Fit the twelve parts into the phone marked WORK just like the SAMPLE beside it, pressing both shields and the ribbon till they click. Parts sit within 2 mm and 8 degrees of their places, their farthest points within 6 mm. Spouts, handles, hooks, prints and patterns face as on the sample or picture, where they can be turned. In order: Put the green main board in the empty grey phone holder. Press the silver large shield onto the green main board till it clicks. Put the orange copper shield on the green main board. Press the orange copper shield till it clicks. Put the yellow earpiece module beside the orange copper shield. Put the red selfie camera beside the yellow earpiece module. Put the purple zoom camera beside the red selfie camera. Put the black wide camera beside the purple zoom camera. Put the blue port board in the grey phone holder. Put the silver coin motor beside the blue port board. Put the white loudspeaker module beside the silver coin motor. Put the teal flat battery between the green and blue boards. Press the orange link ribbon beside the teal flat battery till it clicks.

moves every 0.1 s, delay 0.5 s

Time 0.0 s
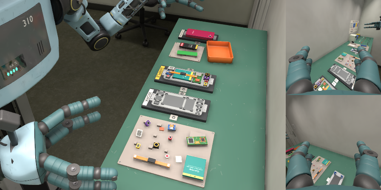C541 R484586321596507527526511404112t519434631i519566631m481566631r481434631e391645321 L533598468535507407406501465111t519566631i519434631m481434631r481566631e456640499

R499500500 L499499500
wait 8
Lt500499500i500501500m500501500r500499500
R498499500 L499500499t500488500i500512500m500512500r500488500
L499500498t500488500i500512500m500512500r500488500
Lt500489500i500511500m500511500r500489500
L499499498t500489500i500511500m500511500r500489500
Lt500489497i500511499m500511499r500489499
Lt500489493i500511495m500511495r500489495
Lt500493493i500510489m500510489r500490489
Lt500495492i500506491m500506491r500494491
Lt500497499i500505500m500505500r500495500
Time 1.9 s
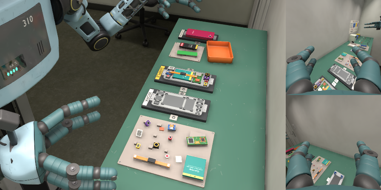C541 R484586321596507527526511404112t519434631i519566631m481566631r481434631e391645321 L533598468535507407406502465090t519553631i519446631m481446631r481554631e456640499

Lt500489496i500516498m500516498r500484498
L498499500t500498500i500505499m500505499r500495499
L497499500t500493498i500512495m500512495r500488495
Lt500491497i500516493m500516493r500484493
L498499500i500514495m500514495r500486495
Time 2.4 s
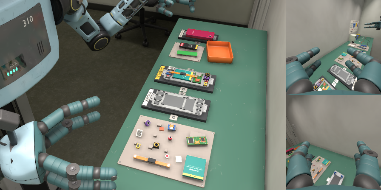C541 R484586321596507527526511404112t519434631i519566631m481566631r481434631e391645321 L533598467535507407406501465061t519538623i519461623m481461623r481539623e456640499

Lt500509500i500486500m500486500r500514500
Lt500513501i500481502m500481502r500519502
hold
R499497500 L499497500
R499491500e500491500 L499490500e500491500
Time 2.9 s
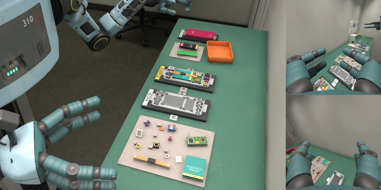C541 R484586321596507527526511404112t519434631i519566631m481566631r481434631e391645321 L533598467535507407406501465031t519527620i519479619m481479619r481521619e456640499

R499482500e500482500 L499481500e500482500
R498474499e500475501 L498474500e500474500
R498473500e499473502 L498473500e499473499
R498478500e499478502 L498478500e499477499
R499487500
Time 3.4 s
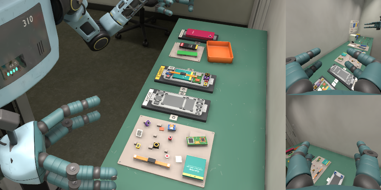C541 R484586321596507527526511404112t519434631i519566631m481566631r481434631e391645321 L533598467535507407406501465058t519538620i519463620m481463620r481537620e456640499

hold
hold
hold
hold
hold
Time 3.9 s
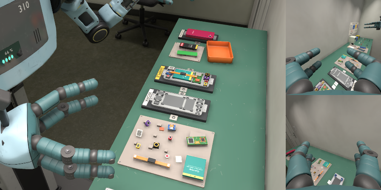C541 R484577321596507527526511404112t519434631i519566631m481566631r481434631e391636321 L532588468535507407406502465059t519538620i519462620m481462620r481538620e456632499

B499495495
B496482482
L498498498 B493467466
B491458457
B491459459
B494470471
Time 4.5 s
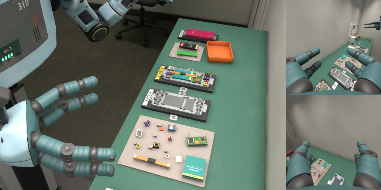C541 R484576321596507527526511404112t519434631i519566631m481566631r481434631e391635321 L533588468535507407406501465059t519538620i519462620m481462620r481538620e456630499

hold
hold
hold
hold
hold
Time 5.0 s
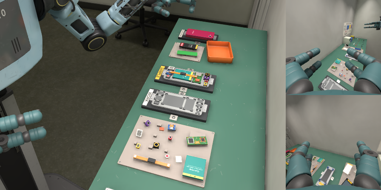C541 R463576299598507516515512402112t519434631i519566631m481566631r481434631e371635311 L527587439524508403403502476059t519538620i519462620m481462620r481538620e455630480

hold
hold
hold
hold
hold
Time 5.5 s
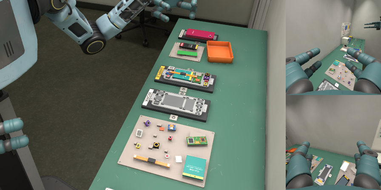C541 R461576298599508514513511401112t519434631i519566631m481566631r481434631e367635309 L528588437522507403403501478059t519538620i519462620m481462620r481538620e455630477

hold
hold
hold
hold
L500499499499500501500
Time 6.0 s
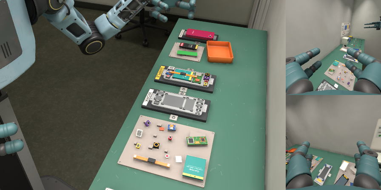C541 R460576297599507514513511402112t519434631i519566631m481566631r481434631e367635309 L526588436522507403403501478059t519538620i519462620m481462620r481538620e454630477

L502497495497499504500
L505494489494499509500
L509491482490499514500e503499499
L513489476486499519500e503499500
L516487471482498525500e504499499
L519486466479498531500e504500498
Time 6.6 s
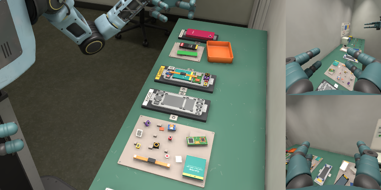C541 R459576297599507514513511402112t519434631i519566631m481566631r481434631e367635309 L526588436522507403403501478059t519538620i519462620m481462620r481538620e454630477

L521486461475499537500e505500497
L522486457471500543500e506500496
L523488453468502549500e506501496
L524492451465503555500e506501496
L525498450462505560500e506500496
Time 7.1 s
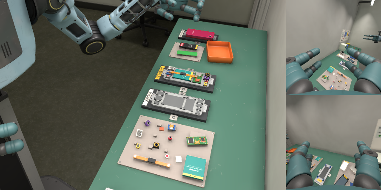C541 R459576297599507514513511402112t519434631i519566631m481566631r481434631e367635309 L531584428523498403405478478059t519538620i519462620m481462620r481538620e456630476

L524505449459506565500e506500495
L522514450456507569500e506500495
L520525451453507572500e505501496
L516536454450507575500e505500496
L512546459448506576500e506499497
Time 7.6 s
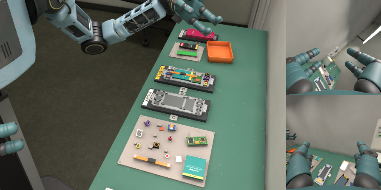C541 R459576297599507514513511402112t519434631i519566631m481566631r481434631e367635309 L541579411530476408437422499059t519538620i519462620m481462620r481538620e459630475

L508552466444504576500e507499497
L504554475441501574500e508498496
L501550485436498571500e509498495
L498544493432495566500e511498494
L497537499429492562500e512499492
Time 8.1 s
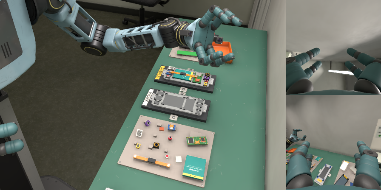C541 R459576297599507514513511402112t519434631i519566631m481566631r481434631e367635309 L551585390553463424526421556059t519538620i519462620m481462620r481538620e461630473

L495532502427489558500e513499490
L493528504427486554500e513499487
L489527504428483550500e512499486
L485526504431479546500e512500485
L481527503435476543500e512500485
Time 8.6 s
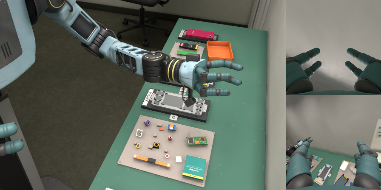C541 R459576296599507514513511402112t519434631i519566631m481566631r481434631e367635309 L554605381583480448555537575059t519538620i519462620m481462620r481538620e464630470

L476527502440474540500e512499485
L473526501445472536500e511499486
L470524502451471533500e511498486
L469522502457471530500e510498487
L468519503463471526500e509498488
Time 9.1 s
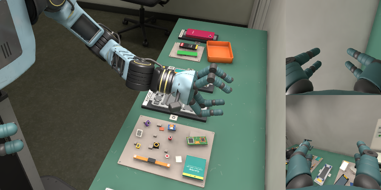C541 R459576296599507514513511402112t519434631i519566631m481566631r481434631e367635309 L551618382595511472488599497059t519538620i519462620m481462620r481538620e468630465

L469516504469472523500e509498488
L471514505474473520500e508498489
L474511505479476517500e507498490
L477508505483478513500e506498491
L480506504487482511500e505499492
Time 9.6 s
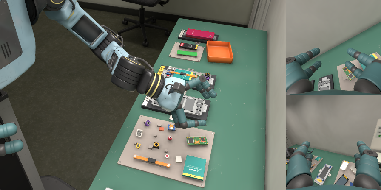C541 R459576296599507514513511402112t519434631i519566631m481566631r481434631e367635309 L541630383589545487463551423059t519538620i519462620m481462620r481538620e472630460

L484505504491485508500e504499494
L488503503494489506500e503499495
L492502502496493504500e502499497
Le501500498
hold
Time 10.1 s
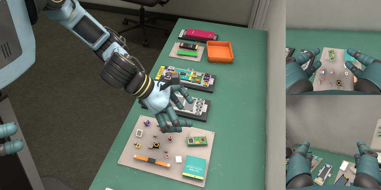C541 R459576296599507514513511402112t519434631i519566631m481566631r481434631e367635309 L529636385576565497487510401059t519538620i519462620m481462620r481538620e475629457

hold
hold
hold
hold
L500499502
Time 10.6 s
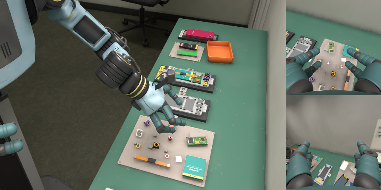C541 R459576296599507514513511402112t519434631i519566631m481566631r481434631e367635309 L524638386571571501502500400059t519538620i519462620m481462620r481538620e476628455

hold
hold
L500500501
hold
hold
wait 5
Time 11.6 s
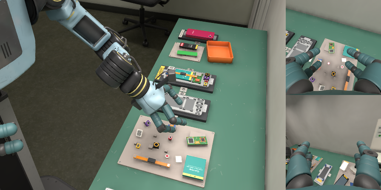C541 R459576296599507514513511402112t519434631i519566631m481566631r481434631e367635309 L524638386570571501502500400059t519538620i519462620m481462620r481538620e476628455

hold
Lt500488490i500512490m500512490r500488490
L501500501e496504498
L505502501500500499500t500490491i500510491m500511491r500489491e494506497
L509504502t500492496i500508495m500508495r500492495e492507497
L514507503t500496498r500494497e490507497
L516509503500500499500i500502499m500502499r500498499e488508496
L518512503t500497498i500506497m500506497r500494497e486510496
L518514503t500492496i500512493m500512493r500488493e485510495
L518516503500500499500t500498499i500504498m500504498r500497498e489507497
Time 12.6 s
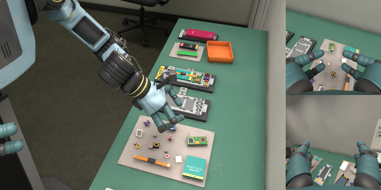C541 R459576296599507514513511402112t519434631i519566631m481566631r481434631e367635309 L525638386571571501502500400035t519525610i519474611m481474611r481526611e475629455

L517517503500500498500t500502502i500497502m500497502r500503502
L518517503r500506504
L518517503
L518517503
L518517503500500499500
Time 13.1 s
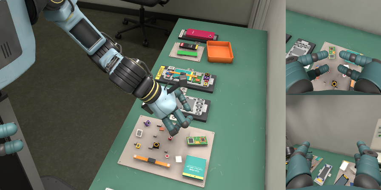C541 R459576296599507514513511402112t519434631i519566631m481566631r481434631e367635309 L532643387571570502502500400017t519518607i519485606m481485606r481515606e471633453

L517517503
L516516503
L512514503499500499500
L509512502
L505510502
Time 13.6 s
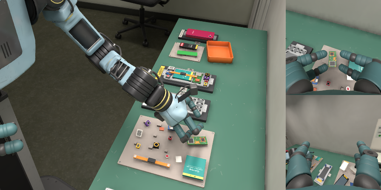C541 R459576296599507514513511402112t519434631i519566631m481566631r481434631e367635309 L540650388572569502502500400024t519521609i519480609m481480609r481520609e469634453

L502507501
L500505501
hold
hold
hold
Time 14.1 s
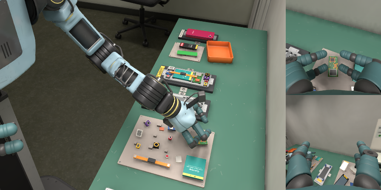C541 R459576296599507514513511402112t519434631i519566631m481566631r481434631e367635309 L546657389573569502503500400025t519521609i519480609m481480609r481520609e469634453

L499502501
L498505501500500499500
L498508501e501500503
L498509501e501500503
L499508501e501499502
L500506501e499500500
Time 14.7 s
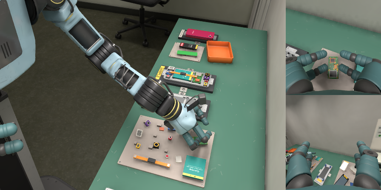C541 R459576296599507514513511402112t519434631i519566631m481566631r481434631e367635309 L546658389573568502503500400025t519521609i519480609m481480609r481520609e469634454

L500504501500501500500
hold
hold
L499500500
Lt500495500i500505500m500505500r500495500
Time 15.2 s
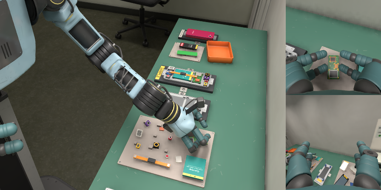C541 R459576296599507514513511402112t519434631i519566631m481566631r481434631e367635309 L546662389573568502503500400025t519521609i519480609m481480609r481520609e469634454

hold
Lt500495500i500505500m500505500r500495500
Lt500495500i500505500m500505500r500495500
Lt500499499i500502499m500503498r500497498
Lt500496496i500507494m500510493r500490493
Lt500492493i500513490m500516487r500484487
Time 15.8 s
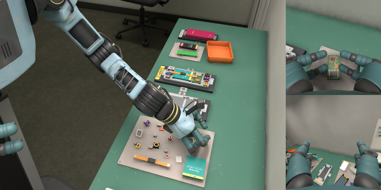C541 R459576296599507514513511402112t519434631i519566631m481566631r481434631e367635309 L546663389573568501502500400023t519520609i519480609m481481609r481519609e468634455

Lt500491492i500514488m500519484r500481484
Lt500495496i500509493
Lt500499498i500501500m500516487r500483487
Lt500504505i500491509m500505499r500495499
Lm500506499r500494499
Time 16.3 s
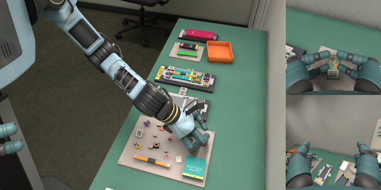C541 R459576296599507514513511402112t519434631i519566631m481566631r481434631e367635309 L546663389573568501502500400010t519513608i519487607m481483610r481517610e468634455

Lm500507499r500493499
Lm500508498r500492498
Lt500501500m500509497r500492496
Lm500509495r500491495
Lm500510495r500490494
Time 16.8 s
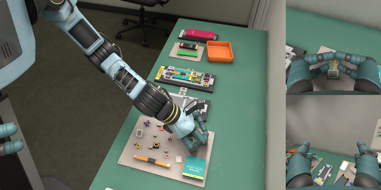C541 R459576296599507514513511402112t519434631i519566631m481566631r481434631e367635309 L546662389573568501502500400001t519510607i519493605m481483610r481517610e468634455

Lm500511494r500489494
L500500501m500511493r500489493
L500498501m500512492r500488492
L500495501m500513492r500487492
L500490502500502500500m500513491r500487491
L499485502500507500500m500514490r500486490
L499484505500512500500r500485489
L499484508500518500500m500515489
L500487512500521500500m500516488r500484488
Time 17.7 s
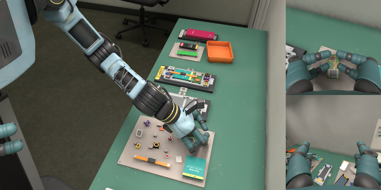C541 R459576296599507514513511402112t519434631i519566631m481566631r481434631e367635309 L546662389573568501502500400008t519512609i519488609m481483612r481517612e468634454

L499491514500523500500m500516487r500484487e503478543
L499494514500524500500m500517486r500483486e503474544
L498497515500524500500e503471544
L498498515500524500500m500518485r500482485e503468541
L498499515500524500500m500518484r500482484e503465539
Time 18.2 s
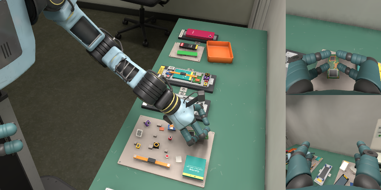C541 R459576296599507514513511402112t519434631i519566631m481566631r481434631e367635309 L546657390573568491488500401008t519512609i519488609m481483612r481517612e469632460

L498499515500524500500m500519483r500481483e505460535
L498499515499524500500e507456532
L497499515499523500500m500520482r500480482e510451528
L497499515499523500500m500520481r500480481e513447524
L496499514500524500500m500521481r500479481
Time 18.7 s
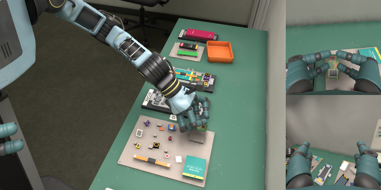C541 R459576297599507514513511402112t519434631i519566631m481566631r481434631e367635309 L546655396566568468456501410008t519512609i519488609m481483612r481516612e470622477

L496499515500524501500m500521480r500479480
L496499516500524501500m500522479r500479479
L498498518500523500500m500522478r500478478
L498498518500523500500m500523477
L498498517500523500500r500477478
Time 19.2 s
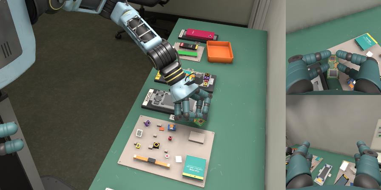C541 R459576297599507514513511402112t519434631i519566631m481566631r481434631e367635309 L544655401551568448428500430008t519512609i519488609m481483612r481516611e473604491

L496498515499524500500m500523476r500477477
L495498515499524500500m500524476
L495498516499524500500r500476476
L495498517499524500500m500525475
L495499517500524500500
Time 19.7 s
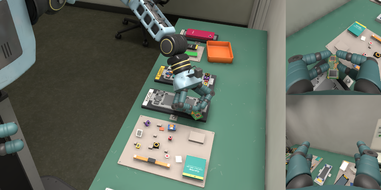C541 R459576297599507514513511402112t519434631i519566631m481566631r481434631e367635309 L543655407531569434410500457008t519512609i519488609m481483612r481516611e478584494

L494501518500524500500r500475475
L494503517500524500500m500526474
L494505517500524500500
L495507514500522500500r500474474
L496507511501520500500
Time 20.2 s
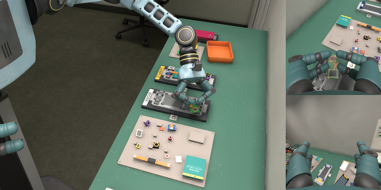C541 R459576297599507514513511402112t519434631i519566631m481566631r481434631e367635309 L542655414507568427401500490008t519512609i519488609m481483612r481516611e477590493

L496507506501514500500
L497505503501509500500
L498504501
L499502501
hold
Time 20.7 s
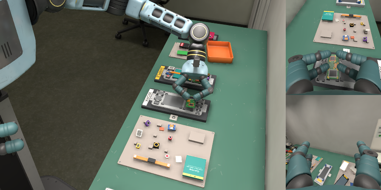C541 R459576297599507514513511402112t519434631i519566631m481566631r481434631e367635309 L539657421484567428403500522008t519512609i519488609m481483612r481516611e479600488

hold
hold
hold
hold
L498499499
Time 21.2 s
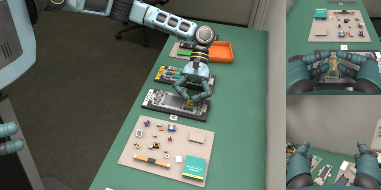C541 R459576297599507514513511402112t519434631i519566631m481566631r481434631e367635309 L539659422476568431405500533008t519512609i519488609m481483612r481516611e481603484

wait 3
L498499500501499500500
L497500499501498500500
L497502499
L498504500500498499500
L499504500500499499500
L499503500t500506500i500493500m500521476r500479477
Lt500508500i500491500m500519478r500482478
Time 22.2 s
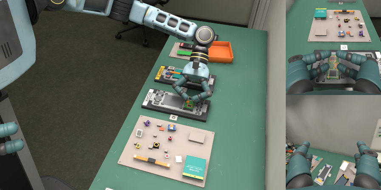C541 R459576297599507514513511402112t519434631i519566631m481566631r481434631e367635309 L539659422476568431405500532008t519512609i519488609m481483612r481516611e481603484

Lt500507500m500518478r500483479
Lm500517480r500484481
hold
Lm500516483r500485485
hold
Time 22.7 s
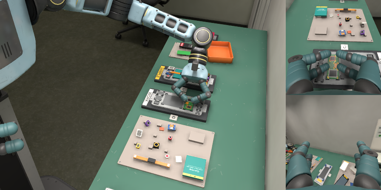C541 R459576297599507514513511402112t519434631i519566631m481566631r481434631e367635309 L538660422478569431405500530011t519514609i519487609m481483612r481516611e480603485

L499498500m500516484r500486487
L499497500m500516485r500487488
L499495500r500487489
L499494500m500515486r500487490
L499493500m500514487r500488490
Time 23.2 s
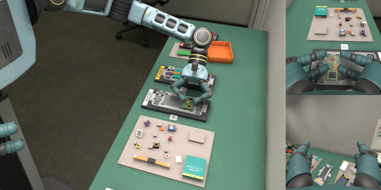C541 R459576297599507514513511402112t519434631i519566631m481566631r481434631e367635309 L538661422478569431405500530025t519521609i519479609m481482608r481516606e480603485

L498494500m500514488r500488491
Lm500513489r500488492
L498497500m500512490r500489493
Lm500512491
L499499500m500511492r500489493
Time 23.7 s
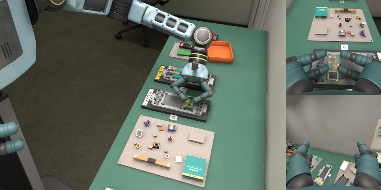C541 R459576297599507514513511402112t519434631i519566631m481566631r481434631e367635309 L539660422478569431405500530025t519521609i519479609m481483607r481517606e480603485

Lm500510494
Lm500509495r500490494
L499500499500501501500
L499501498501503502500m500508496
L499502497502505503500m500507497r500491495
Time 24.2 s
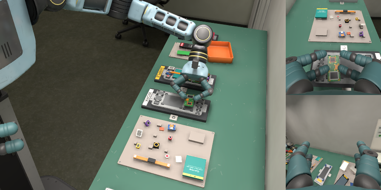C541 R459576297599507514513511402112t519434631i519566631m481566631r481434631e367635309 L538658422478569431405500530025t519521609i519479609m481484605r481518607e480602485

L499504497502505502500m500506498
L498505498m500506498
L498506499m500505498r500493496
L498505500
L499504500m500505497r500495497
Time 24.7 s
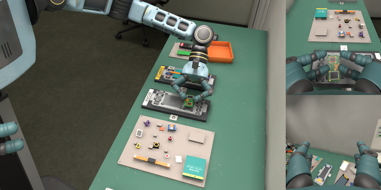C541 R459576297599507514513511402112t519434631i519566631m481566631r481434631e367635309 L538659422477569431405499531025t519521609i519479609m481484606r481518608e481603484

L499503500t500504500i500497500m500500498r500500498
Lm500499498r500501498
Lm500498499r500503499
Lm500497501r500504501
Lm500496502r500505502
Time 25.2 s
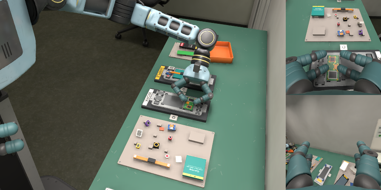C541 R459576297599507514513511402112t519434631i519566631m481566631r481434631e367635309 L538661421472569433407497535025t519521609i519479609m481482608r481517607e483605481

Lm500495502r500505503
Lm500495502
Lm500494503
Lm500494503
Lm500493503
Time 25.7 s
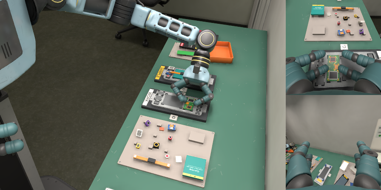C541 R459576297599507514513511402112t519434631i519566631m481566631r481434631e367635309 L538662421472569433407497535032t519525609i519476609m481481606r481519606e483605481

Lm500493504
Lm500492504
Lm500492504
Lm500491504
hold
L500500499m500490505
L500499499m500489505
L500496499
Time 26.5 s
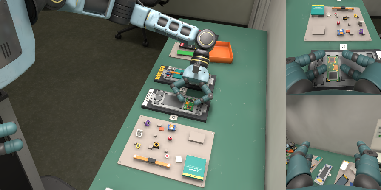C541 R459576297599507514513511402112t519434631i519566631m481566631r481434631e367635309 L538662421473569433406497535032t519525609i519476609m481478607r481524609e483605481

L500493498t500495500i500505500m500499504r500495500
L500490497500499500500m500503502
L499487496500496500500t500495500i500505500m500505499r500495500
L498486493500490500500t500499499i500502499m500500499r500498499
L497487488500484500500t500493496i500510494m500507494r500490494e491483519
L497490483499480500500t500498498i500503498m500505497r500497498
L496493479499478500500t500494497i500509495m500512493r500491495
L496496476499477499500t500500502i500500502m500501501r500500502
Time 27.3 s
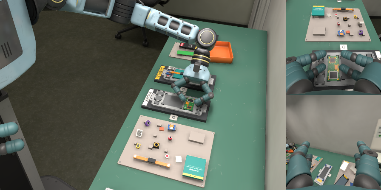C541 R460576297599507514513511402112t519434631i519566631m481566631r481434631e367635309 L538660421473569433406497535026t519521609i519479609m481476611r481521609e483604482

L495498475500477499500t500496499i500506498m500505498r500495498
L495499476500476499500t500502503i500495504m500497504r500505504
L495499476500476499500
L495499477499476499500t500503502
L496499477499476499500
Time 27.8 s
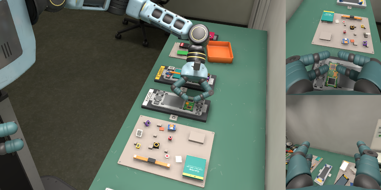C541 R459576297599507514513511402112t519434631i519566631m481566631r481434631e367635309 L538656416487570429401497514013t519516607i519486606m481484606r481513606e479598489

L495499477499477500500
L495499477499477500500
L494498477499477500500
L494498477499477499500
L495498477500476499500
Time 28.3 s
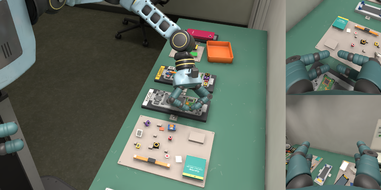C541 R459576297599507514513511402112t519434631i519566631m481566631r481434631e367635309 L538656406512570430402498481015t519516609i519484609m481484609r481515609e478590493

L497498478500476499500
L498498479500475499500
L497498480500475498500
L496498480500475498500e490551470
L495499480500476499500
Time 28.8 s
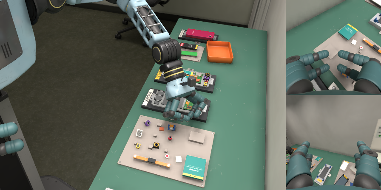C541 R459576297599507514513511402112t519434631i519566631m481566631r481434631e367635309 L536656397533570437413497451017t519517609i519483609m481484609r481516609e479591492

L495499479500476499500
L494499479501476499500
L494499480501476499500
L493500480501476499500
L493501480500476500500
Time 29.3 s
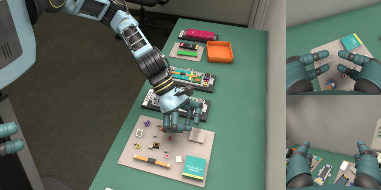C541 R459576297599507514513511402112t519434631i519566631m481566631r481434631e367635309 L535656388553570452434499425017t519517609i519483609m481484609r481516609e475611484

L493503480500477500500e497521449
L494505482500477500500
L494506484501478499500e492515453
L495507489501483499500e488513462
L496508494501488500500e486510473
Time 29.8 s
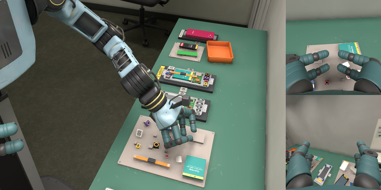C541 R459576296599507514513511402112t519434631i519566631m481566631r481434631e367635309 L534656380567570473463500407017t519517609i519483609m481484609r481516609e472627467

L498507498500494500500e488507485
L499506500e489506491
L499504501e490505495
Le491504496
hold
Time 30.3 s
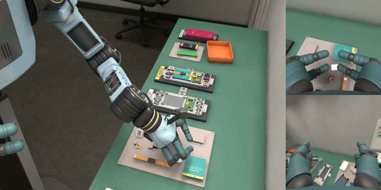C541 R459576296599507514513511402112t519434631i519566631m481566631r481434631e367635309 L532658374572570496494500400017t519517609i519483609m481484609r481516609e469635447

hold
hold
hold
hold
L500500501
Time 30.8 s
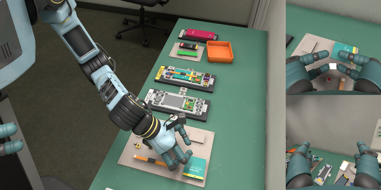C541 R459576296599507514513511402112t519434631i519566631m481566631r481434631e367635309 L531660373572570500499500400017t519517609i519483609m481484609r481516609e464638443

L500500502
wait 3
L500502501
L500505501
L500508502
L500509502
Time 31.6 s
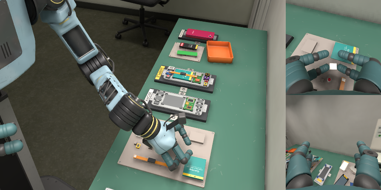C541 R459576296599507514513511402112t519434631i519566631m481566631r481434631e367635309 L531660373572570499499500400017t519517609i519483609m481484609r481516609e463638443

L500508502
L500506501
L499504500
hold
L499501501
hold
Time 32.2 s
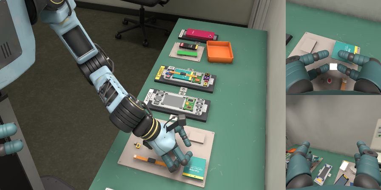C541 R459576296599507514513511402112t519434631i519566631m481566631r481434631e367635309 L532662374572570500499500400017t519517609i519483609m481484609r481516609e463638443

Lt500495500i500505500m500505500r500495500
hold
Lt500495500i500505500m500505500r500495500
Lt500495500i500505500
Lt500495500i500505500m500500499r500500499
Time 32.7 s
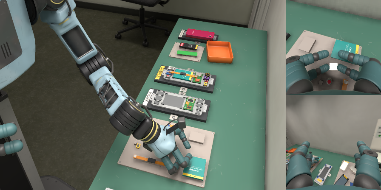C541 R459576296599507514513511402112t519434631i519566631m481566631r481434631e367635309 L532664373572570499499500400017t519517609i519483609m481484609r481516609e462638443

Lt500495500i500505500m500500499r500500499
Lt500495500i500505500
Lt500500499i500501499m500503499r500497499
Lt500500498i500501498m500504498r500496498
hold
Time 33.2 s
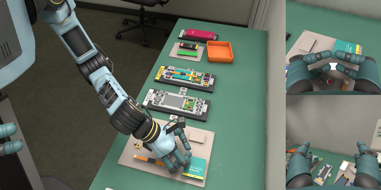C541 R459576296599507514513511402112t519434631i519566631m481566631r481434631e367635309 L532664374572570499499500400003t519510609i519490609m481487610r481513610e462638444

Li500502498
Li500501499
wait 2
L500499501
L500498501
L500494501
L500490501
L499485501500501500500
L500482501500502500500
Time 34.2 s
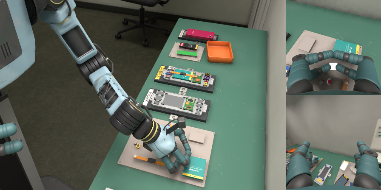C541 R459576296599507514513511402112t519434631i519566631m481566631r481434631e367635309 L532664374572570499499500400000t519507608i519493608m481487609r481513609e462638443

L500481503500506500500
L502482507500511500500
L503486513500516500500
L505490518500520500500e507490541
L505494521500522500500e507486548
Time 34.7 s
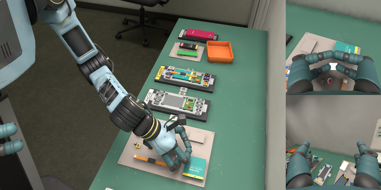C541 R459576296599507514513511402112t519434631i519566631m481566631r481434631e367635309 L532661374572570499499500400000t519507608i519493608m481487609r481513609e463638443

L506496522500523499500
L506498523500523500500
L505499523500523500500
L505499523500523500500
L504499524500523500500
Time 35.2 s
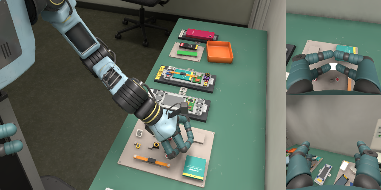C541 R459576296599507514513511402112t519434631i519566631m481566631r481434631e367635309 L533655377570570486480500402000t519507608i519493608m481487609r481513609e464636451

L504499524499523500500e509460545
L504499524499523500500
L504499523500523500500
L504499524500523500500
L504499524500523500500
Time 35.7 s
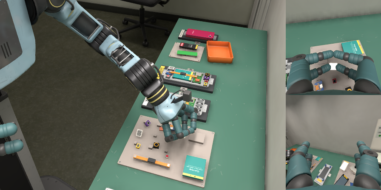C541 R459576296599507514513511402112t519434631i519566631m481566631r481434631e367635309 L535655386562570464449501414000t519507608i519493608m481487609r481513609e467628471

L503499524500523501500
L503499524500523501500
L504499525500522500500
L505499525500522500500
L505498525500522500500e501488502
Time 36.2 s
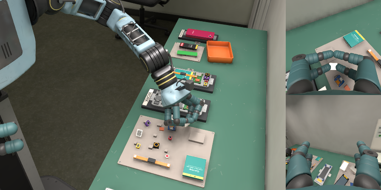C541 R459576297599507514513511402112t519434631i519566631m481566631r481434631e367635309 L537655395547570446424501435000t519507608i519493608m481487609r481513609e470610488

L504497524499523500500e496507501
L502497525499523500500
L501498525499524500500
L501499525499524500500
L501501525500524500500
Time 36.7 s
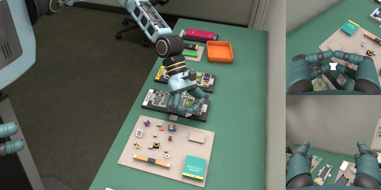C541 R459576297599507514513511402112t519434631i519566631m481566631r481434631e367635309 L538655405527570434407501462000t519507608i519493608m481487609r481513609e477587494

L501503525500523500500
L502504525501523500500
L501506523500523500500
L500507518500521500500
L499507512500517500500
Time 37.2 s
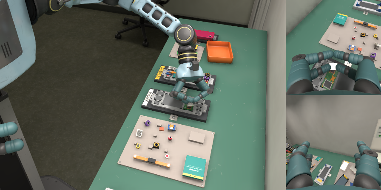C541 R459576297599507514513511402112t519434631i519566631m481566631r481434631e367635309 L540655415505570428400500494000t519507608i519493608m481487609r481513609e475592494

L498507507501511500500
L498505503
L498503501
hold
L499501500
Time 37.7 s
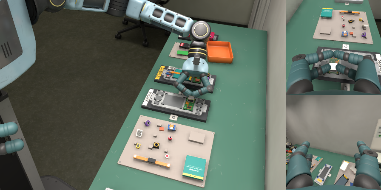C541 R459576297599507514513511402112t519434631i519566631m481566631r481434631e367635309 L540657425482569430403501525000t519507608i519493608m481487609r481513609e479601488

L499500500
hold
hold
hold
hold
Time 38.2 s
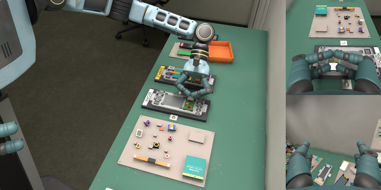C541 R459576297599507514513511402112t519434631i519566631m481566631r481434631e367635309 L540659426477569432405500532000t519507608i519493608m481487609r481513609e481603484

hold
L498499499
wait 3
L498499499
L498500499
L498501499
L499502499
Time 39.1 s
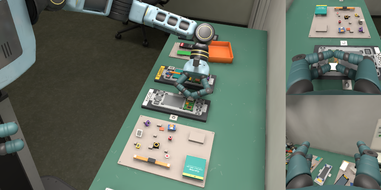C541 R459576297599507514513511402112t519434631i519566631m481566631r481434631e367635309 L540659426477569432405500532000t519507608i519493608m481487609r481513609e481603484

L499503500
L499502500
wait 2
L498502499
L498505499
L498508499
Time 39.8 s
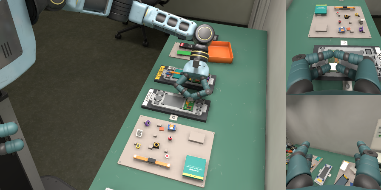C541 R459576297599507514513511402112t519434631i519566631m481566631r481434631e367635309 L540660426477569432405500532000t519507608i519493608m481487609r481513609e480604484

L498509499
L498511498
L498511498m500504499
L499512498
L499512499
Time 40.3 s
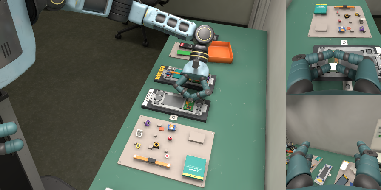C541 R459576297599507514513511402112t519434631i519566631m481566631r481434631e367635309 L540661426478570432405500531000t519507608i519493608m481487609r481513609e480604484

L499512499
hold
hold
L499507500
L499502501
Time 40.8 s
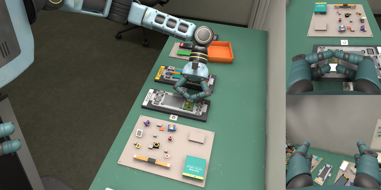C541 R458576296599507514513511402112t519434631i519566631m481566631r481434631e367635309 L540661425478570432405501531000t519507608i519493608m481487607r481513607e481605483

L499499501
L499496501
L499496501t500502500i500498500m500502500r500498500
Lt500507501i500494501m500499500r500501500
Lt500509501i500491501m500497500r500503500
L498498500m500496500r500504500
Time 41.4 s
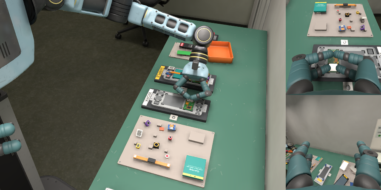C541 R459576296599507514513511402112t519434631i519566631m481566631r481434631e367635309 L540661425478571433405501531000t519507608i519493608m481487608r481513608e481605483

Lt500504500i500495500m500497500r500503500
Lr500501500
hold
L499499500
L499498500
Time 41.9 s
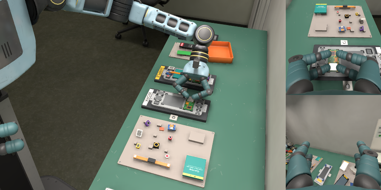C541 R459576297599507514513511402112t519434631i519566631m481566631r481434631e367635309 L540660426478570432405500531011t519514609i519487609m481485609r481515609e480604484

L499497500
L499495500
L498494500
L498494500
L498494499
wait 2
L499499500
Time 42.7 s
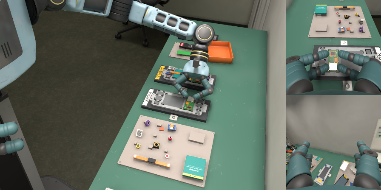C541 R459576297599507514513511402112t519434631i519566631m481566631r481434631e367635309 L540660426477569432405500532017t519517609i519483609m481483609r481517609e480604484

hold
hold
hold
Le498509496
Le496518492
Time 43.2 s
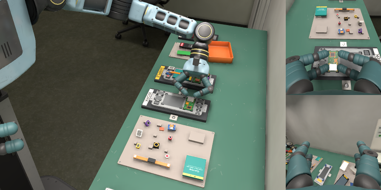C541 R459576297599507514513511402112t519434631i519566631m481566631r481434631e367635309 L540658426477569432405500531017t519517609i519483609m481483609r481517609e480603485

Lt500498500i500502500m500502500r500498500e494523489
L498499499501499500500t500499499i500502499m500502499r500498499e493520491
L498499498502497500500t500499500i500501500m500501500r500499500e493514496
L497499496503491499500t500499500i500501500m500501500r500499500e489508505
L496498493505485499500
L493497490506481499500i500502499m500502499r500499499
L492496487507479499500i500501500m500501500r500499500
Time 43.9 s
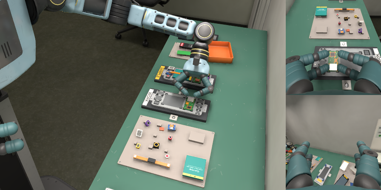C541 R459576297599507514513511402112t519434631i519566631m481566631r481434631e367635309 L540658426477569432405500532015t519516609i519484609m481484609r481516609e479607483

L491496486506478499500t500499500
L491496485506477499500t500498498i500503498m500503498r500496498
L491497485506477500500t500499501i500501501m500501501r500499501
L491498485507478500500t500499500i500501500m500501500r500499500
L491499486507478501500t500500501i500500501m500500501r500500501
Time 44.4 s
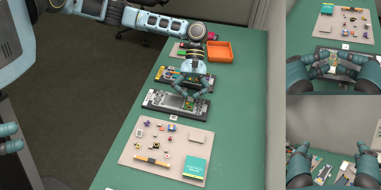C541 R459576297599507514513511402112t519434631i519566631m481566631r481434631e367635309 L539658423489574433401500515012t519515609i519486609m481486608r481515608e474610485

L490500486506478501500t500499500i500502500m500501500r500498500
L490500486506477502500i500500501m500500501r500500501
L490501487506477502500
L491500487506477503500
L491500487506477503500
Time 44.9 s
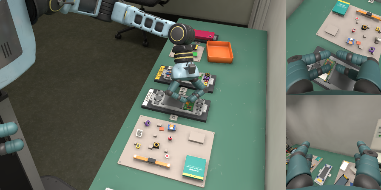C541 R459576297599507514513511402112t519434631i519566631m481566631r481434631e367635309 L536657417510580441401500484009t519513609i519487609m481487608r481513608e467608492

L491500488505477504500
L490500488505477504500
L490501489505477504500
L490501489505477505500
L490500489505478505500
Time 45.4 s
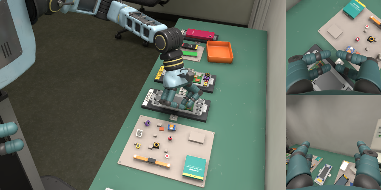C541 R459576297599507514513511402112t519434631i519566631m481566631r481434631e367635309 L533658412524586455412500453008t519512609i519488609m481487609r481512609e467607493

L490500489504478505500
L490500489504478505500
L490501489504477506500e509517475
L489502489504477506500
L489503489503477506500
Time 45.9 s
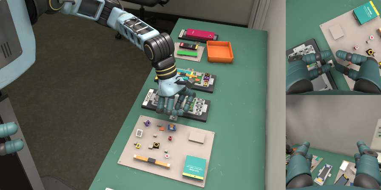C541 R459576297599507514513511402112t519434631i519566631m481566631r481434631e367635309 L530658408531590471431500427008t519512609i519488609m481487609r481512609e470611488

L489505490502478506500
L490506492502479506500
L493507495502483506500
L495508497501488504500
L497507499
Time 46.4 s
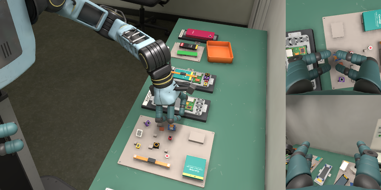C541 R459576297599507514513511402112t519434631i519566631m481566631r481434631e367635309 L526659403531594486458500409008t519512609i519488609m481487609r481512609e473618479

L498506500
L499504500500499500500
hold
hold
hold
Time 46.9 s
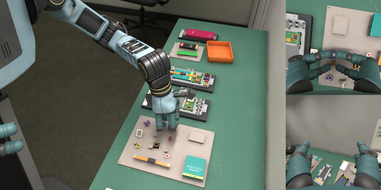C541 R459576296599507514513511402112t519434631i519566631m481566631r481434631e367635309 L523662401526597496482500402008t519512609i519488609m481487609r481512609e474624470

hold
hold
hold
L500500502
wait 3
L499502500
L499505500
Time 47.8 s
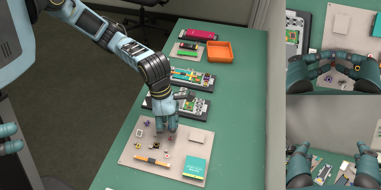C541 R459576296599507514513511402112t519434631i519566631m481566631r481434631e367635309 L523663401526597496483500401008t519512609i519488609m481487609r481512609e473625469

L500508501
L500509501
L500508501
L499506500
hold
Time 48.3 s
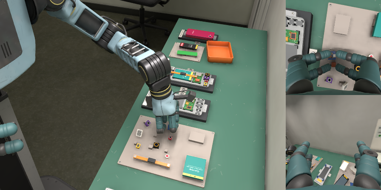C541 R459576296599507514513511402112t519434631i519566631m481566631r481434631e367635309 L523664401526597496483500401008t519512609i519488609m481487609r481512609e473625469

L499502500
hold
Lt500495501i500505500m500505500r500495500
hold
Lt500495500i500505500m500505500r500495500
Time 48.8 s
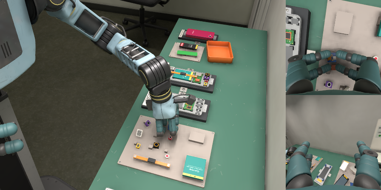C541 R459576297599507514513511402112t519434631i519566631m481566631r481434631e367635309 L523667401526597496483500401008t519512609i519488609m481487609r481512609e472625469

Lt500495500i500505500m500505500r500495500
Lt500499499i500502498m500503498r500497498
Lt500499497i500503496m500505495r500495495
Lt500500499i500501498m500503497r500497497
Lt500500499
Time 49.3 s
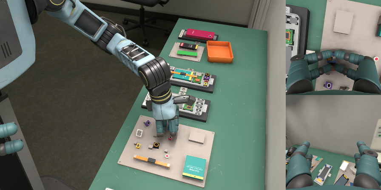C541 R459576296599507514513511402112t519434631i519566631m481566631r481434631e367635309 L523668401526597496483500401001t519508610i519491609m481490610r481509610e472626469

hold
hold
L499499501
L499498501
L499495501
L499491501
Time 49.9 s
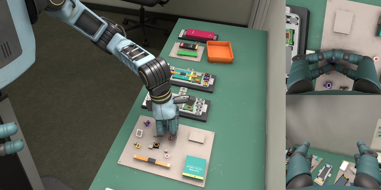C541 R459576296599507514513511402112t519434631i519566631m481566631r481434631e367635309 L523668401526597496483500401000t519507608i519493608m481490610r481509610e472626469

L500486501
L501483501
L504482504500501500500
L509483508500503500500e508491506
L518487516500505500500
L527491523500506500500
L533496530500506500500
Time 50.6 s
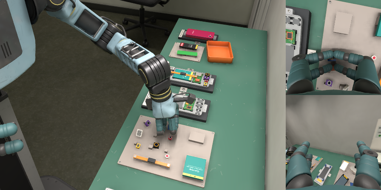C541 R459576296599507514513511402112t519434631i519566631m481566631r481434631e367635309 L523665401526597496483500401000t519507608i519493608m481490610r481509610e472625469

L537499533500507500500
L537502533500507500500
L535504531500507500500
L528505525500506499500
L520505518500504499500
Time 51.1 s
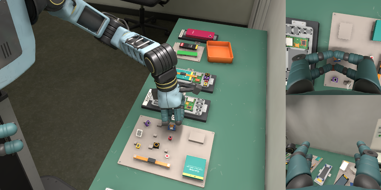C541 R459576296599507514513511402112t519434631i519566631m481566631r481434631e367635309 L528659405525597495479500402000t519507608i519493608m481490610r481509610e475622472

L510505510500503499500
L504504505
hold
hold
hold
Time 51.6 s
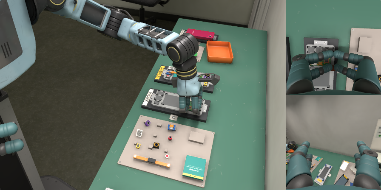C541 R459576297599507514513511402112t519434631i519566631m481566631r481434631e367635309 L543661418524597492470500405000t519507608i519493608m481490610r481509610e477617477

hold
hold
L499500500
L500501499
L500502499
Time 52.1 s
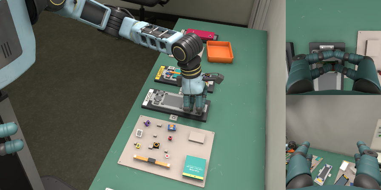C541 R459576297599507514513511402112t519434631i519566631m481566631r481434631e367635309 L546662420524597492467500406000t519507608i519493608m481490610r481509610e477616477

L500503499
L499503500
hold
hold
L499501500
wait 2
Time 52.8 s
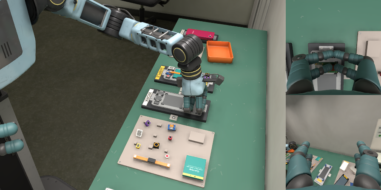C541 R459576297599507514513511402112t519434631i519566631m481566631r481434631e367635309 L546663420524597492467500406000t519507608i519493608m481490610r481509610e477617477

hold
L499502500
L500505500
L500507500
L500510500m500503498
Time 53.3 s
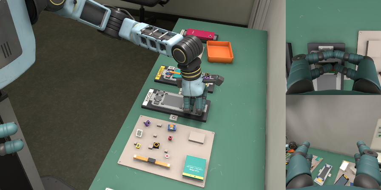C541 R459576297599507514513511402112t519434631i519566631m481566631r481434631e367635309 L546664420524597492467500406000t519507608i519493608m481490610r481509610e477617477

L501511500
L501512500
L501513500
hold
hold
hold
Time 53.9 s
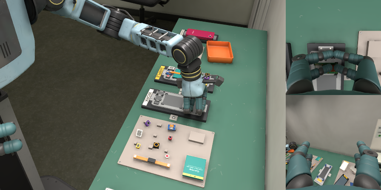C541 R459576296599507514513511402112t519434631i519566631m481566631r481434631e367635309 L546664420524597492467500405000t519507608i519493608m481490608r481509608e477617476

L500508501
L500504501
L499500501
L499497501
L499495501
L498495501
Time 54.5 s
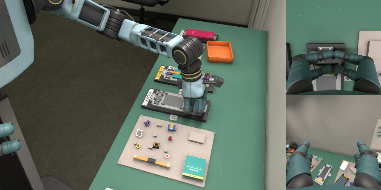C541 R458576296599507514513511402112t519434631i519566631m481566631r481434631e367635309 L546665420524597492467500406000t519507608i519493608m481489606r481509606e477617475

L498495501
L498495500e502496503
hold
hold
hold
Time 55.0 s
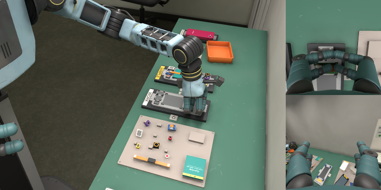C541 R459576296599507514513511402112t519434631i519566631m481566631r481434631e367635309 L546664420524597492467500406000t519507608i519493608m481490609r481509609e477617476

hold
L499501500500502500500
L498501500500503500500
L498503500
L499503500
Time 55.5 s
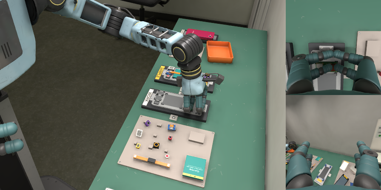C541 R459576297599507514513511402112t519434631i519566631m481566631r481434631e367635309 L546662420524597492467500406000t519507608i519493608m481490609r481509610e477616477

L499503500
L499503500
L499504500
L499506500
L499508500
L500511500
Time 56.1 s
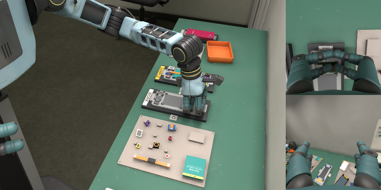C541 R459576297599507514513511402112t519434631i519566631m481566631r481434631e367635309 L546663420524597491465500406000t519507608i519493608m481490609r481509610e477616477

L500513500
L500515501
L500516501
L500517501r500498501
L500518501
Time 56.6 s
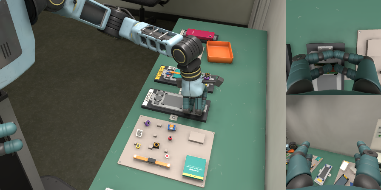C541 R459576296599507514513511402112t519434631i519566631m481566631r481434631e367635309 L546664420524597491465500406000t519507608i519493608m481490609r481509609e477616477

L500518501500500499500
hold
hold
hold
L499511501
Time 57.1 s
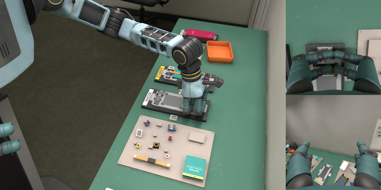C541 R458576296599507514513511402112t519434631i519566631m481566631r481434631e367635309 L546665419524597491465500406000t519507608i519493608m481489606r481509606e478617476

L499505501
L498501501
L498498502
L498497501
L498498501
L498498501t500501500i500499499m500502500r500499500
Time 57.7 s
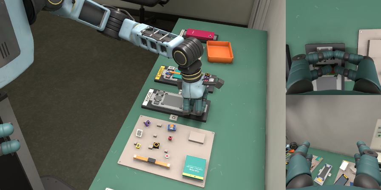C541 R458576296599507514513511402112t519434631i519566631m481566631r481434631e367635309 L546665419523597492464501407000t519507608i519493608m481489605r481509605e478617476

Lt500504500i500497500m500499500r500501500
Lt500505501i500495501m500498501r500503501
Lm500497501
Lr500503501
hold
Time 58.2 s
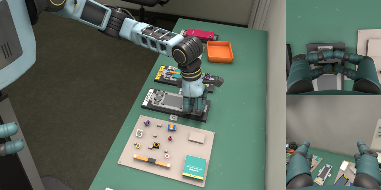C541 R459576296599507514513511402112t519434631i519566631m481566631r481434631e367635309 L546664420524597492464501407000t519507608i519493608m481490609r481509609e477616477

L500499500i500499500r500501500
L499497500
L499496500
L499495500
L499495500
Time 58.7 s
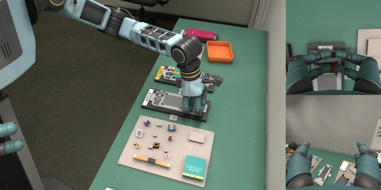C541 R459576297599507514513511402112t519434631i519566631m481566631r481434631e367635309 L546664420524597491465501406007t519512609i519488609m481488609r481512609e477616477

L499495500
L499496500
hold
hold
hold
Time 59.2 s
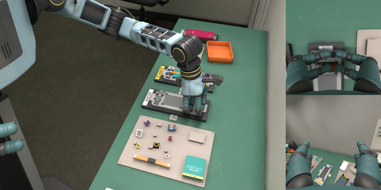C541 R459576297599507514513511402112t519434631i519566631m481566631r481434631e367635309 L546663420524597491465501406008t519512609i519488609m481487609r481513609e477616477

L499499500499500499500
L499498500499500497500
L498497501498500494500
L498496501496500491500
L497495501495500488500
L497494501495500487500
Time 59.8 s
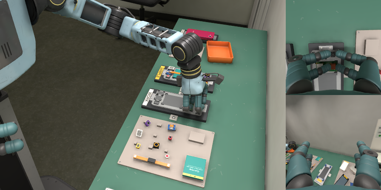C541 R459576297599507514513511402112t519434631i519566631m481566631r481434631e367635309 L546662420524597491465501406008t519512609i519488609m481487609r481513609e477616477

L496494502495500486500
L496495502495500487500
L496496501495501487500
L496497501495500487500e481499513
L496497501495500487500e479501511
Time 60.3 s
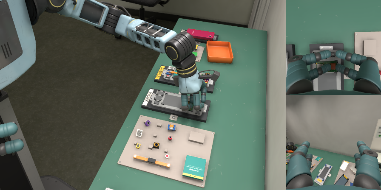C541 R459576297599507514513511402112t519434631i519566631m481566631r481434631e367635309 L546661420534593487465500406008t519512609i519488609m481487609r481513609e474615481

L496497502495500487500e478503509
L497497501496500488500e480505506
L497498501496500490500
hold
hold
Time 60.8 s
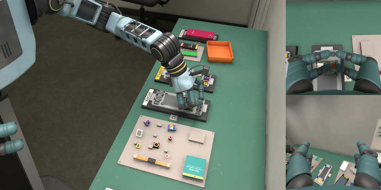C541 R459576297599507514513511402112t519434631i519566631m481566631r481434631e367635309 L545659420551584481465500406008t519512609i519488609m481487609r481513609e466615487

hold
L499500500500500499500
hold
hold
hold
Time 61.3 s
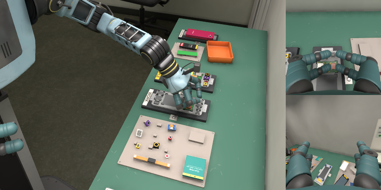C541 R459576297599507514513511402112t519434631i519566631m481566631r481434631e367635309 L544658420562575476465500407008t519512609i519488609m481487609r481513609e459617490

L499501500
L499503500
L499505500
L499505500
L499505500
L499504500
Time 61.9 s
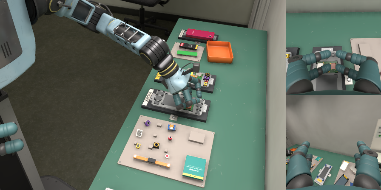C541 R459576297599507514513511402112t519434631i519566631m481566631r481434631e367635309 L544658420563574476465500407008t519512609i519488609m481487609r481513609e458617490

hold
hold
hold
Lt500495500i500505500m500505500r500495500
hold
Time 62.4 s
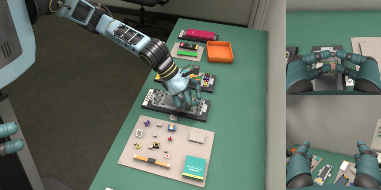C541 R459576297599507514513511402112t519434631i519566631m481566631r481434631e367635309 L544660420563574476465500406008t519512609i519488609m481487609r481513609e458618489

Lt500495500i500505500m500505500r500495500
Lt500495500i500505500m500505500r500495500
L499500501t500499499i500501499m500503498r500498498
Lt500499498i500503497m500505496r500495496
Lt500500499i500501498m500503497r500497497
Lt500500499m500503497
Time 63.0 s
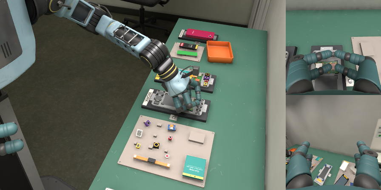C541 R459576297599507514513511402112t519434631i519566631m481566631r481434631e367635309 L544660420563574476465500407001t519509609i519491609m481490610r481510609e457618489

hold
hold
L499500500
hold
L499500500500499500500
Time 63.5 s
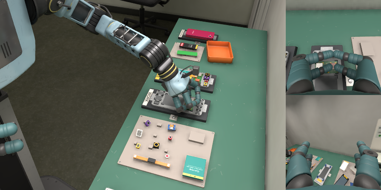C541 R459576296599507514513511402112t519434631i519566631m481566631r481434631e367635309 L544660420563574476465500407000t519506608i519493608m481491610r481509610e457618489

L499500500500497500500
hold
hold
L500500501500499500500
hold
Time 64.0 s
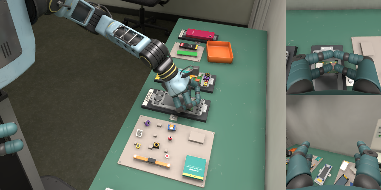C541 R459576297599507514513511402112t519434631i519566631m481566631r481434631e367635309 L544660420563574476465500406000t519507608i519493608m481491610r481509610e457618489

L500502501
L500504500
L500507500
L500508500
L500510500
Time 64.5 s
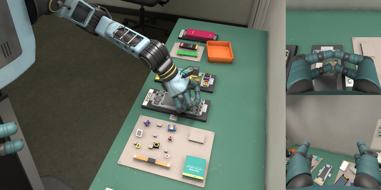C541 R459576297599507514513511402112t519434631i519566631m481566631r481434631e367635309 L544661421563574478467500406000t519507608i519493608m481490610r481509610e457619488

L501512500
L501513500
hold
L500513501
L500513501
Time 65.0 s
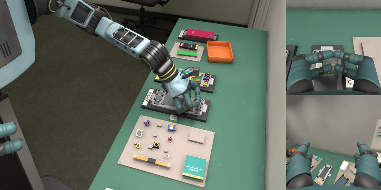C541 R459576297599507514513511402112t519434631i519566631m481566631r481434631e367635309 L545661420563574478467500405000t519507608i519493608m481490609r481509609e457619488

hold
hold
L499508501
L499503501e497499503
L498499501
L498496501
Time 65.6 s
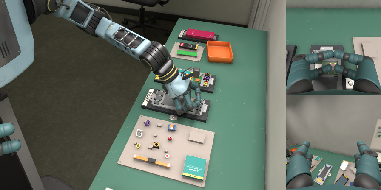C541 R458576296599507514513511402112t519434631i519566631m481566631r481434631e367635309 L545662420563575478467501406000t519507608i519493608m481490607r481509607e458620487

L498496501t500501500i500499500m500502500r500499500
Lt500504501i500497501m500499500r500501500
L499497501t500505501i500495501m500498500r500503500
Lm500497500
Li500497500m500498500
L499499500t500501500
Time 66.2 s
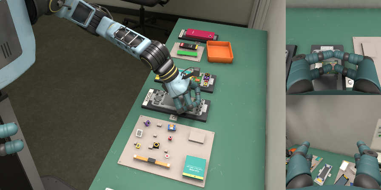C541 R459576297599507514513511402112t519434631i519566631m481566631r481434631e367635309 L545661420562575479467500406000t519507608i519493608m481490609r481509609e458619488

hold
L499497500
L499496500
L499494500
L499494500
L499494500
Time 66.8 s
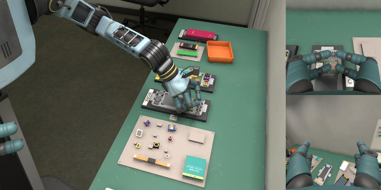C541 R459576297599507514513511402112t519434631i519566631m481566631r481434631e367635309 L544660421563575478467500405008t519512609i519488609m481488609r481512609e457619488

hold
hold
hold
hold
L497499499500500501500t500502500i500498500m500498500r500502500
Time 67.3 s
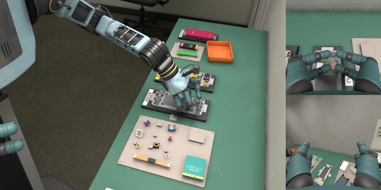C541 R459576297599507514513511402112t519434631i519566631m481566631r481434631e367635309 L544659421563575478467500405008t519512609i519488609m481488609r481512609e458618489

L494499495501500502500
L485499487502500505500
L476498478503500508500e512504491
L467497469504499511500e516507485
L461496463504499512500e518511479
L457496460504499513500e517515473
L455498459504500513500
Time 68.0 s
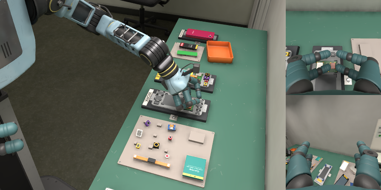C541 R459576297599507514513511402112t519434631i519566631m481566631r481434631e367635309 L544658420562575478467500405011t519514609i519486609m481486609r481513609e458618489

L455499459504500513500
L455501458504500513500
L456502458504500513500
L457504459504500513500
L461505465503500513500e506515460
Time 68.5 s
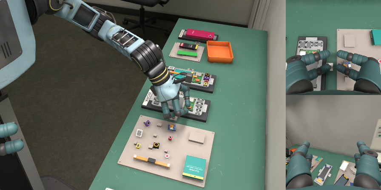C541 R459576297599507514513511402112t519434631i519566631m481566631r481434631e367635309 L531658408552584483468501405012t519514609i519486609m481486609r481514609e463622482

L468507471503500512500
L478507481502500509500
L488507490
L494506496
L498505500500500501500
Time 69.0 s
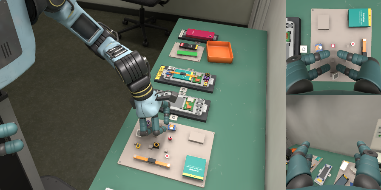C541 R459576296599507514513511402112t519434631i519566631m481566631r481434631e367635309 L513658391536593489469501405012t519514609i519486609m481486609r481514609e467630466

L499503501
hold
hold
hold
L500503500
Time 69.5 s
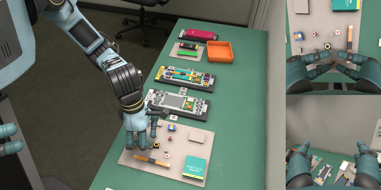C541 R459576296599507514513511402112t519434631i519566631m481566631r481434631e367635309 L504661383525596492469500405012t519514609i519486609m481486609r481514609e468634457

L500507500500501500500
L500510500
L500511501
L500509501
L500507501
L499505501
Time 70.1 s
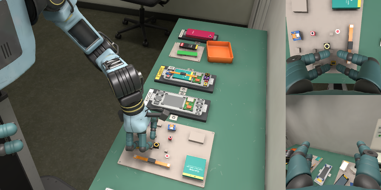C541 R459576296599507514513511402112t519434631i519566631m481566631r481434631e367635309 L504663383525597492469500405012t519514609i519486609m481486609r481514609e468634457

hold
hold
hold
Lt500495500i500505500m500505500r500495500
hold
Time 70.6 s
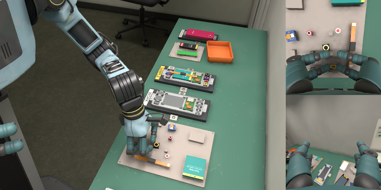C541 R459576296599507514513511402112t519434631i519566631m481566631r481434631e367635309 L504667383525597492468500405012t519514609i519486609m481486609r481514609e467634457

Lt500495500i500505500m500505500r500495500
Lt500495500i500505500m500505500r500495500
Lt500495500i500505500m500500499r500499500
Lt500500499i500501500m500502499r500498499
L500501500t500500498i500502498m500504497r500496497
Li500501498
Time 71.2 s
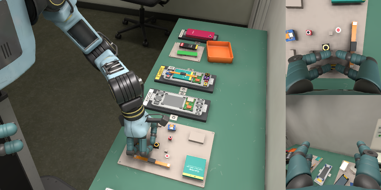C541 R459576296599507514513511402112t519434631i519566631m481566631r481434631e367635309 L504667383525597492468500405006t519511609i519489609m481489609r481511609e466634458

Lt500498498i500503497m500506496r500495496
Lt500497498i500504496m500508495r500493495
Lt500499500i500500499m500504498r500497498
Lt500500501
hold
hold
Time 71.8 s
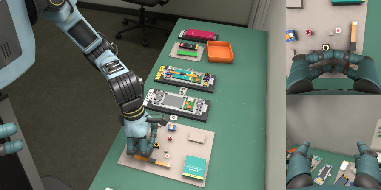C541 R459576296599507514513511402112t519434631i519566631m481566631r481434631e367635309 L504667383525597492468500405000t519507608i519494608m481489610r481510610e467634457

Lt500499499i500502499m500505497r500495497
Lt500498498i500504497m500507495r500493495
Lt500497498i500505497m500508495
Lt500501500i500501500m500504498r500497498
Lt500501501i500500501
hold
Lt500499500
L499499501t500498499i500502499m500505497r500495497
L499498501t500497497i500504496m500507495r500493495
L500494501t500497498i500504497
L500490501t500501500i500500499m500504498r500497498
L502485502t500500501i500499500
L507482505
L518481513t500499500i500501500r500496498
L530482521t500498498i500503498m500506496r500494496
L542486530t500497498i500505497m500508495r500492495e514485517
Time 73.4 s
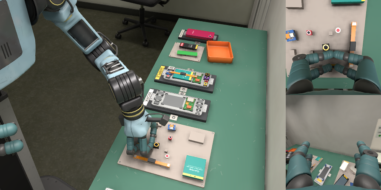C541 R459576296599507514513511402112t519434631i519566631m481566631r481434631e367635309 L504666383525597492468500405000t519506608i519494607m481489610r481510610e467634457

L551490536t500499499i500502499m500505497r500495497e515483520
L555495539t500501500i500500501m500503497r500497497e514482520
L557498540i500499500e513483517
L557501540i500500499m500503498r500497498
L556503539t500499500i500501499m500504498r500496498
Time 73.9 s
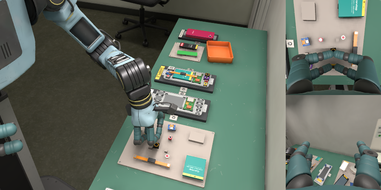C541 R459576296599507514513511402112t519434631i519566631m481566631r481434631e367635309 L510659387524597492468500405000t519506608i519493608m481490610r481510610e469633458

L554505538500501499500t500498499i500503498m500506496r500494496
L550507535t500497498i500504497m500508495r500492495
L539508528m500507495r500493495
L527508519t500500501i500500501m500503498r500497498
L514507510t500500501
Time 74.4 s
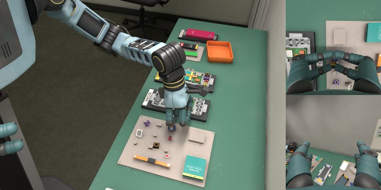C541 R459576296599507514513511402112t519434631i519566631m481566631r481434631e367635309 L533658403524597492468500405000t519508608i519493608m481489609r481510609e475626466

L505506504
Lt500500499i500500499
hold
Li500501499m500504498r500496498
Lt500498499i500503498m500506496r500494496
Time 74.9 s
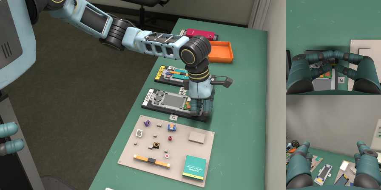C541 R459576297599507514513511402112t519434631i519566631m481566631r481434631e367635309 L551661415524597491467500406000t519507608i519494608m481489610r481510610e479621467

Lt500497498i500505497m500508495r500492495
Li500504497m500507495r500493495
Lt500500501i500499500m500503498r500497498
Lt500500501
L499500501
Lt500500499i500501500m500504498r500496498
L499502501500499500500t500498498i500503498m500506496r500494496
L499502500t500497498i500505497m500508495r500492495
L499503500t500498498m500507495r500493495
L499502500t500500501i500500501m500503498r500497498
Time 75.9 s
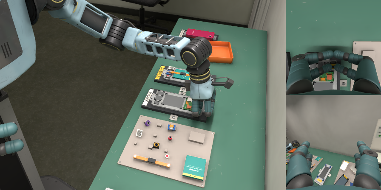C541 R459576297599507514513511402112t519434631i519566631m481566631r481434631e367635309 L552663415525597492467500406000t519507609i519493608m481489610r481510610e479622467

Lt500502501i500498501r500498498
Lt500504501i500495501m500500499r500501499
Lt500506500i500493501m500497499r500503499
Lt500506501i500494501m500496500r500504500
Lt500504500
Lm500498500r500502500
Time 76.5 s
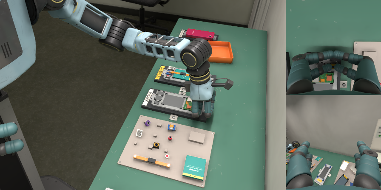C541 R459576297599507514513511402112t519434631i519566631m481566631r481434631e367635309 L552664415525597492468500405000t519507608i519494607m481489610r481510610e479622467

hold
L499498500
L499497500
hold
L499497500
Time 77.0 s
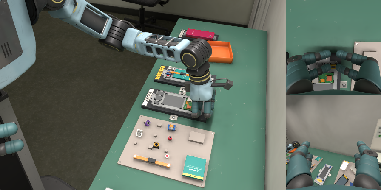C541 R459576297599507514513511402112t519434631i519566631m481566631r481434631e367635309 L552664415525597492468500405011t519514609i519486609m481486609r481514609e479622467

hold
hold
hold
hold
L499498501
L499496500500501500500
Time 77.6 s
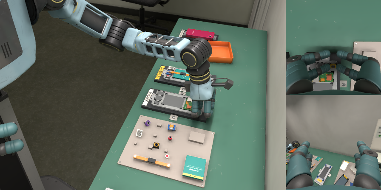C541 R459576297599507514513511402112t519434631i519566631m481566631r481434631e367635309 L552663415525597492468500405012t519514609i519486609m481486609r481514609e479622467

L499493500500502500500i500501500m500501500
L497490497499507498500t500498499i500503498m500503498r500497498
L494488494499512496500t500499500i500501500m500501500r500499500
L490488489498517495500t500498500i500502499m500502499r500497499
L486489486497520494500t500500501i500500501m500500501r500501501
L485492484496522494500t500499499i500502499m500502499r500498499
L483494484495523494500t500499501i500500501m500500501r500500501e492497514
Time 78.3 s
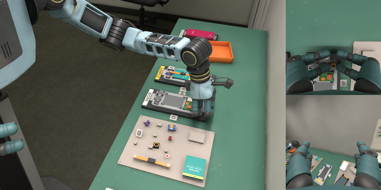C541 R459576297599507514513511402112t519434631i519566631m481566631r481434631e367635309 L552662415524597492467500406012t519514609i519486609m481486609r481514609e479622467

L483496483495523494500t500499500e493497514
L483497484495523494500
L482498484494523495500
L482498484494524495500
L482498484493524496500
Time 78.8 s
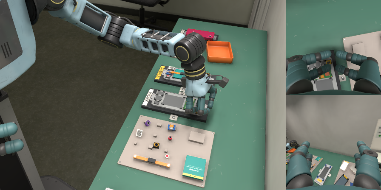C541 R459576297599507514513511402112t519434631i519566631m481566631r481434631e367635309 L548658411528594483447500415008t519513609i519488609m481488609r481512608e477621471

L482498484493523496500
L482498484493523497500
L482498484493523497500
L482499485493523497500
L482499486492523498500
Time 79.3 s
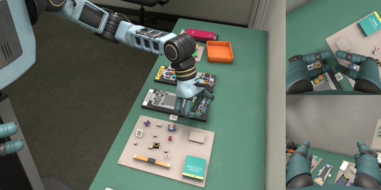C541 R459576297599507514513511402112t519434631i519566631m481566631r481434631e367635309 L542657404527590467422500437007t519512609i519488609m481488609r481512609e474620476

L482498486492523498500
L482498486492523499500
L481498486492524499500
L481498486492524500500
L482499487492523500500
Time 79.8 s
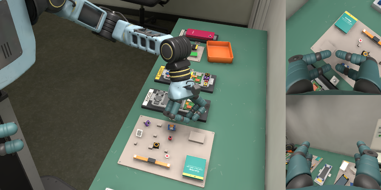C541 R459576297599507514513511402112t519434631i519566631m481566631r481434631e367635309 L534656397518585451406500466007t519512609i519488609m481488609r481512609e472620478

L482500488492523501500
L485502490493521501500
L487502493494519501500
L491504495496514501500
L495504498
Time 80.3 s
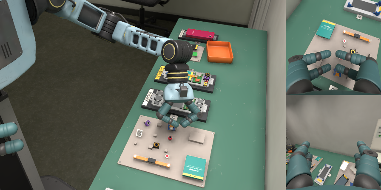C541 R459576297599507514513511402112t519434631i519566631m481566631r481434631e367635309 L527656391501579439400500498007t519512609i519488609m481488609r481512609e472620478

L498505500499504501500
hold
L499502500
L499501500
hold
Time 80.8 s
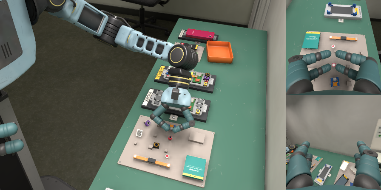C541 R459576297599507514513511402112t519434631i519566631m481566631r481434631e367635309 L520656386482573434404500527007t519512609i519488609m481488609r481512609e474622474

hold
hold
L498502500
L498505500500501499500
L498508500500502499500
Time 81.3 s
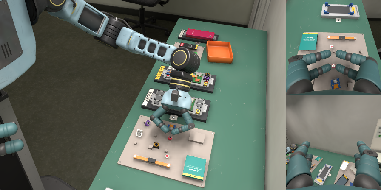C541 R459576297599507514513511402112t519434631i519566631m481566631r481434631e367635309 L520658386479572434405500530007t519512609i519488609m481488609r481512609e474622473

L499509500
L499508500
L499507501500501500500
hold
L499502501
hold
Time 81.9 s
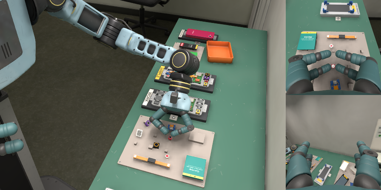C541 R459576297599507514513511402112t519434631i519566631m481566631r481434631e367635309 L520660386478572434405500532007t519512609i519488609m481488609r481512609e474623472

L499500500
hold
Lt500495500i500505500m500505500r500495500
hold
Lt500495500i500505500m500505500r500495500
Lt500496500i500505500m500505500r500495500
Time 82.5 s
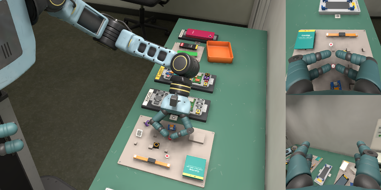C541 R459576297599507514513511402112t519434631i519566631m481566631r481434631e367635309 L520662386478572434405500533007t519512609i519488609m481488609r481512609e473623472

Lt500499499i500502498m500503498r500498498
hold
hold
hold
Lr500497498
hold
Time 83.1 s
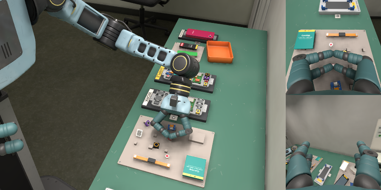C541 R459576297599507514513511402112t519434631i519566631m481566631r481434631e367635309 L520662386478572434405500533000t519506609i519493610m481492611r481508611e474623472

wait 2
L499498500
L499495501
L500491502
L505488507
L511485514
L519485524
L526486532
L531490538
L533493541
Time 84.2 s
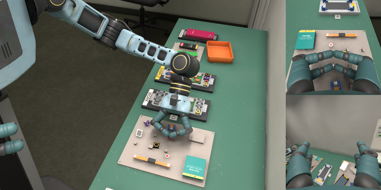C541 R459576297599507514513511402112t519434631i519566631m481566631r481434631e367635309 L520661386478572434405500533000t519506608i519493609m481492610r481509609e474623472

L534497542
L534501542
L532504539
L529506535501499499500
L521507526
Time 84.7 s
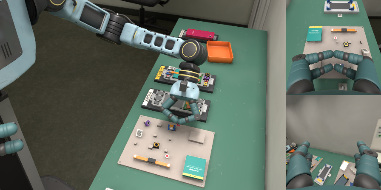C541 R459576297599507514513511402112t519434631i519566631m481566631r481434631e367635309 L528656396477572434406500533000t519507608i519493609m481492610r481509609e476619474

L513508517
L506507508
L501505503
L500503501
hold
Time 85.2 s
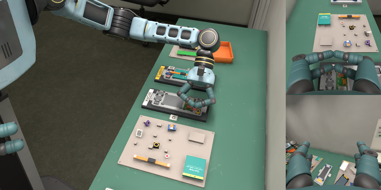C541 R459576297599507514513511402112t519434631i519566631m481566631r481434631e367635309 L542656412477572434405500533000t519506608i519493609m481492610r481509609e482615473

hold
hold
hold
hold
L498499499
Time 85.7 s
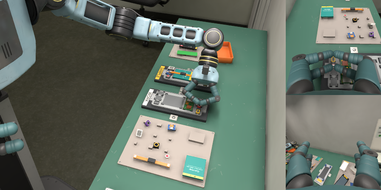C541 R459576297599507514513511402112t519434631i519566631m481566631r481434631e367635309 L546659417478572434405500532000t519506608i519493609m481492610r481509609e483614471

hold
L498499499
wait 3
L498500499
L499502499
L499503499
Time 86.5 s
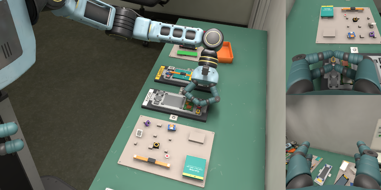C541 R459576297599507514513511402112t519434631i519566631m481566631r481434631e367635309 L545659416478572435405501532000t519506608i519493609m481492610r481509609e483614471

L499503500
L498503500m500502498
Lt500501500i500500499m500501498r500499498
L498500500t500504500i500497500m500498499r500501499
L499499500t500505501i500495501m500497500r500503500
Lm500496501
Lm500498500
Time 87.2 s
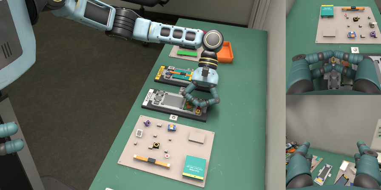C541 R459576297599507514513511402112t519434631i519566631m481566631r481434631e367635309 L545661416478572434405501532000t519506608i519493609m481492610r481509609e483615471

Lt500501500i500499500m500499500
L499498500
hold
L499497500
L498497500
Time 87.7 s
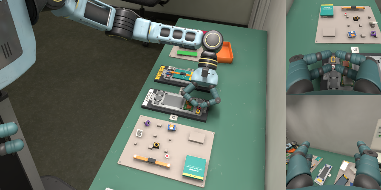C541 R459576297599507514513511402112t519434631i519566631m481566631r481434631e367635309 L545661416478572435405501532006t519511609i519489609m481489609r481511609e483615471

hold
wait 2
L499498500
hold
L499496500
L499494500t500503500i500497500m500497500r500503500
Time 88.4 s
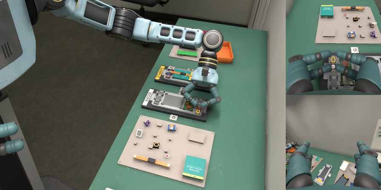C541 R459576297599507514513511402112t519434631i519566631m481566631r481434631e367635309 L545660416478572435405501532007t519512609i519488609m481488609r481511609e483615471

L498492499501497500500
L496492498503493499500t500502500
L491492495506488499500
L486494493509483498500
L483495491511481498500
L480498490511479498500
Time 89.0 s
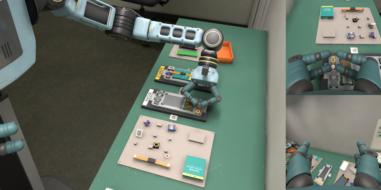C541 R459576297599507514513511402112t519434631i519566631m481566631r481434631e367635309 L545659416478572435405501532010t519513609i519487609m481487609r481513609e483614472

L480499490511479499500
L480500490510479500500
L480501490510479501500e492492513
L480501490511479502500
L479501491511479503500
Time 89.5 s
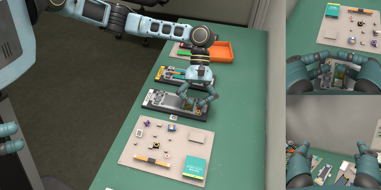C541 R459576297599507514513511402112t519434631i519566631m481566631r481434631e367635309 L542657414493580440401500513013t519515609i519485609m481486609r481514609e477614479

L479501491511479503500
L479501492510479503500
L480501492510479504500
L480501492510479505500
L480501493510479506500
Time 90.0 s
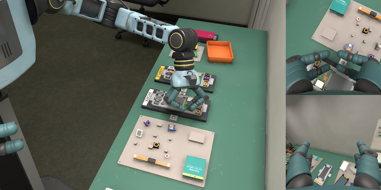C541 R459576297599507514513511402112t519434631i519566631m481566631r481434631e367635309 L534658410508588454402500482013t519515609i519485609m481486609r481514609e472611486

L480501493510479506500
L480501493509479506500
L479501493509479507500
L479502493509479508500
L479502494508479508500
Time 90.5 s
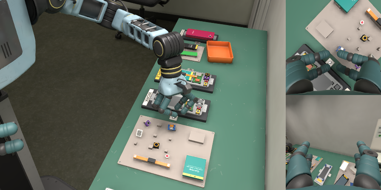C541 R459576297599507514513511402112t519434631i519566631m481566631r481434631e367635309 L526659407515595471411500454013t519515609i519485609m481486609r481514609e473612485

L480503494508479509500
L482505495507480509500
L485507496506482508500
L490507498504487506500
L494506500502492504500
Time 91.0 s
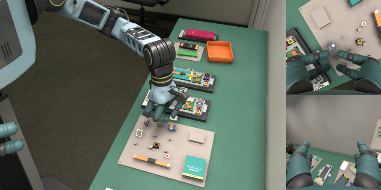C541 R459576297599507514513511402112t519434631i519566631m481566631r481434631e367635309 L518659405511599488429500430013t519515609i519485609m481486609r481514609e475617478

L497505501
L498504501
L499503500
hold
hold
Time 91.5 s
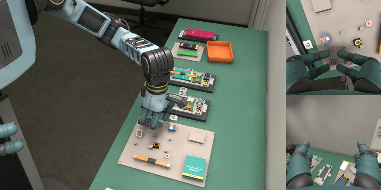C541 R459576296599507514513511402112t519434631i519566631m481566631r481434631e367635309 L512662403502600498449500414013t519515609i519485609m481486609r481514609e476622471

hold
hold
hold
hold
L500500501
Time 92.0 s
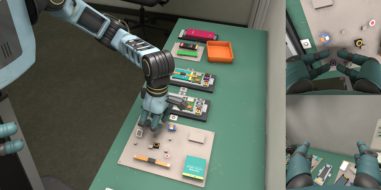C541 R459576296599507514513511402112t519434631i519566631m481566631r481434631e367635309 L512664403501600499450499413013t519515609i519485609m481486609r481514609e475623470

hold
hold
L499499501
hold
hold
L498502501
L497505501501500499500
L497508502
L496509502
L496508502
L497506502
L498504501
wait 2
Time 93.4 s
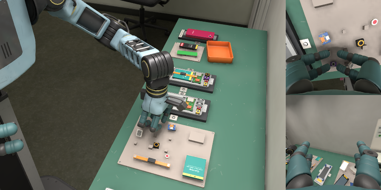C541 R459576296599507514513511402112t519434631i519566631m481566631r481434631e367635309 L511665404502600499450500413013t519515609i519485609m481486609r481514609e475623471

hold
Lt500495500i500505500m500505500r500495500
hold
Lt500495500i500505500m500505500r500495500
Lt500495500i500505500m500501500r500499500
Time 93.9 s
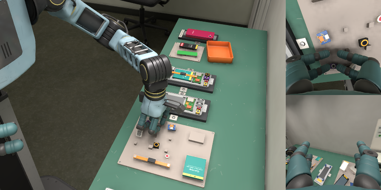C541 R459576297599507514513511402112t519434631i519566631m481566631r481434631e367635309 L511668404502600500450500413013t519515609i519485609m481486609r481514609e474623471

L499500501t500495500i500505500r500500499
Lt500497500i500503500m500502499r500498499
Lt500500499i500501498m500504497r500496497
hold
Li500501498
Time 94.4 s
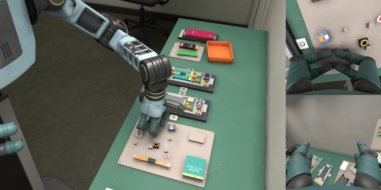C541 R459576297599507514513511402112t519434631i519566631m481566631r481434631e367635309 L511667404502600499450500413003t519509609i519490609m481488610r481512610e474623471

Lt500499499i500502498m500505497r500495497
Lt500498498i500504497m500507495r500492495
Lt500497498i500505497m500508495
Lt500499499i500502498m500506496r500494496
L499499500t500501500i500499500m500504497r500496497
L499498500
L499495500
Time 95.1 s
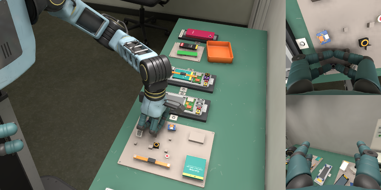C541 R459576296599507514513511402112t519434631i519566631m481566631r481434631e367635309 L511668404502600500450500413000t519506608i519494608m481488610r481512610e474623471

L499491501t500499500i500502499m500505497r500495497
L499486501t500497498i500504497m500507495r500492495
L499483501500501500500i500505497m500508494
L500482500499502499500t500499499i500502499m500506496r500494496e507493502
L502483501499504498500t500501501i500500501m500504498r500496498e509488505
L506486502498509496500e510482512
L510490504496514494500e507481516
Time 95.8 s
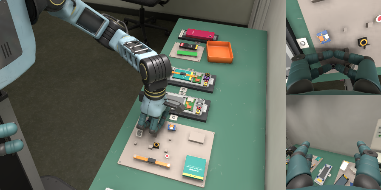C541 R459576297599507514513511402112t519434631i519566631m481566631r481434631e367635309 L510666404502600499450500413000t519507608i519493608m481488610r481512610e474623471

L515493506494519493500m500504497
L518496508493521492500t500498499i500502498m500506496r500494496
L520496509493521492500t500497497i500504496m500508494r500492494
L520497509492521492500e494487518
L521497509492521493500t500500501i500499500m500504497r500496497e492489517
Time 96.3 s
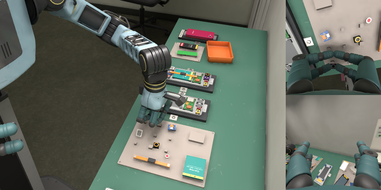C541 R459576296599507514513511402112t519434631i519566631m481566631r481434631e367635309 L511660404504600498447501415000t519508608i519494608m481488610r481512610e477620473

L521498510491521494500t500500501i500499501
L520498510491521494500
L520498510491521494500
L520497510490522494500t500499499i500503498m500506496r500494496
L520497511490522495500t500497498i500505497m500508495r500492495
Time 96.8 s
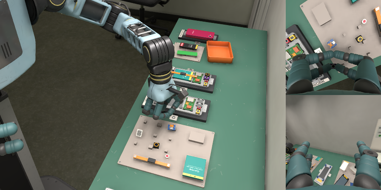C541 R459576297599507514513511402112t519434631i519566631m481566631r481434631e367635309 L519658407512598487425500434000t519506607i519494607m481488610r481512610e477612481

L520497511490521496500
L520497511490521497500t500501500i500499500m500504497r500496497
L520497511489521497500t500501500i500499500
L519498511489521498500
L519498512489521498500t500499499i500501499m500505497r500495497
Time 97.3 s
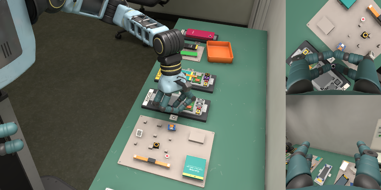C541 R459576297599507514513511402112t519434631i519566631m481566631r481434631e367635309 L528657410513595471409500459000t519507608i519493608m481488610r481512610e474608487

L519498512489521499500t500497498i500504497m500507495r500493495
L519499512489521500500i500505497m500508494r500492494
L519501512490521500500t500499500i500502499m500506496r500494496
L517503511490521501500t500500501i500499501m500504498r500496498
L514504509491520501500
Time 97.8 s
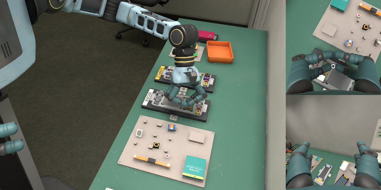C541 R459576297599507514513511402112t519434631i519566631m481566631r481434631e367635309 L536656414505588454401500488000t519508608i519493608m481488610r481512610e473607488

L508505506493515501500m500504497
L504506503495510500500
L501506502498505500500t500499498i500503498m500506496r500494496
L499505501t500497497i500505496m500508494r500492494
L499503500i500505497
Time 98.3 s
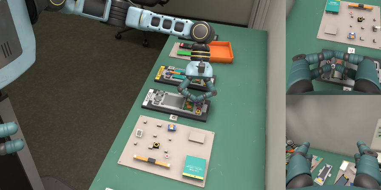C541 R459576297599507514513511402112t519434631i519566631m481566631r481434631e367635309 L544656419489580441402500518000t519507608i519494607m481488610r481512610e479610481

L499502500t500500501i500500501m500504497r500496497
Li500499501
hold
hold
Lt500499499i500502499m500505497r500495497
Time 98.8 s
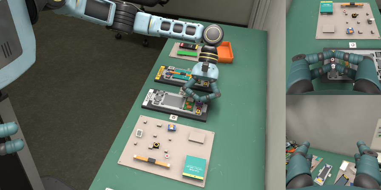C541 R459576297599507514513511402112t519434631i519566631m481566631r481434631e366635309 L546659421479576438405501532000t519506607i519494607m481488610r481512610e484611474

Lt500498498i500504497m500507495r500493495
Lt500497497i500505496m500508494r500492494
Lt500500499i500500499m500504498r500496498
L499500500499500500500t500501500
L499501500
L499502499r500496497
L499502499t500498499i500503499m500506496r500494496
L499502500t500497498i500504497m500508494r500492494
L499502500t500498499i500503498m500507495r500493495
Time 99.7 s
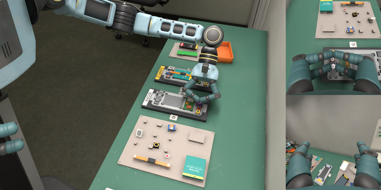C541 R459576297599507514513511402112t519434631i519566631m481566631r481434631e367635309 L546660421479576438405501532000t519506608i519494607m481488610r481512610e484611474

Lt500502500i500498500m500503497r500497497
L498500500t500506502i500493502m500499499r500501499
L498499500t500507501i500492502m500497499r500503499
hold
Lt500503500
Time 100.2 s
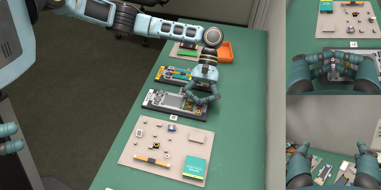C541 R459576297599507514513511402112t519434631i519566631m481566631r481434631e367635309 L546661420479575437405501532000t519507607i519494607m481488610r481512610e484612473

hold
hold
hold
L499498500
L499497500
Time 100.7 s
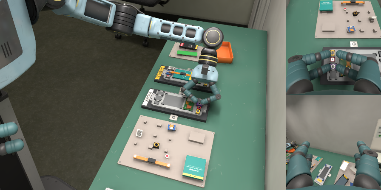C541 R459576297599507514513511402112t519434631i519566631m481566631r481434631e367635309 L546661420479575437405501532010t519513609i519487609m481486609r481514609e484612474

L499496500
hold
hold
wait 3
L499498500
L499496500
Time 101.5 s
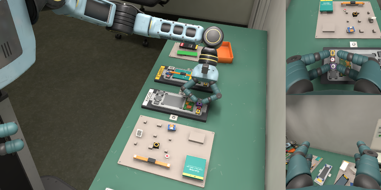C541 R459576297599507514513511402112t519434631i519566631m481566631r481434631e367635309 L546660420479575437405501532012t519515609i519486609m481485609r481515609e484611474

L498494499
L494492495500499500500
L488490488
L478490477499497500500
L468492466499496500500
L460494457498495501500
L455496453498496501500
L453497451498496501500
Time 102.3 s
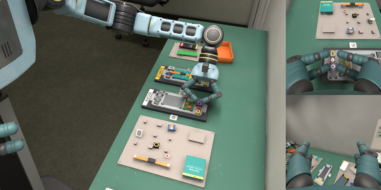C541 R459576297599507514513511402112t519434631i519566631m481566631r481434631e367635309 L546659420479575437405501532012t519515609i519486609m481485609r481515609e483611474

L453499450498496501500
L453500450497495501500
L454502451497495501500
L459503456497496501500e492512495
L466505463498496501500
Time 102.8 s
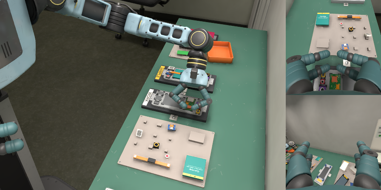C541 R459576297599507514513511402112t519434631i519566631m481566631r481434631e367635309 L534656407483575436404501527012t519515609i519486609m481485609r481515609e477614479

L476506475
L486506485
L493506494499499500500
L497505498
hold
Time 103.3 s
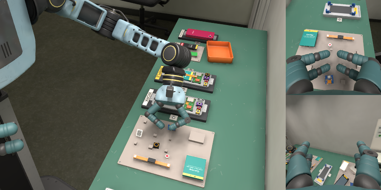C541 R459576297599507514513511402112t519434631i519566631m481566631r481434631e367635309 L516656387486573433402500521012t519515609i519486609m481485609r481515609e471619480

hold
hold
hold
L499503501500501500500
L499506501
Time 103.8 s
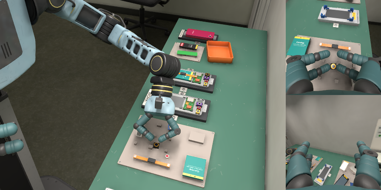C541 R459576297599507514513511402112t519434631i519566631m481566631r481434631e367635309 L510659380488572432402500518012t519515609i519486609m481485609r481515609e470621478

L499509501
L499509501500501500500
L499508501
L499506500
L500504500
hold
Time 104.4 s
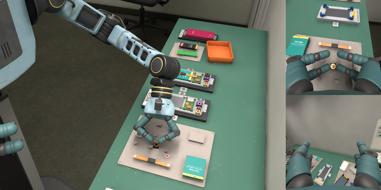C541 R459576297599507514513511402112t519434631i519566631m481566631r481434631e367635309 L510660380487572432402500519012t519515609i519486609m481485609r481515609e470622478

L499501500
hold
Lt500495500i500505500m500505500r500495500
hold
Lt500495500i500505500m500505500r500495500
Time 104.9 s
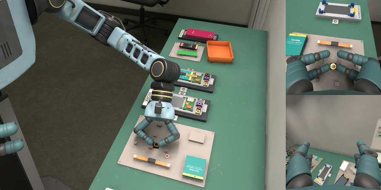C541 R459576297599507514513511402112t519434631i519566631m481566631r481434631e367635309 L510664380486572432402500520012t519515609i519486609m481485609r481515609e469622477

Lt500495500i500505500m500505500r500495500
Lt500495500i500505500m500500499r500500499
Lt500497500i500503500m500502499r500499499
Lt500500499i500501498m500504497r500496497
hold
hold
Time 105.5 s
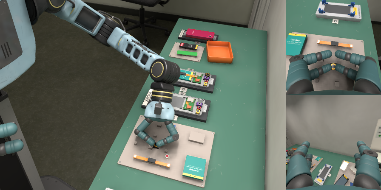C541 R459576297599507514513511402112t519434631i519566631m481566631r481434631e367635309 L510664380486572432402500519003t519510609i519490609m481489610r481511610e469623477

Li500502498m500505497r500495497
Lt500498498i500504497m500507495r500493495
Li500505497m500508495r500492495
Lt500499499i500502498m500506496r500494496
Lt500501501i500500501m500504498r500496498
L499499501
L499496501
L499493500t500499499i500501499m500505497r500495497
L500488501t500497498i500504497m500507495r500493495
L502484503i500504496m500508494r500492494
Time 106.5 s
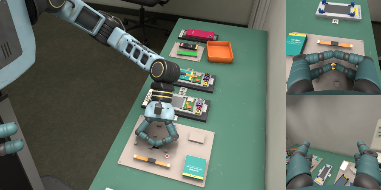C541 R459576297599507514513511402112t519434631i519566631m481566631r481434631e367635309 L510664380486572432402500519000t519507607i519494607m481489610r481511610e469623477

L508481510500501500500t500499499i500502498m500506496r500494496
L516480520500502500500t500501500i500499500m500504497r500496497
L525483531500503500500
L533487541500504500500
L538492546500504500500t500499500i500501499m500505497r500495497
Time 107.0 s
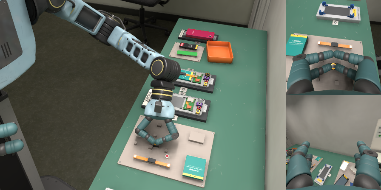C541 R459576297599507514513511402112t519434631i519566631m481566631r481434631e367635309 L510661380486572432402500519000t519507608i519494608m481489610r481511610e470622477

L541495549500504500500t500497499i500504498m500507495r500493495
L541498550500504500500t500497498i500505497m500508494r500492494
L541499551500504500500t500499499i500502499m500506496r500494496
L541501550500504499500t500501500i500499500m500504497r500496497
L541502550501504499500
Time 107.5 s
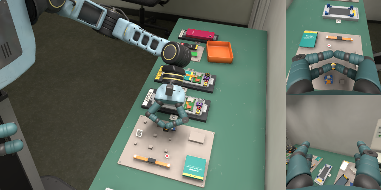C541 R459576297599507514513511402112t519434631i519566631m481566631r481434631e367635309 L519655391484572432403500523000t519508608i519493608m481489610r481511610e472617481

L538505547501504499500
L533507541501503500500t500499500i500501499m500505497r500495497
L524509530501503500500t500497499i500504498m500507495r500493495
L515509519t500497498i500505497m500508494r500492494
L507509509t500499499i500502499m500506496r500494496
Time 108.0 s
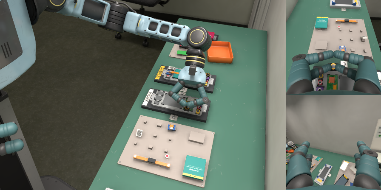C541 R459576297599507514513511402112t519434631i519566631m481566631r481434631e367635309 L536654411480571433404500528000t519508608i519494608m481489610r481511610e477613481

L502507503t500501501i500499501m500504498r500496498
L499505501
L499502500
L499501500t500499499i500501499m500505497r500495497
Lt500497498i500504497m500507495r500493495
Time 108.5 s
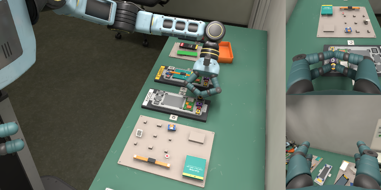C541 R460576297599507514513511402112t519434631i519566631m481566631r481434631e367635309 L548657425477571434405500533000t519507607i519494607m481489610r481511610e485610474

Lm500508494r500492494
Lt500499499i500502499m500506496r500494496
Lt500501500i500499500m500504497r500496497
hold
hold
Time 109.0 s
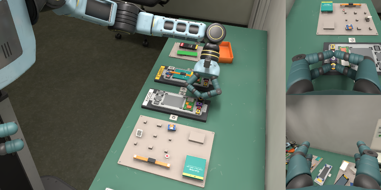C541 R459576297599507514513511402112t519434631i519566631m481566631r481434631e367635309 L548659426477572434405500533000t519507608i519493608m481489610r481511610e485610473

Lt500499500i500502500m500505497r500495497
Lt500497499i500504498m500507495r500493495
L498499499t500497498i500505497m500508494r500492494
Lt500499499i500502499m500506496r500494496
Lt500501500i500499500m500504497r500496497
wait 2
Lt500499500i500502499m500505497r500495497
L499500500t500497498i500504497m500508495r500493495
L498501500m500508494r500492494
L498502500t500499499i500502499m500506496r500494496
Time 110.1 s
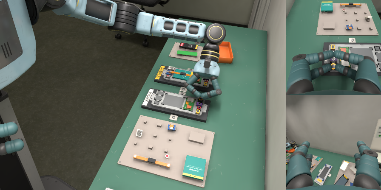C541 R459576297599507514513511402112t519434631i519566631m481566631r481434631e367635309 L548659425477572434405500533000t519508608i519493608m481489610r481511610e485610473

L498502500t500500501i500499501m500504498r500496498
L499502500
Lt500502501i500498501m500502498r500498498
Lt500505501i500495501m500499499r500501499
Lt500507500i500492501m500496499r500503499
Lt500506500r500504499
Lr500503500
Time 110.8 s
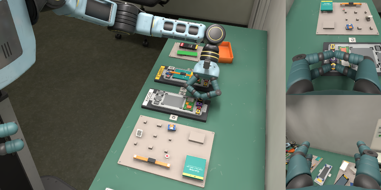C541 R459576297599507514513511402112t519434631i519566631m481566631r481434631e367635309 L548660425477572434405500533000t519507608i519494608m481489610r481511610e485611473

hold
hold
hold
L499498500
L499497500
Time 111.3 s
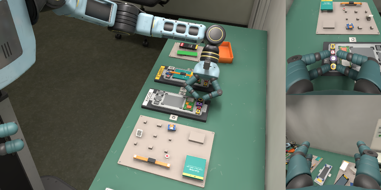C541 R459576297599507514513511402112t519434631i519566631m481566631r481434631e367635309 L548661425477572434405500533012t519514609i519486609m481486609r481514609e485611472

hold
L498497500
L498497500
hold
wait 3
L499498500
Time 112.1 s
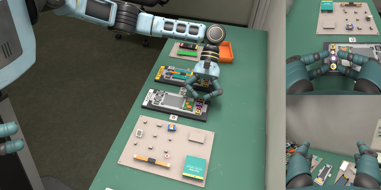C541 R459576297599507514513511402112t519434631i519566631m481566631r481434631e367635309 L548660425477572434405500533014t519515609i519485609m481485609r481515609e485611473

L499496500
L498494499500499500500t500503500i500497500m500497500r500503500
L495492495499498500500
L490491490500497500500t500502500i500498500
L480491479500495500500
L471492469500494500500
L463494460499493500500
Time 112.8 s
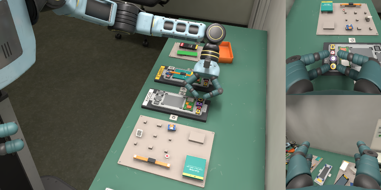C541 R459576297599507514513511402112t519434631i519566631m481566631r481434631e367635309 L548659425477572434405500533014t519515609i519485609m481485609r481515609e485610473

L459496456499493500500
L457498454499492500500e478506515
L458500455499492500500
L463502461499493500500
L470504468499494500500
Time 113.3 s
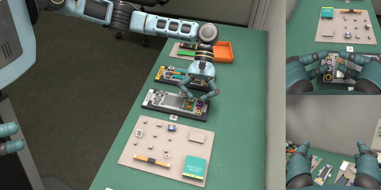C541 R459576297599507514513511402112t519434631i519566631m481566631r481434631e367635309 L542656418481572433404500527019t519518609i519482609m481482609r481518609e481611478

L481505480499496500500
L489505489499497500500
L495505496
L498504499
hold
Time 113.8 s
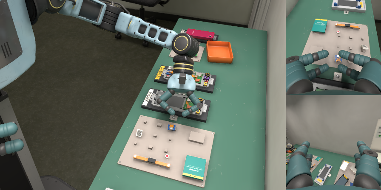C541 R459576297599507514513511402112t519434631i519566631m481566631r481434631e367635309 L526656401489572432401500516019t519518609i519482609m481482609r481518609e472614484

hold
hold
hold
L499502500
L500506500
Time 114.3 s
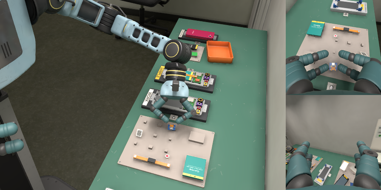C541 R459576297599507514513511402112t519434631i519566631m481566631r481434631e367635309 L523658397491572431401500513019t519518609i519482609m481482609r481518609e469616484

L500508500500501501500
L500509501
L499508501
L498507500
L499504500
L499502500
hold
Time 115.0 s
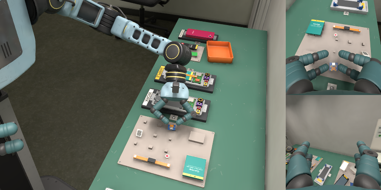C541 R459576297599507514513511402112t519434631i519566631m481566631r481434631e367635309 L523660396491572431401500513019t519518609i519482609m481482609r481518609e469617484

hold
Lt500495500i500505500m500505500r500495500
hold
Lt500495500i500505500m500505500r500495500
Lt500495500i500505500m500505500r500495500
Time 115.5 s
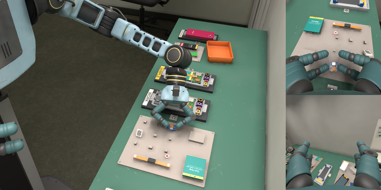C541 R459576297599507514513511402112t519434631i519566631m481566631r481434631e367635309 L523663397490572431401499514019t519518609i519482609m481482609r481518609e469618483

Lt500495500i500505500m500501500r500500499
Lt500495500i500505500m500500499r500500499
Lt500495500i500505500
Lt500499500i500501500m500502499r500499500
Lt500500499i500502498m500505498r500496498
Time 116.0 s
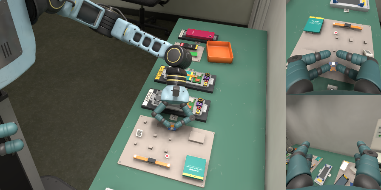C541 R459576297599507514513511402112t519434631i519566631m481566631r481434631e367635309 L523663397490572431401500514009t519513609i519487609m481486610r481514610e469618483

Li500501498m500504498
Lt500498498i500503497m500506496r500494496
Lt500497497i500505496m500508494r500492495
Lm500508495
Lt500501500i500499500m500504498r500496498
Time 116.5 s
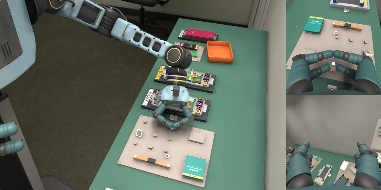C541 R459576297599507514513511402112t519434631i519566631m481566631r481434631e367635309 L523663397490572431401499514000t519507609i519492610m481486610r481514610e469618483

Lt500501501i500499500
hold
L499498500t500499500i500501499m500505497r500495497
L499495500t500497498i500504497m500507495r500493495
L498492501500501499500i500505497m500508495r500492495
L497488503500506499500t500499499i500502499m500506496r500494496
L496486506500511500500t500501501i500500501m500504498r500496498
L495485509500517500500
L494486513500520500500
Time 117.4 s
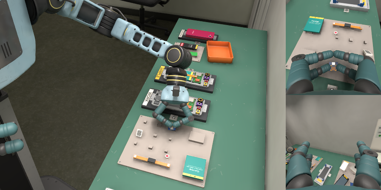C541 R459576297599507514513511402112t519434631i519566631m481566631r481434631e367635309 L523663397490572431401499514000t519507608i519493608m481486610r481514610e469618483

L492489515500522500500
L492493517500523500500t500498498i500502498m500506496r500494496
L492496517500524500500t500497498i500504497m500508495r500492495
L492498518500524500500t500497498i500504497
L492498518500523500500t500501500i500499500m500504498r500497498
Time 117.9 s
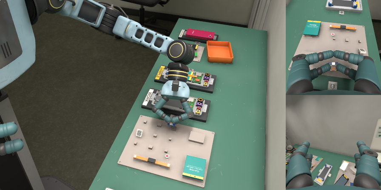C541 R459576297599507514513511402112t519434631i519566631m481566631r481434631e367635309 L522659398484572432403500523000t519507608i519493608m481486610r481514610e471616483

L492499518500523501500t500501500i500499500
L492499518501523500500
L492500518501523500500t500499500i500501499m500505497r500495497
L492500518501523500500t500497498i500504497m500507495r500493495
L492500518500523500500m500508495r500492495e513493492
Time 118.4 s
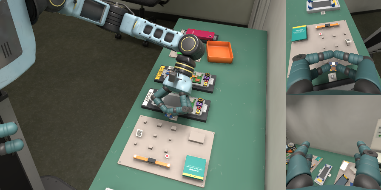C541 R459576297599507514513511402112t519434631i519566631m481566631r481434631e367635309 L519656405463572441415500553000t519506608i519494607m481486610r481514610e476613481

L493499518500524500500t500499499i500502499m500506496r500494496e514489494
L493499519500523500500t500501501i500500501m500504498r500496498e514486496
L493499519501523500500e513486496
L493499519501523500500e512487495
L494499519501523500500t500499499i500501499m500505497r500495497e511488495
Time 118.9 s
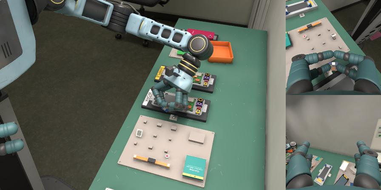C541 R459576297599507514513511402112t519434631i519566631m481566631r481434631e367635309 L516656413446572456437500577000t519507608i519493607m481486610r481514610e480612478

L494499520500523500500t500497498i500503497m500507495r500493495e511488496
L495499520500523500500i500504497m500508495r500492495e509489497
L495500520500523500500t500499499i500502499m500506496r500494496e509489497
L495501519500523500500t500501501i500500501m500504498r500496498e508490497
L495502519501523500500e506492497
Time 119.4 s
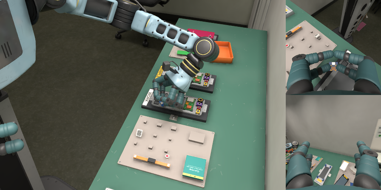C541 R459576297599507514513511402112t519434631i519566631m481566631r481434631e367635309 L513656421435572476465500594000t519508608i519493608m481486610r481514610e485607476

L495504519501523500500m500504497e506492497
L495506518501523500500t500499499i500501499m500505497r500495497e505493497
L496507514500521500500t500497498i500503497m500507495r500493496e505494496
L498507510500517500500i500504497m500508495r500492495e504496496
L499506506500511500500t500499499i500502498m500506496r500494496e503498496
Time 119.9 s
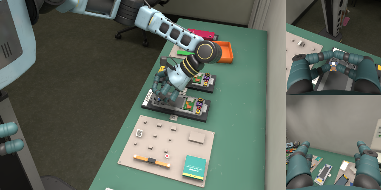C541 R459576297599507514513511402112t519434631i519566631m481566631r481434631e367635309 L511656429430572498497500600000t519507608i519494608m481486610r481514610e489602475

L499505503t500501500i500499500m500504497r500496498e503498497
Le502497498
L498502500
Lt500499499i500501499m500505497r500495497
Lt500497498i500504497m500507495r500493495
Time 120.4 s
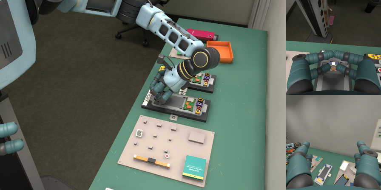C541 R459576297599507514513511402112t519434631i519566631m481566631r481434631e367635309 L510658436433571520528500596000t519507608i519494607m481486610r481514610e491599474

Lm500508494r500492494
L499499500t500499500i500502499m500506496r500494496
Lt500500501i500499501m500503498r500496498
hold
hold
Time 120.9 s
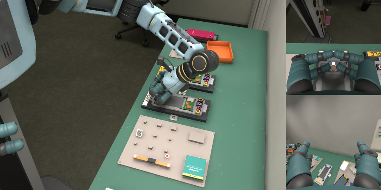C541 R459576297599507514513511402112t519434631i519566631m481566631r481434631e367635309 L510660437434571523533500595000t519508608i519493607m481487610r481515610e492598473

L500500500500501499500t500499499i500502499m500505497r500495497
L500501500t500498498i500504497m500507495r500493495
L499503500t500497498i500505497m500508495r500492495
L499503500t500499499i500502499m500506496r500494496
L499503500t500501501i500499501m500504498r500496498
Lt500502501m500503498r500497498
Lt500505501i500495501m500500499r500500499
Lt500509501i500491501m500497499r500502499
Lt500509500i500490501m500496499r500503499
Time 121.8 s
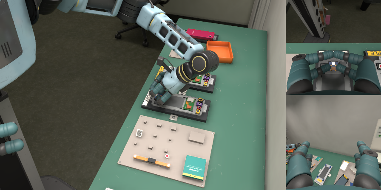C541 R459576297599507514513511402112t519434631i519566631m481566631r481434631e367635309 L510661437434572524533499594000t519506608i519494607m481486610r481514610e492598473

Lt500506500r500503500
Lm500498500
hold
hold
hold
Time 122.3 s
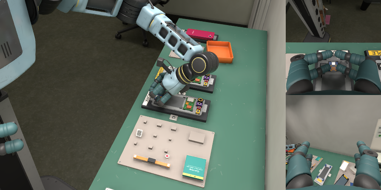C541 R459576297599507514513511402112t519434631i519566631m481566631r481434631e367635309 L510661437435572524533499594006t519512609i519489609m481486609r481515609e492599473

L498498500
L498497500
hold
L499497500
hold
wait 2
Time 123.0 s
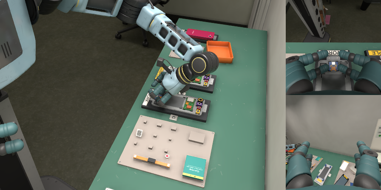C541 R459576297599507514513511402112t519434631i519566631m481566631r481434631e367635309 L510661437435572524533499594019t519518609i519482609m481483609r481517609e492599473

hold
L499498501
L499496500
L499494500t500495500i500505500m500504500r500496500e502494501
L499491497500497500500t500498499i500503499m500502499r500497499
L499489494500494500500t500496500i500504500m500504500r500496500
L499489486500487500500t500499499i500502499m500502499r500498499
L499490478500482500500t500500501i500500501m500500501r500500501
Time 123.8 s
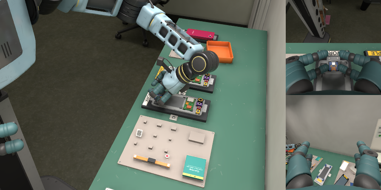C541 R459576297599507514513511402112t519434631i519566631m481566631r481434631e367635309 L510661437435572524533499594019t519518609i519482609m481483609r481517609e492598473

L499493471500478501500t500499499i500503499m500502499r500497499
L500495467499477501500t500500501i500501500m500500501r500500501
L500497465499476500500t500498499i500503498m500503498r500497498
L500498464499476500500t500500501i500499501m500500501r500500501
L500499463500475500500i500499501
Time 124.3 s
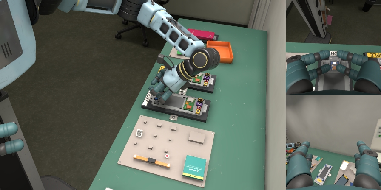C541 R459576297599507514513511402112t519434631i519566631m481566631r481434631e367635309 L510657435433572520528499596011t519514609i519486609m481486608r481514609e492596474

L501499463500475500500r500501501
L502499463500475500500
L502499464499476500500
L502499464499476500500
L502500464499476500500
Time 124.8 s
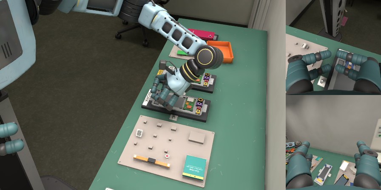C541 R459576297599507514513511402112t519434631i519566631m481566631r481434631e367635309 L510655422430572498496500600008t519513609i519488608m481488608r481512608e493598472

L502499464499476500500
L502499464499475500500
L503499464499475500500
L503499464499475500500e499500502
L503500465499476500500
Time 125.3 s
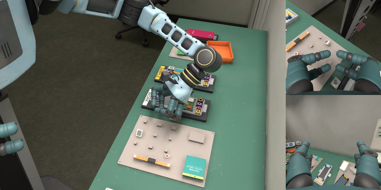C541 R459576297599507514513511402112t519434631i519566631m481566631r481434631e367635309 L511655406435571474463499593010t519514609i519487609m481487609r481513609e492600471

L503500465499476499500
L504502465499476499500
L504503466499475499500
L504505469499476499500
L503506474499477499500
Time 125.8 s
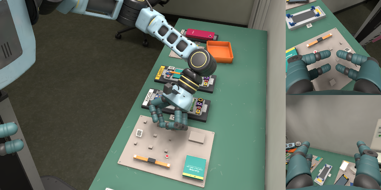C541 R459576297599507514513511402112t519434631i519566631m481566631r481434631e367635309 L513655390447571454433499575010t519514609i519487609m481487609r481513609e491601472

L502507482499483499500
L501507489499488500500
L500507495
L499506498500497500500
L499504500
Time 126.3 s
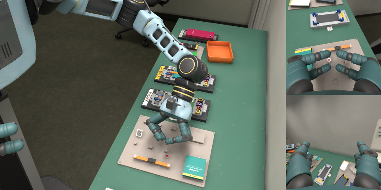C541 R459576297599507514513511402112t519434631i519566631m481566631r481434631e367635309 L515656376466571438412500548010t519514609i519487609m481487609r481513609e491602471

hold
hold
hold
L499503501
L499506501
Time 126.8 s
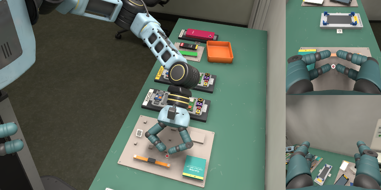C541 R459576297599507514513511402112t519434631i519566631m481566631r481434631e367635309 L516659371477570433405500533010t519514609i519487609m481487609r481513609e490604471

L499509501
L499509501500500499500
L499508501
L499506500
L499504500
hold
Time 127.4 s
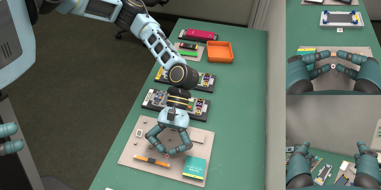C541 R459576297599507514513511402112t519434631i519566631m481566631r481434631e367635309 L516661371477570433405500532010t519514609i519487609m481487609r481513609e490604471

hold
hold
Lt500495500i500505500m500505500r500495500
hold
Lt500495500i500505500m500505500r500495500
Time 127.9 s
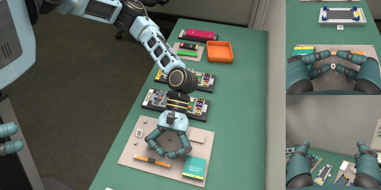C541 R459576297599507514513511402112t519434631i519566631m481566631r481434631e367635309 L516664371477571433405501532010t519514609i519487609m481487609r481513609e490605471

Lt500495500i500505500m500505500r500495500
Lt500499499i500501499m500502499r500498499
Lt500499498i500502497m500504496r500496496
Lt500500498
Lt500499498i500503497m500505495r500495495
Lt500499499m500505496r500495496
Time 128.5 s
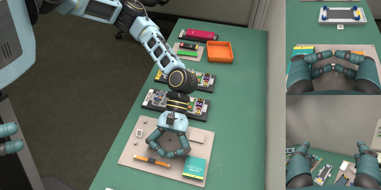C541 R459576297599507514513511402112t519434631i519566631m481566631r481434631e367635309 L516664371478571433405501532001t519509609i519491609m481491610r481509610e490605471

Lt500500501i500500501m500503498r500497498
Li500500501
Lt500501500
L499498501t500499499i500501499m500504497r500496497
L499494501t500498498i500504497m500506496r500494496
L499490501t500497498m500507495r500493495
L499486503t500499499i500502498m500505496r500495496
L498483507t500500501i500499500m500503498r500497498
L497481519
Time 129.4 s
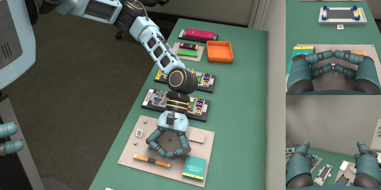C541 R459576297599507514513511402112t519434631i519566631m481566631r481434631e367635309 L516664371478571433405501532000t519508609i519493608m481491609r481509609e490605471

L496481533
L495485549t500499499i500501499m500504497r500496497
L493490560t500498498i500504498m500506496r500494496
L493494567i500505497m500507495r500493495
L492498569t500499499i500502498m500505496r500495496
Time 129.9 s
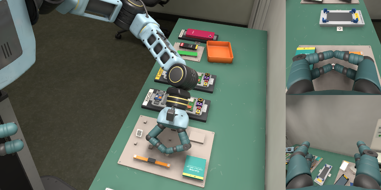C541 R459576296599507514513511402112t519434631i519566631m481566631r481434631e367635309 L516660372478571433405501532000t519507608i519494607m481491609r481509609e490604472

L493501570t500501500i500499500m500503498r500497498
L493503569
L494505564
L494507556t500499499i500501499m500504497r500496497
L496508541t500497499i500504498m500506496r500494496
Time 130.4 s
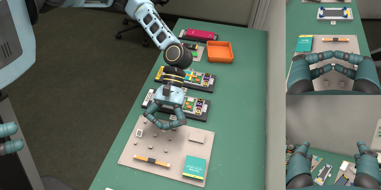C541 R459576297599507514513511402112t519434631i519566631m481566631r481434631e367635309 L515655391478571433405501532000t519507608i519494607m481491609r481509609e484591487

L497509526t500497498i500504497m500507495r500493495
L498508513i500504498
L498506506t500501501i500499501m500503498r500497498
L498504502t500501501
hold
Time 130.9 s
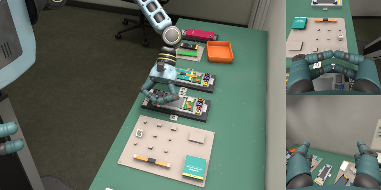C541 R459576297599507514513511402112t519434631i519566631m481566631r481434631e367635309 L512656417478571433405501532000t519508608i519493607m481491609r481509609e478572495

Lt500499499i500501499m500504497r500496497
Lt500498498i500504497m500506495r500494495
Lt500497498m500507495r500493495
Lt500499500i500502499m500505497r500495497
Lt500500501i500499501m500503498r500497498
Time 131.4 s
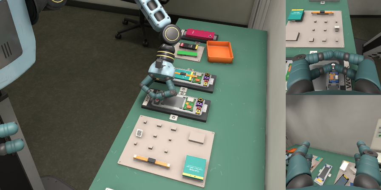C541 R459576297599507514513511402112t519434631i519566631m481566631r481434631e367635309 L512659424477571433405501532000t519508608i519493608m481491609r481509609e477571496

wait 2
L499500499t500499499i500501499m500504497r500496497
L499501499t500498498i500504497m500506496r500494496
L499502499t500497498m500507495r500493495
L499503499t500499499i500502498m500505496r500495496
Lt500501500i500499500m500503498r500497498
L499501500m500502498r500498498
Lt500503501i500497501m500500499r500500499
Lt500505501i500495501m500497499r500503499
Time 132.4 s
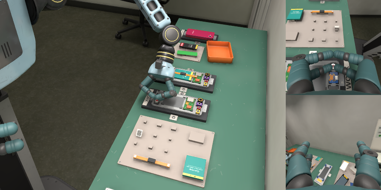C541 R459576297599507514513511402112t519434631i519566631m481566631r481434631e367635309 L512660424477571433405500532000t519507608i519493608m481491609r481509609e477571495

Lt500505501i500494502m500496500r500504500
Li500496501
hold
hold
L498498500
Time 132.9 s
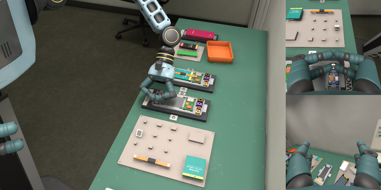C541 R459576297599507514513511402112t519434631i519566631m481566631r481434631e367635309 L512661424478571433405500532000t519508608i519493608m481491609r481510609e477572495

hold
L499497500
hold
hold
hold
hold
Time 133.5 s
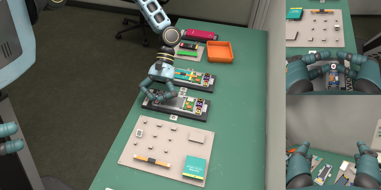C541 R459576297599507514513511402112t519434631i519566631m481566631r481434631e367635309 L512661424477571433405500532009t519513609i519487609m481487609r481513609e477572495

L498498500
hold
L499496500
L499494499501500499500t500502500i500498500m500498500r500502500
L497492496504500499500
L495491491508500497500
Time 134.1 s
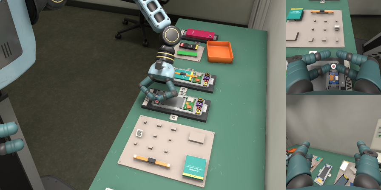C541 R459576297599507514513511402112t519434631i519566631m481566631r481434631e367635309 L512660424477571433405501532009t519513609i519487609m481487609r481513609e477571495

L490492482513500496500
L487494474517500494500
L484497466519500494500
L483499463520500493500
L483501461520500493500
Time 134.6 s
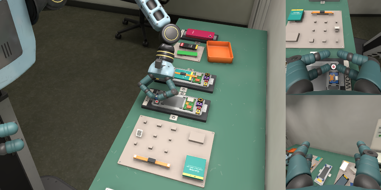C541 R459576297599507514513511402112t519434631i519566631m481566631r481434631e367635309 L511658424478572434405501532013t519515609i519486609m481485609r481515609e477570496

L484502462521499492500e514558484
L486503462521499491500e516568474
L486503462521499491500
L486504462521499491500
L485505463521499492500
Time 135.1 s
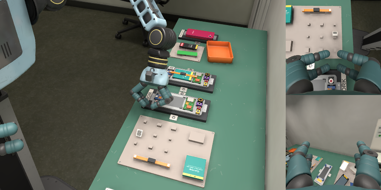C541 R459576297599507514513511402112t519434631i519566631m481566631r481434631e367635309 L506657412483587454406499533013t519515609i519485609m481485609r481515609e478571494

L486506468520499492500
L488506475518499493500
L492506485513500495500
L496506493508500497500
L498505498
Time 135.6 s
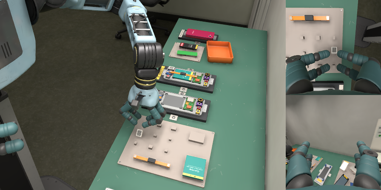C541 R459576297599507514513511402112t519434631i519566631m481566631r481434631e367635309 L500660397493598482406500533013t519515609i519485609m481485609r481515609e485597484

L499504500
L499503501
hold
hold
hold
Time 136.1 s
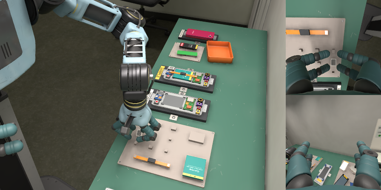C541 R459576296599507514513511402112t519434631i519566631m481566631r481434631e367635309 L497662389501600502405500532013t519515609i519485609m481485609r481515609e489611465

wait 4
L500500501
hold
hold
hold
L499502501
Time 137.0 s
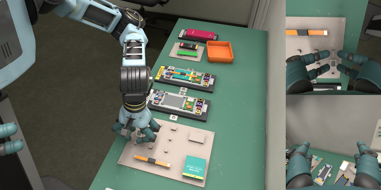C541 R459576296599507514513511402112t519434631i519566631m481566631r481434631e367635309 L497663390501600503405500532013t519515609i519485609m481485609r481515609e489612464

L499505502
L500508503
L500508503
L501507503
L500506503
hold
L499502502
hold
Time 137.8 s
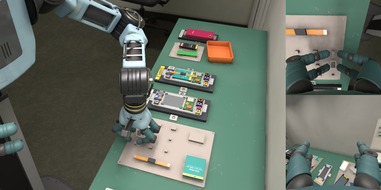C541 R459576296599507514513511402112t519434631i519566631m481566631r481434631e367635309 L497665390501600503405500532013t519515609i519485609m481485609r481515609e489612465

Lt500495500i500505500m500505500r500495500
hold
Lt500495500i500505500m500505500r500495500
Lt500495500i500505500m500505500r500495500
Lt500495500i500505500m500500499r500499499
L500500500t500495500i500505500m500500499
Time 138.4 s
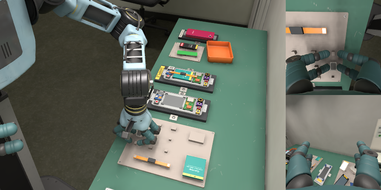C541 R459576296599507514513511402112t519434631i519566631m481566631r481434631e367635309 L497667391501600502405500532013t519515609i519485609m481485609r481515609e488612466

Lt500500499i500501499m500503498r500496497
Li500501498m500504498
hold
Lt500499499i500502498m500505497r500495497
Lt500497498i500504497m500508495r500493495
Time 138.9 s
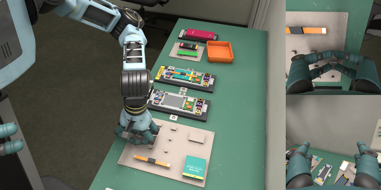C541 R459576296599507514513511402112t519434631i519566631m481566631r481434631e367635309 L497667391501600503405500532000t519507609i519492609m481489610r481511611e488612466

Li500504497r500492495
Lt500500499i500500499m500504498r500496498
L499499501t500501500
hold
L499497501
L499493501t500498499i500502499m500506496r500494496
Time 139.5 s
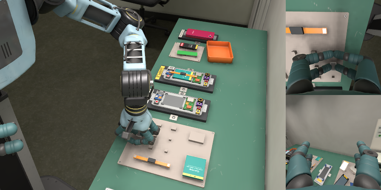C541 R459576296599507514513511402112t519434631i519566631m481566631r481434631e367635309 L497667391501600503405500532000t519507608i519494608m481489610r481511610e488612465

L499489501t500497498i500504497m500508494r500492494
L500485501499499500500
L501483503497496501500t500500501i500500501m500504497r500496497
L504483507495490501500i500500501
L507485512493485502500
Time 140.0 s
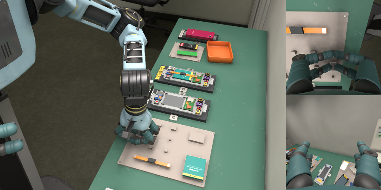C541 R459576296599507514513511402112t519434631i519566631m481566631r481434631e367635309 L497667391501600503405500532000t519508608i519493608m481489610r481511610e488612465

L509488516492482502500t500500499
L511492520491480501500
L511495522490479501500t500498498i500503498m500506496r500494496
L512497523490479500500t500497498i500504497m500508495r500492495
L511497523490480500500t500498499i500502498m500506496r500494496
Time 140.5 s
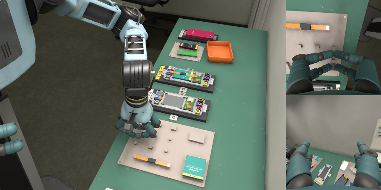C541 R459576296599507514513511402112t519434631i519566631m481566631r481434631e367635309 L498661392500600499403500526000t519507609i519493608m481489610r481511610e489610468

L512498523491480499500t500500501i500499500m500504498r500496498
L511498523491480499500
L512498523490479498500
L512497523490479497500t500499499i500502499m500505497r500495497
L511497524490479497500t500498498i500504497m500508495r500493495
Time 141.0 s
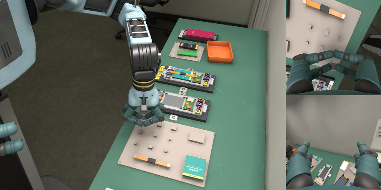C541 R459576297599507514513511402112t519434631i519566631m481566631r481434631e367635309 L503658400501599486400500498000t519507608i519494608m481489610r481511610e485602481

L511497524491480496500t500497497i500505496m500508494r500492494
L511497524491480496500t500499499i500502499m500506496r500494496
L511497524492480495500t500501500i500499500m500504497r500496497
L511498525492480495500
L510498525492480494500
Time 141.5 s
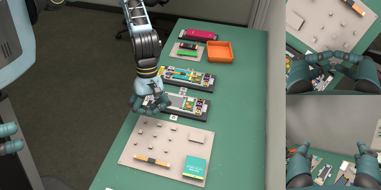C541 R459576297599507514513511402112t519434631i519566631m481566631r481434631e367635309 L508658409509596474405500469000t519507608i519493608m481489610r481511610e481584492

L510498526492479494500t500499500i500502500m500505497r500495497
L510497526493479494500t500497499i500504498m500508495r500493495
L510497526493479493500t500497498i500505497m500508494r500492494
L510498526494479493500t500499499i500502499m500506496r500494496
L509499525494479492500t500501500i500499500m500504497r500496497
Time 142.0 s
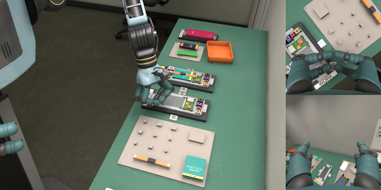C541 R459576297599507514513511402112t519434631i519566631m481566631r481434631e367635309 L513657419524591467418501443000t519508608i519493608m481489610r481511610e477564494

L509501525495479492500e482510514
L509502525495479491500e476522518
L509504524496479491500t500499500i500501499m500505497r500495497e471535521
L506506519496482492500t500497499i500504498m500508495r500493495e470542519
L503508512498487494500t500497498i500505497m500508494r500492494e477538514
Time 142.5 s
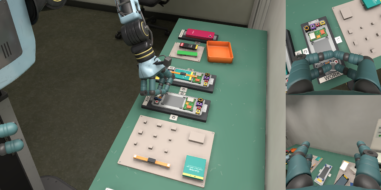C541 R459576297599507514513511402112t519434631i519566631m481566631r481434631e367635309 L518656429542585468438500421000t519507608i519494607m481489610r481511610e471557497

L500508505498492496500t500499499i500502499m500506496r500494496e486530507
L499507501t500501500i500499500m500504497r500496497e494517503
L499505500e498510501
Le499506500
Lt500499500i500501500m500505497r500495497
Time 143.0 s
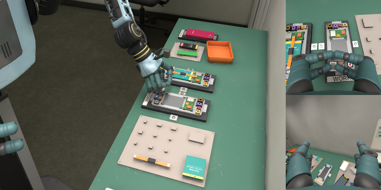C541 R459576297599507514513511402112t519434631i519566631m481566631r481434631e367635309 L523657439559577476463500407000t519507608i519494607m481489610r481511610e461566504

Lt500497499i500504498m500508495r500493495
Lt500497498i500505497m500508494r500492494
Lt500499499i500502499m500506496r500494496
Lt500501500i500499500m500504497r500496497
hold
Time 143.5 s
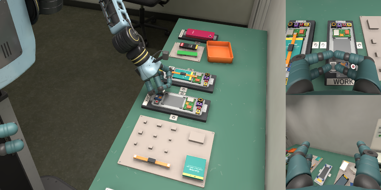C541 R459576297599507514513511402112t519434631i519566631m481566631r481434631e367635309 L523660440562575479467500405000t519508608i519493608m481488610r481511610e457574506

hold
L498500500t500499500i500501500m500505497r500495497
L498501499501500501500t500497499i500504498m500508495r500493495
L498502499t500497498i500505497m500508494r500492494
L499503500t500499499i500502499m500506496r500494496
L499503500t500501500i500499500m500504497r500496497
L499502500
Lt500502501i500498501m500502498r500498498
Lt500505501i500495501m500499499r500502499
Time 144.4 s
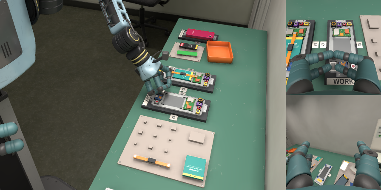C541 R459576297599507514513511402112t519434631i519566631m481566631r481434631e367635309 L523660440562576479467500405000t519507608i519494607m481488610r481511610e457574506

Lt500507501i500492501m500497499r500504499
Lm500496500r500504500
Lm500497500
hold
L499498500
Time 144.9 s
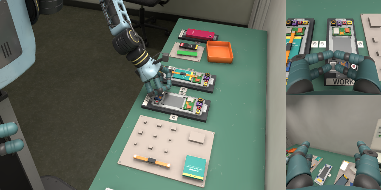C541 R459576297599507514513511402112t519434631i519566631m481566631r481434631e367635309 L523661440561576479467501405000t519508608i519492608m481488610r481511610e458575505

hold
L499497500
hold
hold
hold
L499498501
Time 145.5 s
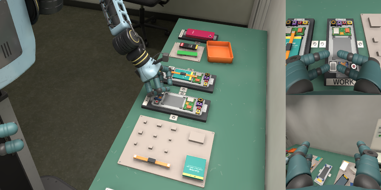C541 R459576297599507514513511402112t519434631i519566631m481566631r481434631e367635309 L523661440561576479467501405013t519515609i519485609m481485609r481515609e458575505

L499497500
L499495500
L499492497500502500500t500506500i500494500m500494500r500506500
L500489491500507500500t500515505i500485505m500485505r500515505
L502486482500513500500t500516506i500484506m500485506r500516506
L504486471500519501500m500489505
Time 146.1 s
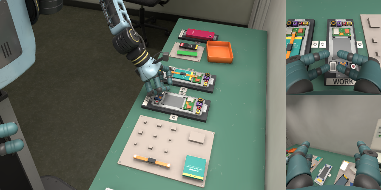C541 R459576297599507514513511402112t519434631i519566631m481566631r481434631e367635309 L523660440561576479467501405014t519515609i519485609m481485609r481515609e458574505

L506487462500522501500
L508491455500524501500
L508494453501525501500
L508496452501525501500
L507498453501524501500
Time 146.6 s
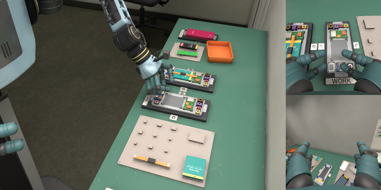C541 R459576297599507514513511402112t519434631i519566631m481566631r481434631e367635309 L523657437560576476462501408037t519527613i519474613m481474613r481526613e458573505

L507498452500524501500
L507499453500524501500
L507499453501525501500
L507499454501525500500
L507499454501525500500
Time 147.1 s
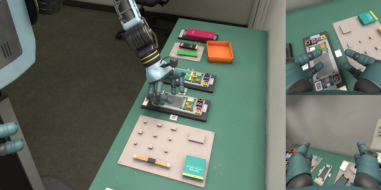C541 R459576297599507514513511402112t519434631i519566631m481566631r481434631e367635309 L526654420547578459434501425046t519532615i519469615m481469615r481532615e468574501

L507499454501524500500
L506499454501524500500e531510463
L506499454501524500500
L506499454501525500500
L506500455502525500500
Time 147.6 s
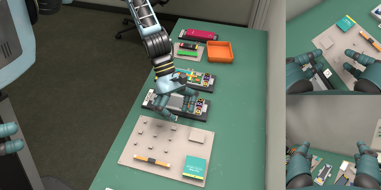C541 R459576297599507514513511402112t519434631i519566631m481566631r481434631e367635309 L529654400529579447412500452046t519532615i519469615m481469615r481532615e481579492

L506501455502525500500
L505502457501524500500
L505504461501523499500
L503505467501522499500
L501507477501517499500
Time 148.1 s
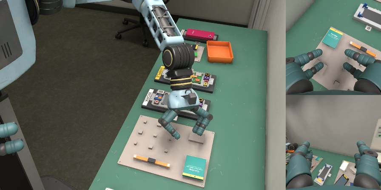C541 R459576297599507514513511402112t519434631i519566631m481566631r481434631e367635309 L532654381509580441401500485046t519532615i519469615m481469615r481532615e494584477

L500507486500511500500
L499506494500505500500
L500504499
L499503501500501499500
hold
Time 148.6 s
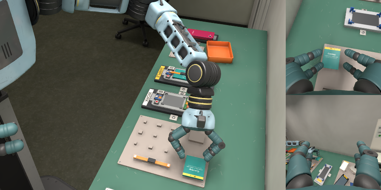C541 R459576296599507514513511402112t519434631i519566631m481566631r481434631e367635309 L534656364489582443402500519046t519532615i519469615m481469615r481532615e501589458

hold
hold
hold
L499502500
L499505500
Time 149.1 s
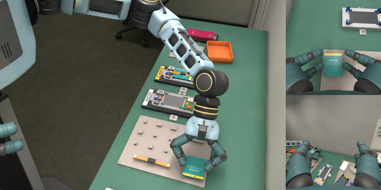C541 R459576297599507514513511402112t519434631i519566631m481566631r481434631e367635309 L534658360483582445404500529046t519532615i519469615m481469615r481532615e502591451

L499508500
L499509500
L499508500
L499506500
L499504501
hold
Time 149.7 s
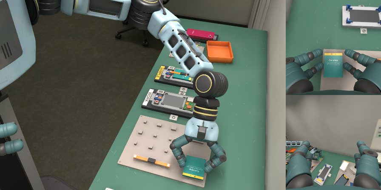C541 R459576297599507514513511402112t519434631i519566631m481566631r481434631e367635309 L534660360483582445404500529046t519532615i519469615m481469615r481532615e502592451

hold
hold
Lt500495496i500504496
L499500500
Li500504496
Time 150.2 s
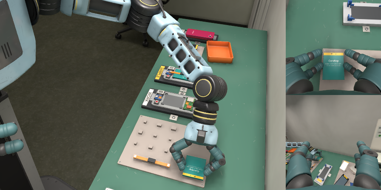C541 R459576296599507514513511402112t519434631i519566631m481566631r481434631e367635309 L534663360483582445404500529046t519532615i519469615m481469615r481532615e502593450

Lt500497497i500503497
Lt500497499i500505499m500506498r500493498
hold
Lt500498499i500504499m500509495r500491495
Lt500498498i500503498m500508495r500493495
Lt500497498i500503497m500507495r500493495
Lt500502500i500496500m500503496r500497496
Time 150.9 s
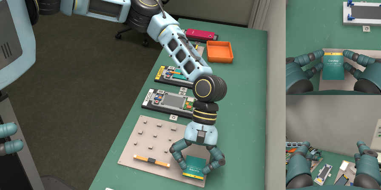C541 R459576296599507514513511402112t519434631i519566631m481566631r481434631e367635309 L534663360483582445404500529036t519526611i519474611m481469615r481532615e502593450

Lm500503496r500497496
Lm500504496r500496496
Li500498501
Lm500505495r500495495
Lm500505494
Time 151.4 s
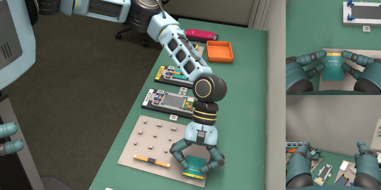C541 R459576296599507514513511402112t519434631i519566631m481566631r481434631e367635309 L534663360483582445404500529027t519523609i519479608m481472612r481528612e502593450

Lm500506494r500495494
Lm500506493r500494493
hold
L499497501m500507492
L499494501r500493492
L499491502500499500500
L499487505500494500500m500508491r500492491
L499484510500489500500
L500483519500483500500m500509490r500491490e497483529
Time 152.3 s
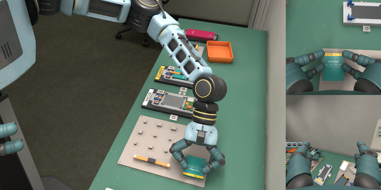C541 R459576296599507514513511402112t519434631i519566631m481566631r481434631e367635309 L534663360483582445404500529034t519525609i519475610m481472612r481528612e502593450

L499484527500480500500
L498487534500477500500m500509489r500491489
L497492537500476500500m500510489r500490489
L497495539500476500500m500510488r500490488
L498497539500476500500
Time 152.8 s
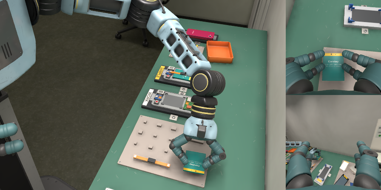C541 R459576296599507514513511402112t519434631i519566631m481566631r481434631e367635309 L534659362488582444402500522034t519525609i519475610m481472612r481528612e502591454

L497499539500476501500m500511487r500489487
L497500539500476501500
L497500540501476501500m500511486r500489486
L497499540501476500500
L497499540501476500500
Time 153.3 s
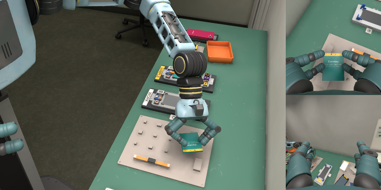C541 R459576297599507514513511402112t519434631i519566631m481566631r481434631e367635309 L535655376507582443401501489034t519525609i519475610m481472612r481528612e498585470

L497500540501475500500r500488486
L497500540500475501500m500512486
L497500541500475501500
L497499541500476501500
L497500541501476500500
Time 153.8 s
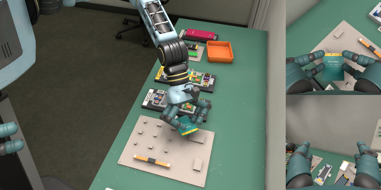C541 R459576297599507514513511402112t519434631i519566631m481566631r481434631e367635309 L534655392525583449410500457034t519525609i519475610m481472612r481528612e490581483

L496501541501476500500
L496504541501475500500
L496506539500475501500
L496507536500477501500
L497508527500481500500
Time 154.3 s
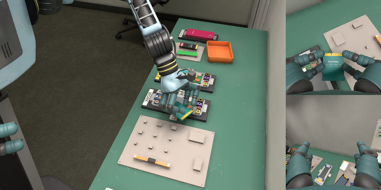C541 R459576297599507514513511402112t519434631i519566631m481566631r481434631e367635309 L534655409540583461430500428034t519525609i519475610m481472612r481528612e481579493

L498509518501486500500
L499508509501491500500
L499506504
L499504501
L498502500500500500500r500487486
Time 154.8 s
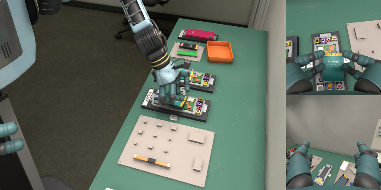C541 R459576297599507514513511402112t519434631i519566631m481566631r481434631e367635309 L533657426550583477458499409034t519525609i519475610m481472612r481528612e473576498

Lm500513486
hold
L499499500
hold
hold
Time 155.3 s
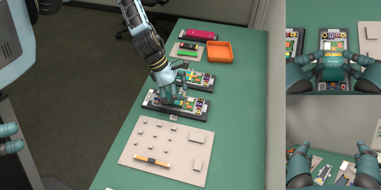C541 R459576297599507514513511402112t519434631i519566631m481566631r481434631e367635309 L533660429552584483468500405034t519525609i519475610m481472612r481528612e473576498

L500499500
L500500500
L500502500
L499503500
L499503500
L499502500t500505505i500496504m500510491r500490491
Lt500510509i500490509m500505499r500495499
Lt500509508m500504500r500496500
Lm500502502r500498502
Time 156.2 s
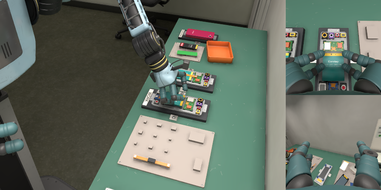C541 R459576297599507514513511402112t519434631i519566631m481566631r481434631e367635309 L533660429552584482468500405034t519525609i519475610m481472612r481528612e474576498

Lt500502501m500501503r500499503
Li500499500m500500503r500501503
Lm500498503r500502503
Lm500496504r500504504
L500500500m500495504r500505504
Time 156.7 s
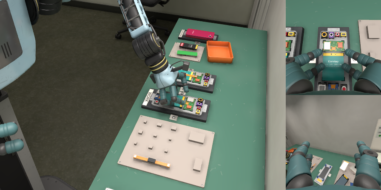C541 R459576297599507514513511402112t519434631i519566631m481566631r481434631e367635309 L533662429552584482468500405050t519534617i519467617m481472612r481528612e474576497

L499500500m500494504r500507504
Lm500492503r500506502
L499500501499501500500m500492503r500504500
Lm500494501
L499498501r500503500
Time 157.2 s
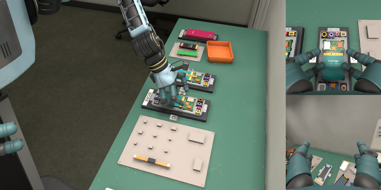C541 R459576297599507514513511402112t519434631i519566631m481566631r481434631e367635309 L533661429552584482468500405055t519536618i519464618m481472615r481528615e474576498

L499496501r500501500
L499493500m500497500
L499491500
Lm500501499
hold
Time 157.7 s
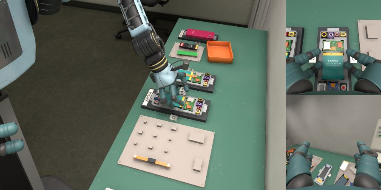C541 R459576297599507514513511402112t519434631i519566631m481566631r481434631e367635309 L533661429552584482467500406055t519536618i519464618m481465619r481535618e474576498

L499498500m500501499
Lm500501500
hold
hold
L498499497t500489491i500511491m500511491r500489491
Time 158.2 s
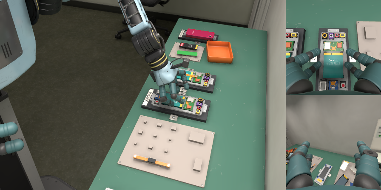C541 R459576297599507514513511402112t519434631i519566631m481566631r481434631e367635309 L533659429552584482467500406055t519536618i519464618m481463619r481536618e473575499

L497498493500500499500
L493496482499500497500t500490493i500510493m500510492r500490492
L490495473499500496500t500491497i500509496m500508496r500492496
L489495472t500490500i500510499m500510499r500490499
L491496476499499498500t500495500i500506500m500511500r500489500
L492496482499499498500t500495500i500505500m500505500r500495500
L494496485t500499499i500501499m500501499r500499499
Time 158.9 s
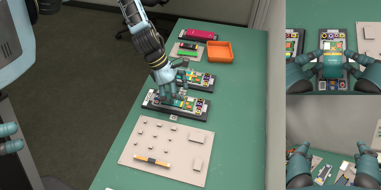C541 R459576297599507514513511402112t519434631i519566631m481566631r481434631e367635309 L532658429552584482467500406039t519527612i519472612m481472613r481528613e473576498

L494496485t500495497i500507496m500505496r500495496
L494497485500501499500t500498500i500503500m500502500r500497500
L494497484500501499500t500496498i500506497m500506497r500494497e508506492
L491497478500501498500t500501501i500499501m500499501r500501501e510513489
L487496466499500497500t500501501i500500501m500499501r500501501e509536485
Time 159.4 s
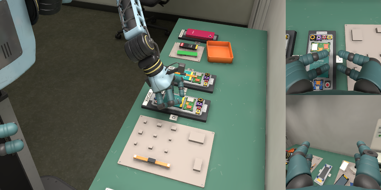C541 R459576296599507514513511402112t519434631i519566631m481566631r481434631e367635309 L529657419555581481468500405017t519516609i519483609m481485609r481516609e478578495

L483496454498499496500i500499502e510552478
L481497447498499495500
L479498444497498495500m500500501e505570462
L480497444498499494500e499570457
L480499444498500495500e490571451
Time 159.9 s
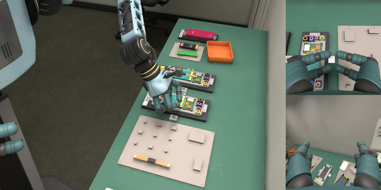C541 R459576297599507514513511402112t519434631i519566631m481566631r481434631e367635309 L527655412556580480467500406007t519512608i519488607m481489607r481511607e481580492

L480500445498500495500e481569447
L481502449498499495500e476560448
L483504455498499495500e475548453
L486505466498500495500e479534464
L491506479e483522478
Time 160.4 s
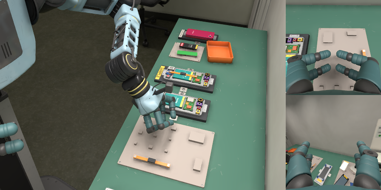C541 R459576297599507514513511402112t519434631i519566631m481566631r481434631e367635309 L520654392561576479467500405010t519513609i519487609m481487609r481513609e485603479

L495506490e487514489
L498506497e489509496
Le490507498
hold
Le492505499
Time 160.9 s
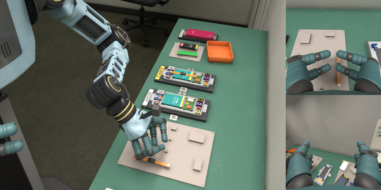C541 R459576296599507514513511402112t519434631i519566631m481566631r481434631e367635309 L514655372566572478468500405010t519513609i519487609m481487609r481513609e477627459

hold
L499501501
hold
hold
hold
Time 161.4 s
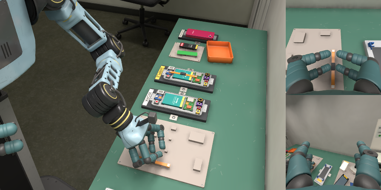C541 R459576296599507514513511402112t519434631i519566631m481566631r481434631e367635309 L512657369567571477468500405010t519513609i519487609m481487609r481513609e472631457

L500502501
L499505501e493504499
L499508501e490506499
L499509501e488507499
L499508501
L499506501
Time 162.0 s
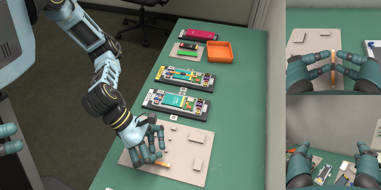C541 R459576296599507514513511402112t519434631i519566631m481566631r481434631e367635309 L512658369567571477468500405010t519513609i519487609m481487609r481513609e471632457

L499504501
hold
hold
hold
Lt500495500i500505500m500505500r500496501
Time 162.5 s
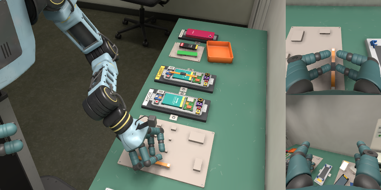C541 R459576296599507514513511402112t519434631i519566631m481566631r481434631e367635309 L512661369567571477468500405010t519513609i519487609m481487609r481513609e467634457

hold
Lt500495500i500505500m500505500r500495500
Lt500495500i500505500m500505500r500495500
Lt500500499i500501500m500501499r500499499
Lt500500499i500502498m500503497r500497497
Li500501498r500497497
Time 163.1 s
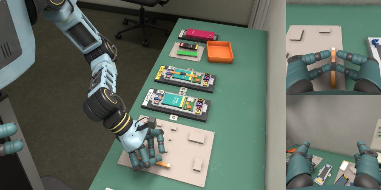C541 R459576296599507514513511402112t519434631i519566631m481566631r481434631e367635309 L512662369567571477468500405008t519512609i519488609m481488609r481512609e467634457

Lt500498498i500503497m500505496r500495496
Lt500497498i500504497m500507495r500493495
Li500504497
Lt500500501i500499500m500503498r500497498
hold
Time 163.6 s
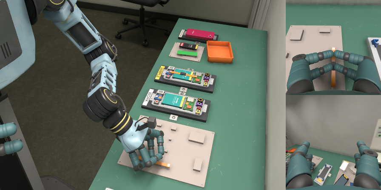C541 R459576296599507514513511402112t519434631i519566631m481566631r481434631e367635309 L512662369567571477468500405000t519508609i519493609m481491610r481510610e467634457

L500498501
L500495501
L500491501t500499498i500503498m500505496r500495496
L501487505t500498498i500505497m500507495r500493495
L503484512t500498498
L508483528t500501500i500500501m500503498r500497498
L514484543i500499501e505481540
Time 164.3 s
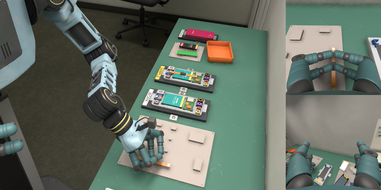C541 R459576296599507514513511402112t519434631i519566631m481566631r481434631e367635309 L512661369567571477468500405000t519507609i519493608m481491609r481510610e467634457

L518488557e498475554
L521491565e490471560
L522495569t500498499i500502498m500505496r500495496e479470560
L522498570t500497498i500504497m500507495r500493495e472469556
L522500570e468466551
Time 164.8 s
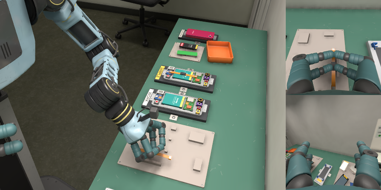C541 R459576296599507514513511402112t519434631i519566631m481566631r481434631e367635309 L514656374567571477468500405000t519508608i519494608m481491609r481510610e468633460

L522502570t500499500i500502499m500505497r500495496
L522503568t500501501i500499501m500503498r500497498
L520505564
L516506552
L512507539t500499499i500501499r500496497e482486512
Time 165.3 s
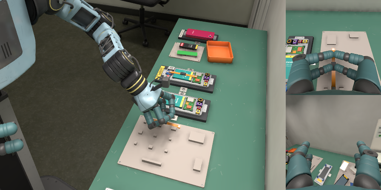C541 R459576297599507514513511402112t519434631i519566631m481566631r481434631e367635309 L523654400566571476467499405000t519507607i519494607m481491609r481510610e463621483

L507506523t500497498i500503497m500506495r500494495
L503505511i500504497m500507495r500493495
L500503504t500499500i500502499m500505497r500495497
Lt500501501i500499501m500503498r500497498
hold
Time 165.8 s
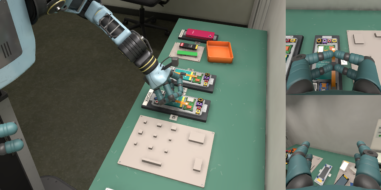C541 R459576297599507514513511402112t519434631i519566631m481566631r481434631e367635309 L531655425566571476467499406000t519508608i519493608m481491609r481510610e450608499

hold
L499501500t500499499i500502499m500504497r500496497
L499502501t500497498i500504497m500506495r500493495
L499504501m500507495
L499505501t500499500i500502499m500505497r500495497
L499505500t500501501i500499501m500503499r500497498
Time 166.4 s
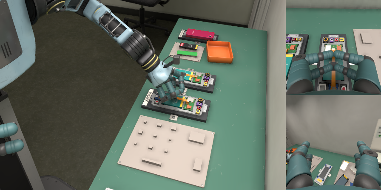C541 R459576297599507514513511402112t519434631i519566631m481566631r481434631e367635309 L533657430567571477468500405000t519508608i519493608m481491609r481510610e448606500

L499504500i500499500m500503498
hold
Lt500499499i500501499r500496497
L499501500t500498498i500504497m500506496r500494495
Lt500497498i500505497m500507495r500493495
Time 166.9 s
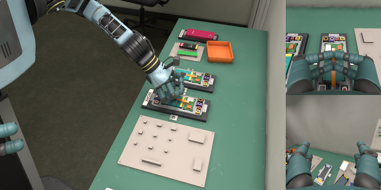C541 R459576297599507514513511402112t519434631i519566631m481566631r481434631e367635309 L533659430567571477468500405000t519507608i519494607m481491609r481510610e447606500

hold
Lt500501500i500499500m500502498r500497498
L499502500t500501501i500499501
L499504500
L500506500t500499500i500501500m500504498r500496498
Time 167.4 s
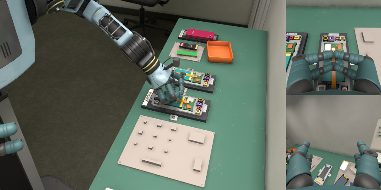C541 R459576297599507514513511402112t519434631i519566631m481566631r481434631e367635309 L533659430567571477468500405000t519507608i519494607m481491609r481510609e447607500

L500508501t500497498i500504497m500506496r500494496
L500509501m500507496r500493496
L501510501t500499499i500502498m500505497r500495497
L501511501t500501500i500499500m500503499r500497499
L501512501
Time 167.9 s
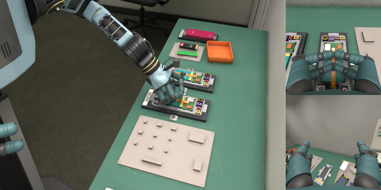C541 R459576297599507514513511402112t519434631i519566631m481566631r481434631e367635309 L533660429567571477468500405000t519508608i519493608m481491609r481510609e448607500

L501511501500500500500
Lt500499500i500501500m500504500
Lt500497499i500504498m500507498r500495498
Lt500497498r500494497
Lt500499499i500502499m500506499r500496499
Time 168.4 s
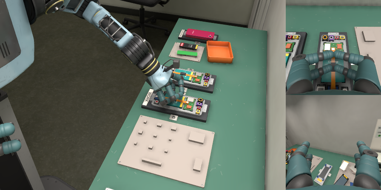C541 R459576296599507514513511402112t519434631i519566631m481566631r481434631e367635309 L533661429567571477468500405000t519508608i519493607m481490607r481509608e448607499

Lt500501501i500499501m500504501r500498501
Lt500501501
L499506501
L499501502t500499499i500501499m500504500r500497500e497498502
L498498502t500497498i500504497m500507498r500494498
L498496502m500507497
L498496501t500500499i500501499m500504498r500496498
L499496501t500504500i500496500m500500499r500500499
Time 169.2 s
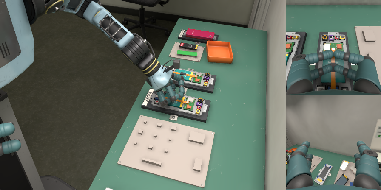C541 R458576296599507514513511402112t519434631i519566631m481566631r481434631e367635309 L533661429566571477467500405000t519508609i519493608m481490607r481509607e449607499

Lt500506501i500493502m500496500r500503500
hold
Lt500503501m500496501r500503500
hold
L499499500
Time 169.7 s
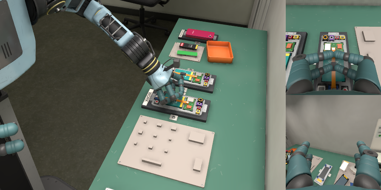C541 R459576296599507514513511402112t519434631i519566631m481566631r481434631e367635309 L533660430566571477468500405000t519507608i519494607m481491609r481510609e448606500

L499498500
L499496500
L499494500
L499493500
L499494500
hold
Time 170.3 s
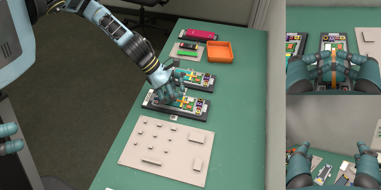C541 R459576297599507514513511402112t519434631i519566631m481566631r481434631e367635309 L533659430567571477468500405009t519513609i519487609m481487609r481513609e448606500

hold
hold
L499498500
L499497500
L498492500
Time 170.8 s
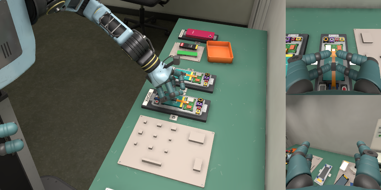C541 R459576297599507514513511402112t519434631i519566631m481566631r481434631e367635309 L533657430567571477468500405009t519513609i519487609m481487609r481513609e448606500

L498487500t500506500i500493500m500494500r500506500
L498478501t500515503i500484503m500485503r500515503
L498471501t500525515i500472518m500473518r500527518e496501500
L499463501500500501500t500532521i500464521m500464521r500536522e498500500
L498458500t500539516i500464517m500464517r500536517e500498501
L498456500501500502500
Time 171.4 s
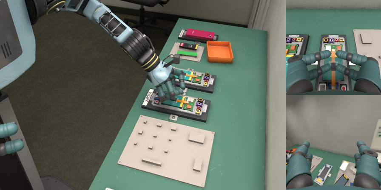C541 R459576297599507514513511402112t519434631i519566631m481566631r481434631e367635309 L533656430567571477468500405010t519513609i519487609m481486609r481514609e448606500

L497458501t500514501i500484501m500484501r500516501
L497464501
L497471501501500501500
L497480500500500502500
L497488500
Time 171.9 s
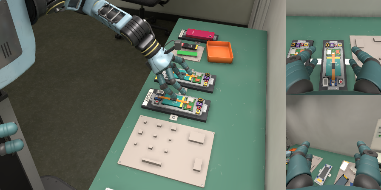C541 R459576297599507514513511402112t519434631i519566631m481566631r481434631e367635309 L532643430566571477468500405097t519558631i519445631m481445631r481555631e447605501

L497494501500500502500
hold
L497499501501500501500
L497499501501500501500
L497499501501500502500
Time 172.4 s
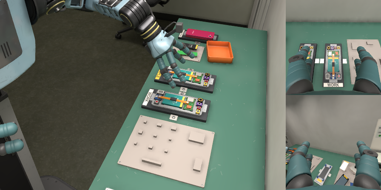C541 R459576297599507514513511402112t519434631i519566631m481566631r481434631e367635309 L531630430564573478468500405111t519566631i519434631m481434631r481566631e449604501

L497499501
L497500501
L497500500500500501500
L497500500500500501500
hold
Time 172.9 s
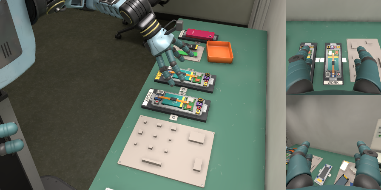C541 R459576297599507514513511402112t519434631i519566631m481566631r481434631e367635309 L531629430563575478467500405111t519566631i519434631m481434631r481566631e450603501

L499499500501500501500
hold
hold
hold
hold
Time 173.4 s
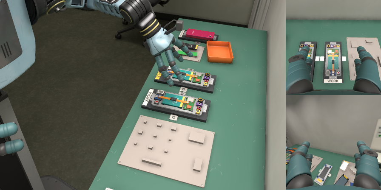C541 R459576297599507514513511402112t519434631i519566631m481566631r481434631e367635309 L530629430561576479467500405111t519566631i519434631m481434631r481566631e450603501

hold
hold
hold
hold
hold
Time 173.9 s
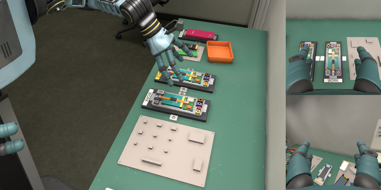C541 R459576297599507514513511402112t519434631i519566631m481566631r481434631e367635309 L530629430561577479467500405111t519566631i519434631m481434631r481566631e451603501

hold
hold
hold
hold
hold
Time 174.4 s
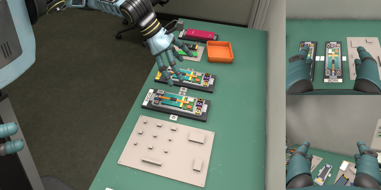C541 R459576297599507514513511402112t519434631i519566631m481566631r481434631e367635309 L530629430561577479467500405111t519566631i519434631m481434631r481566631e451603501

done
